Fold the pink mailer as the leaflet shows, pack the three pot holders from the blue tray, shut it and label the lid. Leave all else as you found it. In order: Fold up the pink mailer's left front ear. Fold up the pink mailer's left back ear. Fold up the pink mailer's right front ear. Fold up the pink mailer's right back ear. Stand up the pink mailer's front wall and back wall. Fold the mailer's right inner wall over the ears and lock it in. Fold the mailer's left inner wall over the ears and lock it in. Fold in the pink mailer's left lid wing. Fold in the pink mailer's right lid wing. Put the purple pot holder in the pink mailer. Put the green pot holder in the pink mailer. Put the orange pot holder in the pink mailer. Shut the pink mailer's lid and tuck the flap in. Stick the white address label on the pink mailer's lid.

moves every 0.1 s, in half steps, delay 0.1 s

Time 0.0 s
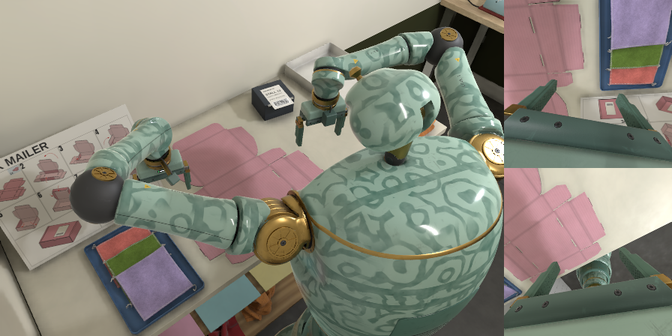C549 R546711456501600500594499535110e615646472 L441724419500600501406500465110e435640353

hold
B498498505
B492494519
R502498498 L502498498 B484488536
B478483551
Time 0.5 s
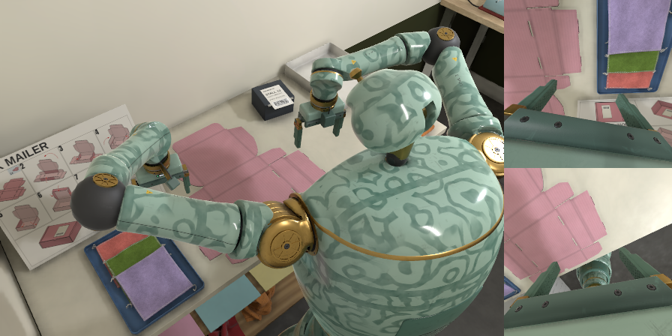C549 R544711453501600500591499540110e612647472 L441725410500600500408500460110e439640344

B475479560
B474479562
B476480559
B480483550
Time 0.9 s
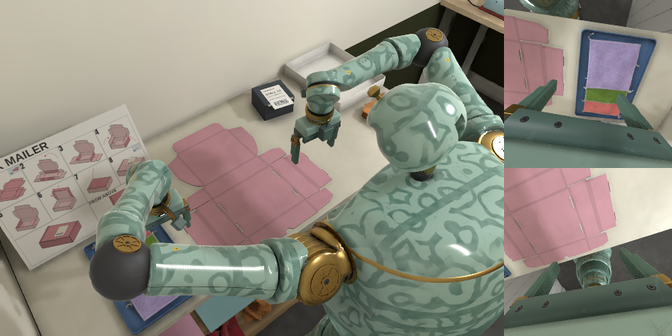C549 R540711439501600500583499556110e603646470 L446724379500600501417500444110e456640313

B485488535
B492495517
hold
hold
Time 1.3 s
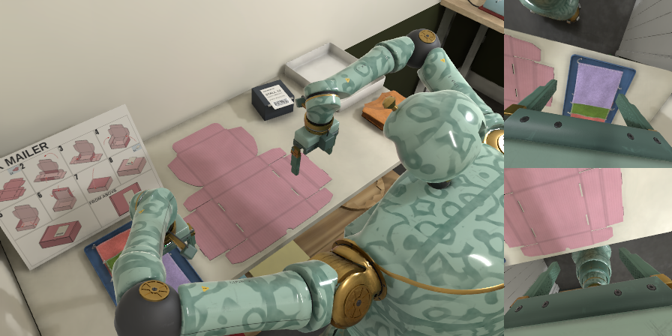C549 R539711434501600501579499562110e600646470 L450724368500600501421500439110e463640303

hold
hold
hold
hold
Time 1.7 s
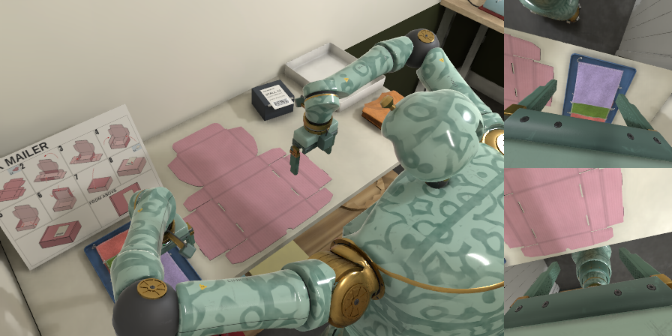C549 R539711434501600500579499561110e600646470 L450724368500600501421500439110e463640303

hold
hold
R501500492498500500500
R498500486492500501500e500500500
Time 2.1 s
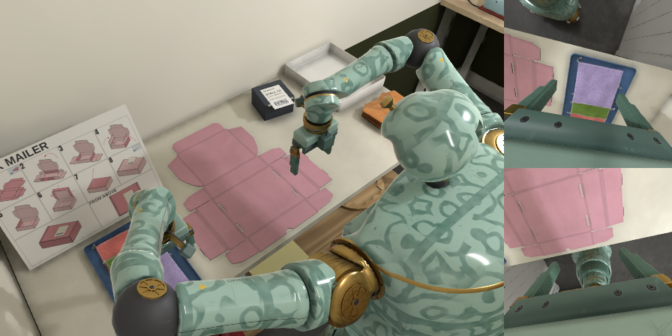C549 R539711434501600500579499561110e600647470 L449724368500600501421500439110e463640303

R497500477488502503500e500500500
R497500471484502502500e500500500
R494502461480502502500e500498500
R491498455475506503500e498502500
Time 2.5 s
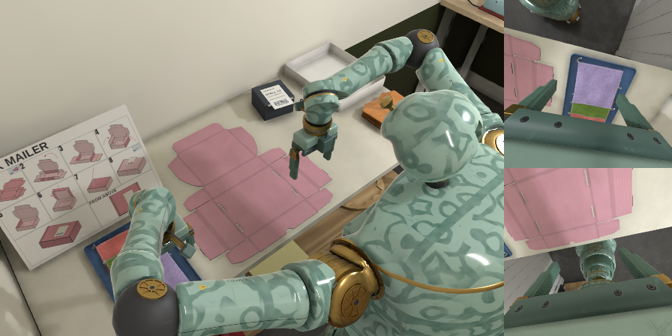C549 R537711428499599488580508560110e600646469 L449724368500600501421500439110e463640303

R490494447471508505500e500500500
R487492440467510504500e500498500
R483486434461512506500e498502500
R478478431457516505500e500506502
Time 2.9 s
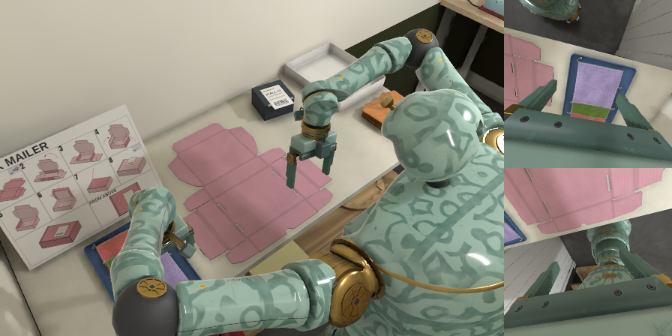C549 R534710415494593465583524550110e599646469 L449724368500600501421500439110e463640303

R472470430455522505500e496504500
R466464432451528504500e498502500
R459456435449532504500e498502500
R450446444447538502500e498502500
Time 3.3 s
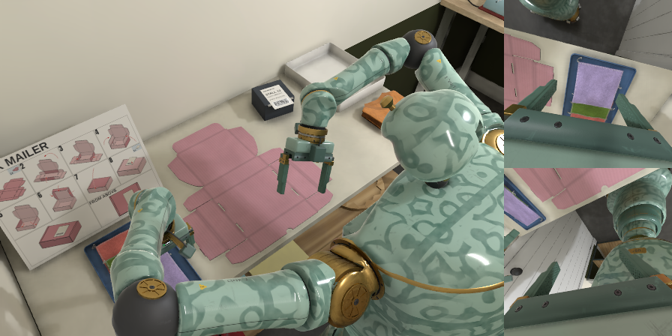C549 R527702401482576437590539521110e599646469 L449724368500600501421500439110e463640303

R441442457446544500500e496504500
R431440472444552498500e498502500
R424442491446558496500e498502500
R418446511447562492500e496504500
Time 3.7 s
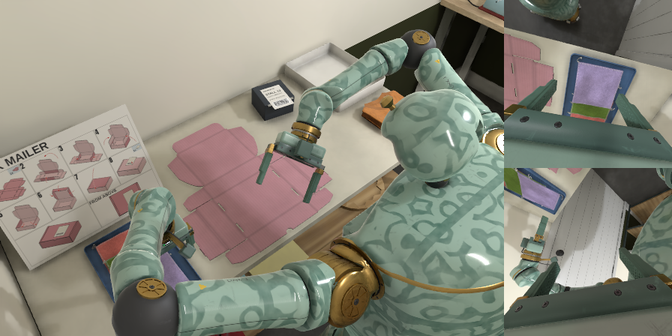C549 R512690394456548424589536472110e598646469 L449724368500600501421500439110e463640303

R416456533449566488500e498508502
R415468555451572484500e496504500
R418476569446578476500
R423472576435580466500
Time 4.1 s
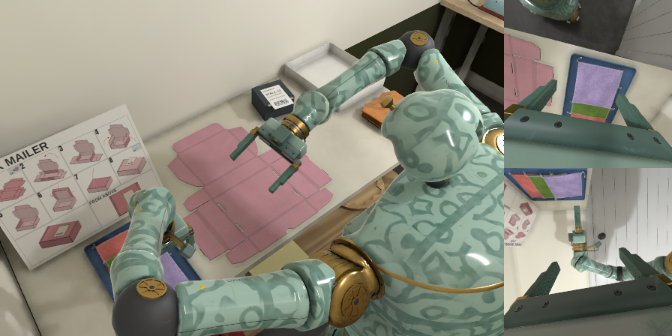C549 R494683404425530442562505422110e597647468 L449724368500600501421500439110e463640303

R429466578420582461500
R439468578410582459500e485498492
R453480573408580459500
R470498571410578459500
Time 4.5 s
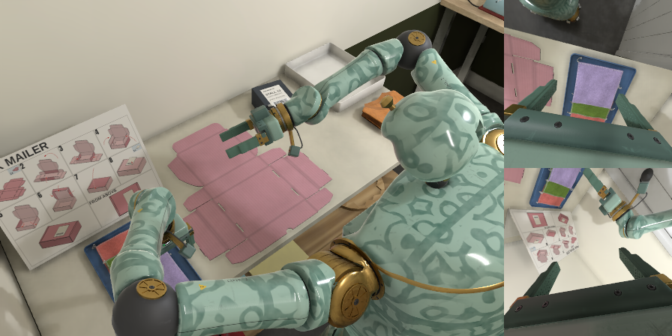C549 R480677421408530475502440420110e594645466 L449724368500600501421500439110e463640303

R485510565412578462500
R498522554416576462500
R513534544422574461500e483496490
R527544541432572460500e483504492
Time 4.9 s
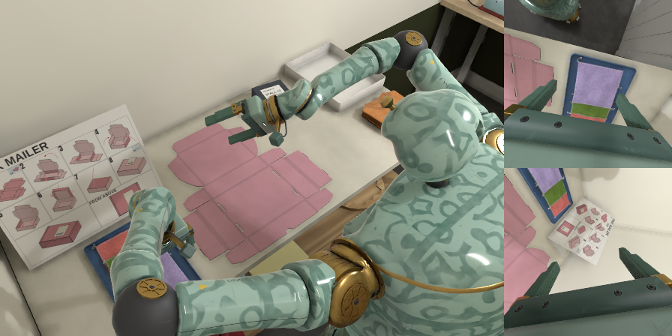C549 R479682434414550503450415484110e591644464 L449724368500600501421500439110e463640303

R542560541445568457500e486512496
R554568536455560455500e490514499
R564564525463552453500e490514499
R569558514467548454500e492512499
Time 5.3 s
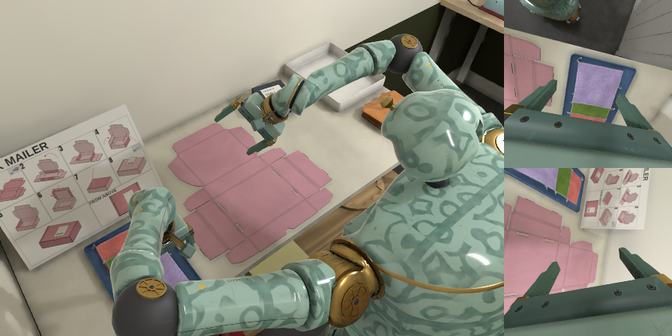C549 R490695441440578515431439540110e588647464 L449724368500600501421500439110e463640303

R568548504471542456500e492512499
R567540496475534459500e490516499
R563532493478528461500e492514499
R559524497482524464500e492514499
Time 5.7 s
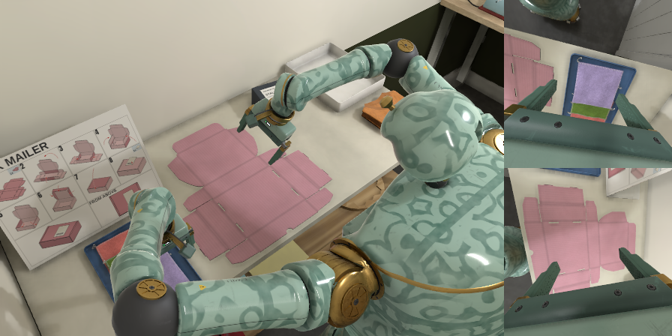C549 R505704441470595510433471568110e587650464 L449724368500600501421500439110e463640303

R554520506486518466500e500518504
R546518517489512471500e503520506
R539516525491510477500e507522509
R533514526492508481500e509520509
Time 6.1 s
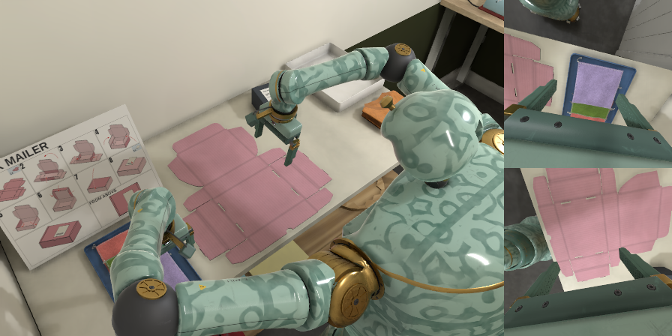C549 R515708444492600503437492577110e588655465 L449724368500600501421500439110e463640303

R528512523496504485500e507514507
R520508518497502490500e506510505
R511504511
R506502505498500498500
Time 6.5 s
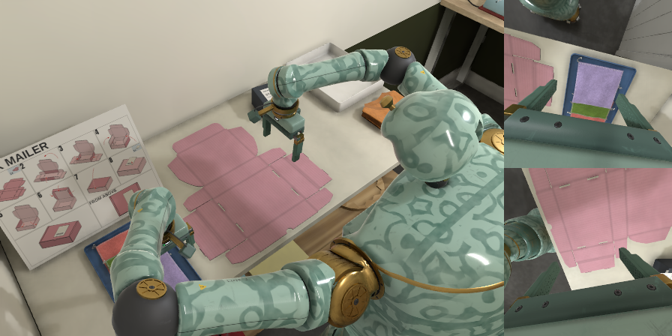C549 R519710448500600500438500579110e589657467 L449724368500600501421500439110e463640303

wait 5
R500498498
hold
R502498498
hold
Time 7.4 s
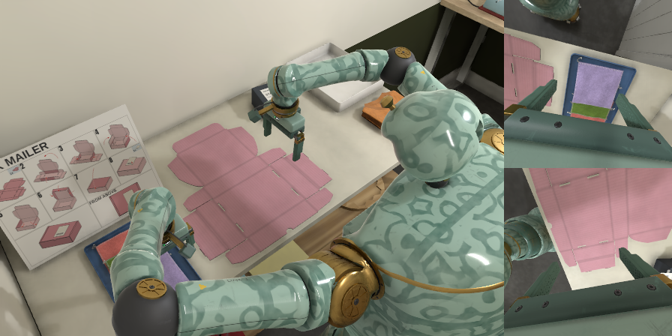C549 R519710448500600500438500579110e589657467 L449724368500600501421500439110e463640303

hold
hold
L500498498
L499496494
L497494488
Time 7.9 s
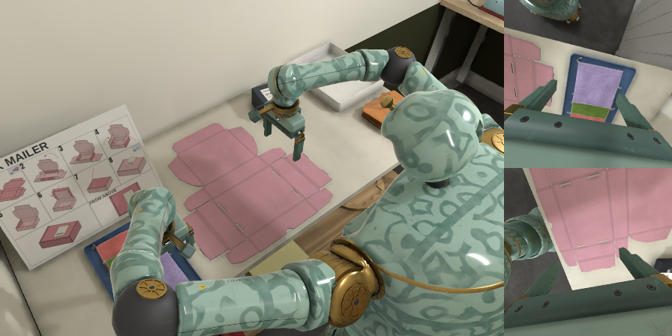C549 R520710448500600500438500579110e589657467 L449724368500600501421500439110e463640302

L494494481502500500500
L495494475502500498500e509504473
L495494473502500496500
L497494473502502496500
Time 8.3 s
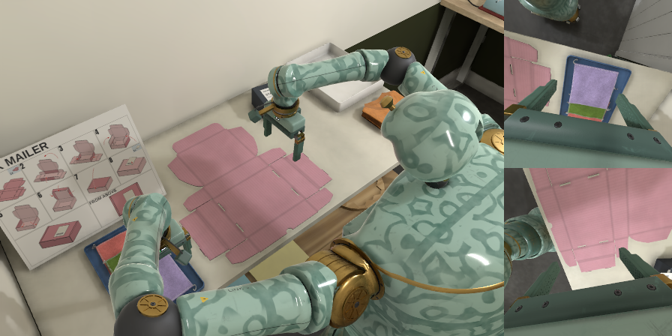C549 R520710448500600500438500579110e589657467 L448723363501600502421503439110e465642296

L499496472504504496500
L505498472505504494500e511524461
L511502475507506493500e512522465
L514506482507510493500e510534463
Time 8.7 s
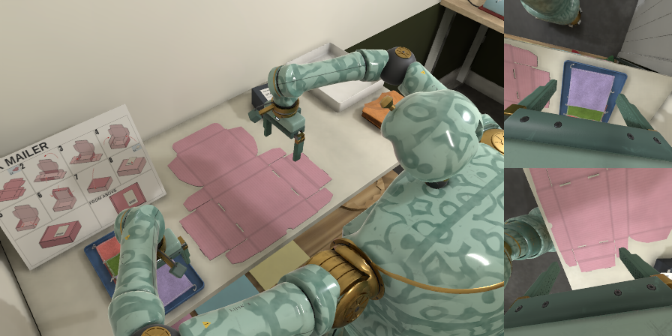C549 R520710448500600500438500579110e589657467 L449723357506600507419508442110e467648288

L519508490509514491500e505548470
L527510497509518489500e505548472
L534512506511522489500e502554480
L538512518511526489500e497558490
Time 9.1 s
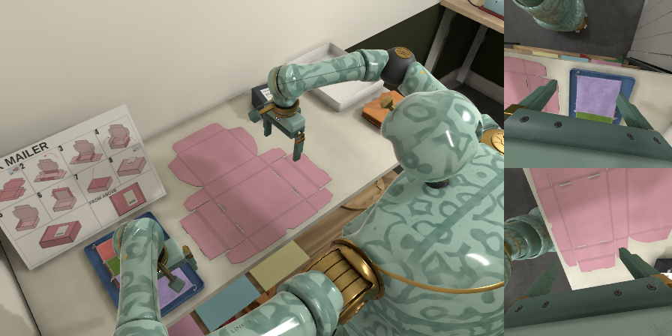C549 R520710448500600500438500579110e589657467 L454725357514598513413519454110e468658282

L541510529513530489500e492562503
L544506537513534491500
L545500545513540493500e483558524
L549498548513544495500e482552532
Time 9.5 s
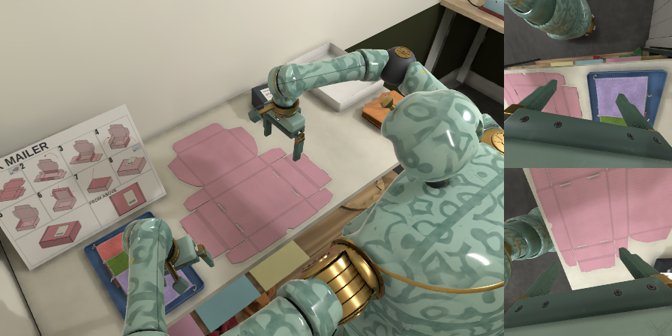C549 R520710448500600500438500579110e589657467 L463727364525595517406528480110e466671284

R500498500 L548492554514546500500e479538542
L548488554512548501500e476528550
L544482551509550505500e475518558
L543478549509550509500e477510562
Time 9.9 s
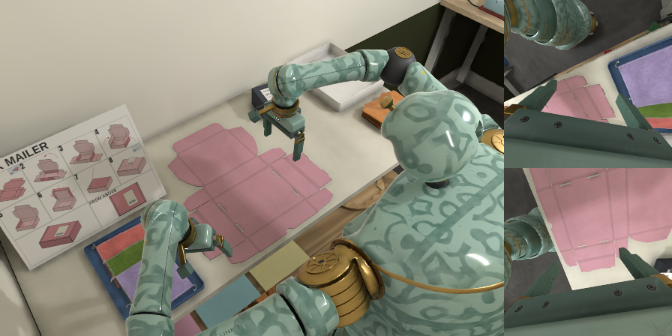C549 R519710448500600500438500579110e589657467 L473724376529594515405527518110e461678295

L539476543509550511500e479498560
L534476538506548515500e479486558
L528474533504546517500e481480556
L523474527502542516500e487476559
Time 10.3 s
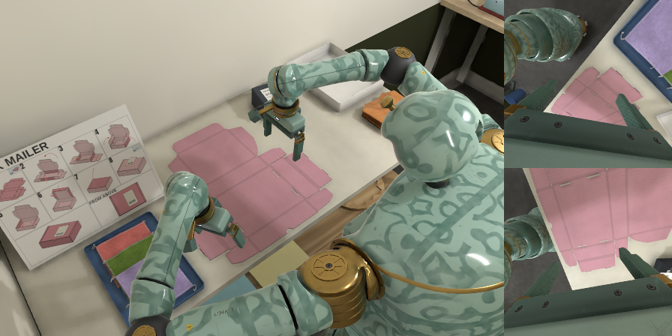C549 R519710448500600500438500579110e589657467 L481719385524597510416515552110e457676308

L518474522500540518500e490470553
L512476517498536520500e491466545
L508478515498532518500e494466538
L507480511498528516500e498468536
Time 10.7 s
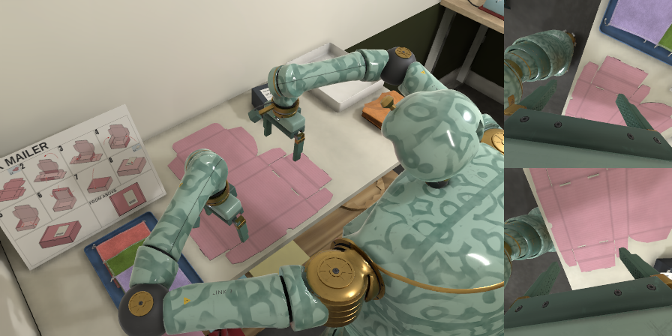C549 R520710448500600500438500579110e589657467 L484714389512599503432506573110e455669319

L503482508498524516500e499470528
L501484506498518514500e499474522
L500486504497514510500e500482518
L500490502497510508500e500488514
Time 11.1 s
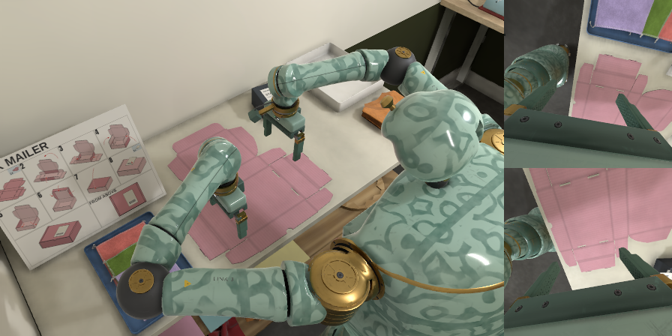C549 R520710448500600500438500579110e589657467 L484711390502600500444501583110e454664324

Le500490502
hold
hold
hold
R500504500 L502502500
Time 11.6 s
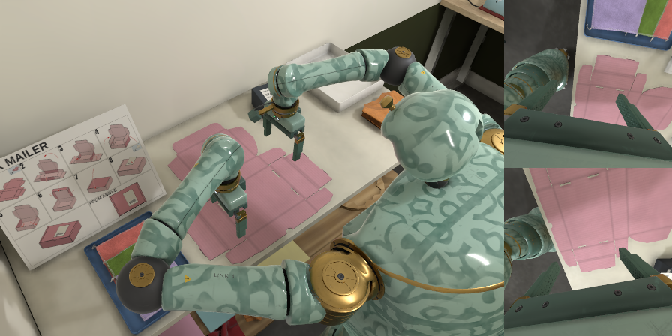C549 R519710448500600500438500579110e589657467 L484710391500600500445500584110e455662324

R500516500e498512504 L500516500e498514504
R500534500e497524510 L500534500e493532505
R500550502e496536514 L500548502e491546505
R500548502e496536514 L500546502e491544505
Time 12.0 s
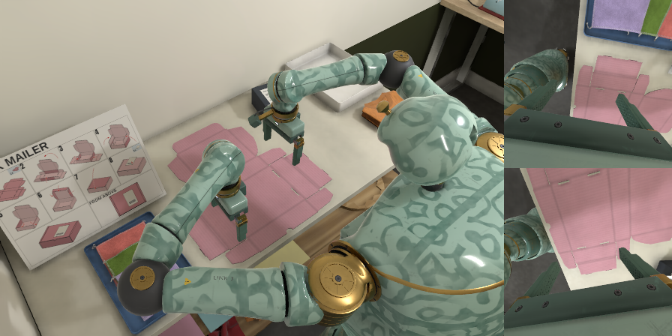C549 R519718449500600500438500579110e588662468 L484718391500600500445500584110e453669325

R500542500500500500500e494534513 L500542498500500500500e491540505
R502542498e494536513 L500542498e489544505
R502536498e496530514 L500538498e489542505
R502522498e497520512 L502522498e491532505
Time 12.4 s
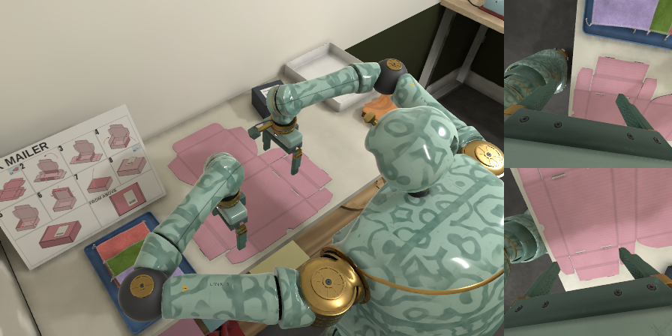C549 R519727449500600500438501579110e587670472 L484727391500600500445501584110e451678326

R502502498
hold
hold
hold
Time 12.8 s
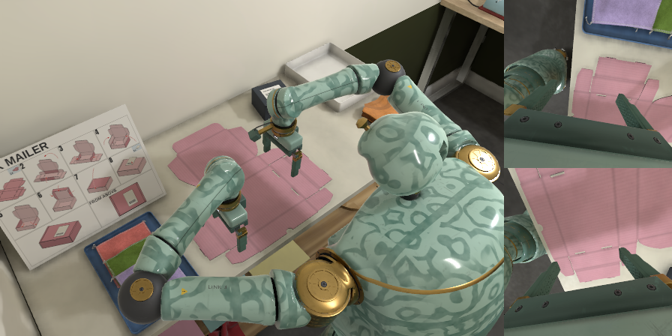C549 R520727448500600500438500579110e587670472 L484727390500600500445500584110e451679326

hold
R489534491
R478564483 L500506496500500500460
R474578481 L491542489500494500460
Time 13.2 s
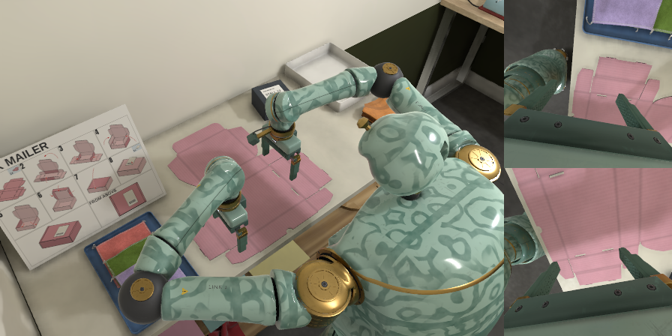C549 R517734447501600500438501579110e584675471 L484728390500600500445500584108e451680326

R474576483502502502500 L482580482502486500460
R476574483 L480596478502482500460
R480568486 L482596478500482502460
R489564491 L488588484500486502476
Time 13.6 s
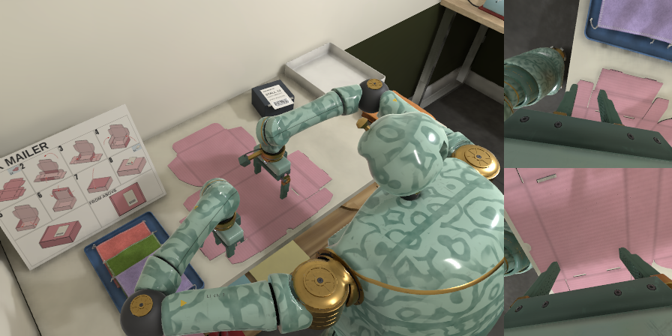C549 R512750443500600500439500579110e578686469 L480748386500600500436500576028e451690320

R496556496 L495572491500492500500
R498542498 L500550496502496500500
R500528500 L502530500
R502514500 L502512500
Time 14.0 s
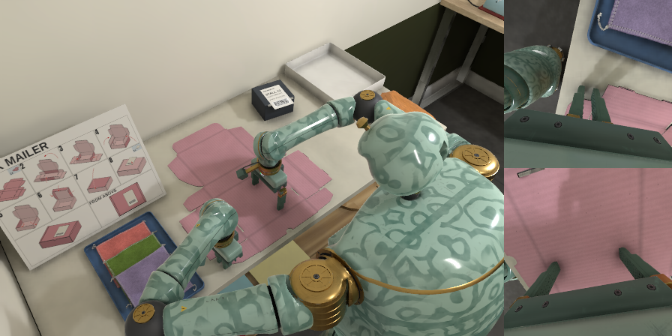C549 R511759443500600500439500579110e577691468 L479759385500600501433499574014e452695319

hold
hold
R500518500 L505508507
R500522500 L509506511
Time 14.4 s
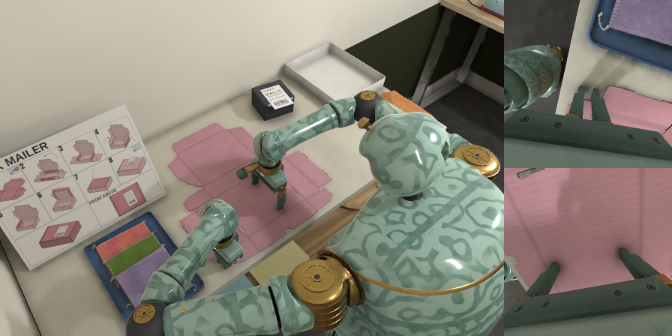C549 R511759443500600500439500579110e577692467 L479759385499600500433499574014e452695319

L515506514
L513506514
L509506511
hold
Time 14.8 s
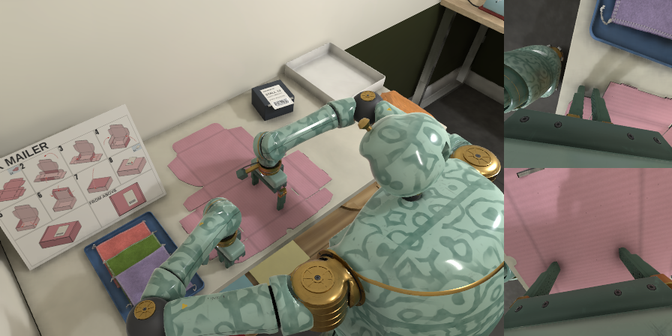C549 R511759443500600500439500579110e577692467 L480759386499600500433499574014e451695321

hold
R500524500 L507502511489498489500
R500526500 L507498511478502479500
L507496513484516482500
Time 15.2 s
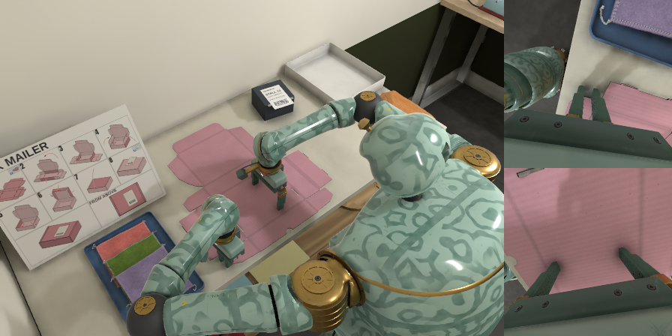C549 R511759443500600500439500579110e577692467 L481758386505599491433511574014e451695325

L509494513497528490500
L509482511505524494500
L511468511506514497500
L515460514508506499500
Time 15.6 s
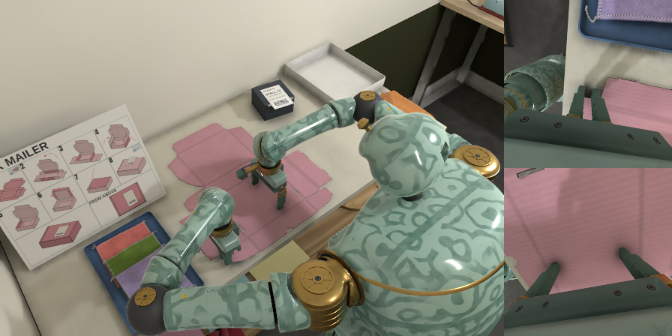C549 R511759443500600501439500579110e577692467 L481755387507599488446513583014e451693327

L520458518512502503500
L526458523513500506500
L533460528513500506500
L540468535510498503500
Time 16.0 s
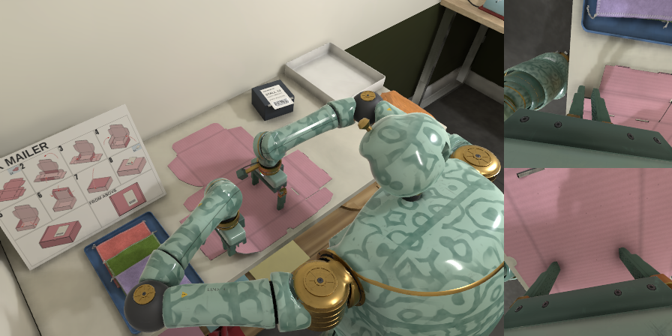C549 R511759443500600500439500579110e577692467 L485745390501600497446503584014e450689329

L548476540508494501500
L554486542508490497500
L557500545509488491500
L550524542509492489500
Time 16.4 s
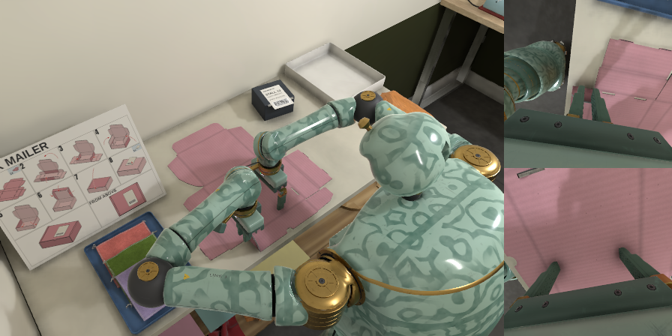C549 R511759443500600500439500579110e577692467 L497742399503600503440499580014e451688340

L537544532507498489500
L526552521507500489500
L518550516507500491500
L511540511502500498500
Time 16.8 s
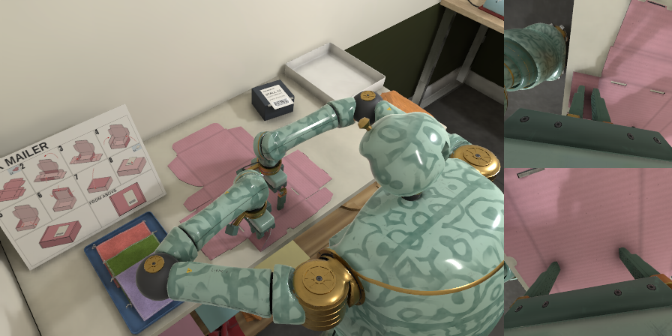C549 R511759443500600500439500579110e577692467 L503752404510599508439500579014e452696344

L505530507498500504500
L502520504
L498510500
L481474488
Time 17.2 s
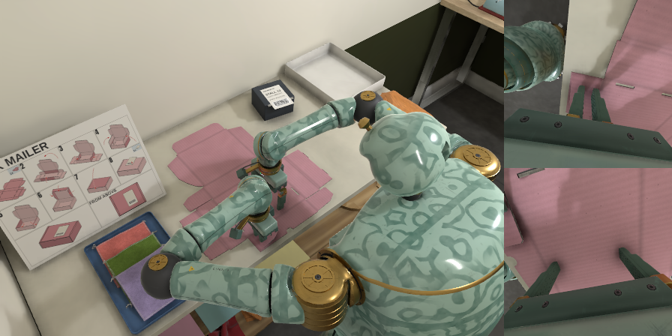C549 R511759443500600500439500579110e577692467 L504757405508599507439499579014e453699346

L463440476498500502500
L444440465495500506500
L427460465493500507500
L413482488493500507500
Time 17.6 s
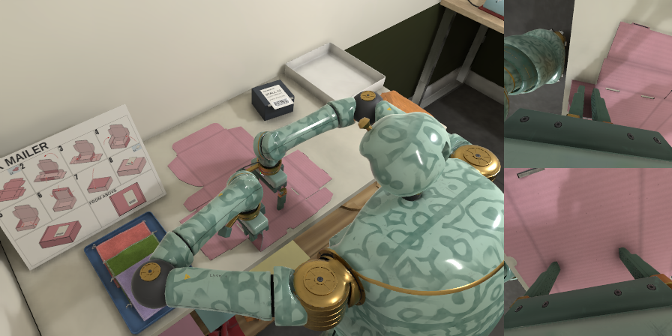C549 R511759443500600500439500579110e577692467 L493746398505600505439499579014e451690335

L404500513493500507500
L404510529493502507500
L409514538495502506500
L416516549498504504500
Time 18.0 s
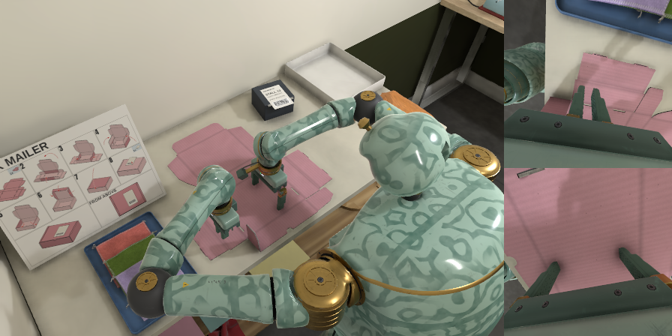C549 R511759443500600500439500579110e577692467 L474746403501600500440500580014e451691334

L419518559500504502500
L422518566500506502500
L428520568500506500500
L428520570502506500500
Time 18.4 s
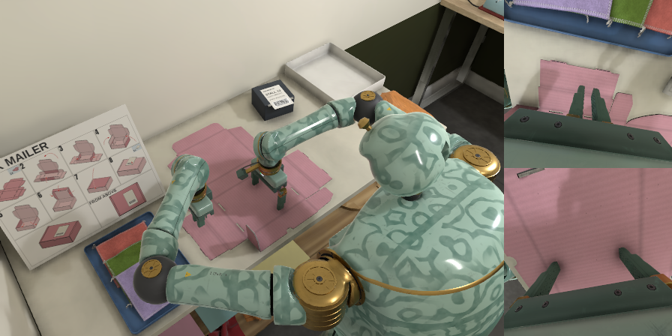C549 R511759443500600500439500579110e577692467 L457750416501600499443501582014e452694345

L430522568502506502500
L447530554502506502500
L470538537502504502500
L486536520
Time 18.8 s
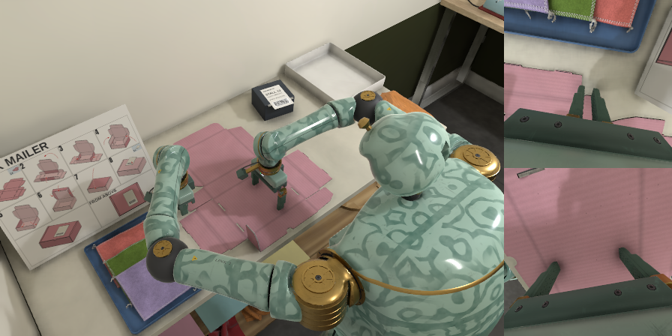C549 R511759443500600500439500579110e577692467 L447756427501600500446500584014e456698356

L495528511
L505516509
L511508511
L515508514
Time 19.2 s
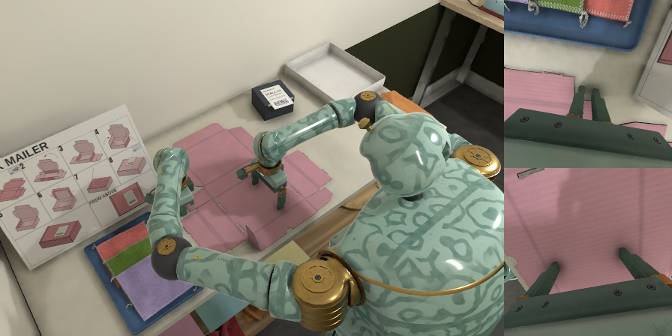C549 R511759443500600500439500579110e577692467 L446758429499600500446499584014e456699357

L515508514
hold
hold
L509504507513500508500
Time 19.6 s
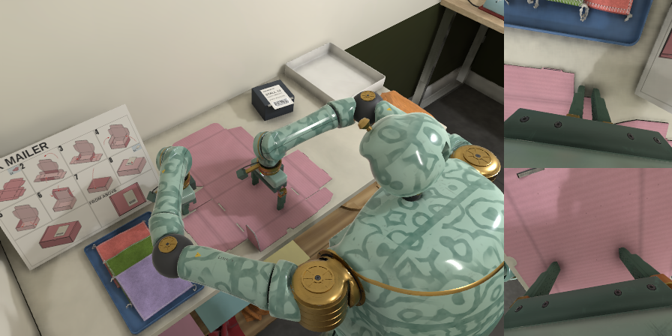C549 R511759443500600500439500579110e577692467 L447758430499600500446500584014e457699358

L509500507524496515500
L509498507521484510500
L511496507510472499500
L511484509505476494500
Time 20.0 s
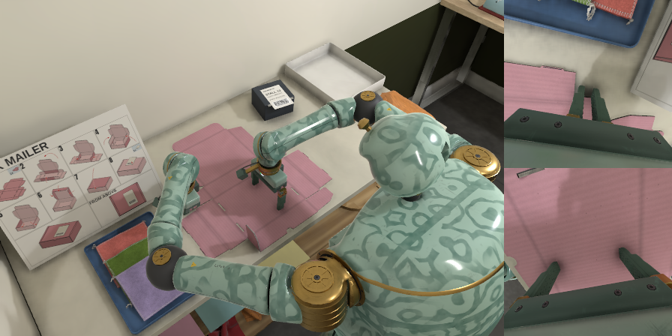C549 R511759443500600500439500579110e577692467 L448758430489599511438485577014e454700352

L511470509503488494500
L515462514497496492500
L520462516491498489500
L528462523489500489500
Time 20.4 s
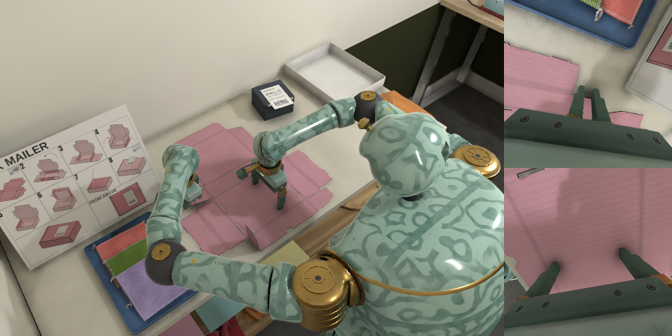C549 R511759443500600500439500579110e577692467 L449750431493599508433489573014e455695355

L533464528489500489500
L540470535491504489500
L546478539495508491500
L553490544501510492500
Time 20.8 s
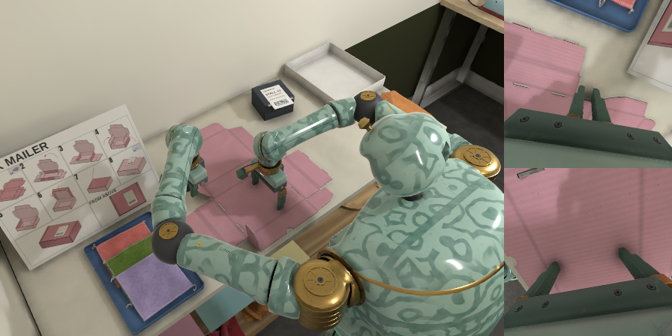C549 R511759443500600500439500579110e577692467 L457742437499600501435499576014e458691364

L557504547505510491500
L550526542507508489500
L537546532509504489500
L526554523509500489500e506532505
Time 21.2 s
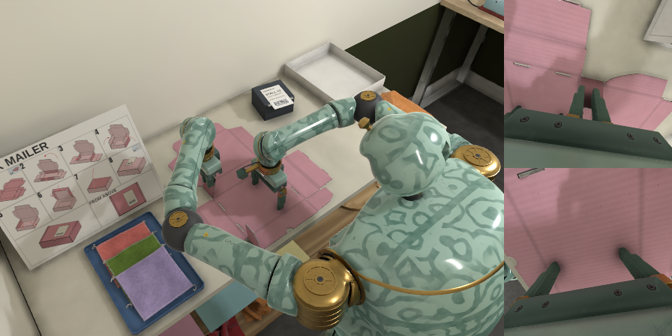C549 R511759443500600500439500579110e577692467 L468747446507600506439500579014e462695370

L520552516507500491500
L511542509502500498500
L505530507498500504500
L502522504
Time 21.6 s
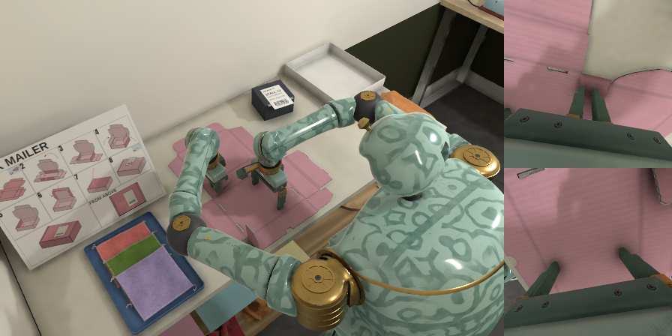C549 R511759443500600500439500579110e577692468 L471755448509599507439500579014e463699372

R500520500 L498510502498500502500
R506490503 L481474488
R517460508500498500460 L463440472498500502500
R541452511500500502460 L455436453497500506500
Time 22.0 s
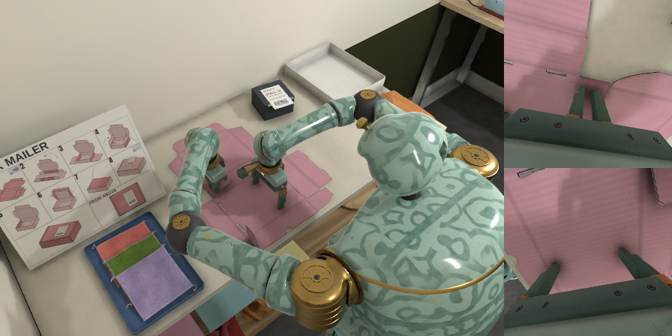C549 R512756444500600500438500579107e579689469 L467751445508600506439500579014e461696369

R567470512500502502460 L465454440493500509500
R581492513500504500460 L498480429491500509500
R587504514500506498460 L539498426493500507500
R591506512500504498476 L571504444495500506500
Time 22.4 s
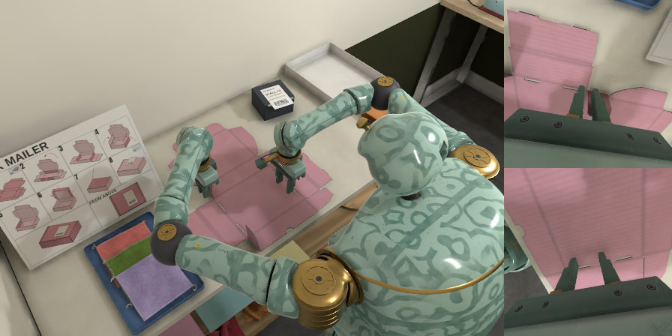C549 R529752447499600500441499581027e593685477 L467745431501600502439499579014e455692358

R593506513500504498500 L588506470496500504540
R595506515500504498500 L597512495496500500540
R593506515500506498500 L597516513498500498540
R593508515 L594522527500500500540
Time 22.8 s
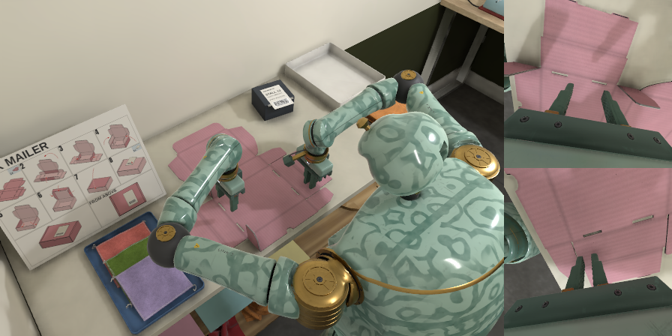C549 R548753450499600501443499582014e611685482 L486747429500600500439500579060e457691362

R587510512500504498500 L583526532500500500540
R564520507 L558542525500500498519
R536530502498502498500 L527552511
R514530500 L508550503
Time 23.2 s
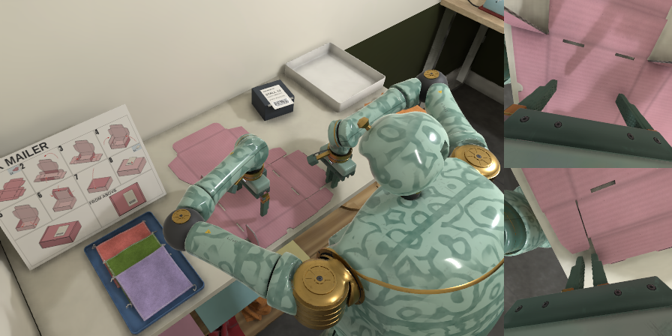C549 R562758451500600500445500584014e625687483 L499756434500600500439500579109e462696371

R502524496500502500500 L502536500
R495512493 L502520498
R489508491
R483508486498500500500
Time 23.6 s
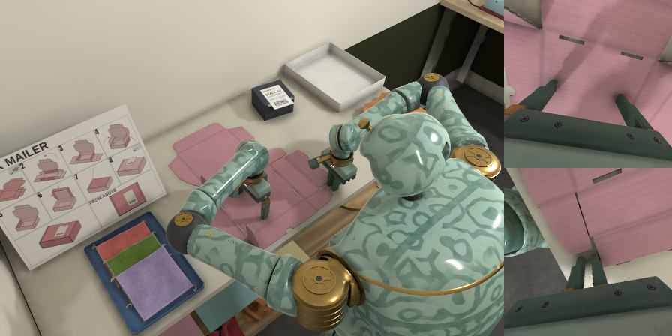C549 R562760451500600501445499584014e624689483 L499758434500600500439500579109e463697371

R483508488 L502522500500500500500
R489508493
hold
hold
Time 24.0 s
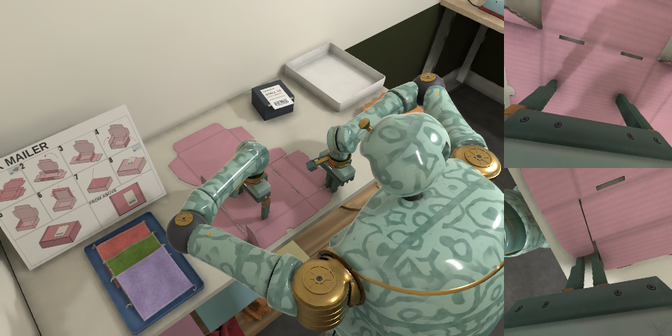C549 R561760449501600501445500584014e622689483 L499758434499600500439500579109e463697371

R493504493487502492500
R491500489476500485500 L502524500
R491498489479486490500
R491494489488472499500
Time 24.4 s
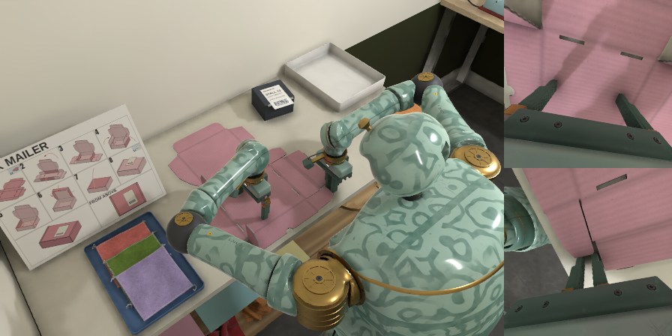C549 R561759449509599491442513581014e619688483 L499758434500600500439500579109e463697371

R491482491494476503500
R489470493497486506500
R485462488503494506500
R482458486507496509500
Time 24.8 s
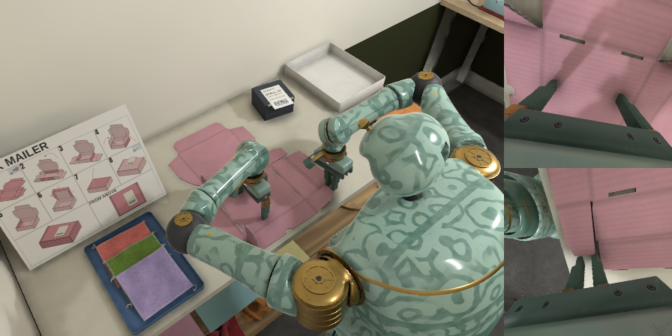C549 R560754448508599492433512573014e619685483 L499758434500600500439500579109e463697371

R474458479509498511500
R467462474507500511500
R459468467505504509500 L502524500
R454476462505506507500
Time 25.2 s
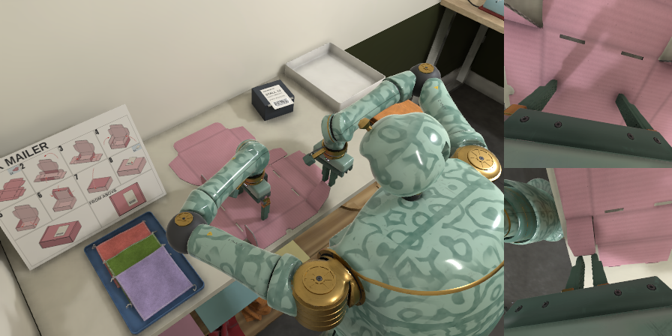C549 R554745443502600499433502575014e613679482 L499758434500600500439500579109e463697371

R446488458499510508500
R441502457493512511500
R448524464491508511500
R461544471491502511500
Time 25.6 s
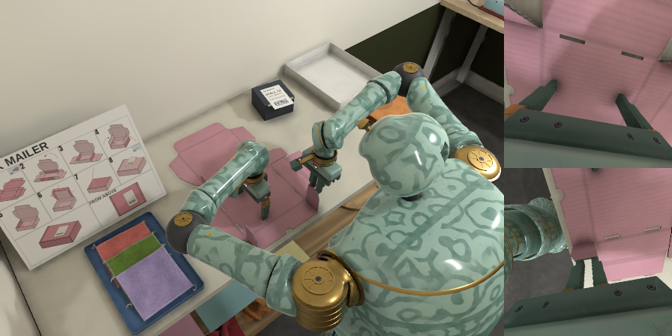C549 R543745435495600497439499579014e602679480 L499758434500600500439500579109e463697371

R470552478491500511500
R478550485493500509500
R487540492498500502500
R492530497502500496500
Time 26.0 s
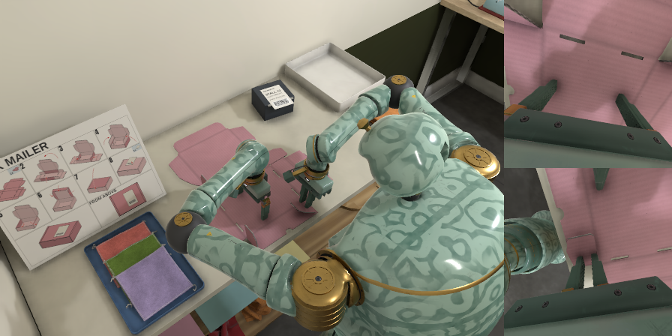C549 R538755431490599492439500579014e599689479 L499758434500600500439500579109e463697371

R494520499
R500508502
R517474514
R535442530502500498500
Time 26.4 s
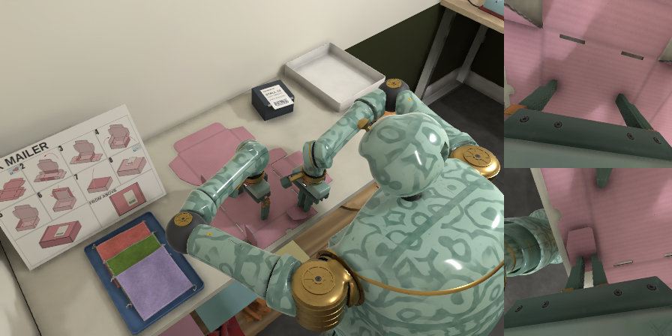C549 R539756431491599494439500579014e599688479 L499758434500600500439500579109e463697371

R549440548505500494500
R551458562507500491500
R535482581507500491500
R511500594505500493500
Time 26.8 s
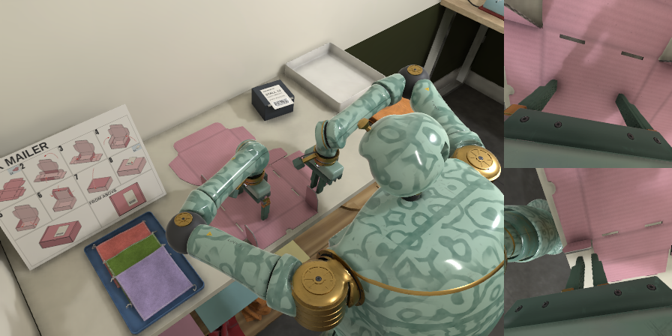C549 R548746444496600498439499579014e611680482 L499758434500600500439500579109e463697371

R495508600503500492500
R487512599503498494500
R473514596502496496500
R463516590502494498500
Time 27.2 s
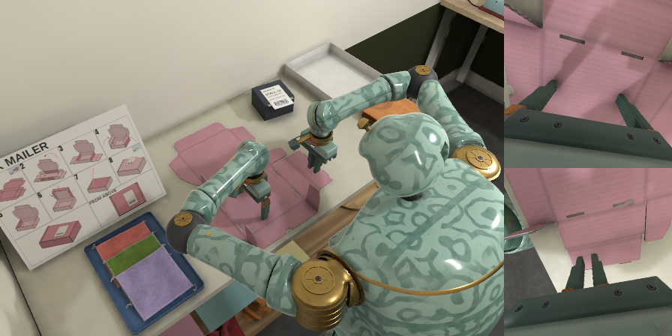C549 R546748465500600499438500578014e614683483 L499758434500600500439500579109e463697371

R456518588502494500500
R454520587502494502500
R452520587502494502500
R452522583502494500500
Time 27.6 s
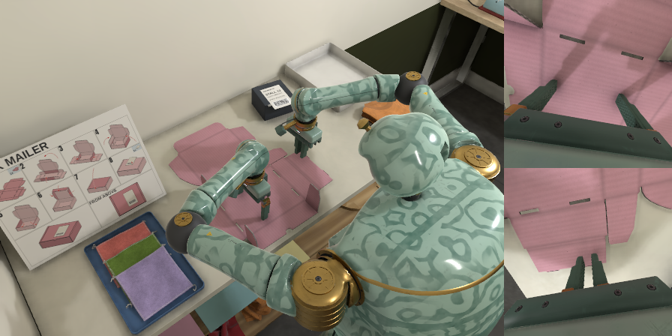C549 R536752483500600500434500575014e607688481 L499758434500600500439500579109e463697371

R459530562500496500500
R471538539500496502500
R484534518502498502500
R489526505
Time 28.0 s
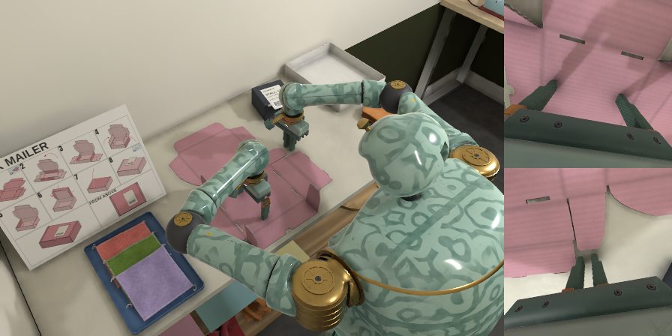C549 R530759493500600500432500573014e600693479 L499758434500600500439500579109e463697371

R489514495
R487508492
R483508488
R483508488
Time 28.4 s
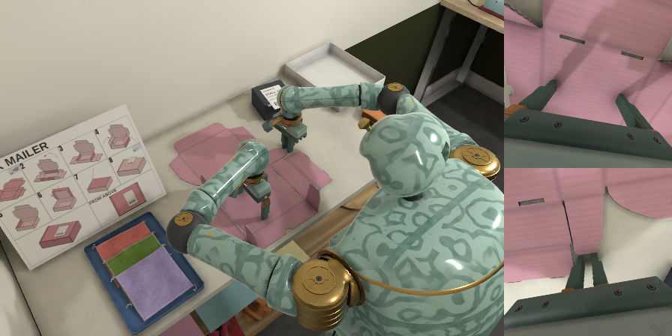C549 R529760492501600501432500573014e598694478 L499758434499600500439500579109e463697371

hold
hold
R491504491511502511500
R493500491522506521500 L504526500
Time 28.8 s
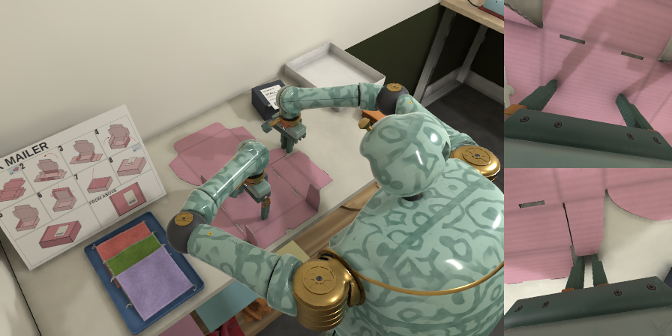C549 R529759492499600505433496574014e599694479 L499758434499600500439500579109e463697371

R493498489514518518500
R493494489501528510500 L502526500
R491484491495522506500
R487470490496512504500
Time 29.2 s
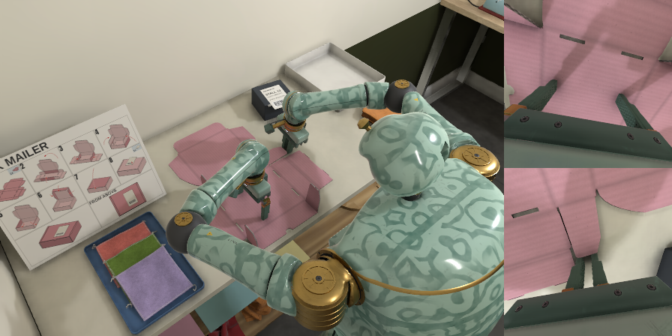C549 R529758491492599513445485582014e604692480 L499758434500600500439500579109e463697371

R483462486492506499500
R478460483486502496500
R472460477485500494500
R465464472487500492500
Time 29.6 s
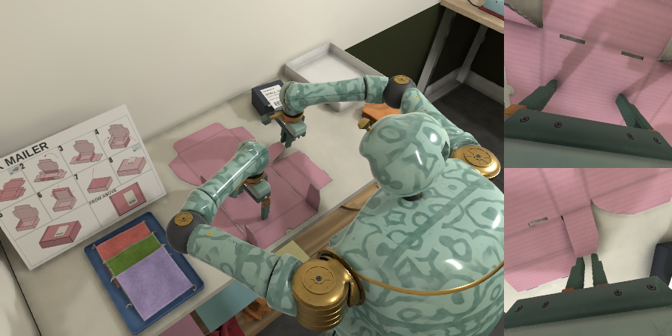C549 R526748489496600507447492584013e599687479 L499758434499600500439500579109e463697371

R457470467489496493500
R452478464490492497500
R444488459490490503500
R441502457491488509500
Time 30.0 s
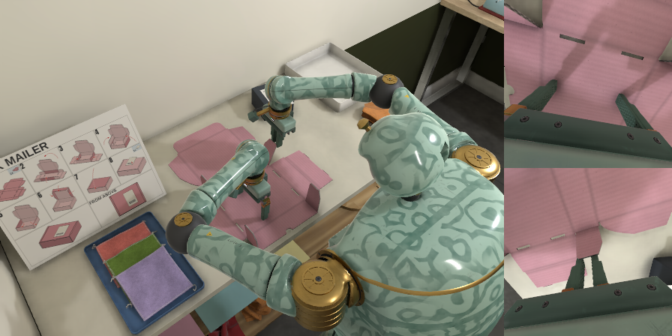C549 R516743481498600499443500582014e588685475 L499758434500600500439500579109e463697371

R448526462493492511500
R459546471493498511500
R472552483493500509500
R479552488493500507500
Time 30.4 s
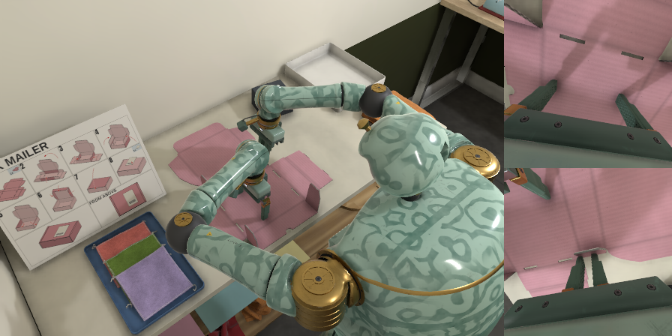C549 R507751475491599494440500580014e583691472 L499758434500600500439500579109e463697371

R487542492498500502500
R493532495502500498500
R494520497504500498500
R498510502
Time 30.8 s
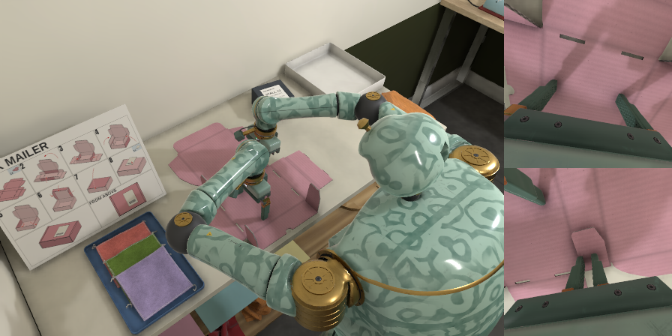C549 R505758473491599494440499580014e581695470 L499758434500600500439500579109e463697371

R511482511
R526454521500500498500
R537446530500500496500e530460522
R544458537503500492540e532464520
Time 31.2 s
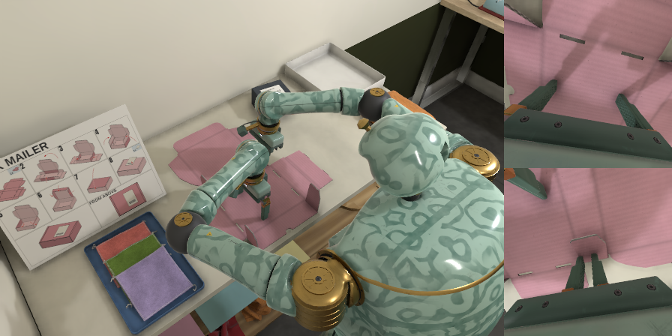C549 R510750477492600495440499580014e586690473 L499758434500600500439500579109e463697371

R540488539507500491540e521482512
R530512534507500489540
R518516520505500491531
R509512511503500494500
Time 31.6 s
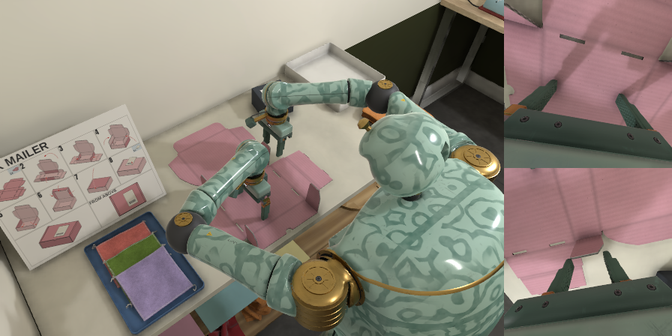C549 R517749483499600499440500580078e589688475 L499758434500600500439500579109e463697371

hold
hold
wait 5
R498504504
hold
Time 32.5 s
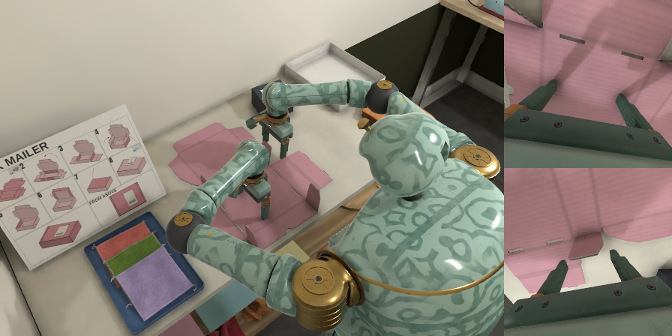C549 R517750483500600500440500580078e588689475 L499758434500600500439500579109e463697371

R498504504
hold
hold
R476502483
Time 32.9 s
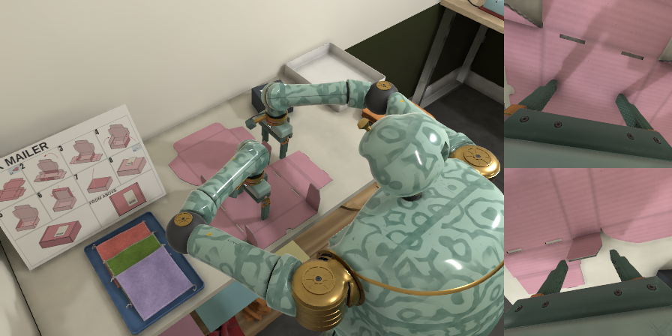C549 R517750484500600500440500580078e588689474 L499758434500600500439500579109e463697371

R457500467
R476492465
R505480472
R523474472
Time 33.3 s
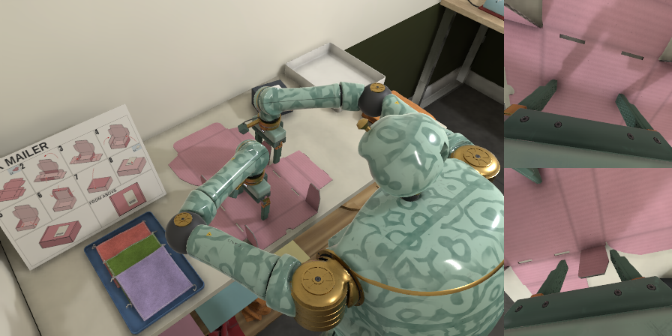C549 R513748477500600500440499580079e584687473 L499758434500600500439500579109e463697371

R526470465
R531476457
R536486454
R536498452
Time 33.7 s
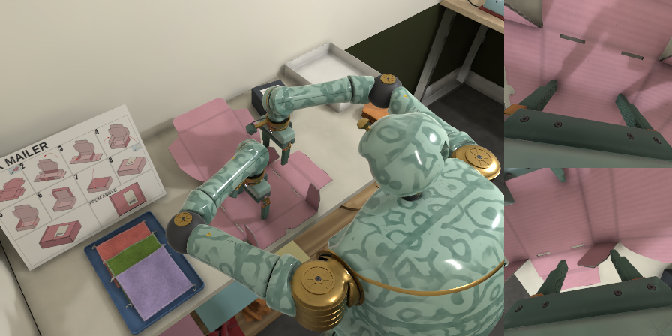C549 R519743468499600501440499580079e591683476 L499758434500600500439500579109e463697371

R536508452
R536522454
R533530459498500498500
R523530472
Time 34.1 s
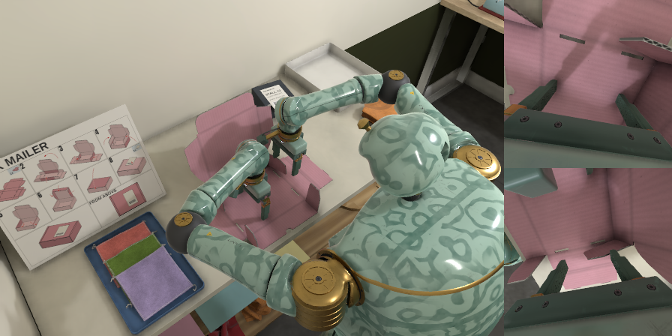C549 R527745459499600501440498580078e596683478 L499758434500600500439500579109e463697371

R512516487
R504472500
R507438511496496498460
R531452532498486498460
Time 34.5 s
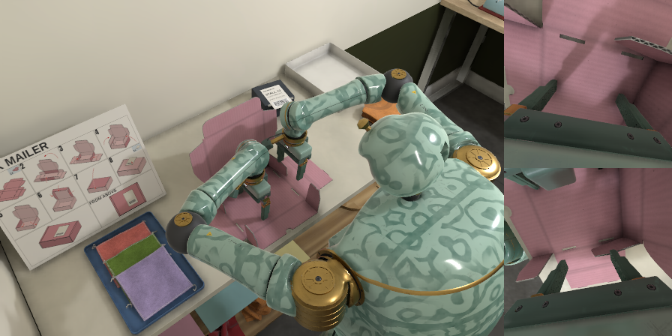C549 R529740458499600501439499579066e598679478 L499758434500600500439500579109e463697371

R557492549498476498460
R570514556498470498461
R570518558500470500500
R566526554500472500500
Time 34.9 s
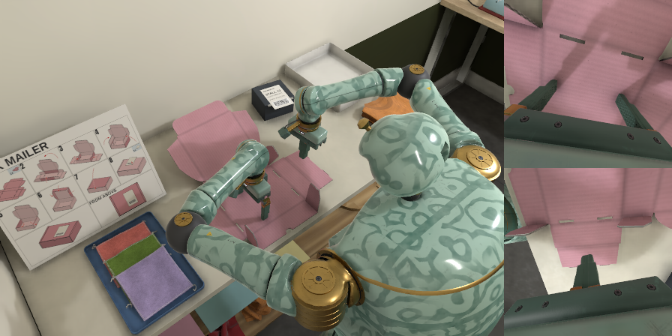C549 R542740468499600500424499565000e613682482 L499758434500600500439500579109e463697371

R561536549500476498500
R552554542500484498500
R540566535500492500500
R524568523500496500500
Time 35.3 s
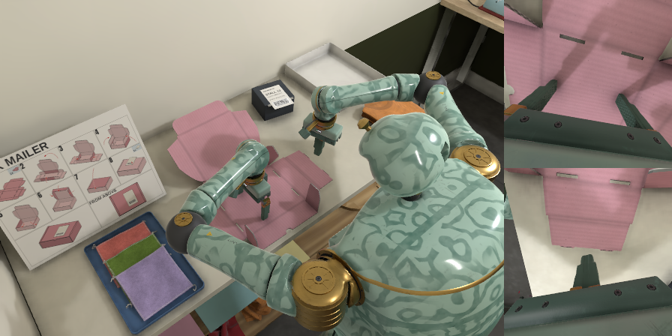C549 R554751477499600500417500555000e625690483 L499758434500600500439500579109e463697371

R509560509
R500544502
R496530500
R496514500
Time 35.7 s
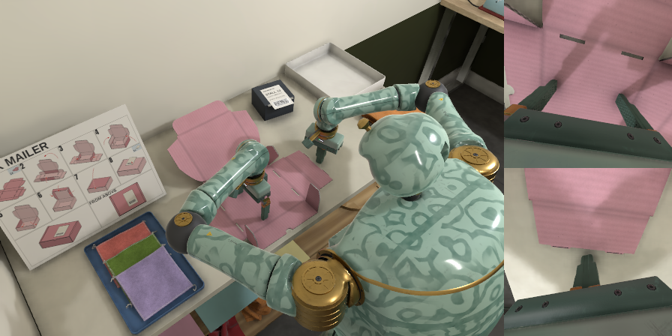C549 R555760478500600500416499554000e626695483 L499758434500600500439500579109e463697371

hold
hold
R493512493
R487510486
R482510484
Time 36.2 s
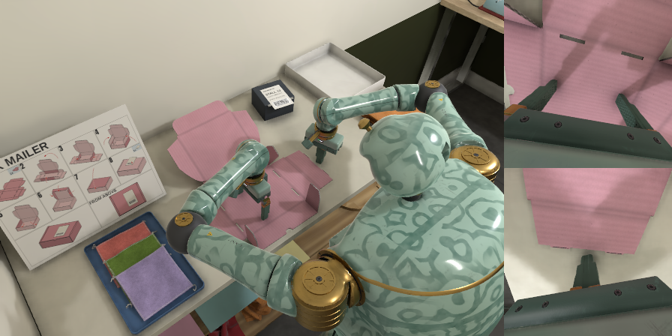C549 R555760478500600501416500555000e625695483 L499758434500600500439500579109e463697371

R482510484
R485504488
R489498493
R489488495493500509500
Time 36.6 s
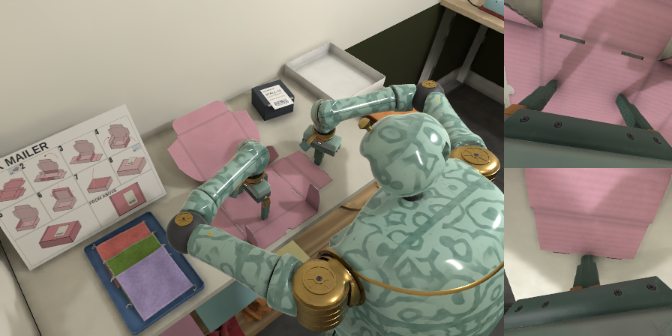C549 R553760476501600501416500554000e623695483 L499758434500600500439500579109e463697371

R489478493486500518500
R487474490481500524500
R485476490479500528500
R481480488476500530500
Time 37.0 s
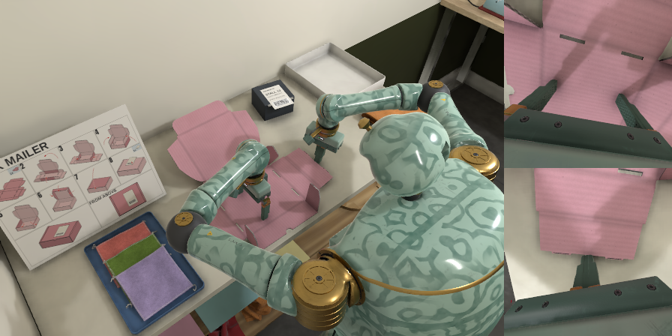C549 R553755476489599492417495555000e631696482 L499758434499600500439500579109e463697371

R480482486478500530500e537510494
R476486483486500520500
R468490478
R459490471
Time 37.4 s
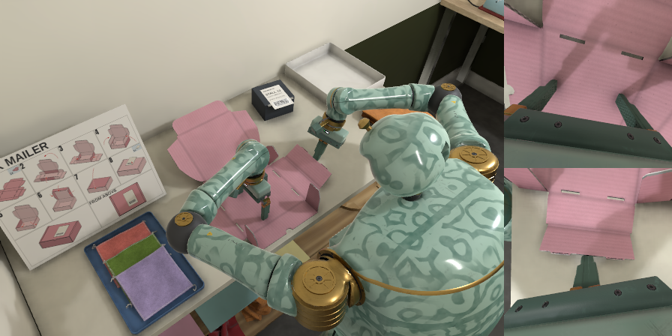C549 R549752473473594481418488556000e635697482 L499758434499600500439500579109e463697371

R454484466
R454472466498500502500
R456462467
R454462466500500496500
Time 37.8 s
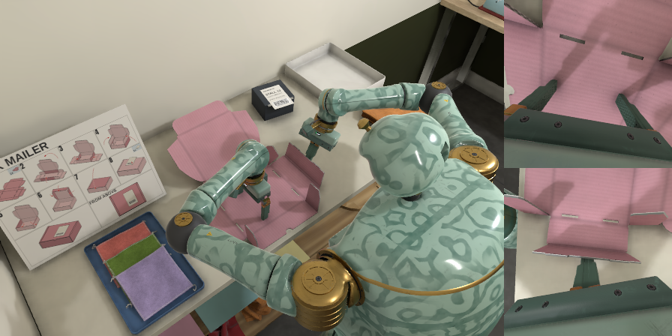C549 R541747467472594480418487556000e626695483 L499758434500600500439500579109e463697371

R454468464505498491500
R456478467510498485500
R466488466512498483500
R514496465512488487500
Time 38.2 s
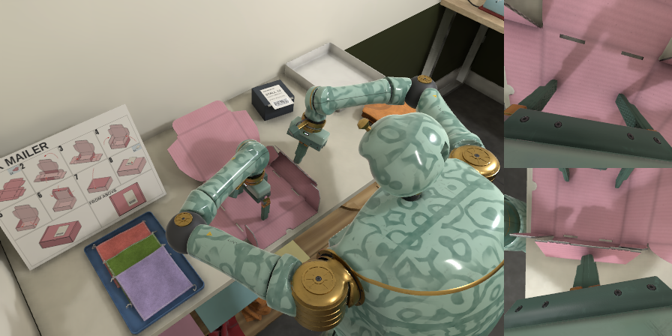C549 R532741460480597485417491555000e611688482 L499758434500600500439500579109e463697371

R567504463509478493500
R594508467508472497500
R593508464509470495500
R576512454509470493500
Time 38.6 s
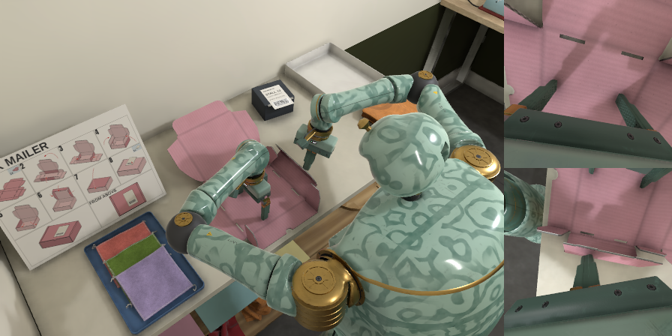C549 R545741453486599491409491540000e622687483 L499758434500600500439500579109e463697371

R555516446507468491500
R534522435507466491500
R518526430509466489500
R510526427509466489500
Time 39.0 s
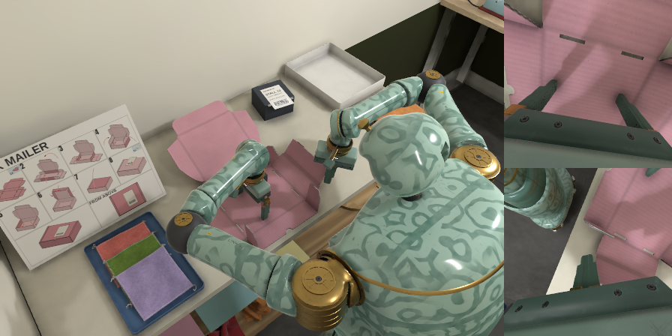C549 R556745440493600495402494517000e617687483 L499758434500600500439500579109e463698371

R504524430509466491500
R492518447507466495500
R480512465502470496500
R482506484498480498500
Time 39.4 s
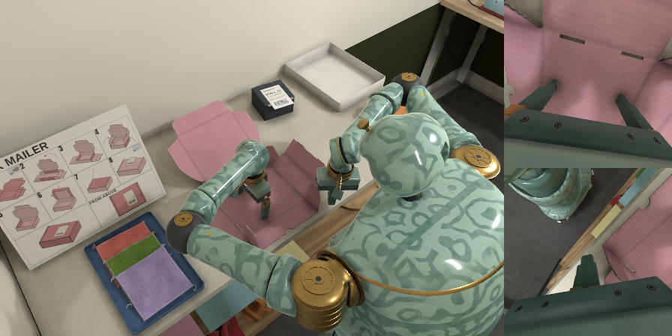C549 R556749426499600501400499491000e602687480 L499758434500600500439500579109e463697371

R489502495498490500500
R496502500
hold
hold
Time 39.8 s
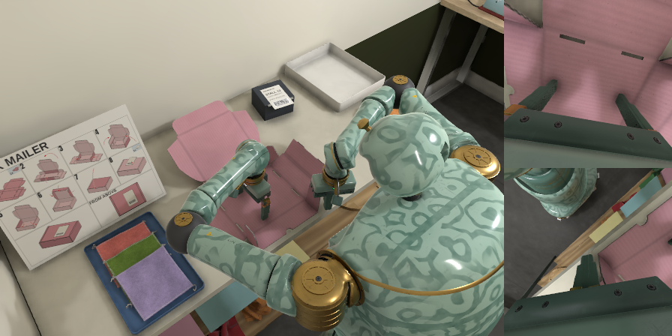C549 R554749425500600500401500485000e600688480 L499758434500600500439500579109e463697371

hold
R490500503
R481498506500498500500
R481492512500486500500
R482486520500474500500
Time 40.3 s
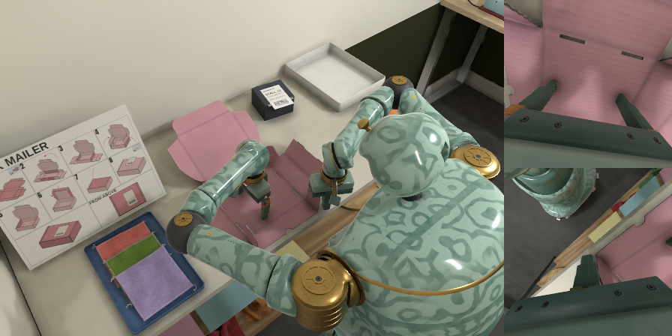C549 R551749425500600500402500483000e599688479 L499758434500600500439500579109e463697371

R478476532500468500500
R471470539500468500500
R464476548500468500500
R462484554502468502500
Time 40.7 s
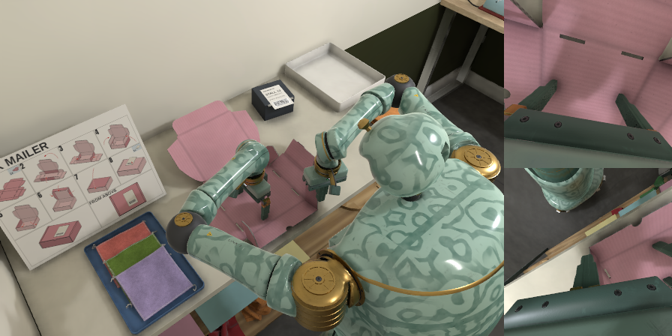C549 R547743431500600499408500460000e600686480 L499758434500600500439500579109e463698371

R459498556502468502500
R459510556502470500500
R462526552500482500500
R466536548
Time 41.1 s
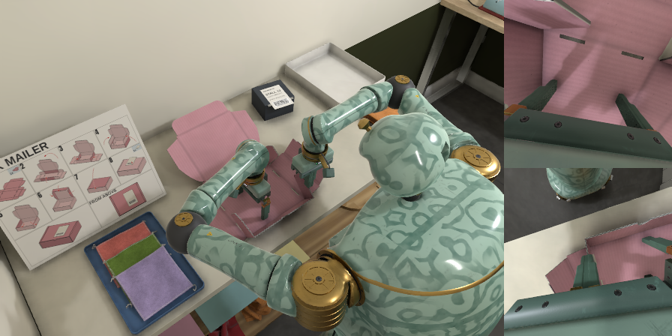C549 R538742442500600500419500441000e600690479 L499758434500600500439500579109e463698371

R478538532
R490534517
R497526506
hold
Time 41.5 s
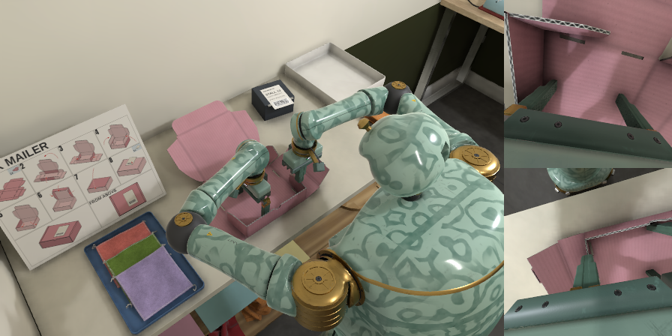C549 R535746448499600499420499440000e599693479 L499758434500600500439500579109e463698371

hold
R500524504502500500500
L500520500
L491488505500502500500
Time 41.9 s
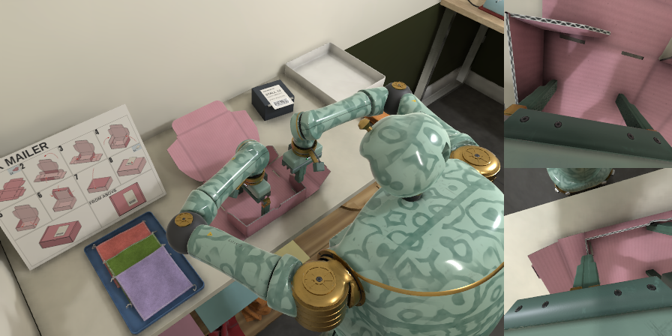C549 R535746448499600499420499440000e600693479 L499758434500600500439500579109e463698371

L477452511500504500500
R500524502 L450434529
L429442540
L419454537
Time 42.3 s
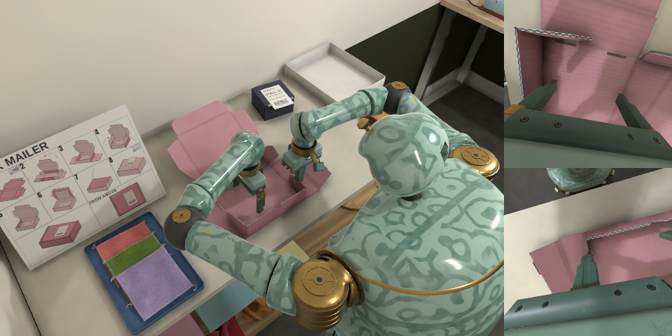C549 R534746448499600499420499440000e600693479 L491748438500600500440500580109e462691372

L419464523
L417482490
L422500461
L461504453
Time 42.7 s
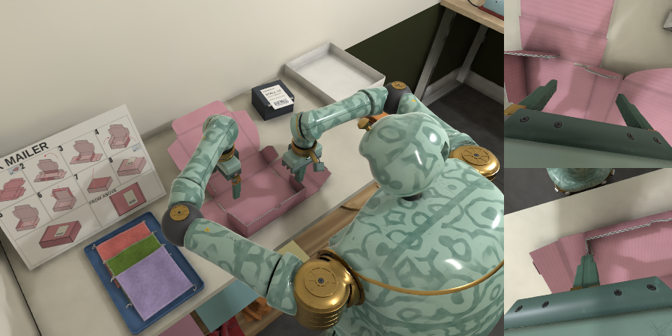C549 R534746448499600499420499440000e599693479 L474742439500600500440500580109e459689366

L504500462500500500469
L519496474
L516498480
L521504472
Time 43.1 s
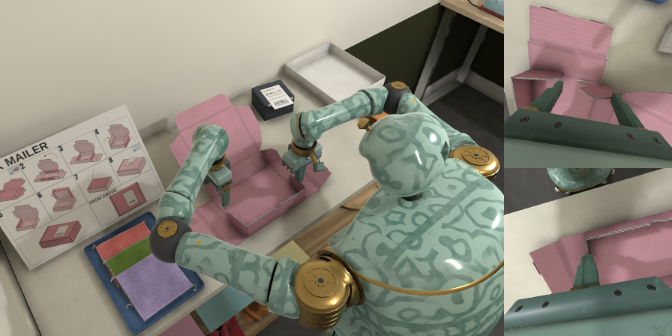C549 R534746448499600499420499440000e599693479 L473741431500600501440499580079e456689360

L528508463
L531518461
L526528465
L519530478
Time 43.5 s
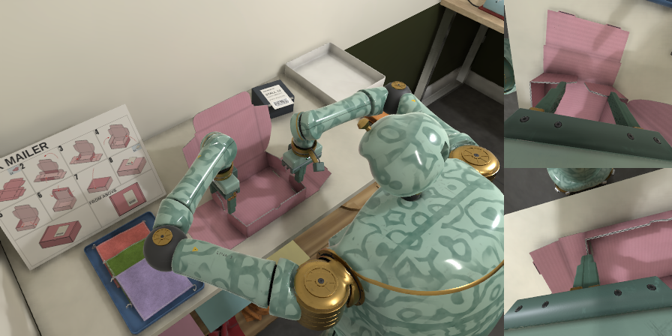C549 R534746448499600499420499440000e599693479 L479743424499600501440498580079e454689355

L509526495
L504520502
L502520500
hold
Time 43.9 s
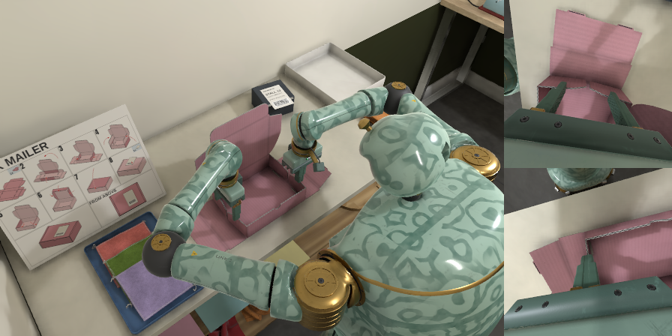C549 R534746448499600499420499440000e599693479 L481745422499600501440498580077e454690354

hold
hold
R500520504
R497496512500500498500
R499470524502498498500 L500520498
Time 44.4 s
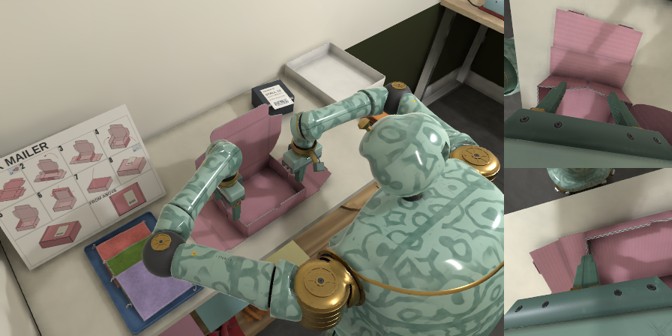C549 R534746449500600499420500439000e599693479 L481745422500600501440499580077e454690354

R519456544 L500520498
R543458561
R558470569
R563480568500500500500
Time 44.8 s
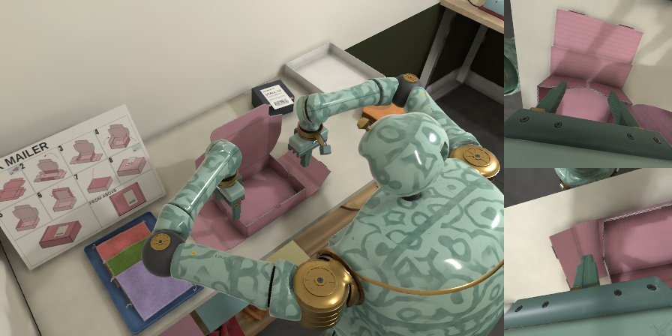C549 R542737460500600500421500439000e610687482 L481745422500600501440499580077e454690354

R567494564
R566512556
R546542538498500502500
R518564516495500506500
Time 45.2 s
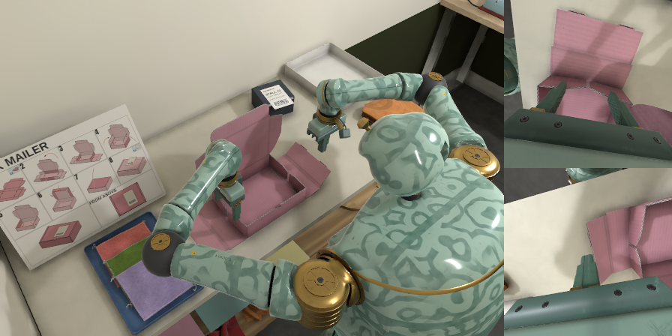C549 R555740472499600499421498439000e626691483 L481745422500600501440499580077e454690354

R485556490491500511500
R463536472488500515520
R457518469484500520500
R461508469481500526528
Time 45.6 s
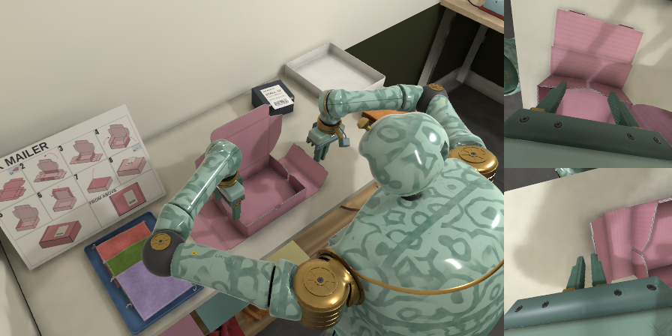C549 R550748468488599490422485439019e627700482 L481745422500600501440499580077e454690354

R465502474479500528500
R465498472477500528522
R459492469479500526500
R454490464481500524500
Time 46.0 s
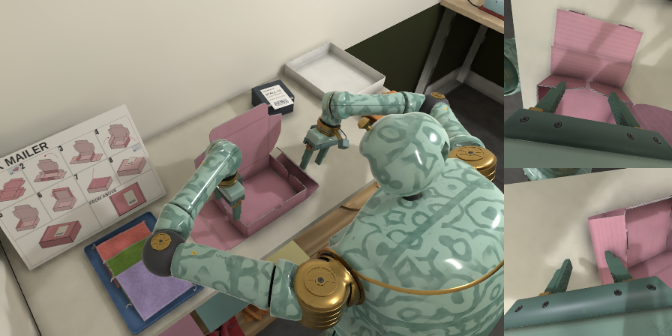C549 R542747462468592476427460444061e630706480 L481745422500600501440499580077e454690354

R452494462488500515500
R450498462
R448502460
R452504462
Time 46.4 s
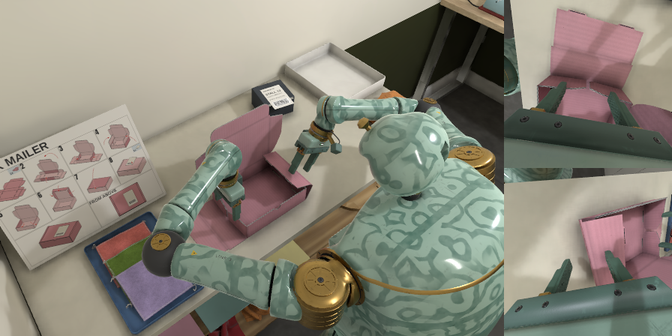C549 R532746454462588471430452446062e623709480 L481745422500600501440499580077e454690354

R463504470
R474504479502500496500
R485512488510500487500
R494518497519500476492
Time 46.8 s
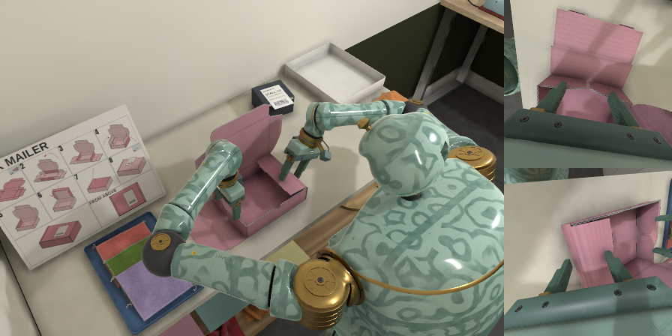C549 R526748449466590474429457445062e614709479 L481745422500600501440499580077e454690354

R500522502524500470500
R504524502524500469488
R506524505524500469500
R506522505522500470493
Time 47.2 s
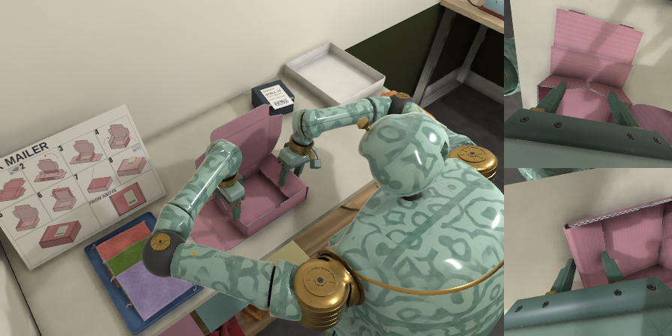C549 R527752450487599490422483440048e602702479 L481745422500600501440499580077e454690354

R506520505517498476500
R509518507512500483490
R511514509507500491500
R511510509502500496488
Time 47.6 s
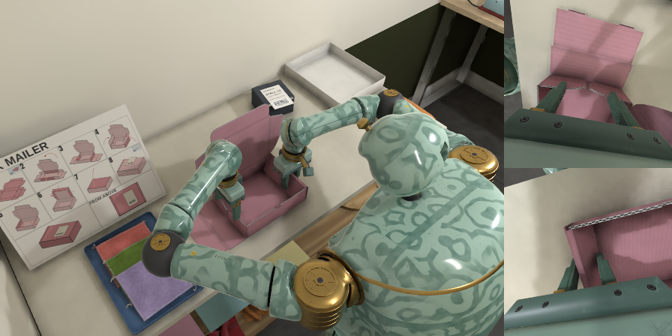C549 R529755451499600500421499439031e596698477 L481745422500600501440499580077e454690354

R509506509
R511506511500500498490
R511506511500500498490
R507508509502500496490
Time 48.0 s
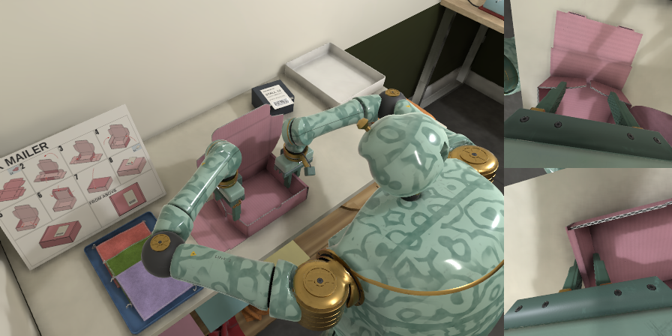C549 R530755452498600498421497439018e598699478 L481745422500600501440499580078e454690354

R505516507502500496491
R506526505
R506534505
R506542505
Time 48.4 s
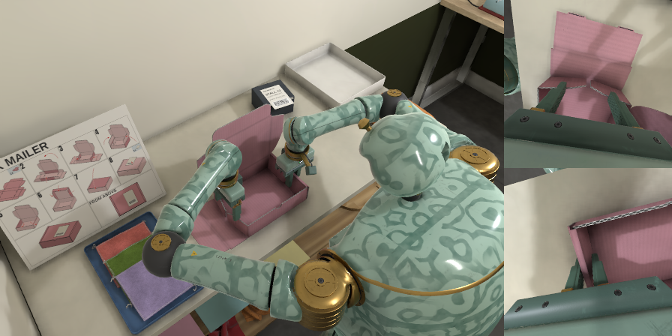C549 R530755452497600498421497439015e598699478 L481745422500600501440499580078e454690354

R506544505
R506544505503500494500
R498504504500500500500 L498504504
L498504504500500500500
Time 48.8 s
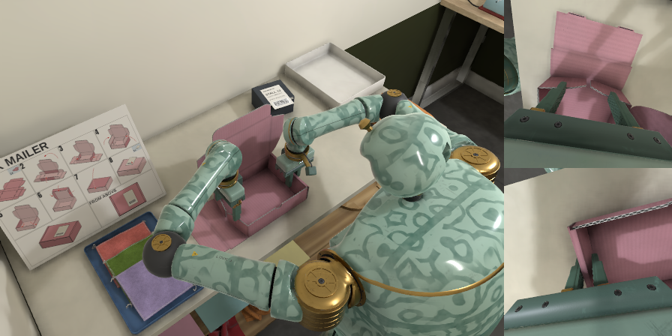C549 R530755452497600499421497439014e598699478 L481745422500600501440500580078e454690354

hold
hold
hold
R500502500500500496500 L500510500
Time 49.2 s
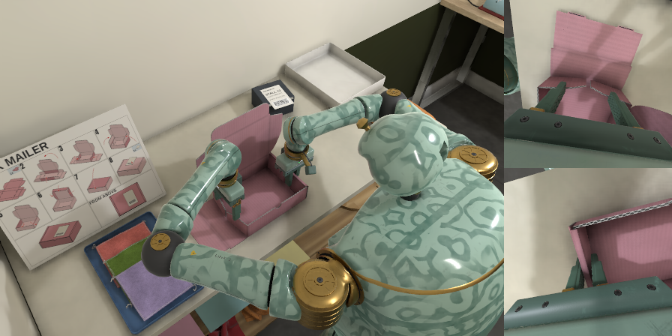C549 R530755452497600499421497439013e598699478 L481745422500600501440499580078e454690354

R500500500503500494490 L500514500
R500500500503500494500
R498500498500500498497
hold
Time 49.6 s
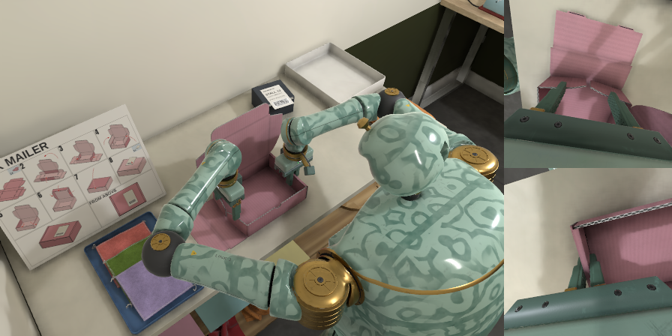C549 R530755453501600501421501439008e597698477 L481745422500600501440499580078e454690354

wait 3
R498506498
R498512498
R498518498
R498524498
hold
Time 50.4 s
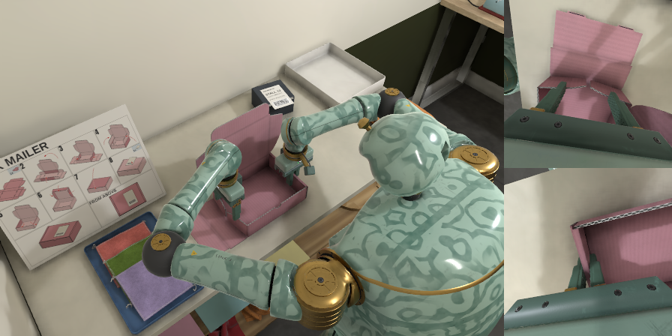C549 R530755453501600501421501439008e597698477 L481745422500600501440499580078e454690354

hold
R498528498
R498532498
R498534498
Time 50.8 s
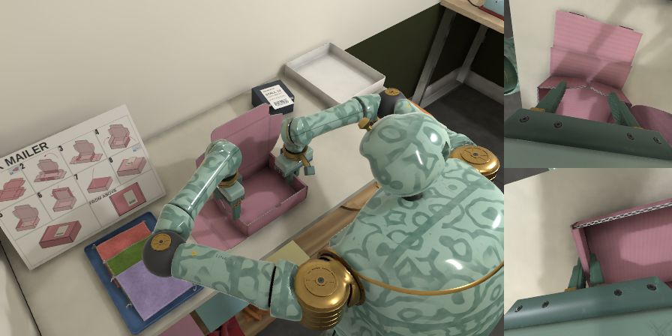C549 R530755453501600501421501439009e596698477 L481745422500600502440499580078e454690354

R498536498498500500506
R498536498
hold
hold
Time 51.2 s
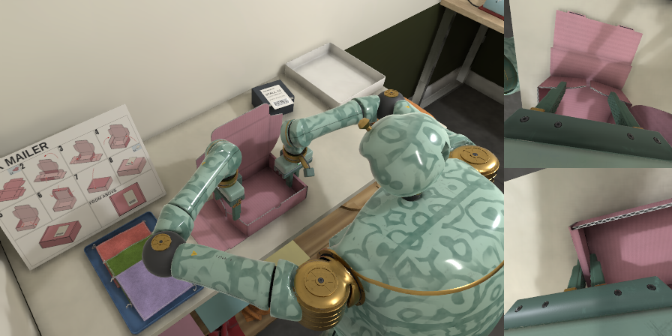C549 R530757453501600501421501439009e596699477 L481745422500600501440499580078e454690354

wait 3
R498518498
R498512498
R498508498
R498504498496500502519
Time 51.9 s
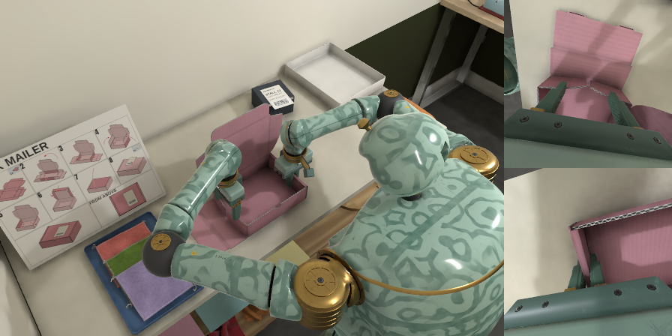C549 R530757453501600501421501439009e596699477 L481745422500600501440499580078e454690354

hold
hold
hold
R500496500
R502480498
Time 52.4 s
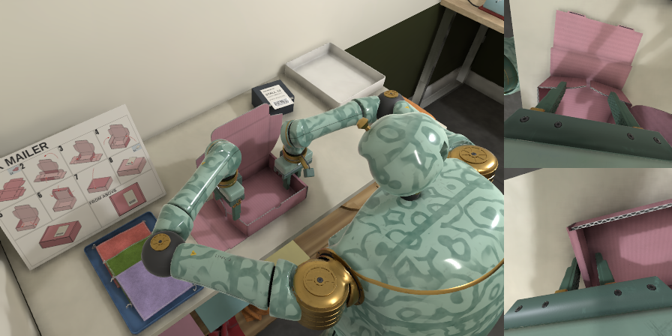C549 R530757452500600500421500438028e597700477 L481745422500600501440499580078e454690354

R504462498
R504438498
R502424498500502500500
R498448500500516498500
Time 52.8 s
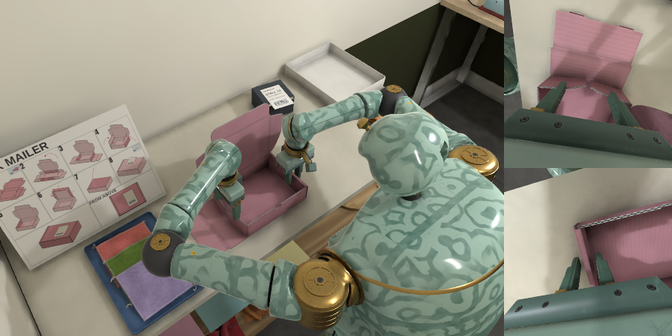C549 R531747452500600500421500439028e597691479 L481745422500600501440499580078e454690354

R498488500500530498472
R498518500500536500500
R500528500500534500500
R500522500500520500500 L506514505498498500500
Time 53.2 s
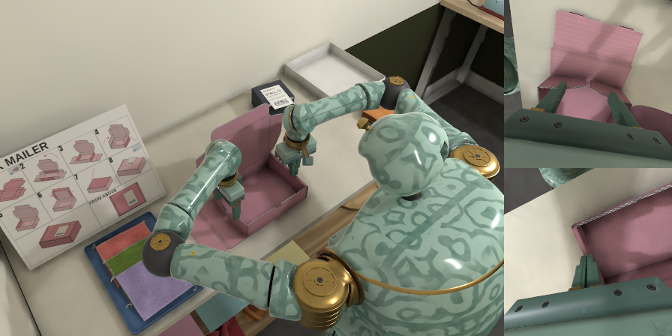C549 R530744452500600500410500457000e597688478 L481745422500600501440499580078e454690354

R500518500498510498500 L509512509496498500500
R500500500498518498500 L507492507
R496482500498530498540 L496472500498502500460
R487478494500536500540 L476472483500516500460
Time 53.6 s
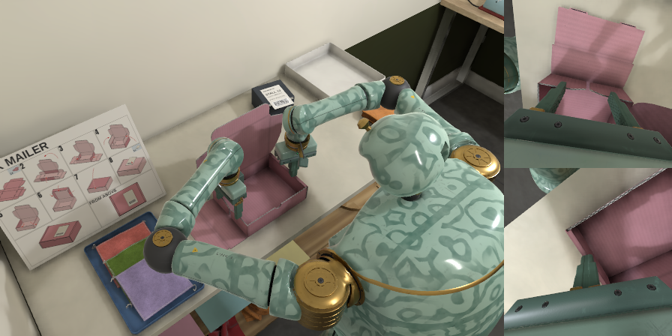C549 R530744452500600499404500471000e596686478 L482744423500600499439501580078e454688356

R482486486500538500540 L458486465500530500460
R478498483500538500515 L445502455500536500460
R475502487500536500500 L445504457500538500464
R475500487500536500500 L446506458500540500500
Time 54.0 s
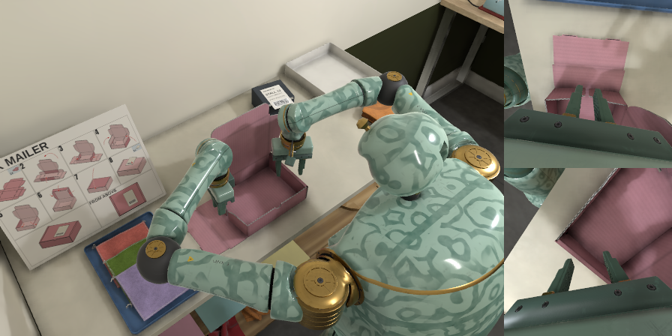C549 R526742450500600499400500499054e592682476 L472741416500600500458500591000e452690345

R478498485500538500500 L448510458500538500500
R478500485500538500500 L450522460500538500500
R477502487500536500500 L454532464500538500500
R479504490500536500500 L456540465500538500500
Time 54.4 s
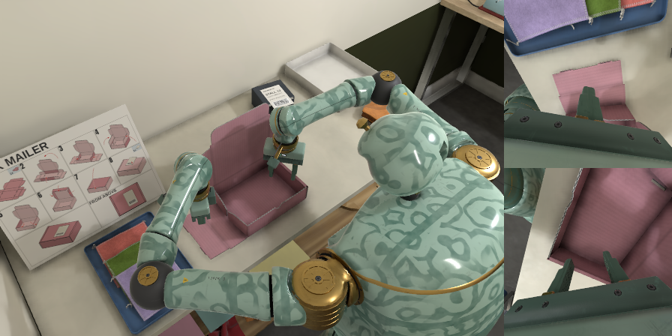C549 R520742447500600500404500527054e586679473 L461745407500600500486500599000e451694334

R479506492500538500524 L459546467500536502500
R482512496500538500500 L472550477500530502500
R484518498500536500500 L487550488500520500500
R487524505500538500500 L496540496500510500500
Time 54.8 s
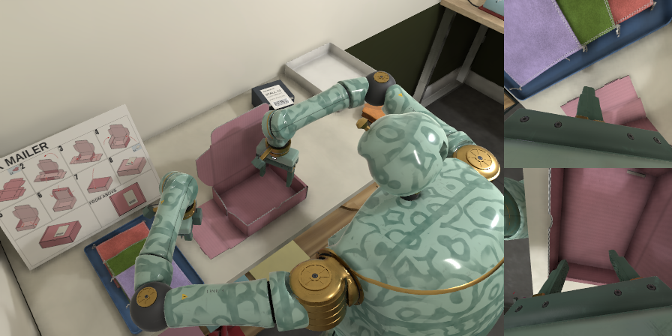C549 R516744446500600500415500553078e582679471 L454755402500600500510500599000e452700329

R487528505500538502500 L500526498
R487530507500538502500 L502512500
R489534507500534500500 L502512500
R491544505500522500500
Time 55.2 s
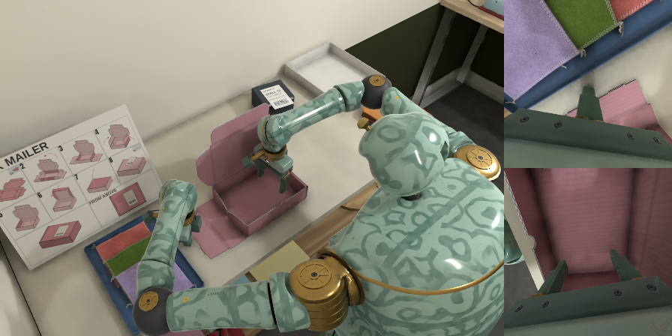C549 R513750447500600500433500575078e580681469 L453759401500600500513500599000e452701329

R496554502500508500500
R498550500500502500500
R498536500
R500522500
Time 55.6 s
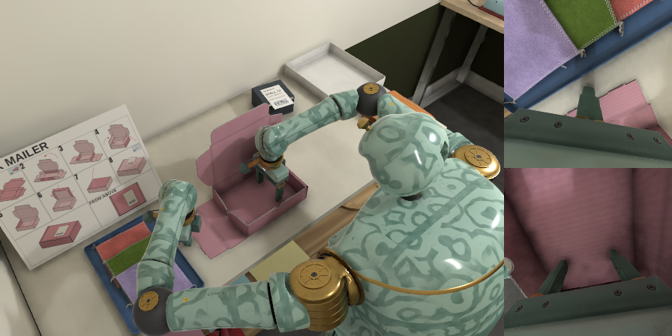C549 R512759447500600500439500579078e579686469 L453759401500600500513500599000e452701329

hold
hold
R500522500 L509512507
L517512512
L520510516
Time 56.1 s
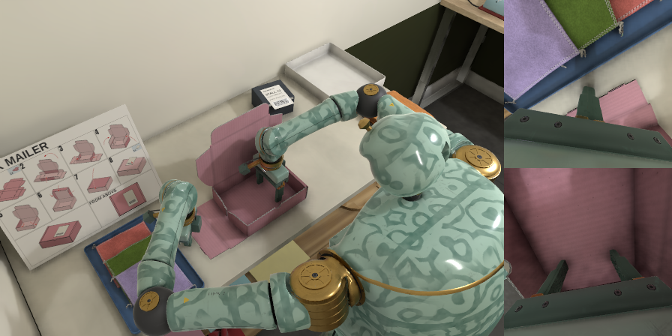C549 R512759447500600500439500579078e578686469 L453759401499600500513500599000e452701330

R498522498 L522510517
L517504514
L511498509500500496500
L511488509507500489500
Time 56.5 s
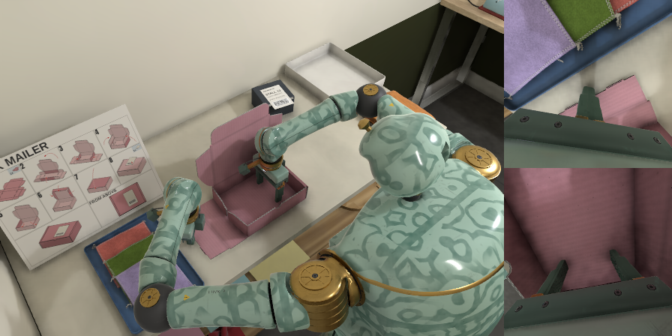C549 R512759447500600500439500579078e578686469 L455759403499600499513501599000e452701331

L513480512514500482500
L515476512519500476500
L515476514521500472500
L518478514522500470500
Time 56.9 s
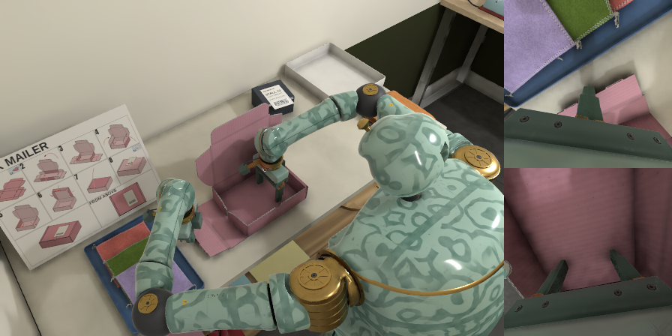C549 R512759447500600500439500579078e578686469 L456755403511599508512490599000e452701326

L520482516524502470500
L526488521518514482500
L531492526513528495500
L543494533512536503500
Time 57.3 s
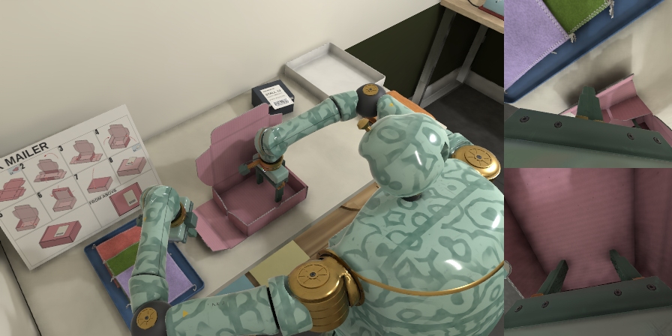C549 R512759447500600500439500579078e578686469 L459750406525595520517475595000e452702323

L539490533511538505500
L535482528511536505500
L533474528511536505540
L539470527511536505500
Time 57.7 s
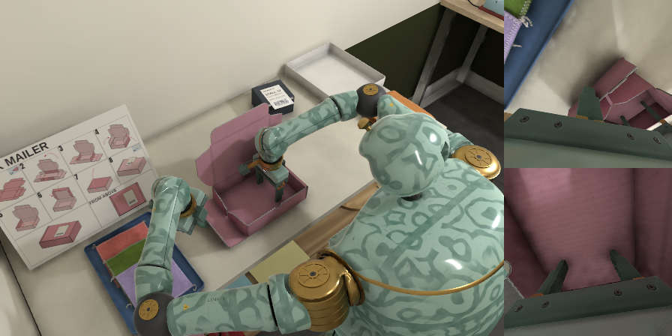C549 R512759447500600500439500579078e578686469 L466747411526594521543469585000e452703329

L540472523514536502540
L537486514518534498534
L538506500521532494500
L544514499519528494500
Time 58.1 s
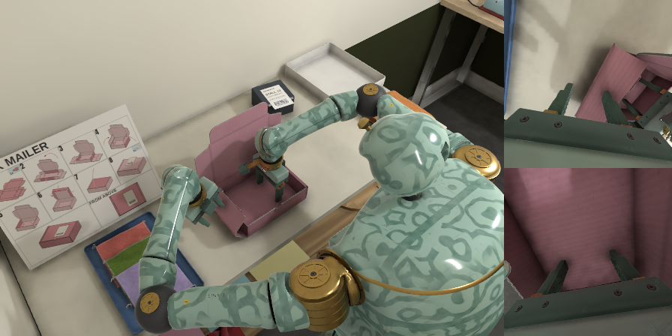C549 R512759447500600500439500579078e578686469 L474743415531592525563461567062e452704329

L553518508515522496500
L558516525508514497500
L554512534
L541506531
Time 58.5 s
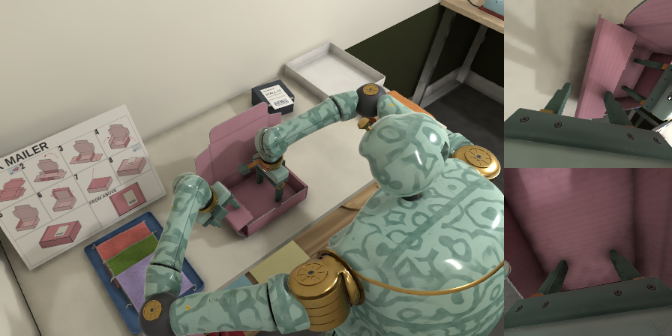C549 R512759447500600500439500579078e578686469 L485746418537588529570453554062e454709332

L528504521498500502500
L513510512490500513500
L502518504481500524492
L496524500476500530500
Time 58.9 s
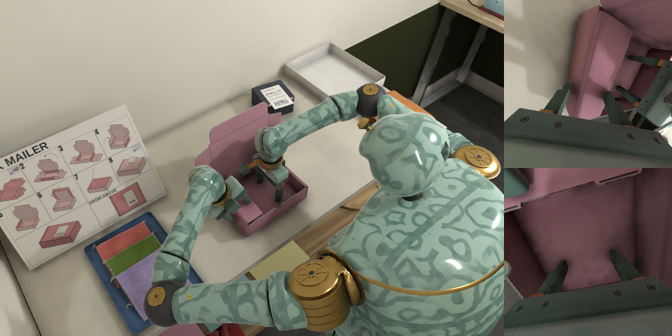C549 R512759447500600500439500579078e578686469 L490747421531592525573460556062e454708340

L494524497476500530486
L492524497476500530500
L492522497476500530493
L491518495481500524500
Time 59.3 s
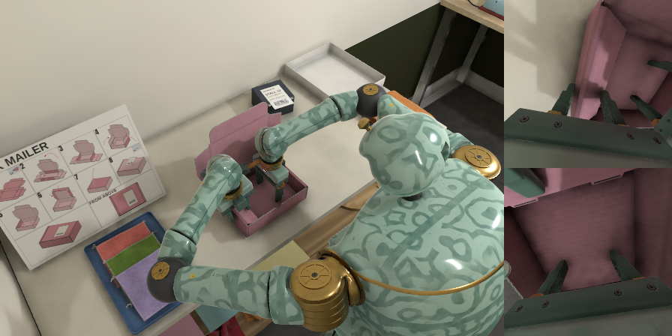C549 R512759447500600500439500579078e578686469 L489752421510599508578488561041e455704352

L489516495488500515490
L487514492493500507500
L489512493498500502490
L489508495500500500488
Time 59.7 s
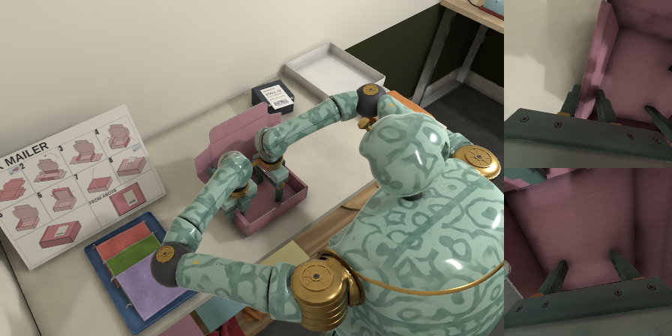C549 R512759447500600500439500579078e578686469 L487754420500600500579500561025e456703354

L487508492
L487508492498500502490
L489508495498500504490
L492508497496500504490
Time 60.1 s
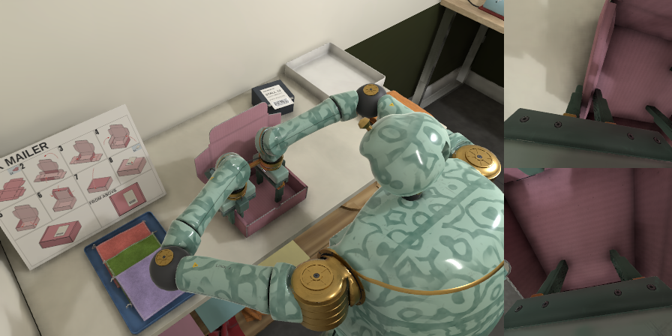C549 R512759447500600500439500579078e578686469 L487754419501600502579498561018e455703352

hold
L494510497
hold
hold
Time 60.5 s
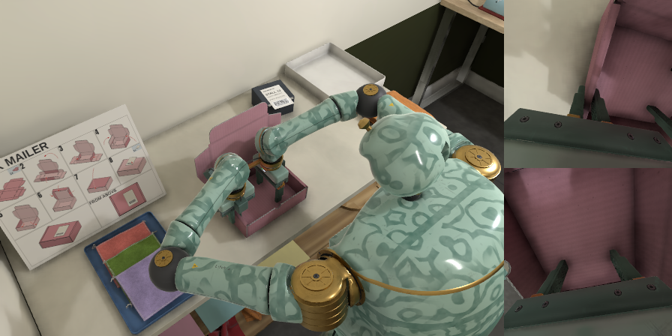C549 R512759447500600500439500579078e578686469 L486754419501600501579498561013e455703352

L494506499498498504490
L494502499
L498502502498500502497
hold
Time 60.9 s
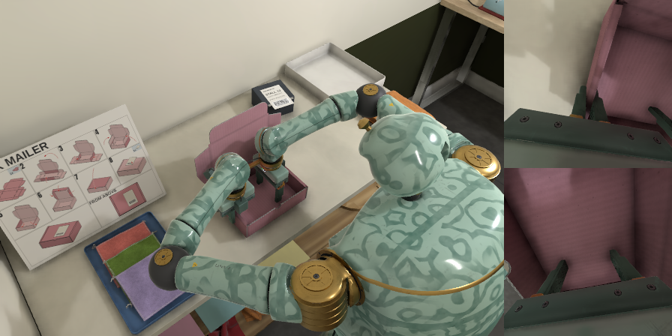C549 R512759447500600500439500579078e578686469 L486754418499600500579500561008e455702353

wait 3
L498510502
L498516502
L498524502
L498530500
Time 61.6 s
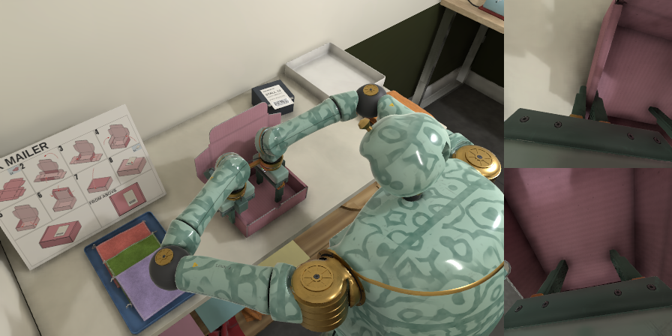C549 R512759447500600500439500579078e578686468 L486754418499600500579500561008e455703353

L498536500
L498540500
L498540500500500500506
hold
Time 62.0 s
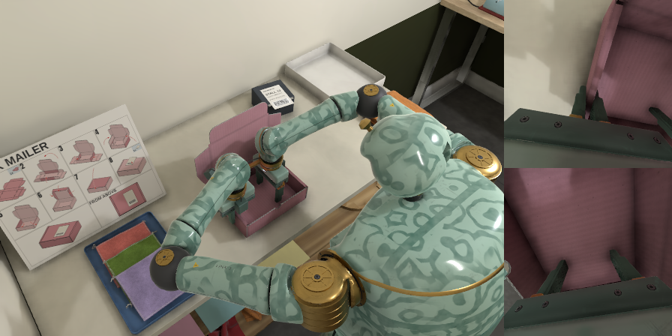C549 R512759447500600500439500579078e578687468 L486755418499600501579501561010e456703353

L498536500
hold
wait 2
L500520500498498498505
L500514500
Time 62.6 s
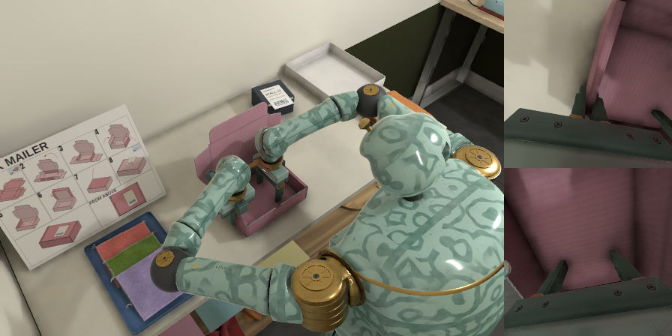C549 R512759447500600500439500579078e578687469 L486756419499600501579500561009e456704353

L500510500
L500506500498500498519
hold
L498504500
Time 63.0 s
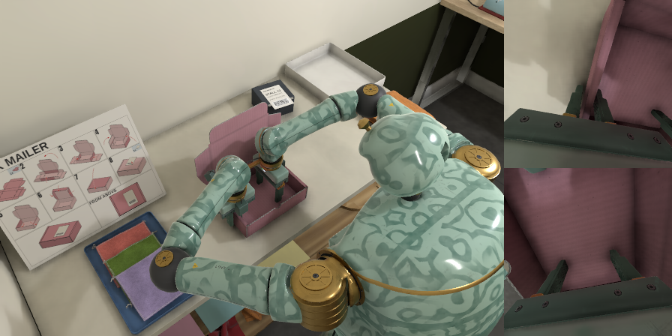C549 R512759447500600500439500579078e578686469 L486757418499600501579500561028e456704352

hold
L500498500
L500482502
L498462502
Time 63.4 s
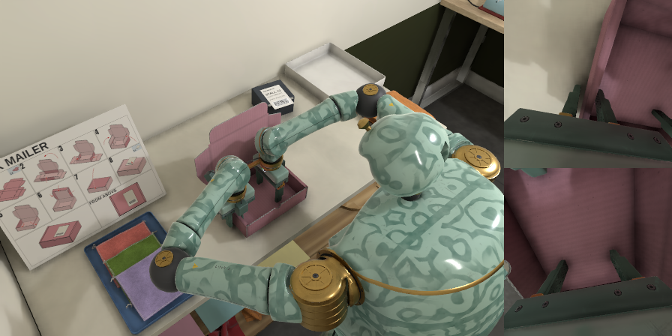C549 R512759447500600500439500579078e578686469 L486755418499600500579500561028e455703353

L498438502
L500426502498498500500
L500450502498484500500
L500488502500470500472
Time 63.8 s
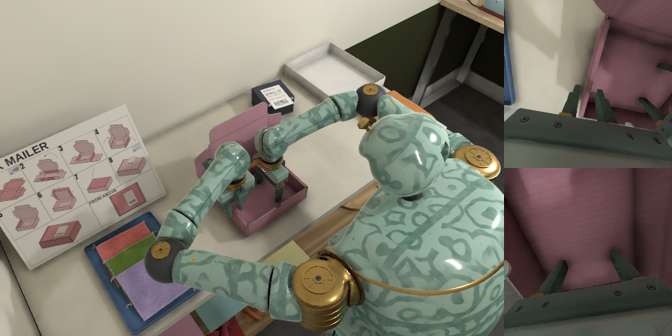C549 R512759447500600500439500579078e578686469 L486742418499600500576501565028e454694354

L498518502500464500500
L498530502500466498500
L498524502498478498500
R500520500 L494518499498490498500
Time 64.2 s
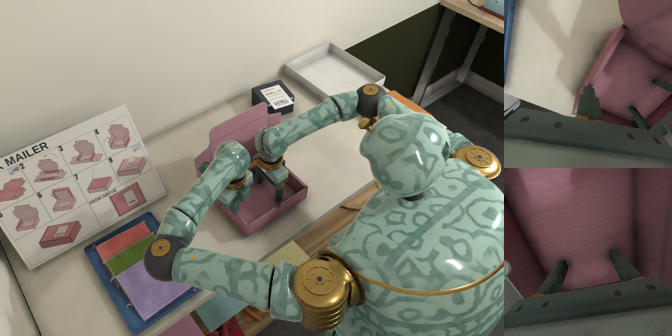C549 R512759447500600500439500579078e578687468 L486743419500600501560500580000e454693354

R493504505 L476490499503486492500
R485490508 L456458501508476487500
R471488493 L447450502510476487500
R463494474 L449464502507482489500
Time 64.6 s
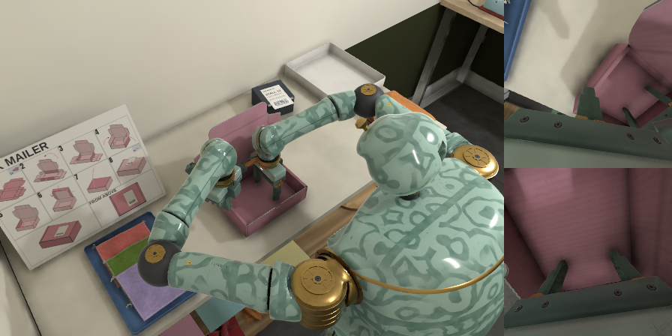C549 R509758448500600500439500579078e576686467 L478737419507600505548492588000e452691347

R472514477 L449478504505484491500
R487528490 L445482508505484491500
R498522498 L430478516508478487500
L416476527508472481500
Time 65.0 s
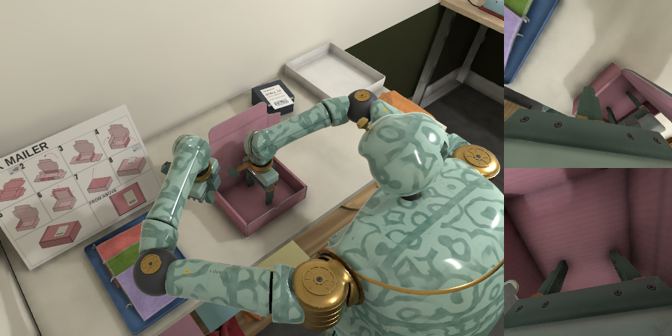C549 R505759445500600500439500579078e572688464 L466731421515598511534484593000e451690343

L418480545506470479500
L439482561506470479500
L470486571506470479500
L498488570506472479500
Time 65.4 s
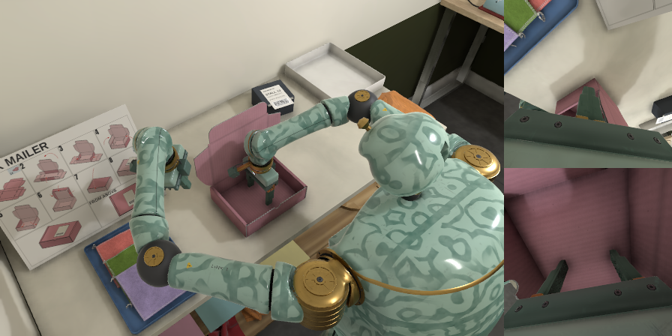C549 R505759445500600500439500579078e572688464 L453727432528594521509476597000e453690352

L521492559505472476500
L535494542503472474500
L533494524501472474500
L525492511501472474526
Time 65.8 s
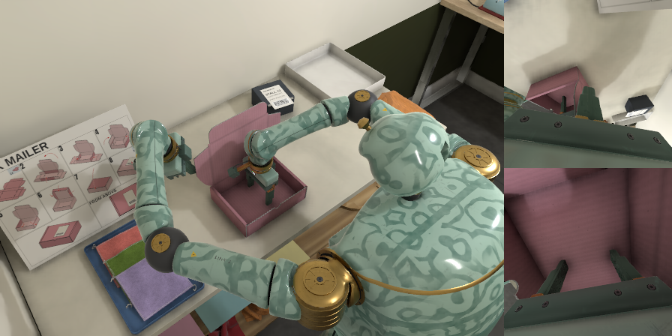C549 R505759445500600500439500579078e572688464 L459725441540587529485475596000e455691356

L516494502501472474500
L509498495499474472539
L514502487499476470500
L522504480499478470500
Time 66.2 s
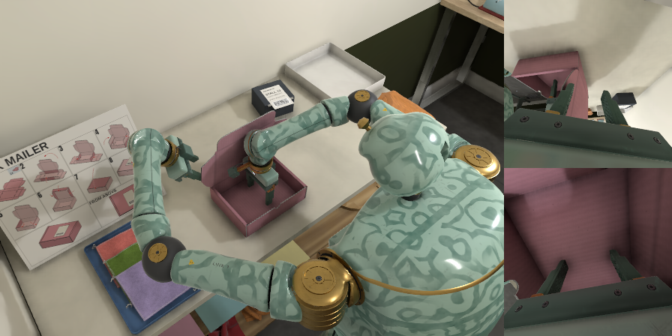C549 R505759445500600500439500579078e572688464 L462725441550578539461481590051e453694350

L534504486497478470500e492512461
L541504495496478467500
L545504507494480467500
L545504515493482469500
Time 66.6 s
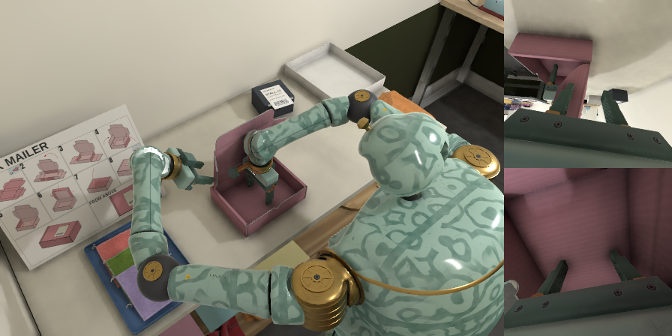C549 R505759445500600500439500579078e572688464 L469726439559567546443494582051e452697343

L541502525496490479500
L533504532
L519504528
L506502519500500500474
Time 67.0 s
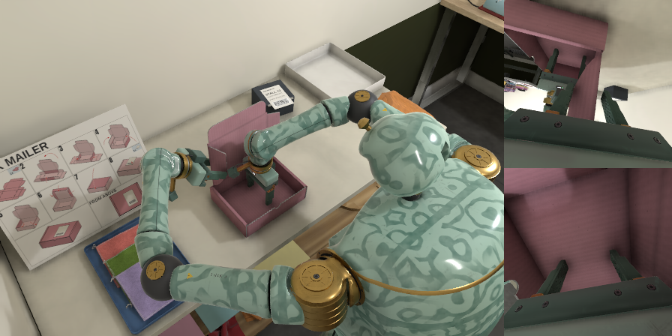C549 R505759445500600500439500579078e572688464 L476726444563562547440500580052e453700347

L499502510
L497502506
L498502504
hold
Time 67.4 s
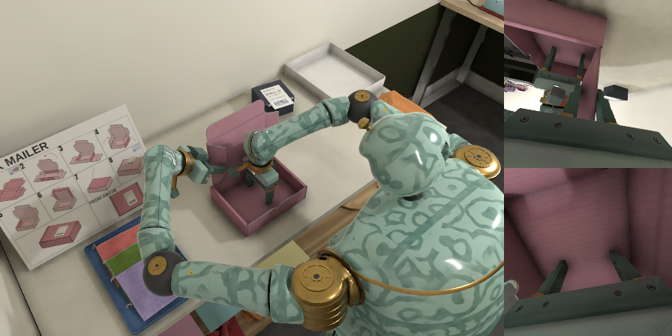C549 R505759445500600500439500579078e572688464 L476726445563562547440500580026e454700348

L498502504500498500490
L498502502500498500490
L498502502500500500492
hold
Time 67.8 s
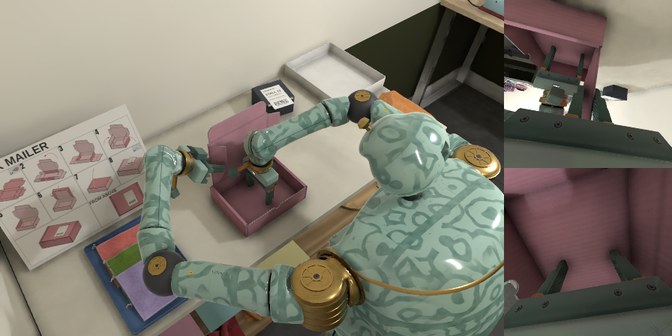C549 R505759445500600500439500579078e572688464 L476726445563562548439500579008e454700348

L498502500500500500528
hold
L493502495500500502540
L473494473493500509524
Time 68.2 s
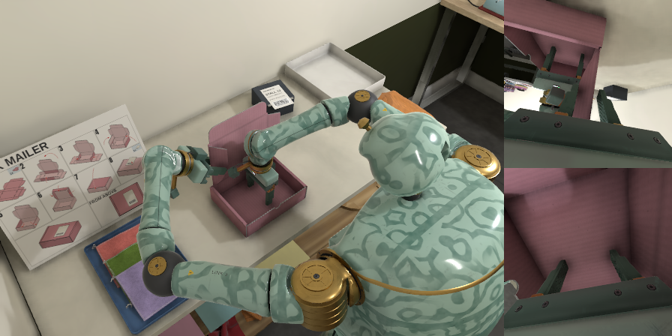C549 R505759445500600500439500579078e572688464 L475726445562562548439500580050e453699348

L452486446486500517500
L446482427483500522500
L456486427481500522500
L472492448486500517500
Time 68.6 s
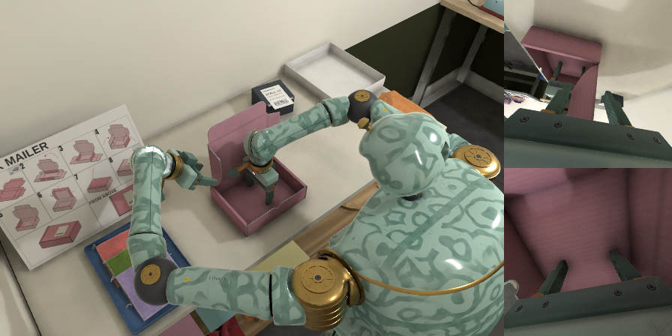C549 R505759445500600500439500579078e572688464 L466723431552576540439500579059e451693339

L485496474493500509500
L493500491
L496502498
hold
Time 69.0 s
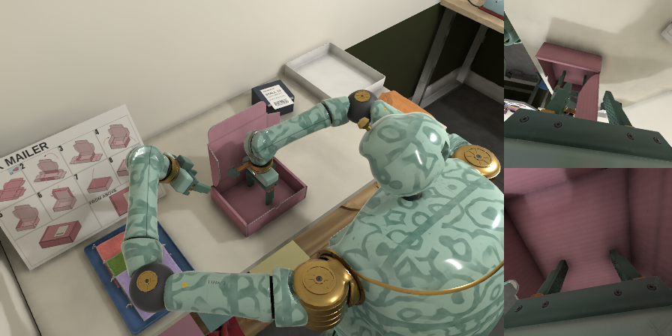C549 R505759445500600500439500579078e572688464 L464722427549579538439500579059e451691336

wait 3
L498502504
hold
hold
L498502502
hold
hold
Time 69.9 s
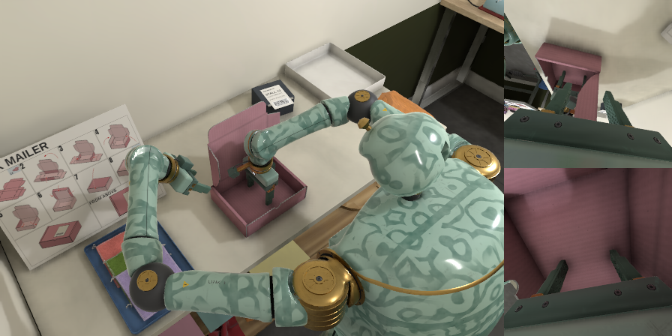C549 R505759445500600500439500579078e572688464 L464722428549579538439500579059e451691337

R506478501498500500477 L528500485491500511500e499480490
R515436506 L560500469481500522500
R539410515 L575494462479500528500
R560418523500500502460 L574498466479500528506
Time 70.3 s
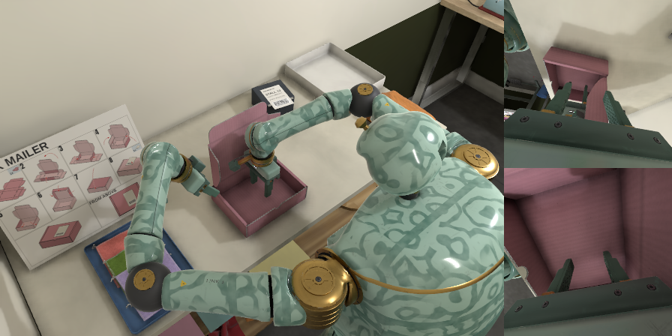C549 R509748446500600500439500579055e577680467 L474722422537588529439500579059e451686335

R571434534500500500460 L571506492479500526500
R573452545500500498475 L568514520479500524500
R576466557498500500500 L568520538479502524500
R573478567496500504500 L565524546481502524514
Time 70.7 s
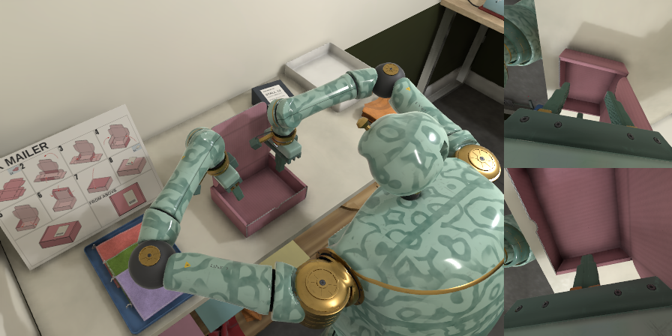C549 R524737455499600499439500579000e593673476 L489725425520597514439500579065e453680350

R556482575488500515500 L553534546483500522500
R537482583481500524500 L541548545486500518500
R518480591481500524500 L525566541488500513500
R499476595484500518500 L514580538493500509500
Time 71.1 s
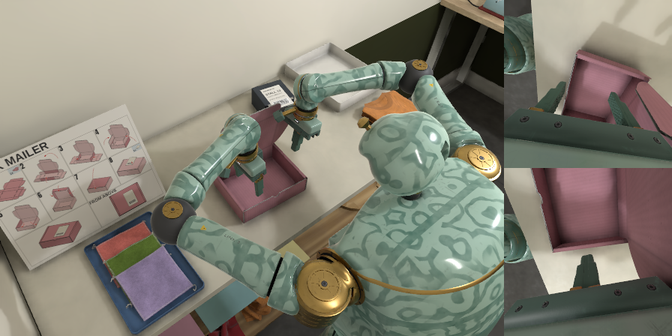C549 R533733473484598488439500579000e613678482 L498735435505600503439501579079e461679369

R476476586486500517500 L506584533495500507500
R458480570488500517500 L505580529495500507500
R442484546488500519500 L504574519
R433486519488500519500 L501566508
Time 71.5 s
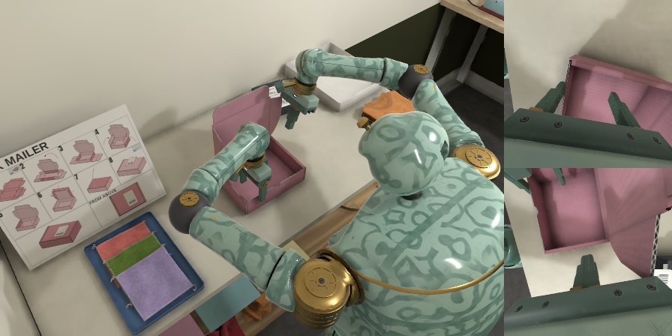C549 R525728488472593477438501579000e609682482 L499752441500600499439501579079e466689378

R439490489488502517500 L498550502
R453494470488502517500e482510498 L500534498
R473496475488500519500 L502522498500502500500
R488504484486498517526
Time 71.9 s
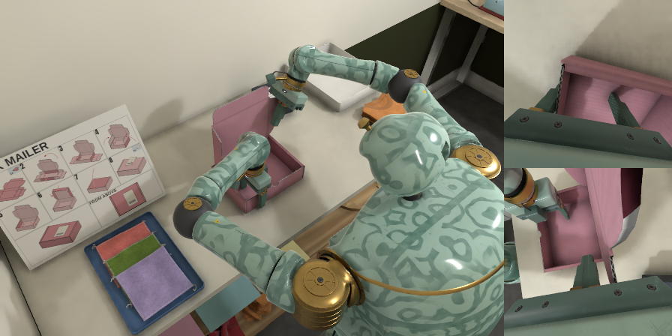C549 R516726486460586470439499579000e605685481 L499758442498600502438498579079e466693378

R495508489486500517500
R501512490486500517540
R508516481484498516527
R508518467482498516500
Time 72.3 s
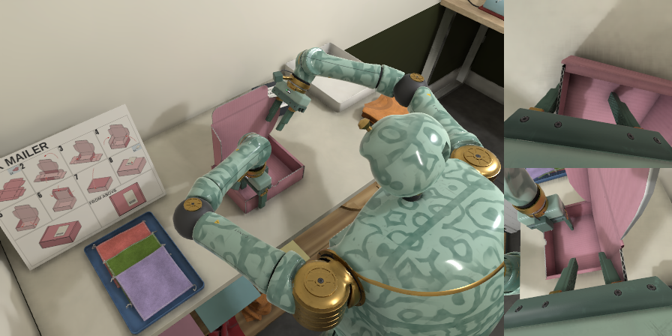C549 R516724483449578463439497579051e612690482 L499758442498600502438497579079e466693378

R501520456480500516500
R491520453478498514500
R475522451478496514500
R462522449478496514500
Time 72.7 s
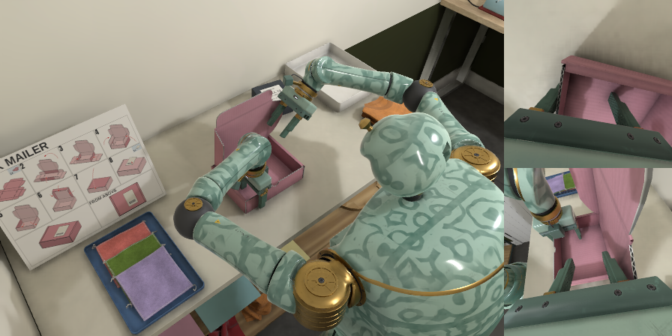C549 R516724476438566458440496580051e618696482 L499758442497600502438497579080e466693378

R453522452
R450522460488494499500
R461520473
R475522487493494495475
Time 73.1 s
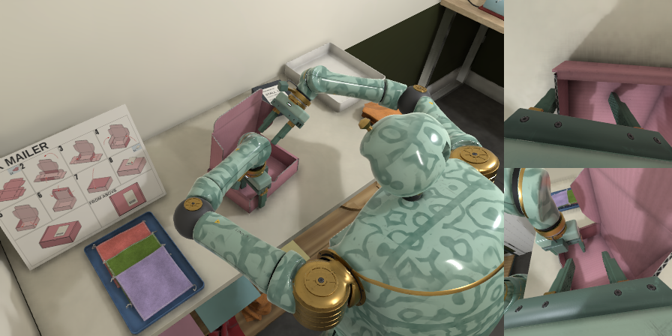C549 R508724470435562455441496580051e614698482 L499758442498600503438497579080e466693378

R485522494
R489518493492494497468
hold
hold
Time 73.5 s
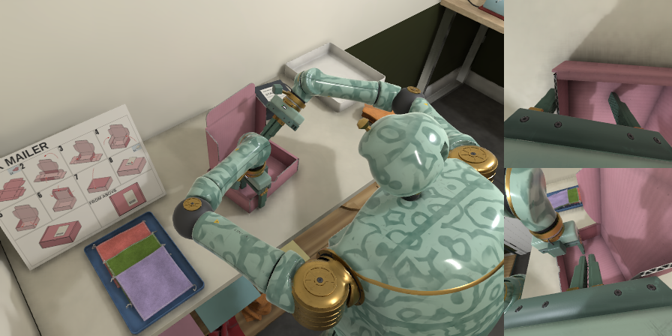C549 R506727470437561453439499579004e611700481 L499758442498600502438497579080e466693377

hold
R498502498498498498532
hold
R506500505500500498540e504490502
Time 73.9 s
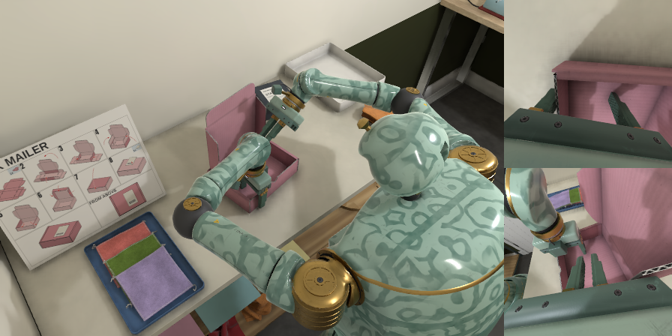C549 R506727469438561452439500579036e611700481 L499758442498600502438497579080e466693378

R534494518507500491524e523474507
R565486532514500482500e541460511
R583484530517498476500e549452510
R582486524517498476500
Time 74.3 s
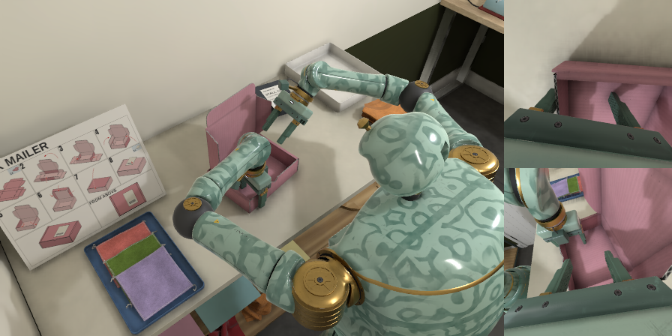C549 R518724474445571457439500579060e618692483 L499758442498600502438497579080e466693377

R559490515514500483500
R531496508507500491500
hold
hold
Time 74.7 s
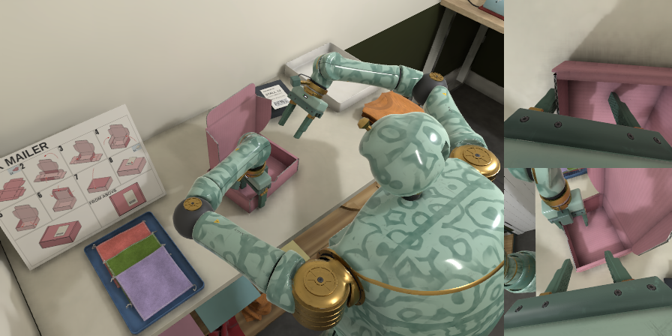C549 R527723476451578462439500579060e624688483 L499758442498600502438497579080e466693377

R500502500500500498500
hold
hold
L505508494
L505492494
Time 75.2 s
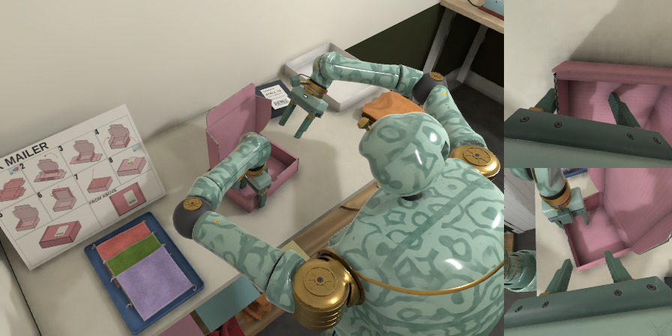C549 R527723476451579462439500579060e624688483 L499758442498600502438497579080e466693378

L510456497494498495500
L511418505496494498500
L512410521498490500500
R500500500 L507426541498486500500
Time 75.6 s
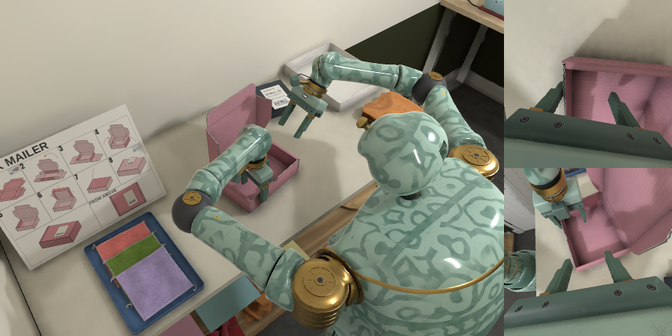C549 R527723476451579462439500579060e624688483 L501747443500600500436500577079e468684380

L496464566500482498500
L487504581500482500500
L482544566500490500500
L479568544
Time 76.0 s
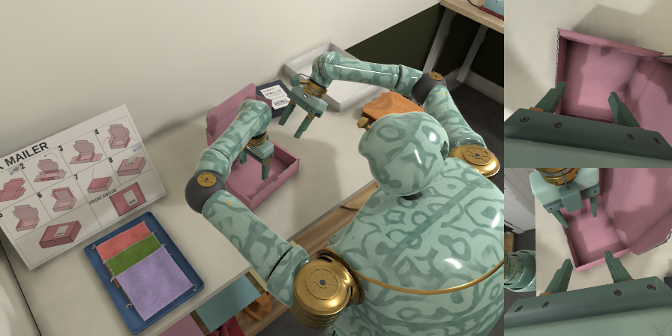C549 R527723476451579462439500579060e623688483 L499742458500600499427501569079e478684390

L481578524
L489572511
L496554504
L500534498
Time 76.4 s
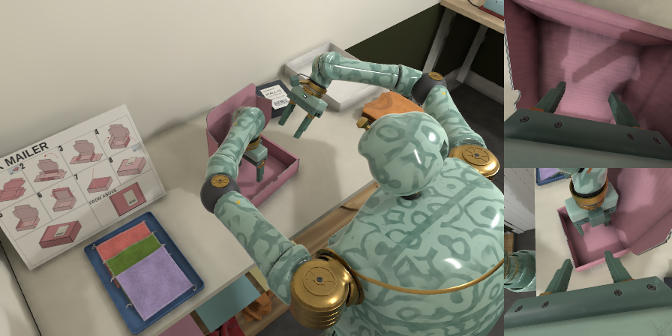C549 R526723476451579462439500579060e623688483 L496757462501600499427501568079e481694392

L499520492e494504495
L498518484
L494518463
L488520444
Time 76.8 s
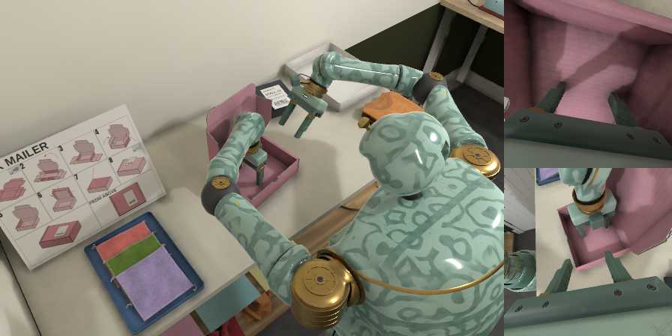C549 R527723477451579462439500579060e623688483 L496758461500600500427500568079e478692390

L485520436
L485520434
L487520434
L485520434
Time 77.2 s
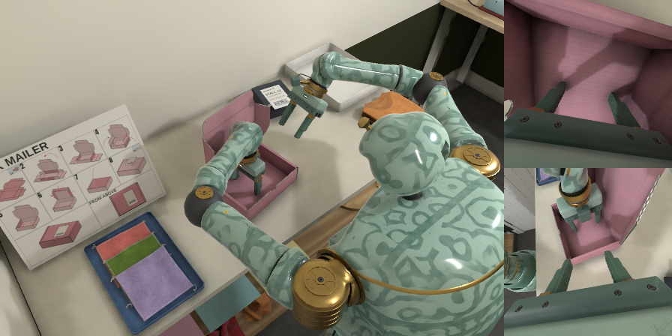C549 R527723476451579462439500579060e623688483 L494758450500600501427500568079e469691380

L485520434
L485520436
L490520450
L494520467
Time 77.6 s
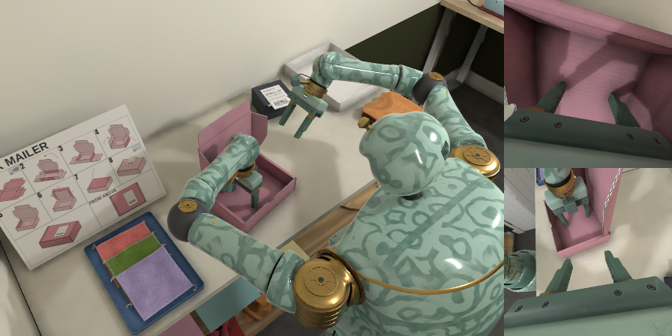C549 R527723476451579462439500579060e623688483 L492758438500600501427500568079e462690372

hold
hold
L497518490
hold
hold
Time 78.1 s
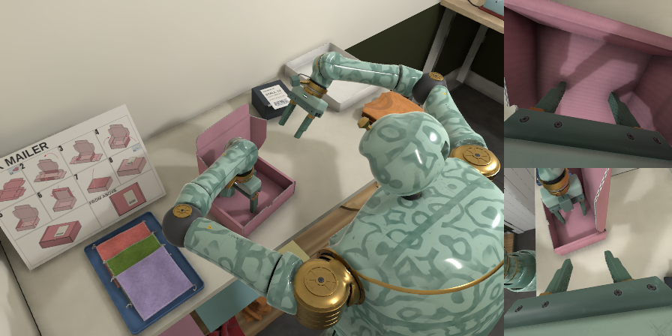C549 R527723476451579462439500579060e623688483 L491758436500600501427500568079e462690371

hold
R500498498
hold
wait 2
R461504520493490507492 L497520492
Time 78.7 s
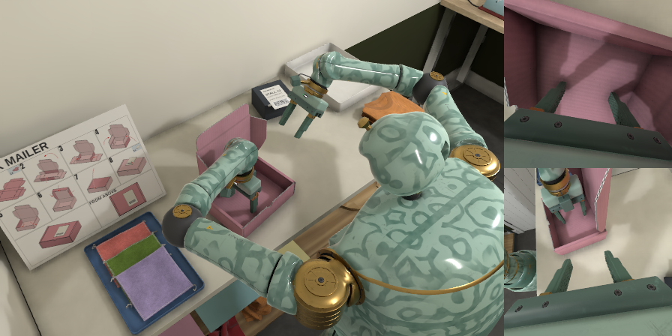C549 R527723476451579462439500579060e624688483 L491758436500600501427500568079e462690371

R425510540486482515500 L497522492
R410514544484480518500
R415512537486482518500 L497524492
R424512517486490517500e391532463
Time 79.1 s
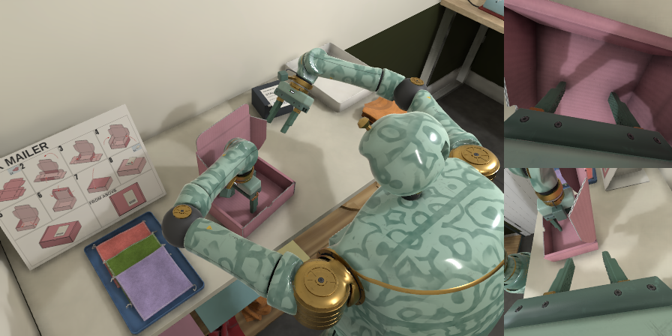C549 R513725484449569449429501571052e601694479 L491758436500600501427500568079e462690371

R432512496488498513500e418534464
R462510478493502507500e474534485
R492504465e518530504
R505500458e535526510
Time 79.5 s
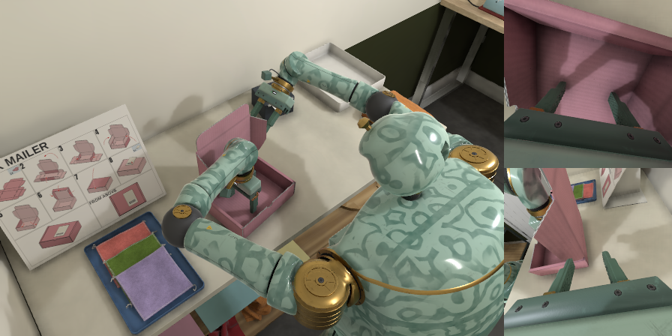C549 R502726482446561443427500569052e593701475 L491758436500600501427500568079e462690371

R499500454500500500500e525518507
R485500452e508510503
R475500457
R466500464
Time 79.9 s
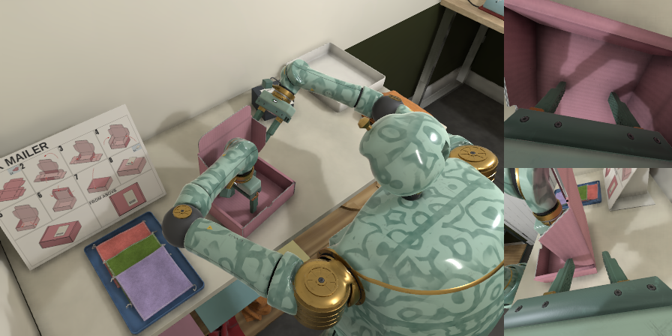C549 R501727472446562443427500569052e596703476 L491758436500600501427500568079e461690371

R463502472
R470502482
R481502494
R488502499
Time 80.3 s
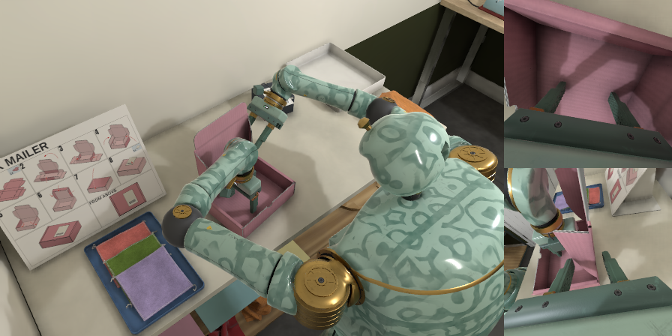C549 R495727467446561443427500568052e591703474 L491758436500600501427500568079e462690371

hold
hold
R498500502500500500474
R496500502
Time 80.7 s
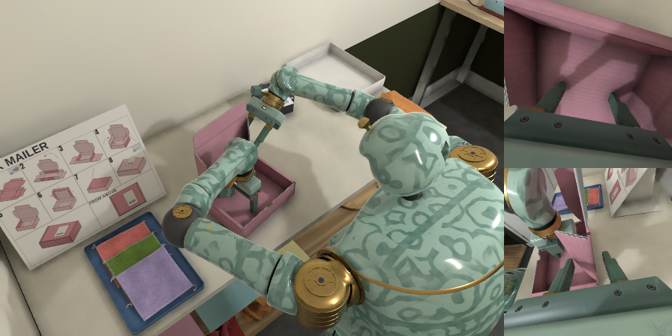C549 R494727467446561442427500568051e590703474 L491758436500600501427500568079e461690371

hold
R496502502500500500497
hold
hold
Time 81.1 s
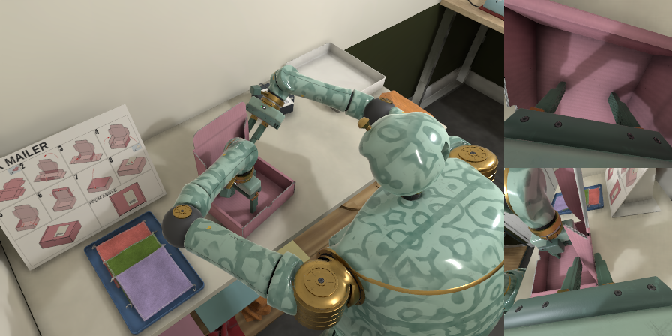C549 R494727467446561442427500568024e590703473 L491758436500600501427500568079e461690371

R498502500500502500490
R498502500500502500490
R498502502500500500493
hold
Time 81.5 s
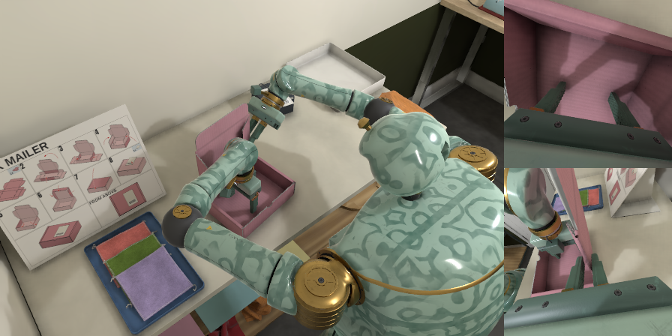C549 R494727467446561442427500569007e590703473 L491758436500600501427500568079e461690371

R498502500500500498529
R500502502
R504500504500502498540
R526494521507502493524
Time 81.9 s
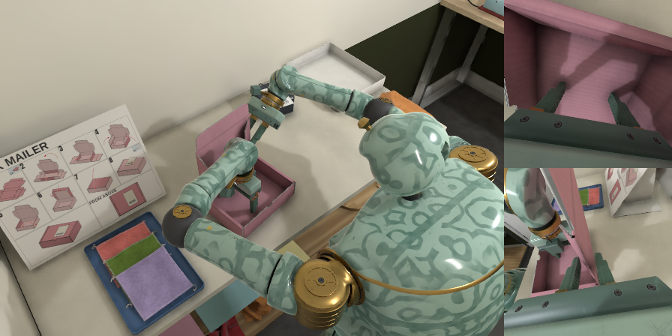C549 R494727468446561442427500568050e590703474 L491758436500600501427500568079e461690371

R554486538516500486500
R575482545522500480500
R578484537522500480500
R556490525516498486500
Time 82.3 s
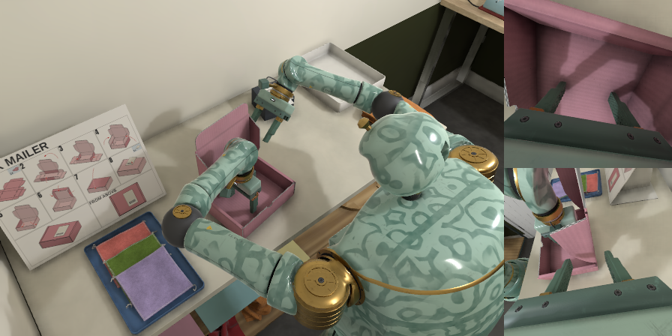C549 R507724475453573451428500569060e600697479 L491758436500600501427500568079e461690371

R531496512507498491500
R510500503
R502500502500500498500
hold
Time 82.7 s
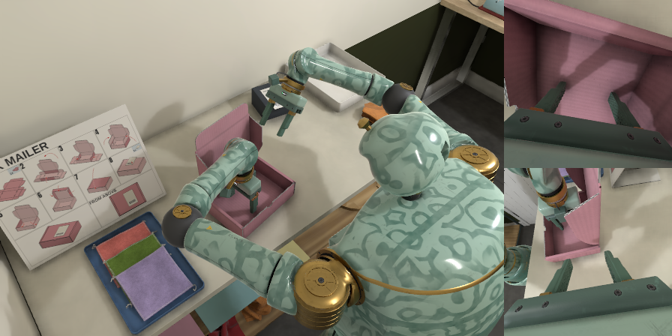C549 R513723477457578455427500569060e603695480 L491758436500600501427500568079e461690371

hold
R520522482509500493540 L503480490498508500476
R542544467516500486500e541500511 L510438487498518500500
R553548458518500482500 L512406485500524502500
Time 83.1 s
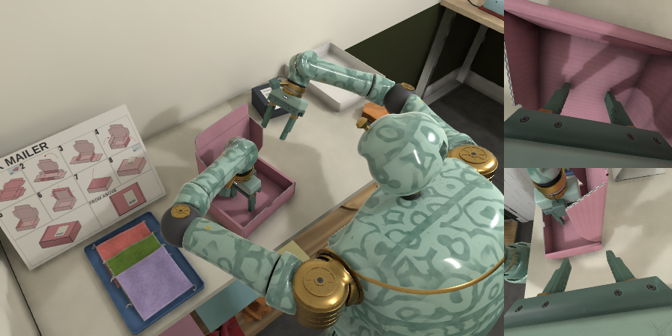C549 R517728474462583460427500569096e607695481 L492752435501600500431500573055e461687370

R553544460518500484500 L511402475500528502500
R533530476511500489500 L505412456498530500500
L497424439498534498500
L486436430498536500500
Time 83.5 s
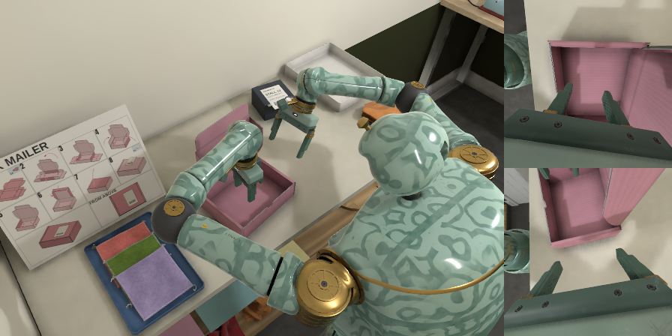C549 R524734469468589467428500569100e613695482 L493733426500600500449500586055e458676363

L474450425498536500500
L461466423498536500500
L447480421500538500500
L439488420498538500500
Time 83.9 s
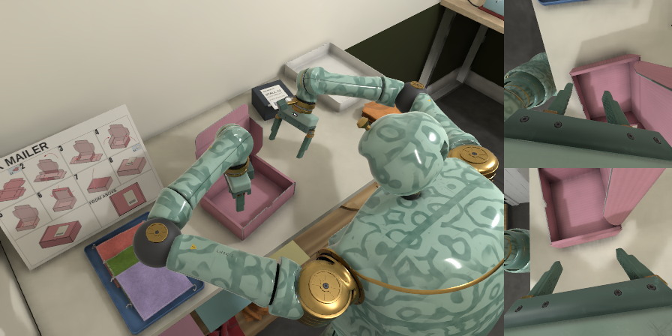C549 R524734469468589467428500569100e613695482 L485725410500600501475499597055e453674345

R500500498 L440490425498538500500
L441492433498538500500
L442496441498538500500
L444500447498538500500
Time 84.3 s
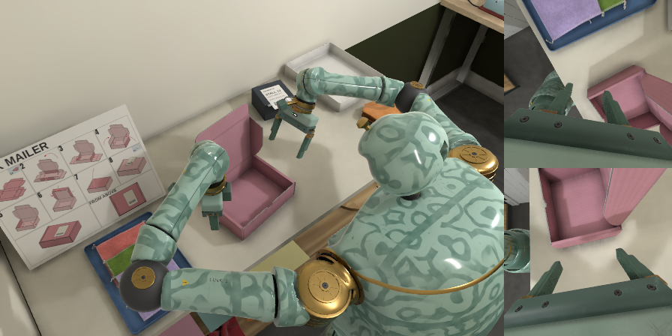C549 R524734469468589467427500569100e613695482 L472723396500600500503500600055e451678327

L445502451500538500500
L447502456500538500500
L445502455500536500500
L445502455500536500500
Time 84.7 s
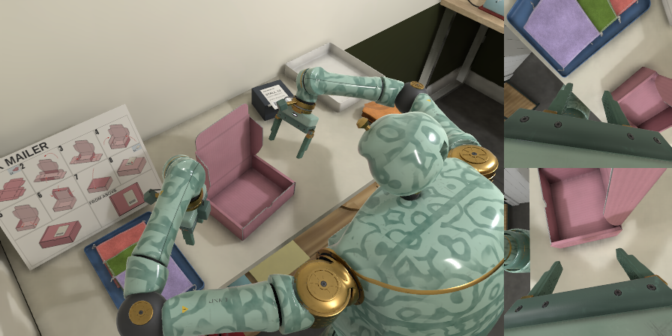C549 R524734469468589467427500569100e613695482 L460723386500600500531500595055e452682315

L447502456500538502500
L447502456500538502500
L447500456498538500500
L447500456498538500500
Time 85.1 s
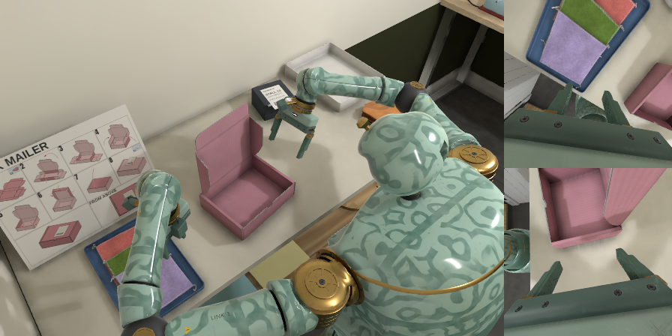C549 R524734469468589467427500569100e613695482 L448724376500600500557500582055e454684306

L446502458500536502500
L448502458500534502500
L454500462500532500500
L470500476500522500500
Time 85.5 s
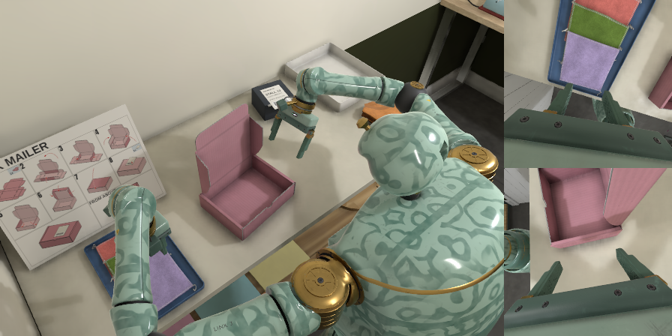C549 R524734469468589467427500569100e613695482 L437724368500600500576500565055e457685300

L485500488500510500500
hold
hold
hold
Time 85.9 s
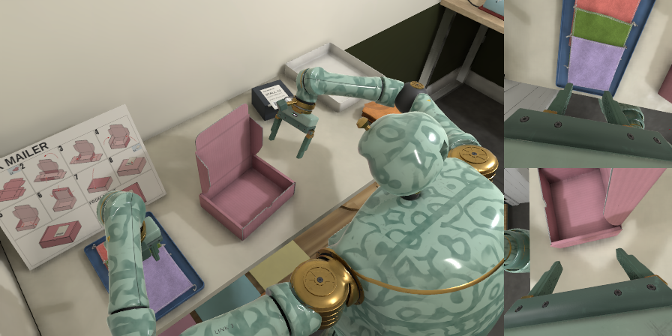C549 R524734469468589467427500569100e613695482 L435724366500600500579500561055e457685299

hold
L502498498
hold
L504498498
L502498498
hold
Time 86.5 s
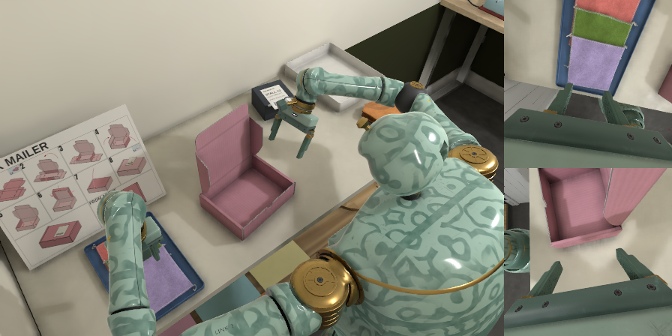C549 R524734469469589467427500569100e613695482 L435724366500600500579500561055e457685299

hold
L513538491
L524578485
L526594481
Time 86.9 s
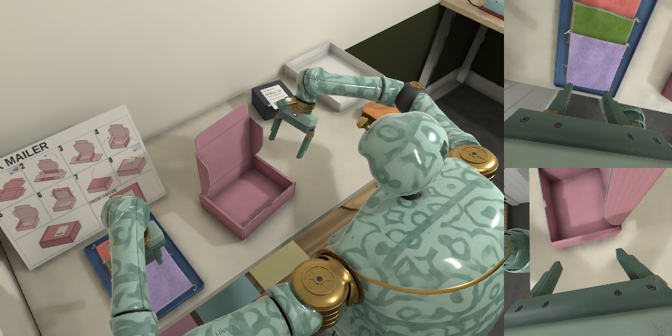C549 R524734469468589467427500569100e613695482 L437732364500600500579500561055e459686296

L526592483
L519594488
L511590493
L504564496
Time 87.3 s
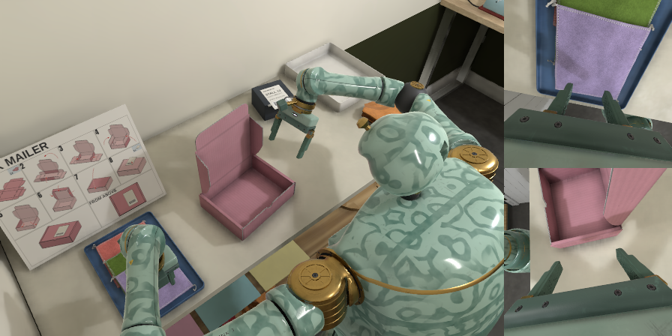C549 R524734469468589467427500569100e613695482 L441753362500600500579500561055e460689293

L502534498
L500512500
L500508498500500500490
L500508498500502500490
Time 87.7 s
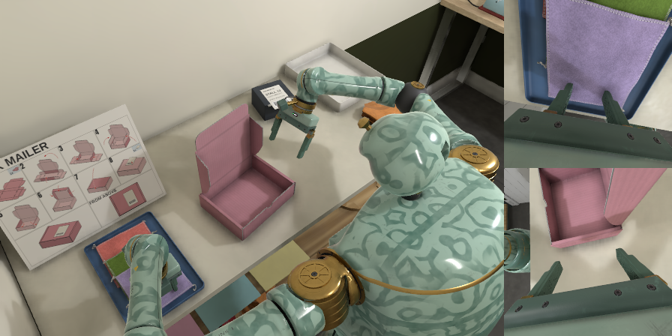C549 R524734469468589467427500569100e613695482 L441757362500600500579500561050e460689293

L500508498500500500490
L500508498500500500490
L500508498498500500492
hold
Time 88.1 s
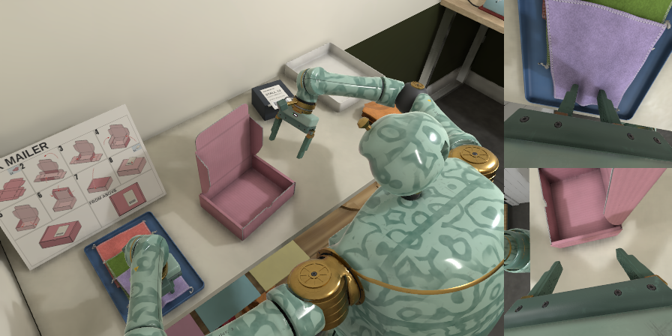C549 R524734469468589467427500569100e613696482 L441757362499600500579500561033e460689293

L500508498500500500490
L500508498500500500490
L500508498498500500490
L500508498498500500490
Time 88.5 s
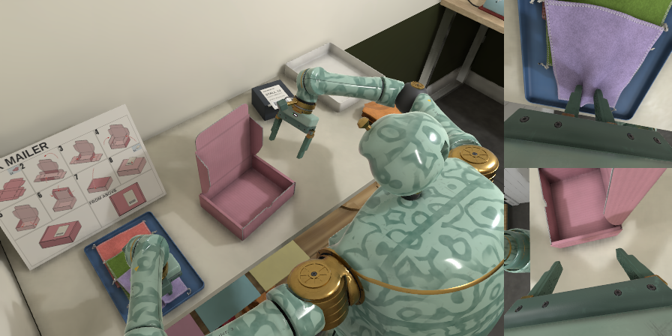C549 R524734469468589467427500569100e613695482 L442757362499600500579500561015e460689293

L500508498500500500492
L500508498500500500492
L500508498498500500495
L500498498498500500495
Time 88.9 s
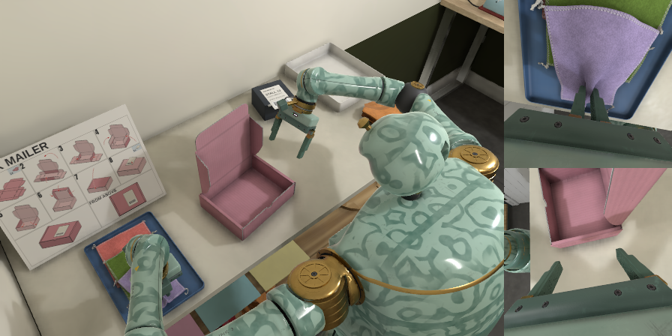C549 R525734469468589467427500569100e613695482 L442756362499600500579501561009e460689293

L498484498500500500495
L498450500
L500418500
L502404500
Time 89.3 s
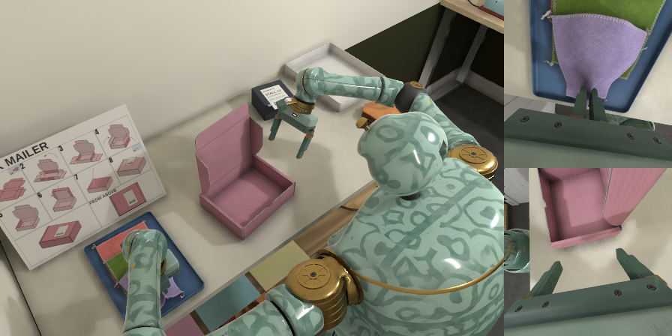C549 R524734469469589467427500569100e613695482 L441746362499600500579500561006e461688292

L500404500
L500404500
L500410500
L500444500
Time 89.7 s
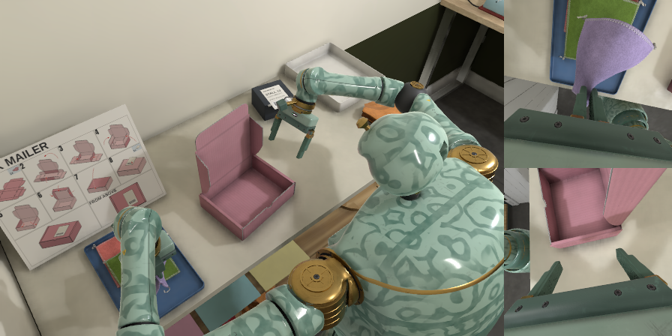C549 R524734469468589467427500569100e613695482 L441726362499600500579501561006e460686293

L500478500
hold
hold
hold
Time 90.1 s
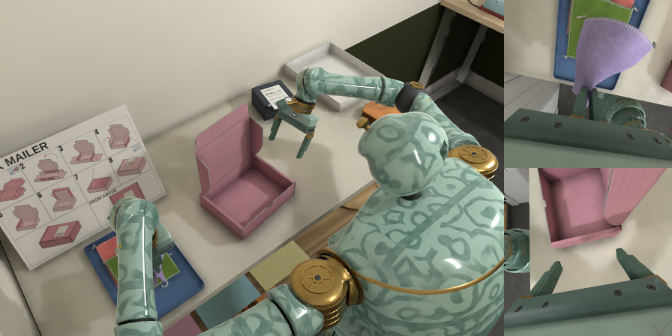C549 R524734469469589467427500569100e613695482 L441724362499600500579501561006e460685293

hold
hold
R502498500
hold
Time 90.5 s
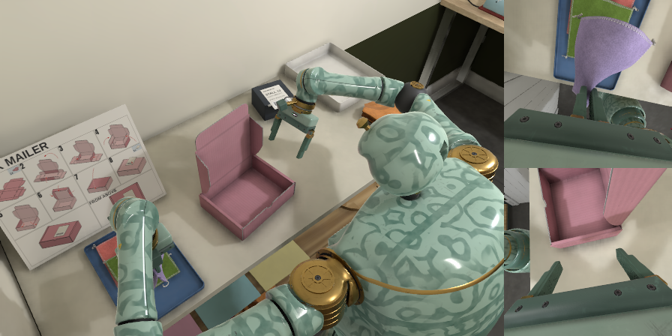C549 R524734469469589467427500569100e613695482 L441724362499600500579501561006e460685293

hold
hold
L531498530500496500500
L562496559500492500500
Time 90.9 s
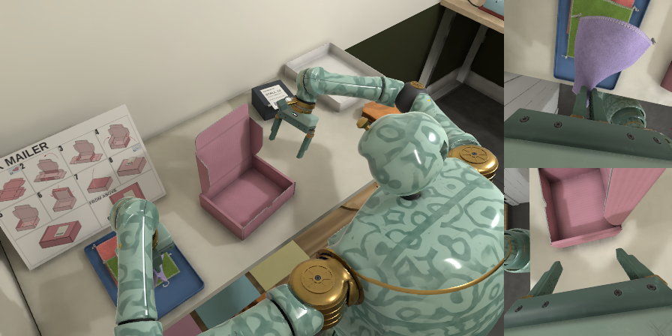C549 R524734469469589467427500569100e613695482 L444724364499600500579500562006e459686295

L574494571500490500500
L573494569500490498500
L571494569500490500500
L573494569500490500500
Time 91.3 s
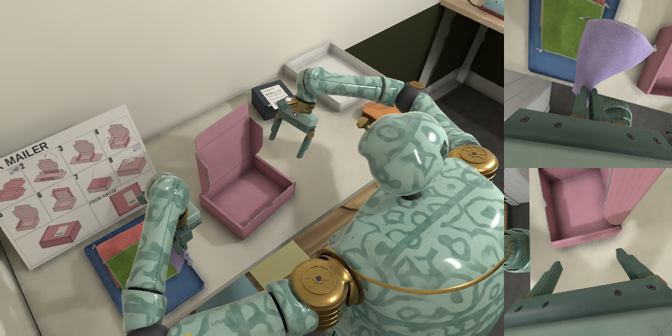C549 R524734469469589467427500569100e613695482 L459723379499600500574501567006e453686310

L575494569502492500500
L573494569502492498500
L571496569500492498500
L568498572500492500500
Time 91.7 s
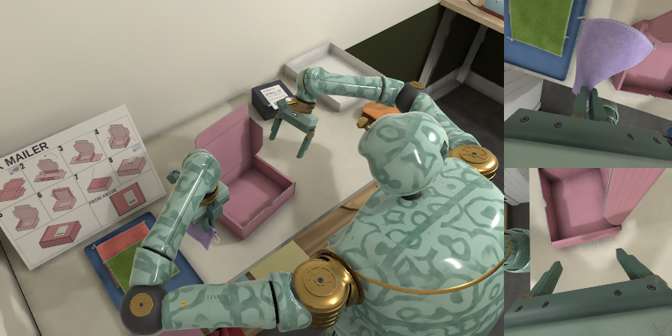C549 R524734469469589467427500569100e613695482 L475722394500600500570501571006e450684329

L566504574
L564506576
L564508576
L562508576
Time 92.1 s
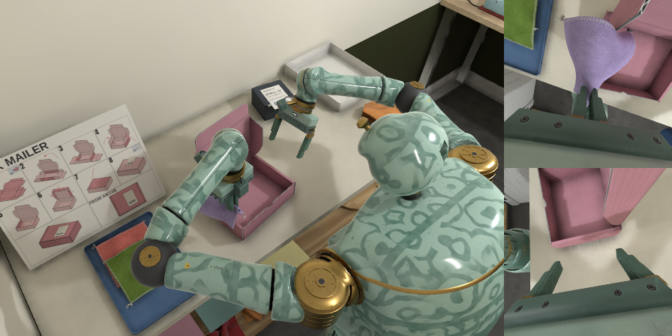C549 R524734469469589467427500569100e613695482 L489723411499600499569501573006e453683350

L562510576
L556516573
L543536563
L524558551
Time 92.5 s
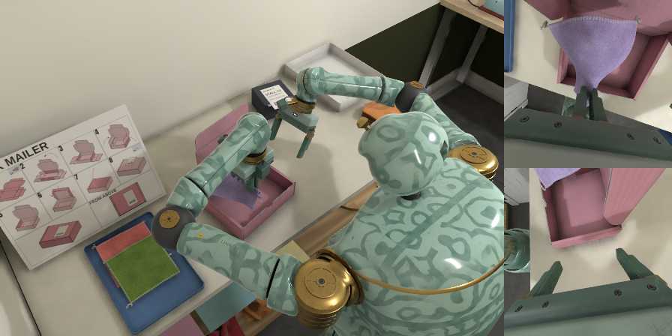C549 R524734469469589467427500569100e613695482 L501728426499600499569501573006e460685368

R500500498 L510576535
L501586522
L499588510
L498586502
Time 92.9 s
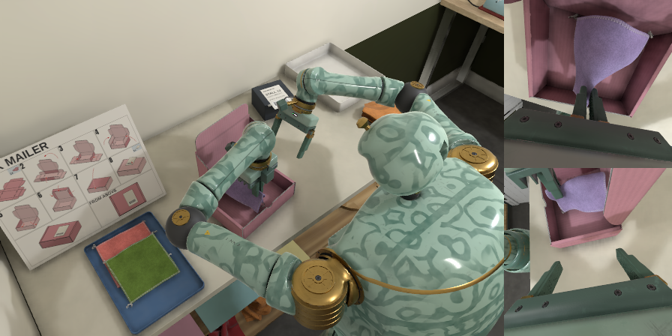C549 R524734469469589467427500569100e613695482 L503745432500600499569501573006e463698372

L498564498
L498540498502500500523
L498520498
hold
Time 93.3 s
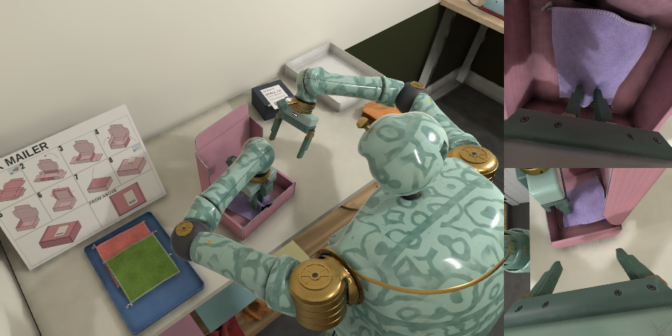C549 R524734469468589467427500569100e613695482 L502756432500600500569500572029e464706371

hold
L500498500500500500525
L500492500
L502480498
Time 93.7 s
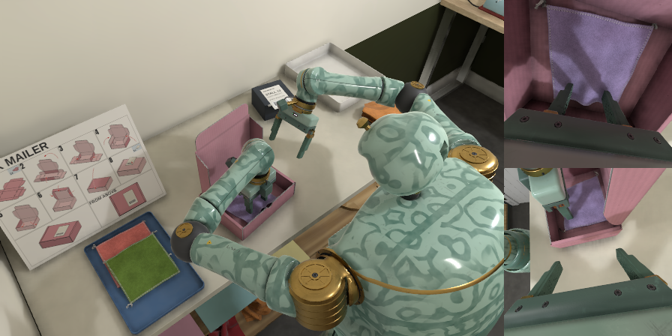C549 R524734469468589467427500569100e613695482 L502755432500600500569500572054e464706371

L503448494
L502418486
L492414469
L479428451
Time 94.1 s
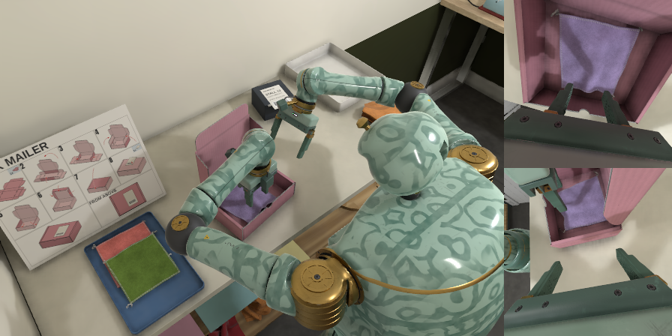C549 R525734469468589467427500569100e613695482 L502741429500600500569500572054e461695369

L465448434
L457462421
L452468414
L447470415e473488406
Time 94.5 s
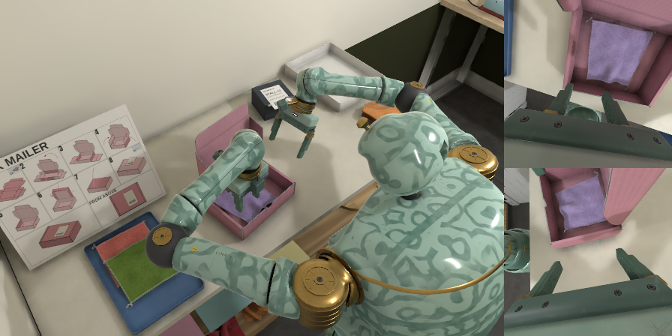C549 R524734469468589467427500569100e613696482 L493731413500600501569500572054e454688353

L438474424498502500500
L429482433498504500500
L418488442498506500500
L409492451498506500500
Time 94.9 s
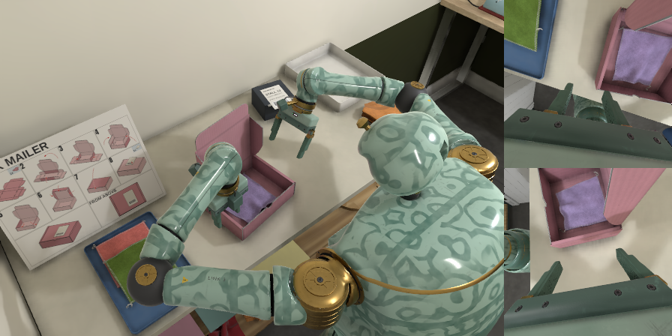C549 R524734469468589467427500569100e613696482 L478727399500600501571500570054e450687333

L407494455498506500500
L407494455498508502500
L409494455500508502500
L409492455500506500500
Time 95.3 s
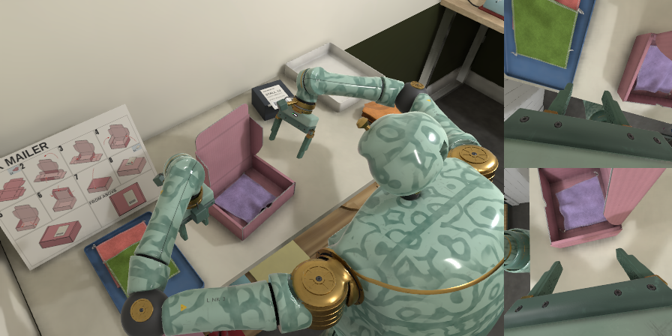C549 R524734469468589467427500569100e613695482 L457726389500600500575500567054e451688319

L407492455500506500500
L406494457500508502500
L412494460500506502500
L422494463500506502500
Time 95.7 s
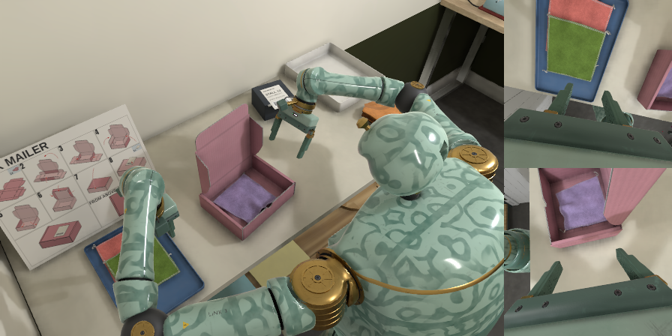C549 R524734469468589467427500569100e613695482 L437724380500600500578500563054e453688312

L448496476
L475498489
L492498497
hold
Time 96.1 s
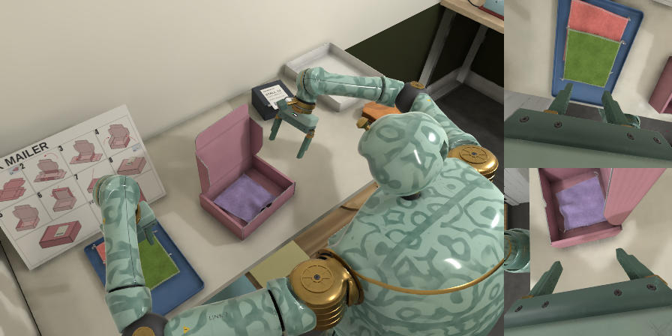C549 R524734469468589467427500569100e613695482 L430724377500600500579500561054e453689311

hold
L503540492
L504580486
L504594484
L504592486
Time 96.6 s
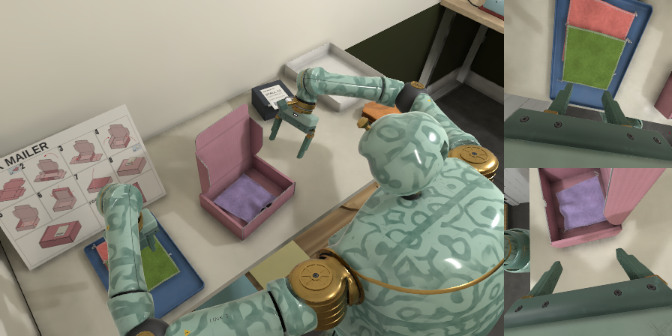C549 R524734469469589467427500569100e613695482 L430735375500600500579500562054e454693307

L503594490
L503588494
L502564496
L500534498
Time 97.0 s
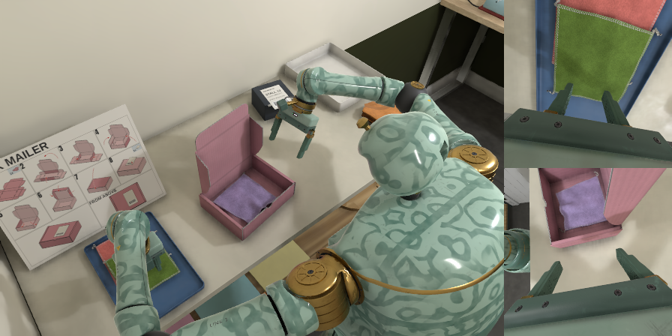C549 R524734469469589467427500569100e613695482 L431755373500600500579500562054e456698305

L502512500
L500508500500502500490
L500508500500502500490
L502508498498500500490
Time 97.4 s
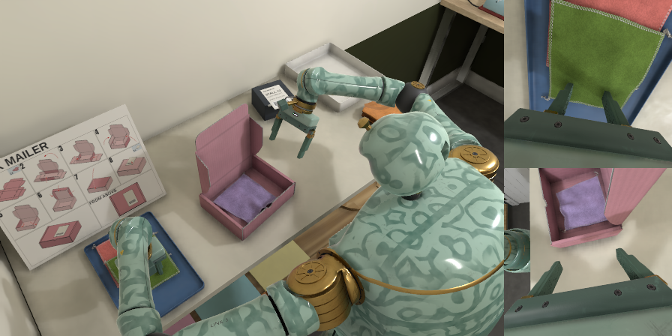C549 R525734469468589467427500569100e613695482 L430757373499600501579500561045e456698305

L502508498498500500490
hold
hold
L500508498500500500490
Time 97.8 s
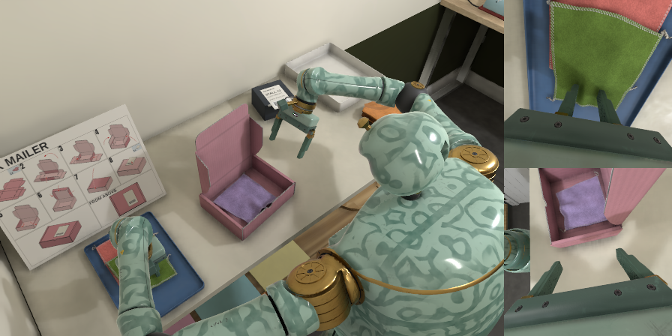C549 R525734469468589467427500569100e613696482 L431757373499600500579500561035e456698305

L500508498500500500490
L500508498498500500490
hold
L500508498498500498491
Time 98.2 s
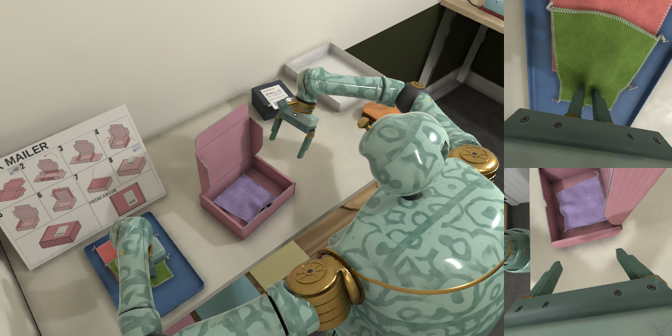C549 R525734469468589467427500569100e613696482 L431757373499600500579501561017e456698305

L500508498500498498491
L502508498500500500495
L502508498498500500495
L500508500
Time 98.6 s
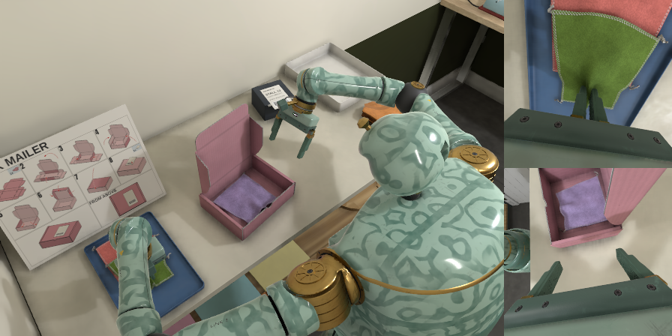C549 R525734469468589467427500569100e613695482 L431756373499600501579500561007e456698305

L500498500
L500482498
L500450500
L500418500
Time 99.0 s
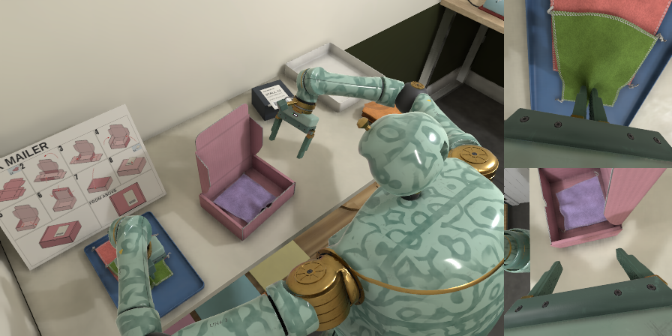C549 R524734469469589467427500569100e613696482 L431754373500600500579500561006e455697305

L502404500
L502402498
L500404500500500500500
L500412500
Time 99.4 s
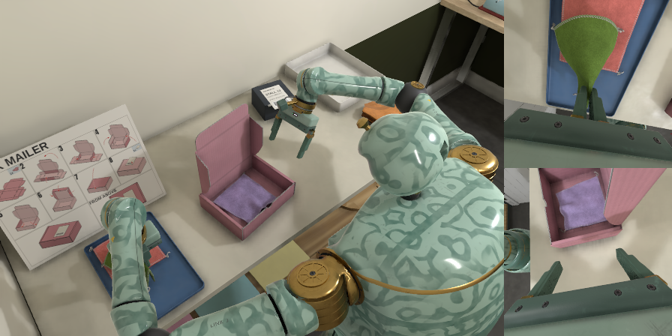C549 R524734469469589467427500569100e613695482 L431733373500600500579500561006e454691306

L500444500
hold
hold
hold
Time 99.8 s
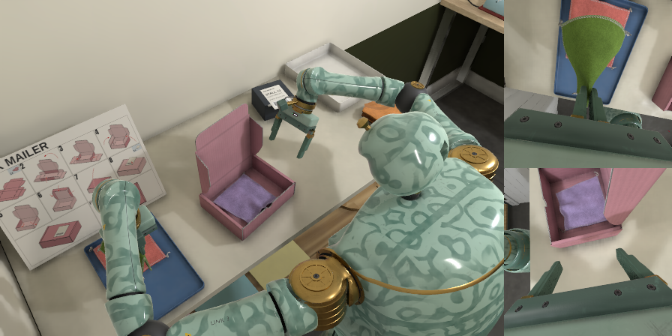C549 R524734469469589467427500569100e613695482 L431724373500600500579500561006e454689307

hold
hold
L538496518500496500500
L576494537500492500500
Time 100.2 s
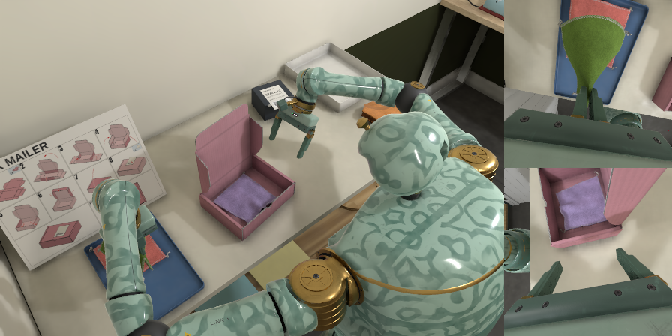C549 R524734469469589467427500569100e613695482 L431724374500600500579500562006e454689308

L591494545500492502500
L593494545500492500500
L591494545500490500500
L593494545500490500500
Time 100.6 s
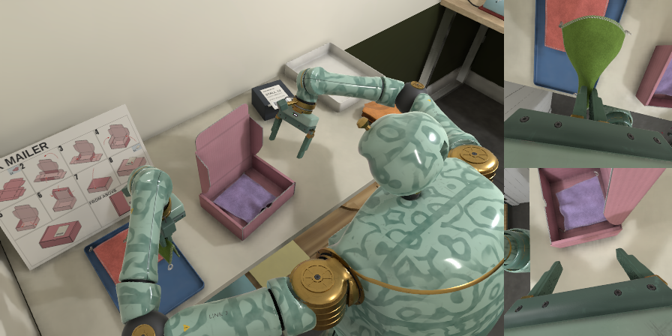C549 R524734469469589467427500569100e613695482 L451723383499600500575500566006e452688315

L591494545500490500500
L591494545500490498500
L587496550500492498500
L582498556500494500500
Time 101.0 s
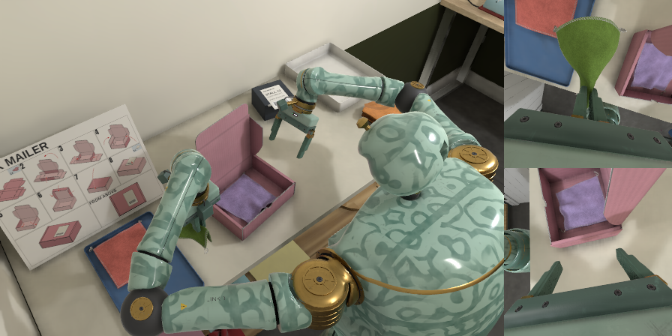C549 R524734469469589467427500569100e613695482 L471722393499600500570500571006e450686329

L575502563500496500500
L570504571
L566506574
L564508576
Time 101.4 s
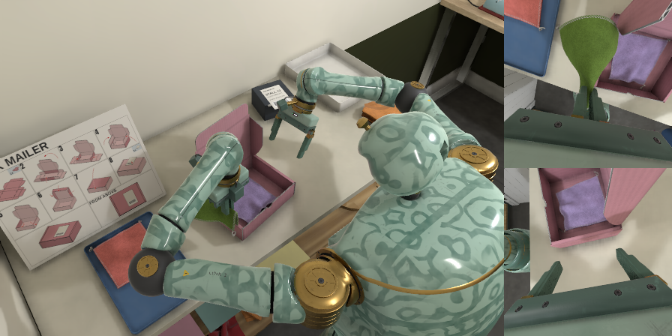C549 R524734469469589467427500569100e613695482 L487723408499600499569501572006e453684349

L562510578
L560514575
L545532566
L528554556
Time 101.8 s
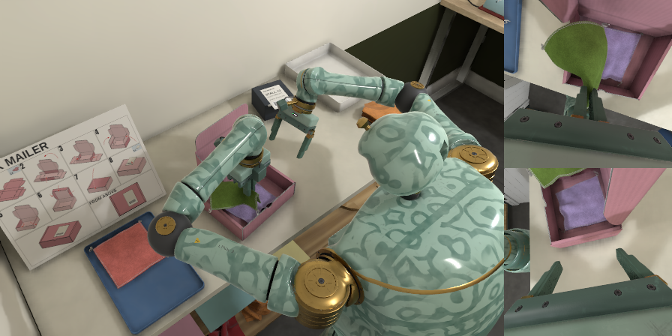C549 R524734469469589467427500569100e613695482 L500726424499600499569501572006e460686368

L514574540
L503584527
L499590512
L498586502
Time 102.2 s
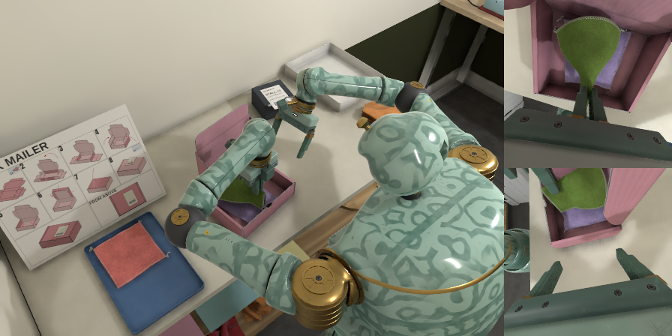C549 R524734469469589467427500569100e613695482 L502742432500600499569501572006e464699372

L498566498
L498542498502500500524
L500518498
L500506498
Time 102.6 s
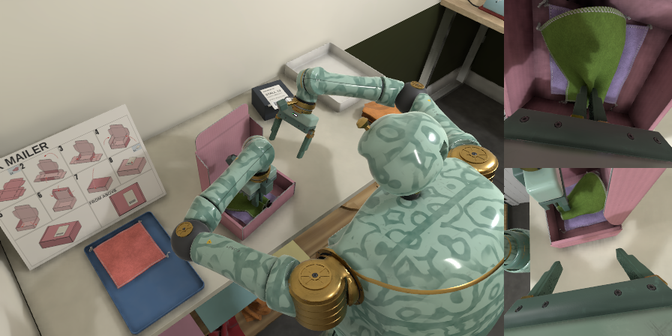C549 R524734469468589467427500569100e613695482 L502754432500600500569500572006e464706371

hold
L498502500
hold
hold
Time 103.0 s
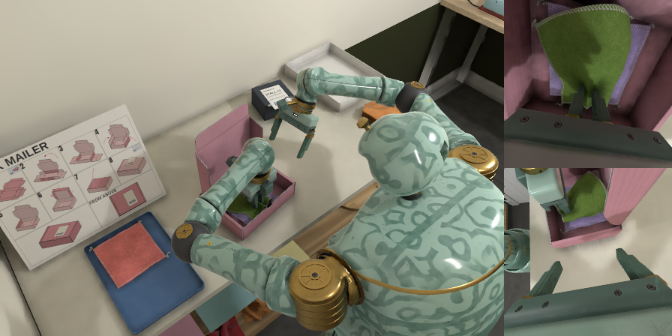C549 R524734469468589467427500569100e613696482 L502755432500600500569500572030e465707370

hold
L500498500500498500525
L500494500
L502482498
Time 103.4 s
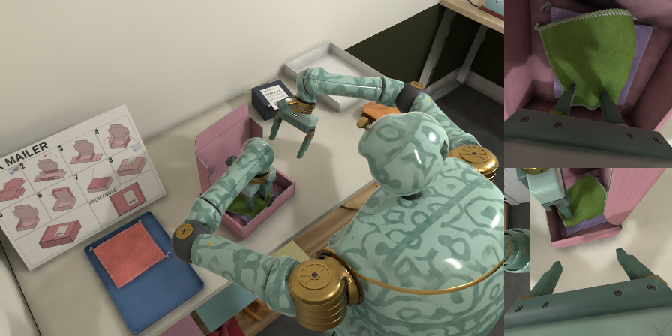C549 R524734469469589467427500569100e613695482 L502755432500600500568500573055e464706370

L503450492
L502420486
L493416469
L481432454
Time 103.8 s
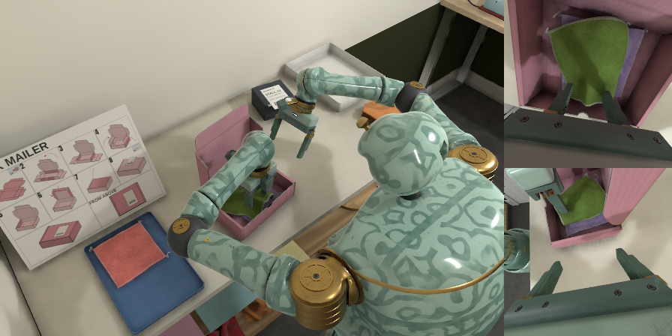C549 R524734469468589467427500569100e613695482 L502742430500600501568500573055e461696369

L467450436
L459462423
L453468418e467484416
L449470420
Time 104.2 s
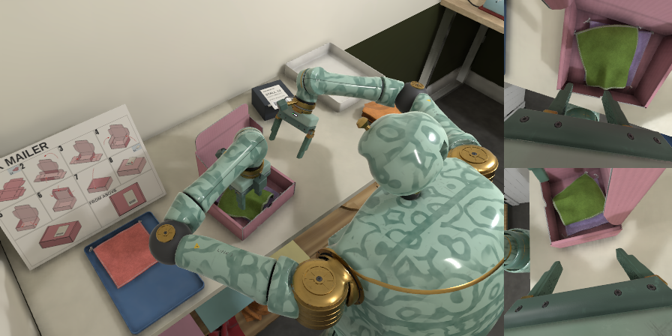C549 R524734469468589467427500569100e613696482 L495732416500600501568500573055e454689354

L442476431498502500500
L430480444498504500500
L420486459498504500500
L409492467498506500500
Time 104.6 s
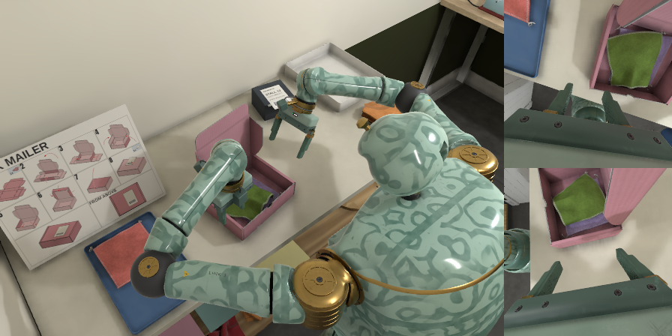C549 R524734469468589467427500569100e613696482 L481727403500600501570500572055e451688336

L404494475498506502500
L404494477500506502500
L404494479500506500500
L404494477500506500500
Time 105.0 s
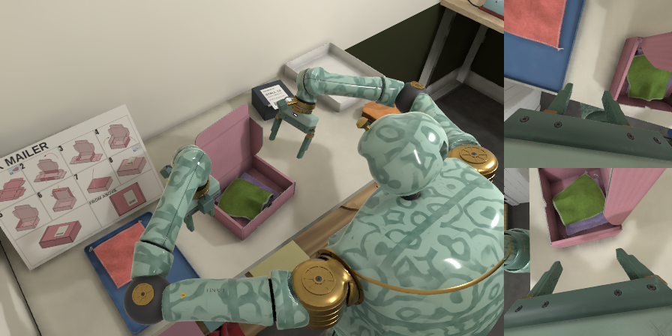C549 R524734469468589467427500569100e613696482 L460726397500600500573500568055e451689327

L404494479500506502500
L404494479500506502500
L404496479500506502500
L406494479500506502500
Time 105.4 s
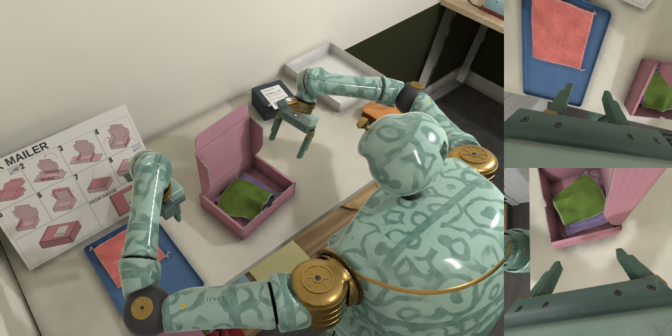C549 R524734469468589467428500569100e613696482 L439725393501600500576500565055e451690324

L410494480500506502500
L419494483500506502500
L447496488
L474498495
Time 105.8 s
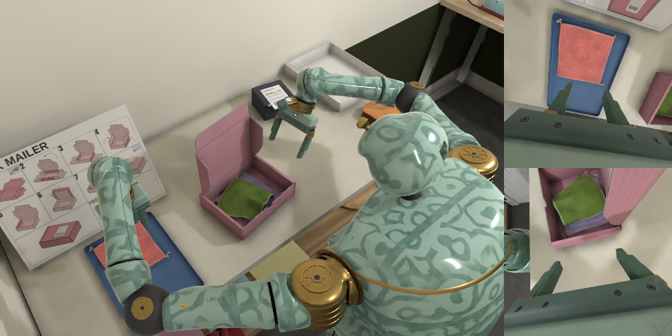C549 R524734469468589467428500569100e613696482 L421724388501600500579500562055e451691326

hold
hold
hold
L501540492
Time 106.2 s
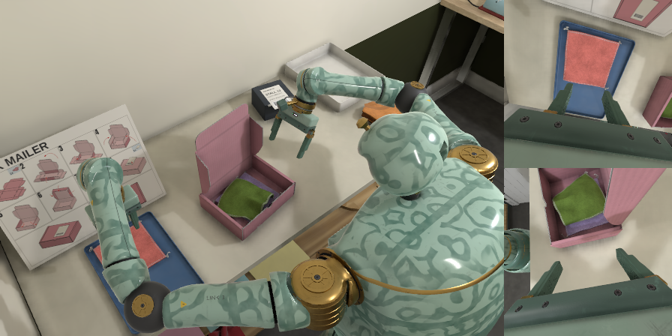C549 R524734469469589467427500569100e613696482 L419724388500600500579500561055e451691327

L504580484
L502596480
L502592482
L503592488
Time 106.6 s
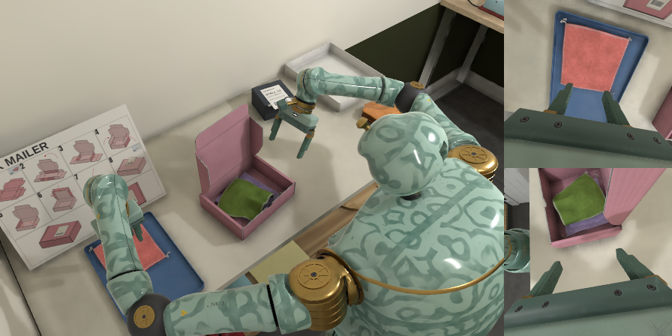C549 R524734469469589467427500569100e613696482 L419740385500600499579500562055e452700321

L503588494
L502564498
L500534498
L502512498
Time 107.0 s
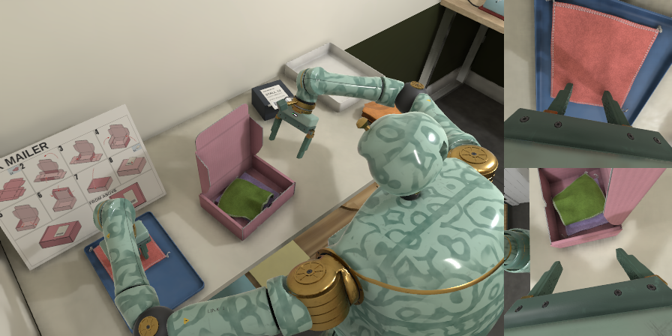C549 R524734469469589467427500569100e613695482 L420757384500600500579500562055e453705320

L502508498500502500490
L500508500500502500490
L500508498500500500490
L500508498498500500490
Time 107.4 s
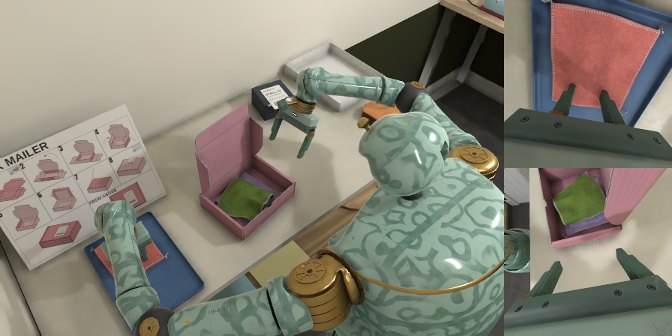C549 R525734469468589467427500569100e613696482 L420757384500600501579500561040e454705320

L500508498498500500492
hold
L500508498500500500490
L500508498500500500490
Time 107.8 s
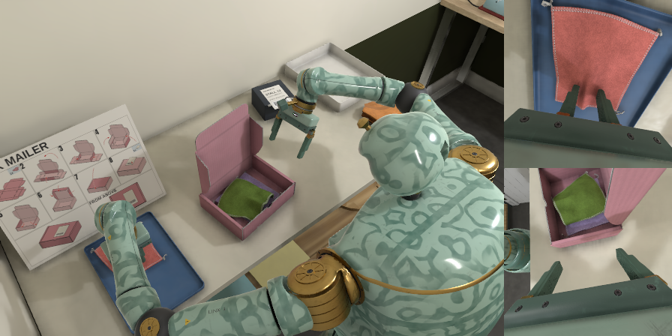C549 R525734469468589467427500569100e613696482 L420757384499600501579500561023e454705320

L500508498498500500490
L500508498498500500490
L500508498498500500493
L500508498500500500493
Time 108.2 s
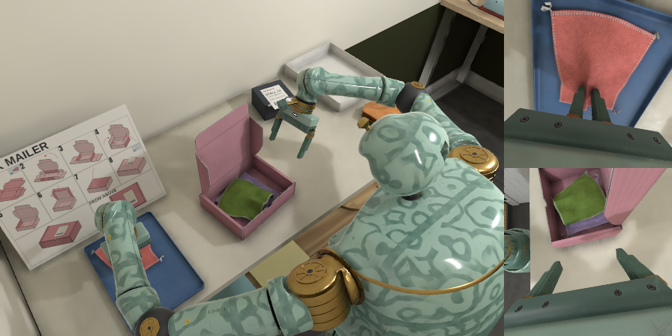C549 R525734469468589467427500569100e613696482 L420756384499600500579500561008e453705320

hold
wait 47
L502508498
L502498498
L502482498
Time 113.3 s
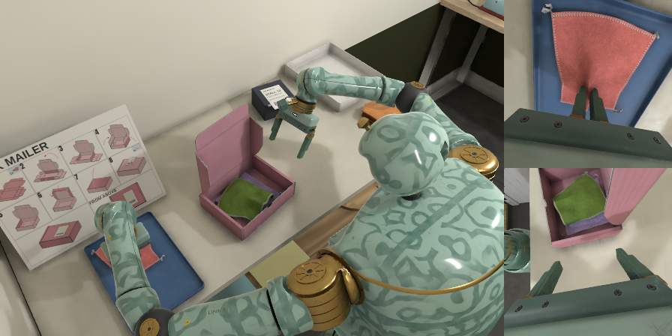C549 R525734469468589467427500569100e613696482 L420756384499600501579500561008e454705319

L500448500
L500416500
L502404498
L500404498
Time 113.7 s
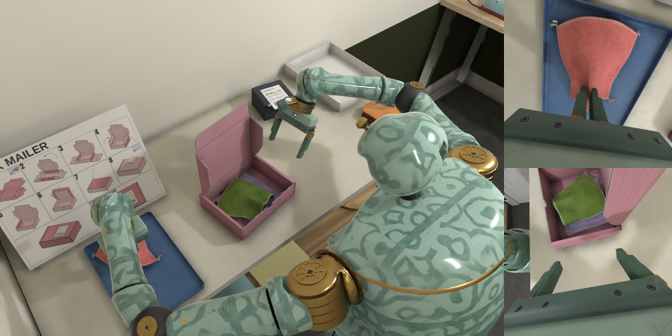C549 R524734469468589467427500569100e613695482 L420744384499600501579500561007e452699320

L500406500
L500412500
L500444500
hold
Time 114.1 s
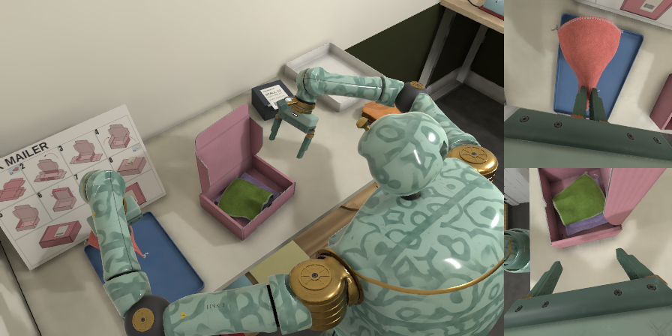C549 R524734469468589467427500569100e613695482 L419725384499600501579500561007e451691322

hold
hold
hold
hold
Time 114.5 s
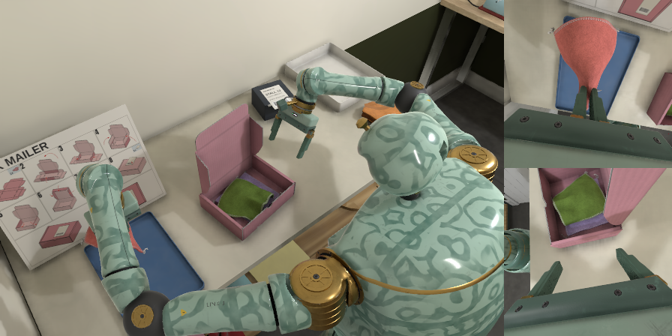C549 R524734469469589467427500569100e613696482 L419724384499600500579500561007e451691322

hold
hold
L502498500
hold
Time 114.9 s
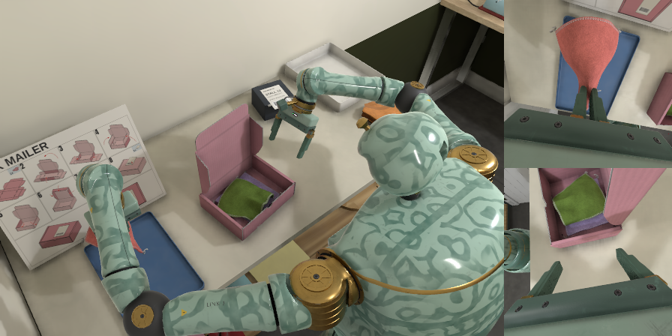C549 R524734469469589467427500569100e613696482 L419724384499600500579500561007e451691322

hold
hold
hold
hold
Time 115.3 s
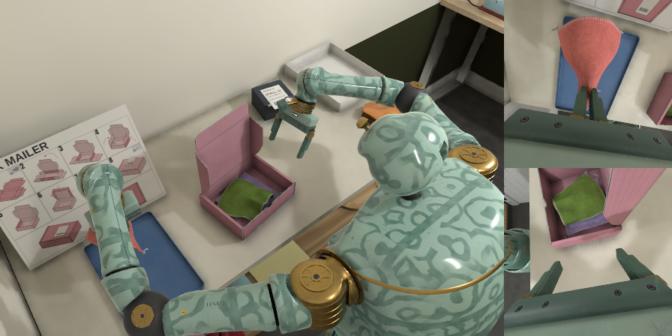C549 R524734469469589467427500569100e613696482 L420724384499600500579500561007e451691322

hold
hold
hold
hold
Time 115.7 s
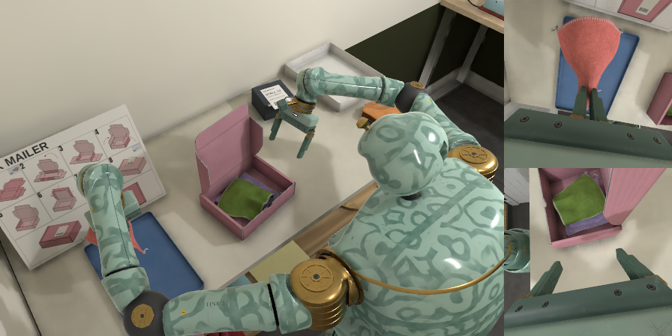C549 R524734469469589467427500569100e613696482 L420724384499600500579500561007e451691322

L541496507500496500500
L583494516500492500500
L600494520500492500500
L602494520500492498500
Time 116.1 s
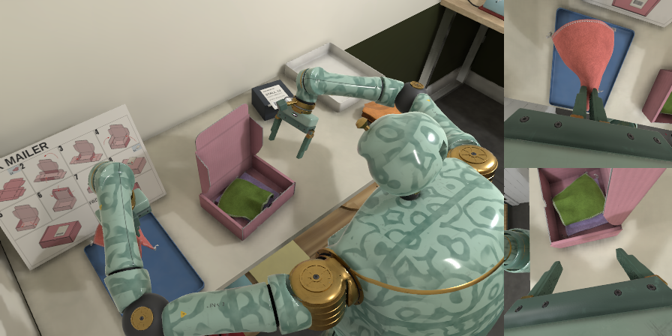C549 R524734469469589467427500569100e613696482 L431723387499600500577501563007e451690320

L600494520500492498500
L600494520500492498500
L602494520498492498500
L600494520498492498500
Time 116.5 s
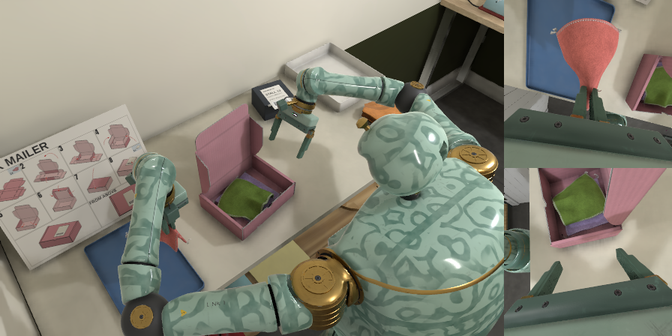C549 R524734469469589467427500569100e613696482 L452722391499600500574501568007e451688322

L598494521500492500500
L598494523500492500500
L593496533500494498500
L585498546500496498500
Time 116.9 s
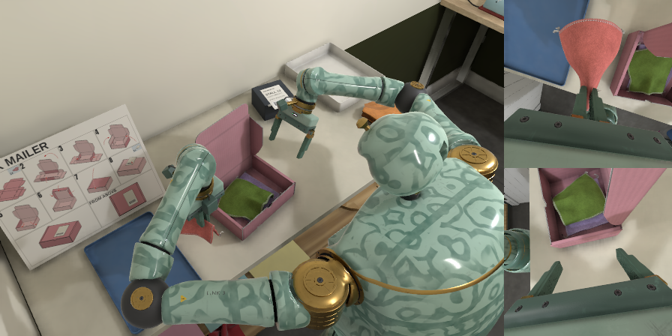C549 R524734469469589467427500569100e613696482 L473721396499600500570501572007e450685332

L576502559
L568504570
L566506576
L564506578
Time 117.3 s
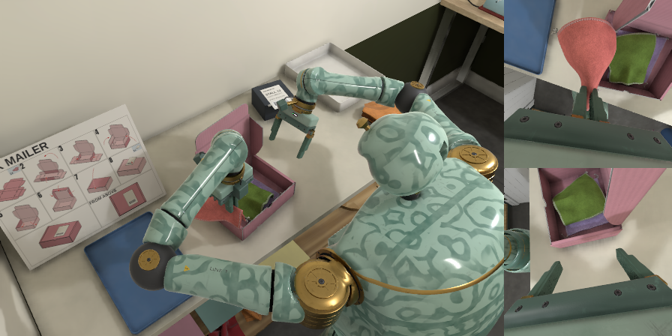C549 R524734469469589467427500569100e613696482 L489722409499600499569501572007e453683352

L564508578
L558512575e538514587
L545532566
L528554554
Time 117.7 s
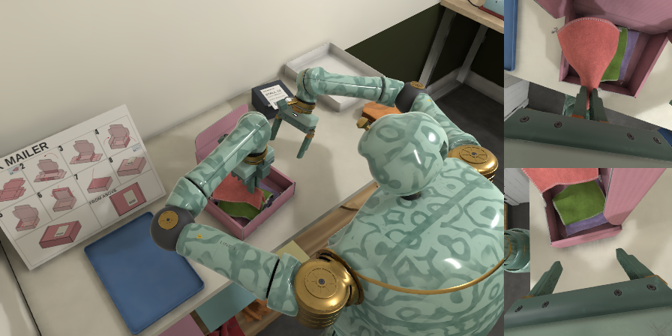C549 R525734469469589467427500569100e613696482 L502725426500600499569501572007e461685370

L514574540
L503586529
L496588514
L494584501
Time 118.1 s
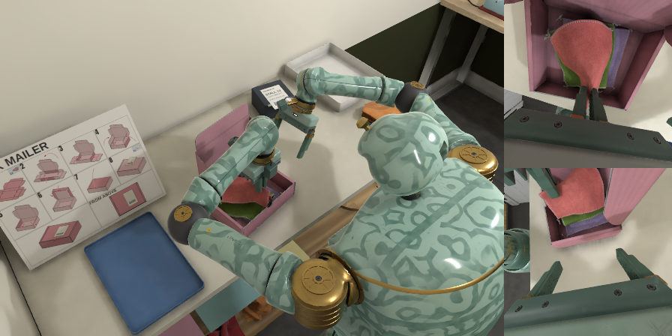C549 R524734469469589467427500569100e613696482 L504741434500600499569501572007e465699374

L493566495
L496542496502500500523
L498518498
L500506500
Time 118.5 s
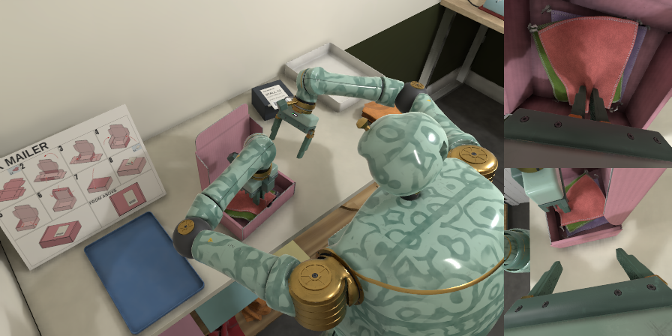C549 R524734469468589467427500569100e613696482 L503754433500600500569500572030e465706372

hold
L500500498500500500525
L500494500
L502482498
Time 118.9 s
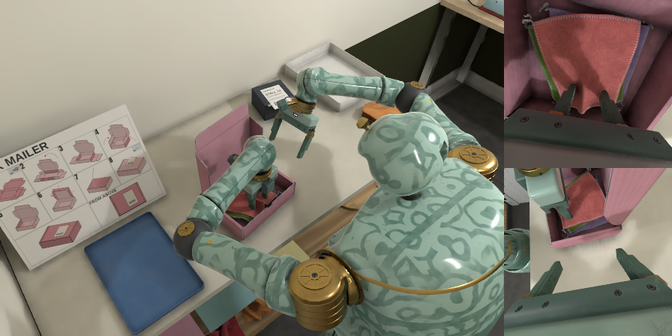C549 R524734469468589467427500569100e613696482 L503754433500600500569500572055e465706372

L503450490
L502422480500498500522
L492418467500490500500e478442481
L479430457500482500500
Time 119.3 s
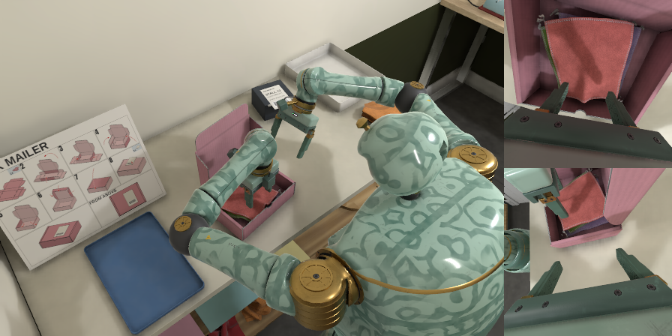C549 R524734469468589467427500569100e613696482 L504742431500600500568500573077e462696370

L464444448500474500500
L455454438498466500500
L449458436498464500500
L449460438498464500533
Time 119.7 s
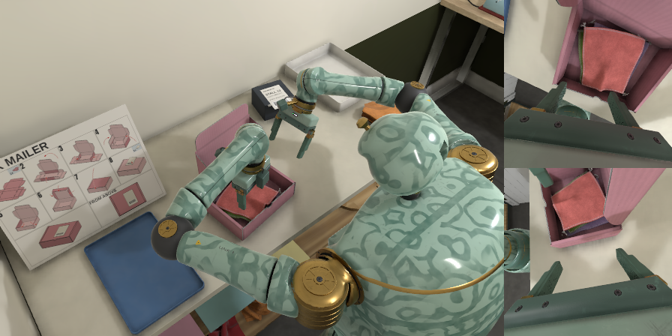C549 R524734469468589467427500569100e613696482 L495730419500600500551500586077e455686357

L450464448498464500500
L450468460498464500500
L449472472498464500500
L450474478500464500500
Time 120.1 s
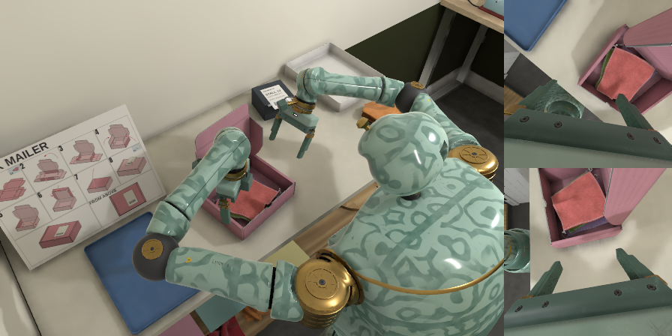C549 R524734469468589467427500569100e613696482 L484723409500600500526500596110e452680344

L452474480500464502500
L452474482500464502500
L450474482500464500500
L452474482500464500500
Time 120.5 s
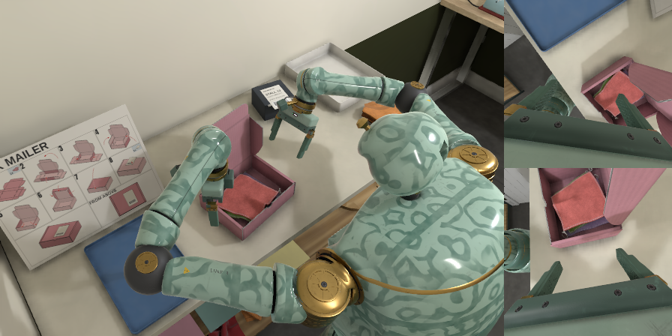C549 R524734469468589467427500569100e613696482 L474718405500600500499500600110e451676336

L457476487498464500500
L460476495498464502500
L465478504500464502500
L472480513500466500500
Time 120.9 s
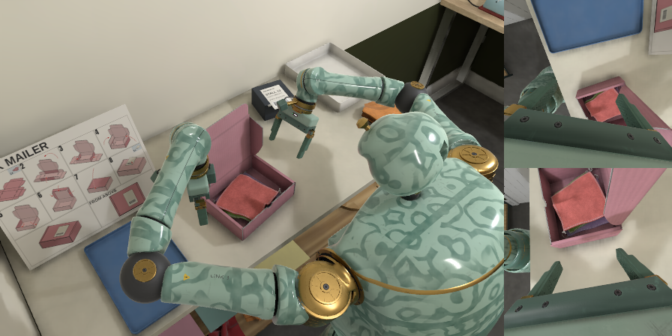C549 R524734469468589467427500569100e613696482 L464713403500600499472501596110e452672334

L478480520500466500500
L479480524500464502500
L481482526500464502500
L481482526502466500500
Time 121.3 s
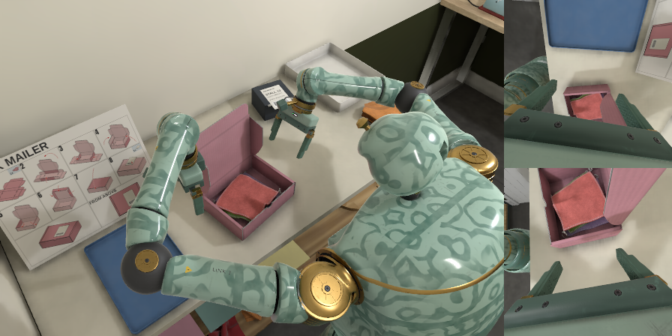C549 R524734469469589467427500569100e613696482 L459708408500600499447501585110e453668338

L483484524502468500500
L484484520500470502500
L490488515500480502500
L497494508500490500500
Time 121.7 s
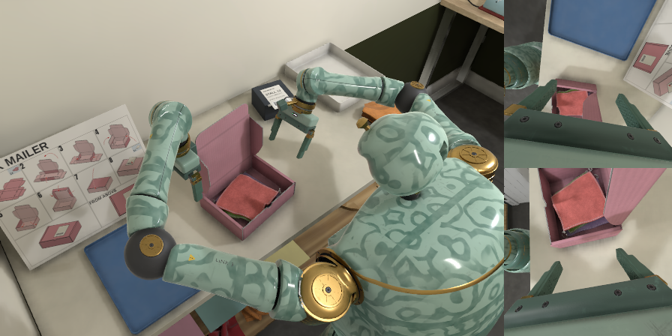C549 R524734469469589467427500569100e613695482 L455705413500600499429500571110e454665342

hold
hold
L500498498
hold
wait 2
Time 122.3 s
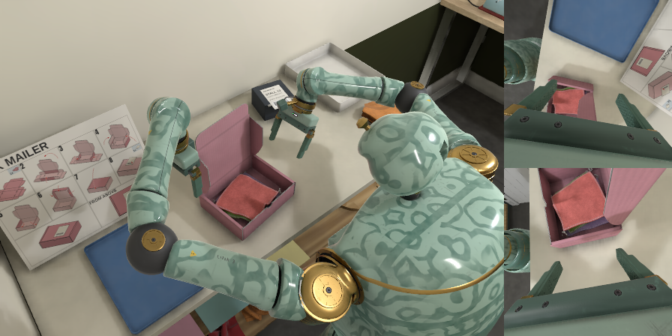C549 R524734469469589467427500569100e613696482 L455705413500600499427501569110e454665343

R480514478 L484482534507500507500
R461530457 L466464569513500514500
R460544459 L458458584514500516500
R473546471 L458458582514500516500
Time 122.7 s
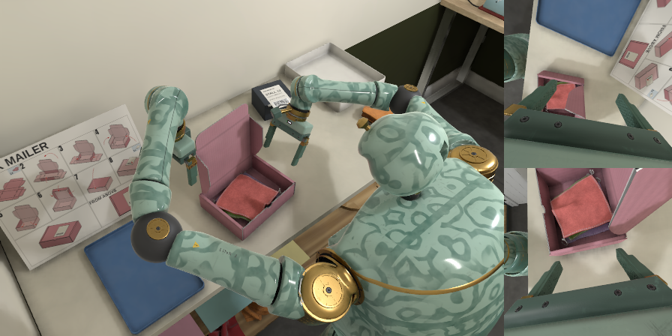C549 R518740462469589467427500569100e607699480 L449699425493600506428491568110e457663352

R486538482 L460456582516502518500
R497526494 L464456582516502518500
R500522498 L483464579514500516500
R502522500 L507472575513500514500
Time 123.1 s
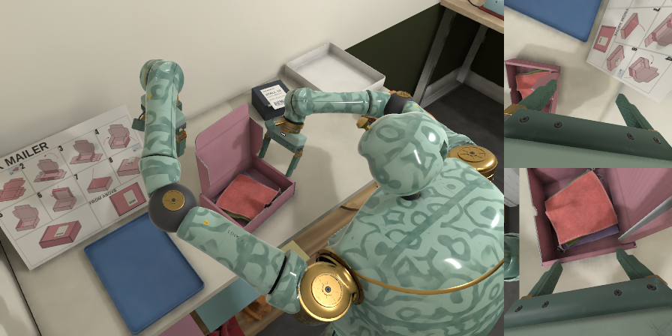C549 R516745460468589466427500569100e605702479 L442690442483597516430476567110e463662366

R502524500 L536484573511500511500
L558492571509500511500
L569496568509500509500
R502524500502500496500 L571496563507500507500
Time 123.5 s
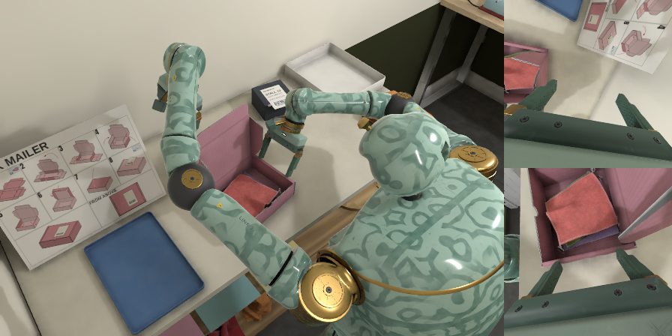C549 R516745460467588466427500569100e606703479 L453688457475594523432466565110e471660376

R502524500 L578496541506500505500
L583496516
L583500481502502502500
L581506457
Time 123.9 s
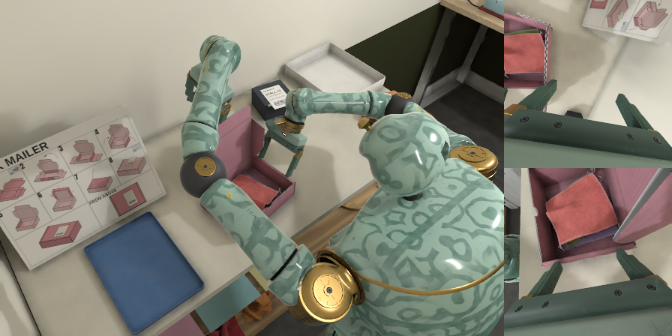C549 R516745460467588465427500569100e606703479 L471687460472593526433462564110e473658378

L575516442
L572526438
L566536437
L563544439
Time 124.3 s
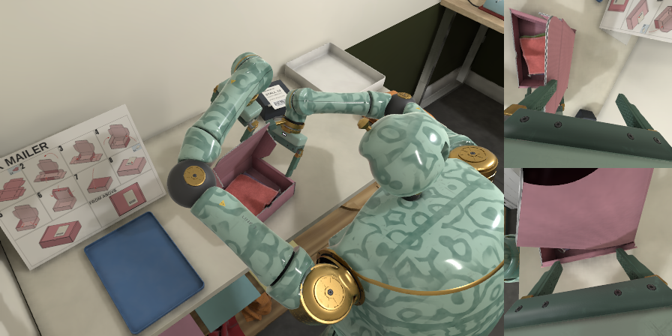C549 R516745460467588465427500569100e606703479 L487692447472592527434461564110e469655370

L561554443
L556560448
L550568451
L545576457
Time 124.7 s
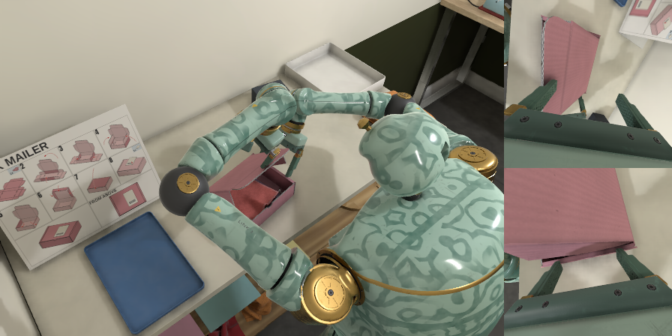C549 R516745460467588465427500569100e606703479 L499705436472592527434461564110e466656367

L538584464
L532586469498500498500
L525586475
L520584482
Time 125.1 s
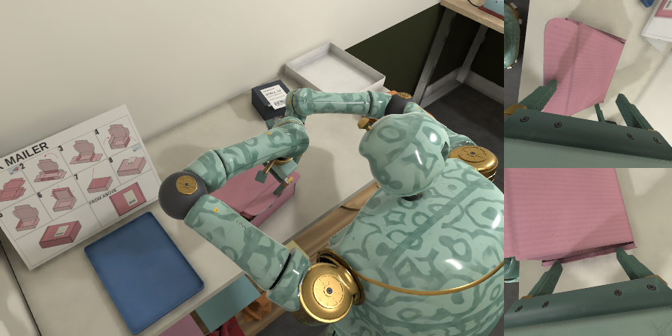C549 R516745460467588465427500569100e606703479 L506724429472592526433462564110e465663370

L513576489
L507566493
L502554498
L498542502
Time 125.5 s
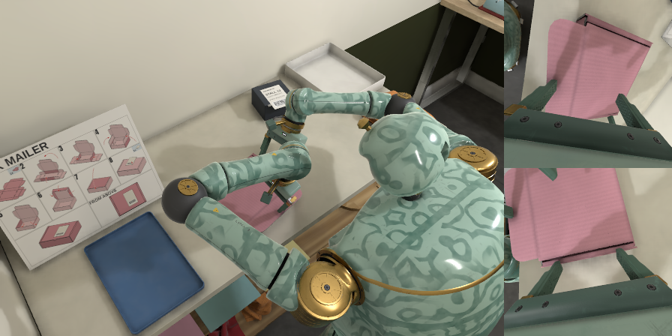C549 R516745460467588465427500569100e606703479 L508738427473593526433462564110e465671373

L491530507
L489526511
L484520514
L480514516
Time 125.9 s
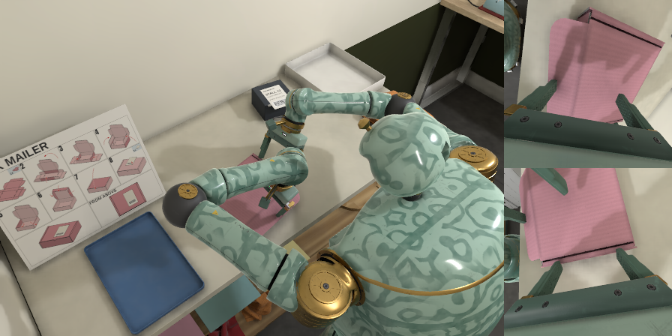C549 R516745460467588466427500569100e606703479 L507743428474593525433464565110e464676373

L480510518
hold
L500502500500498500500
L516502484496498496500
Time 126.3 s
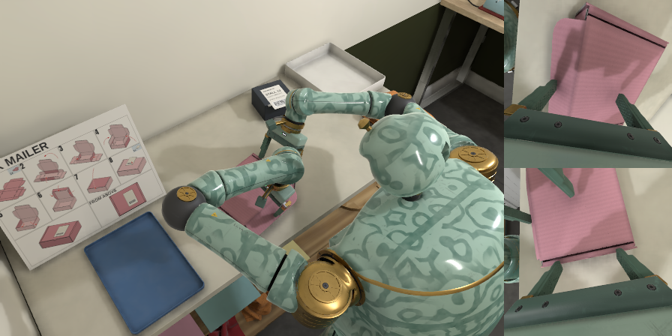C549 R516745460467588466428500569100e606703479 L506744429475594524432466565110e464677373

L523514478496500496500
L518524484
L502518498
L486502513502500502500
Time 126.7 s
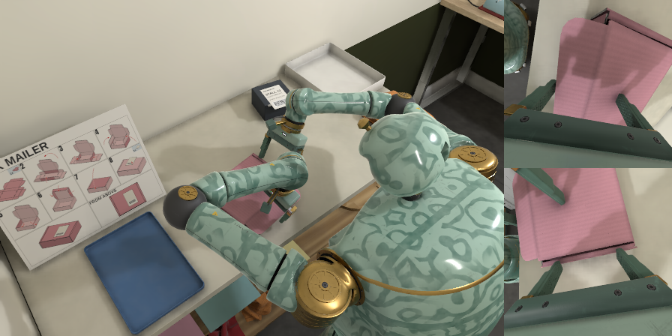C549 R516745460467588466428500569100e606703479 L510747425477595522432468566110e464678374

L480488518505500507500e496500496
L480478520509500511500
L477472522
L475468523500500500500
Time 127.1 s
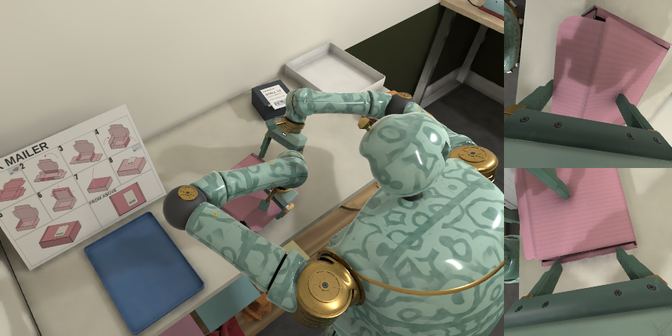C549 R516745460467588466428500569100e606703479 L507743428473593526433463565110e464676373

L471468527495498493500
L468474531491498489500
L471490529489500489500
L475506523489500489490
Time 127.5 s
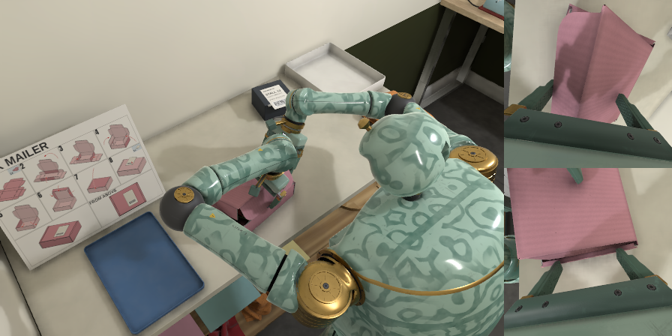C549 R516745460467588466428500569100e606703479 L501738433480596519431472567110e463675371

L486516513484498482500
L502522498479498475503
L509532491475500475500
R502524500 L511528489478500477503
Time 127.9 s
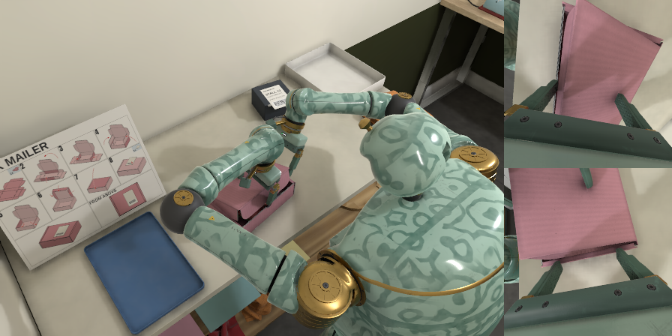C549 R516745460467588466428500569099e606703479 L501741434492599507428489569106e463678372

L511526489484500482500
L509526491489500489500
L505518494
hold
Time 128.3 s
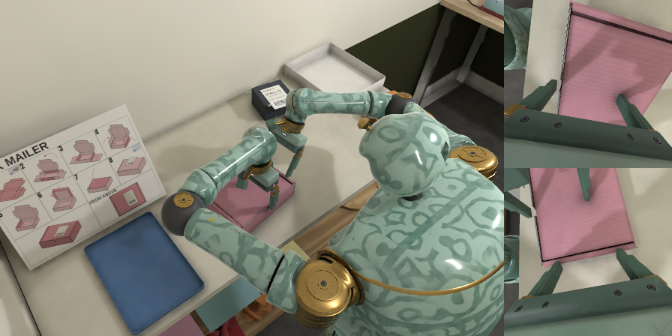C549 R516745460467588466428500569099e606703479 L502744432498600502428498569110e463681372

hold
R502502500 L502484498494506495460
R506478503505498494460 L502458500494512495460
R515448510513500489460 L497456508498522498460
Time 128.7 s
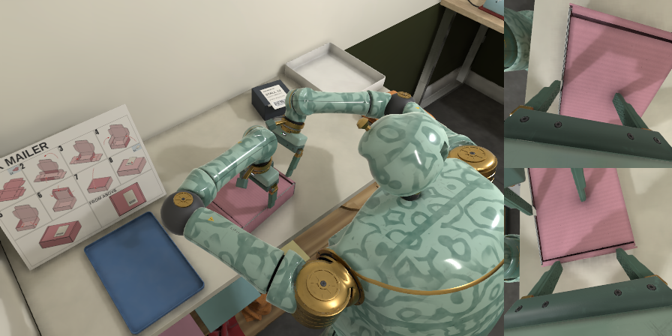C549 R516744461468589467428500569079e606702480 L502740433499600500431499572070e463679372

R527430513524500485460 L495472511498532498466
R531444510532502484476 L490486513498536498500
R532464504536504486500 L488490515500536500500
R532470502538504488500 L488490515500536500500
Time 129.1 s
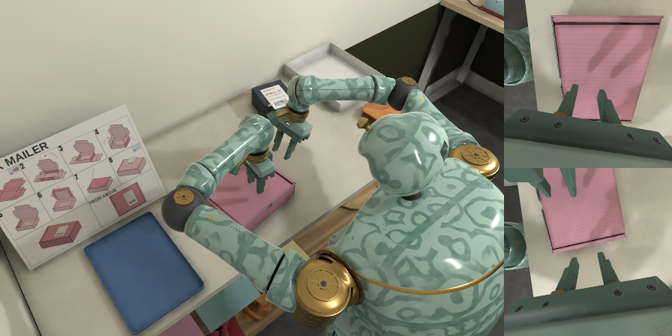C549 R522732463478597487429493570036e605688481 L500736435500600500451500587036e463679373

R532470502537502490500 L490486515500536500500
R531476514535502496500 L490488515500536500500
R529482529532504504500 L490488517500536500500
R526492553524504515500 L490488517500536500500
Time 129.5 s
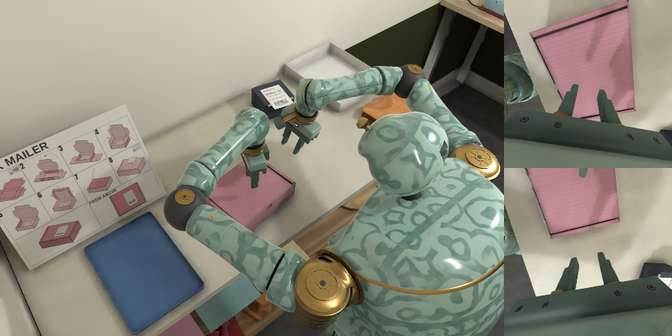C549 R529727466480597514430476567036e608679481 L498733439500600499477501597036e465680375

R522498573519502526500 L490488515502536500500
R521502583516502534500 L492490515500536500500
R518504585516502536500 L492488515500536500500
R520504587518500534500 L490488515500536500500
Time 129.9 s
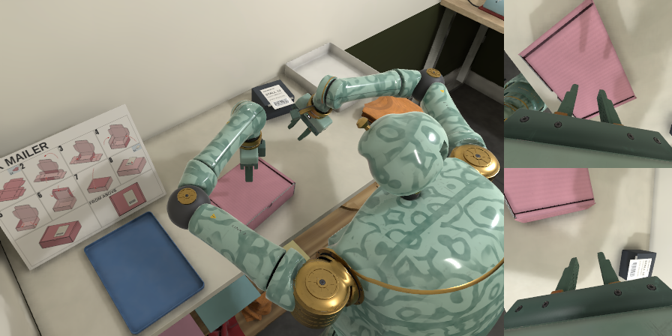C549 R533727483459587526440452564036e626688483 L496731443500600499505501600036e466681377

R520502587518500534500 L488488515502536500500
R520500587518502536500 L490488515500536500500
R522500587518502536500 L490488515500536502500
R522500585518502534500 L490488515500536502500
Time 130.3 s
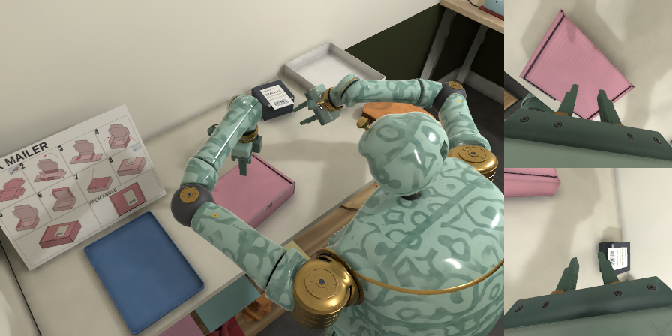C549 R538727502438570537455431556036e643697480 L494728446500600499532501595036e467683379

R522500587518502536500 L488488515502536500500
R522500587518500536500 L490488515500536500500
R521498579516500534500 L490488515500536500500
R515498548510502521500 L490488515500534500500
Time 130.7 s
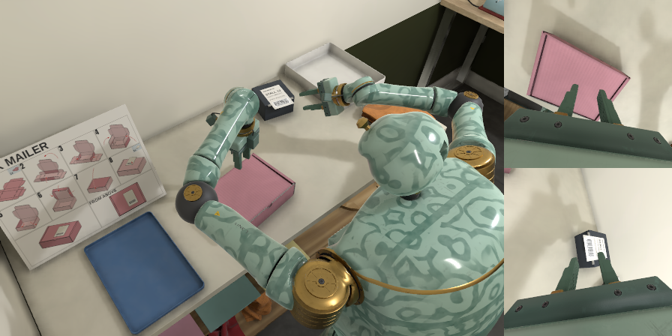C549 R542727520424547545475415546036e653701476 L491725449500600500556501583036e469684382

R506500515 L491490511500530500500
L495492506500520500500
L498496504502510500500
L500498502
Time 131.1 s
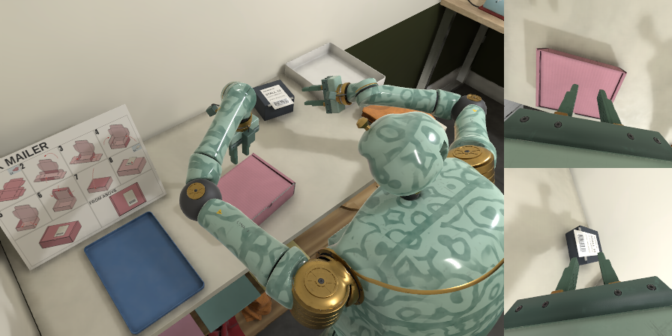C549 R543727522422544546478414545036e654702475 L490724451500600500569500572036e471684383

hold
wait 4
L498500498
hold
hold
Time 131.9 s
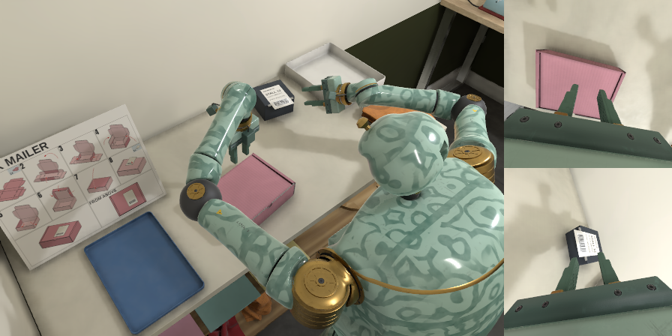C549 R543727522423544546478414545036e654702475 L490724451500600500569500572036e471684383

hold
R479522504500498500500
R457544507e458522511
R450552510
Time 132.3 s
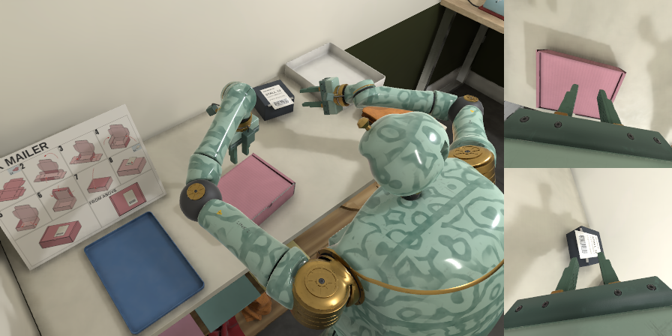C549 R538732523422544545478414545036e650705477 L490724451500600500569500572036e471684383

R454544511
R460534514
R466524518
R476512515
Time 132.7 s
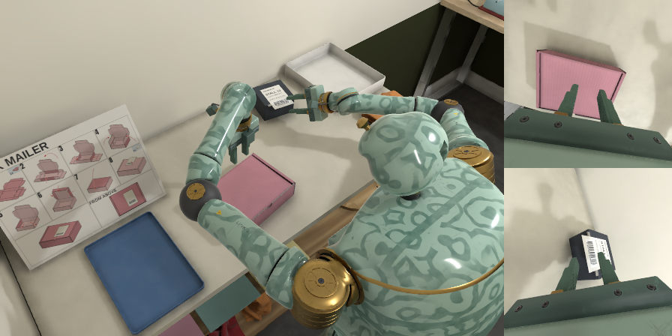C549 R529740526422544545477414545036e640709478 L490724451499600500569500572036e470684383

R487504509500500500464
R496498504
R500494500
R500492498
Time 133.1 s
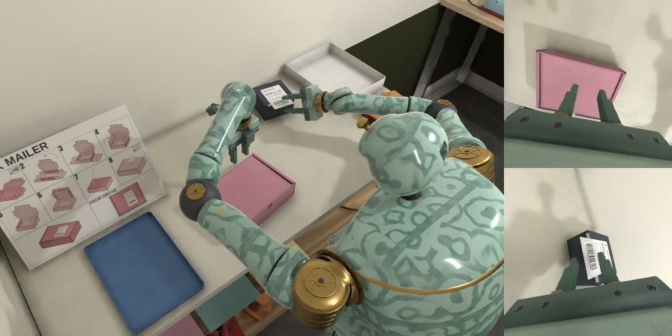C549 R527740528422544545477414545036e637709479 L490724451500600500569500572036e470684383

R500490498
R500488500
R502484504500500500500
R504482498
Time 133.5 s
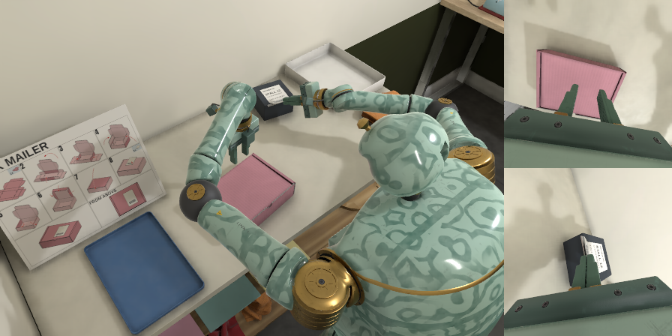C549 R527737528421543545478413544000e638708479 L490724451500600500569500572036e471684383

R504454496
R505424491500500500500
R504420480500498500500
R496448447500494500500
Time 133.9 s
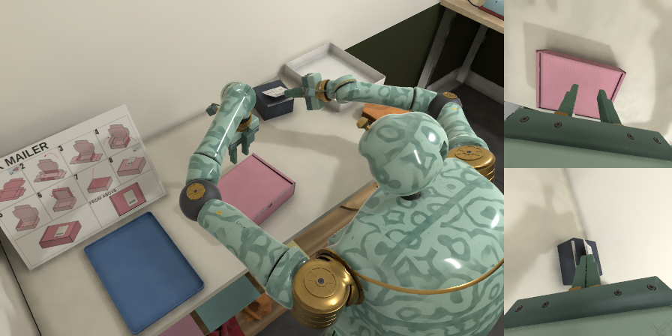C549 R528724526421543544477413545000e640702480 L490724451500600500569500572036e470684383

R486484412500488500500
R480500395500486500500
R480502393500486500500
R480502393500484500500
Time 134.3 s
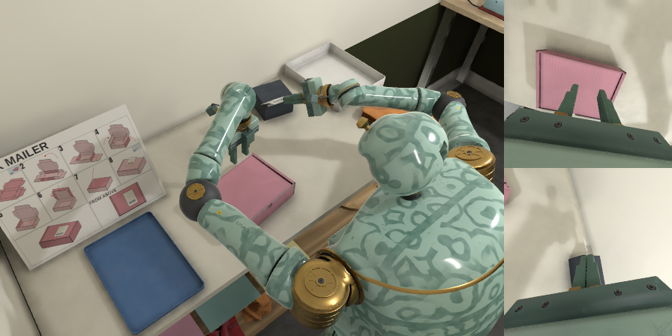C549 R524722505418543537473414543000e641703479 L490724451500600500569500572036e470684383

R480502393500484500500
R482504391500484500500
R482502393500484500500
R482502393500486500500
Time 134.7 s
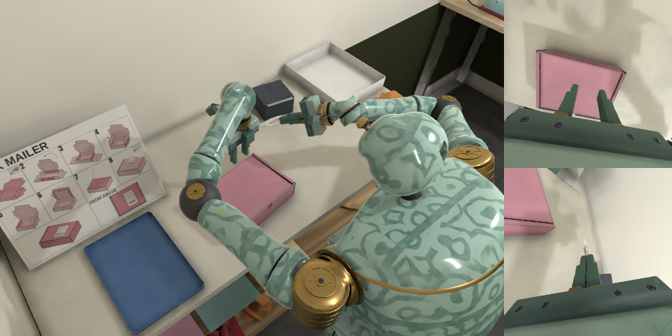C549 R520723482414543527469413539000e638707479 L490724451500600500569500572036e471684383

R480502391500486500500e466514500
R480502391500484500500
R478504395500484500500
R471510398
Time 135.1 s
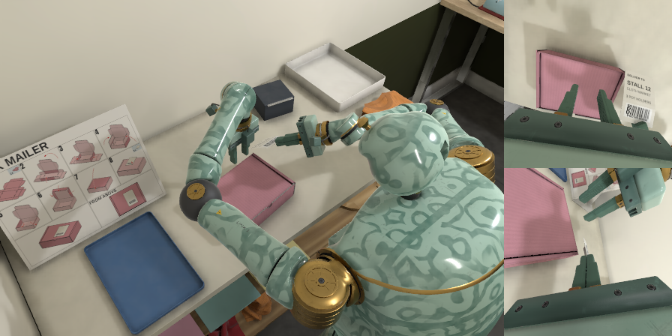C549 R516724459412543518465413535000e629711479 L490724451500600500569500572036e471684383

R463512401498496500500
R459514405 L500498498
R459518415
R476530445
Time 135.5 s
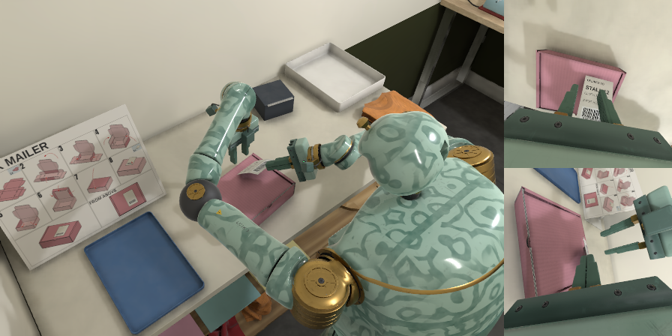C549 R508727439411543516464414535000e611720474 L490724451500600500569500572036e471684383

R493538475
R503530492
R502514496
R500506498
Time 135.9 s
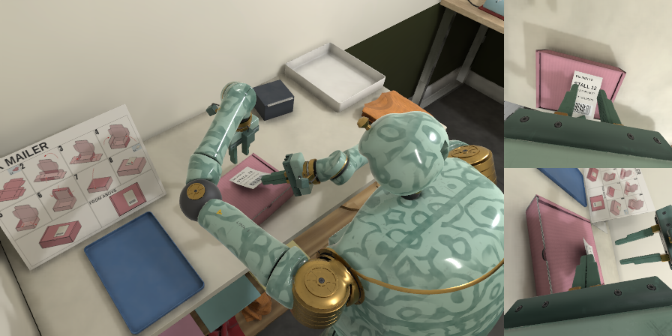C549 R507733436411543516464414535000e610725471 L490724451500600500569500572036e471684383

hold
hold
hold
R507518493 L507532493
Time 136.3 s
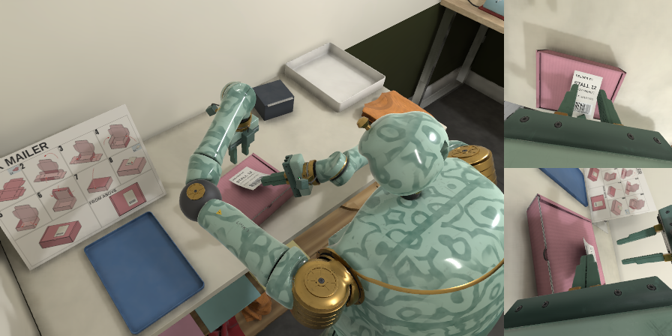C549 R507733436411543516464414535000e610725471 L490724451500600500569500572036e471684383

R514536487 L511564489
R513538489 L512578487500502500500
R509528493 L512574487e497560490
R505516494 L509560491
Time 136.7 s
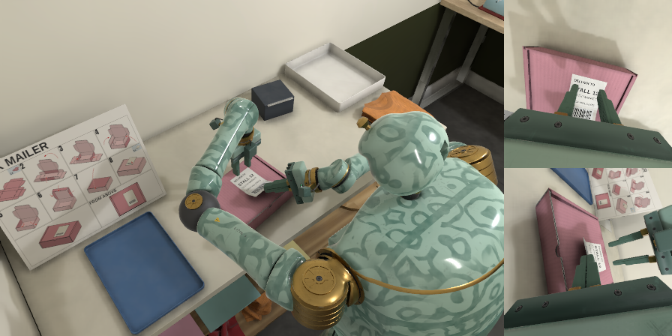C549 R509741434411543516464414535000e613730469 L492739449499600500570500572036e469695381

R502504496502498500512 L504540496
R500500498500498498500 L500520498
R504492496e497490506
R523490493e511496507
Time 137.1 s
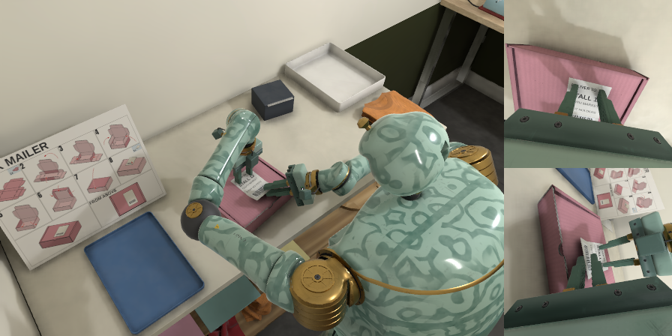C549 R509741434411543516464413534012e613729469 L493743449500600501570500572036e470699380

R545488493498500498508e529496509 L498508500498500500500
R552476524489500491500e545464527 L500500498
R547462560482500482530e555422547 L505490493
R545456578477500475500 L525488475
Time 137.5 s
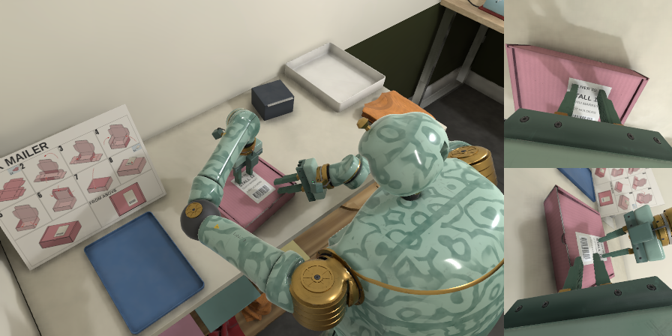C549 R519736439415550512458419540049e622722475 L493743448500600500570500572036e469698380

R547456580475500475500 L541492458
R547458582475500475500 L532508467
R547460584477500475500 L514518487
R547460584477500475500 L504504498
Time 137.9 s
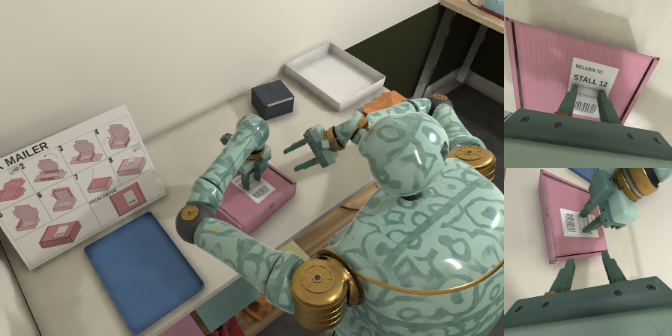C549 R529728456426567502444437554050e636702481 L499744442499600501570500572036e467699377

R543462577477498475500 L507488495
R527476545484498484500 L527486475
R511490511 L543494457
L534510464
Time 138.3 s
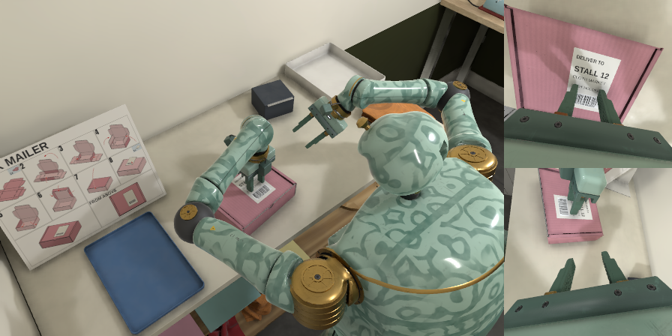C549 R535722467434575493437450560050e642694481 L504742438500600500570500572036e466697376

L512514487498500500534
L493478507
L482434518
L468416531
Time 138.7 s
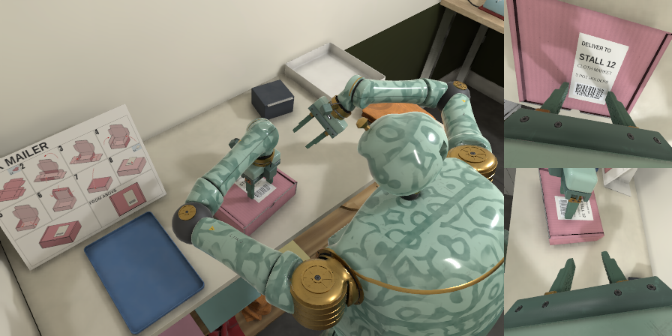C549 R535723467434575494437450560050e641694481 L503737438500600500570501572070e466693377

L457420541
R500500500 L455428545
L459436540
L473456525
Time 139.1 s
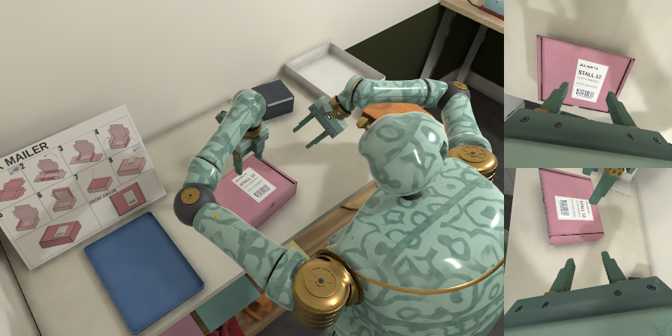C549 R535723467434575494437450560050e641694481 L494722447500600499570501572070e469682381

L486478513
hold
hold
L500498498502500500500
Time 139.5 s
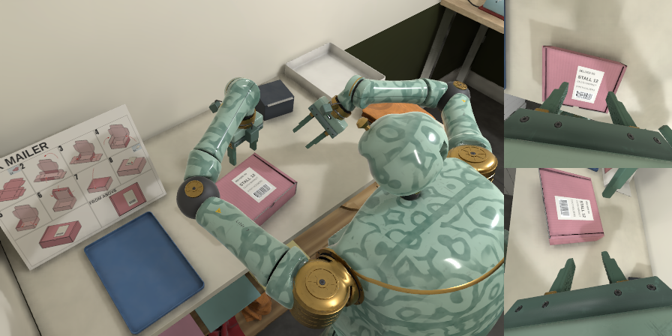C549 R535723467434575494437450560050e641694481 L493719449500600499570501572070e470680382

hold
hold
hold
hold
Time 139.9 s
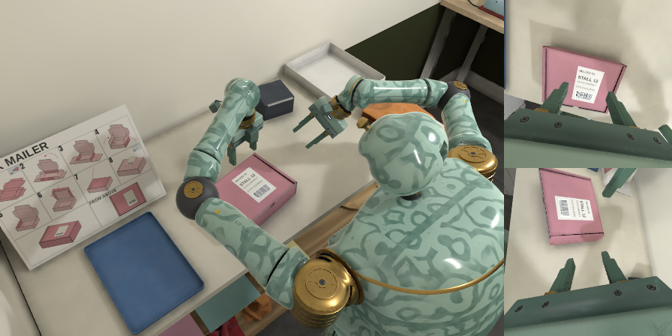C549 R535723467434575494437450560050e641694481 L492719448500600500570500572070e469681382

hold
hold
hold
hold
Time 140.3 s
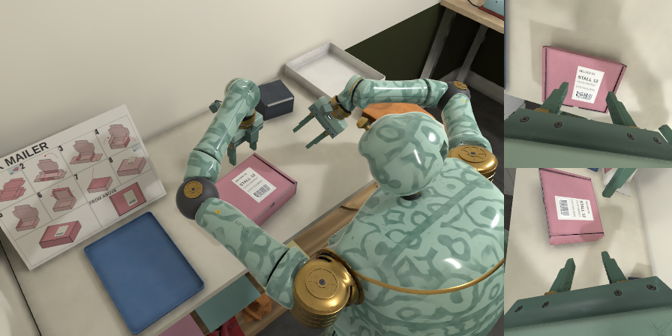C549 R535723467434575494437450560050e641694481 L492719448500600500570500572070e469681382

hold
hold
hold
hold
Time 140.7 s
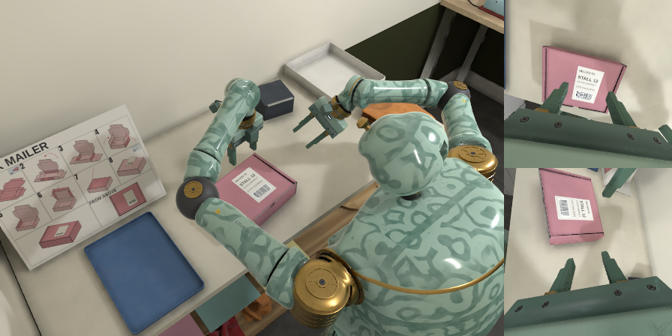C549 R535723467434575494437450560050e641694481 L492719448500600500570500572070e469681382

done
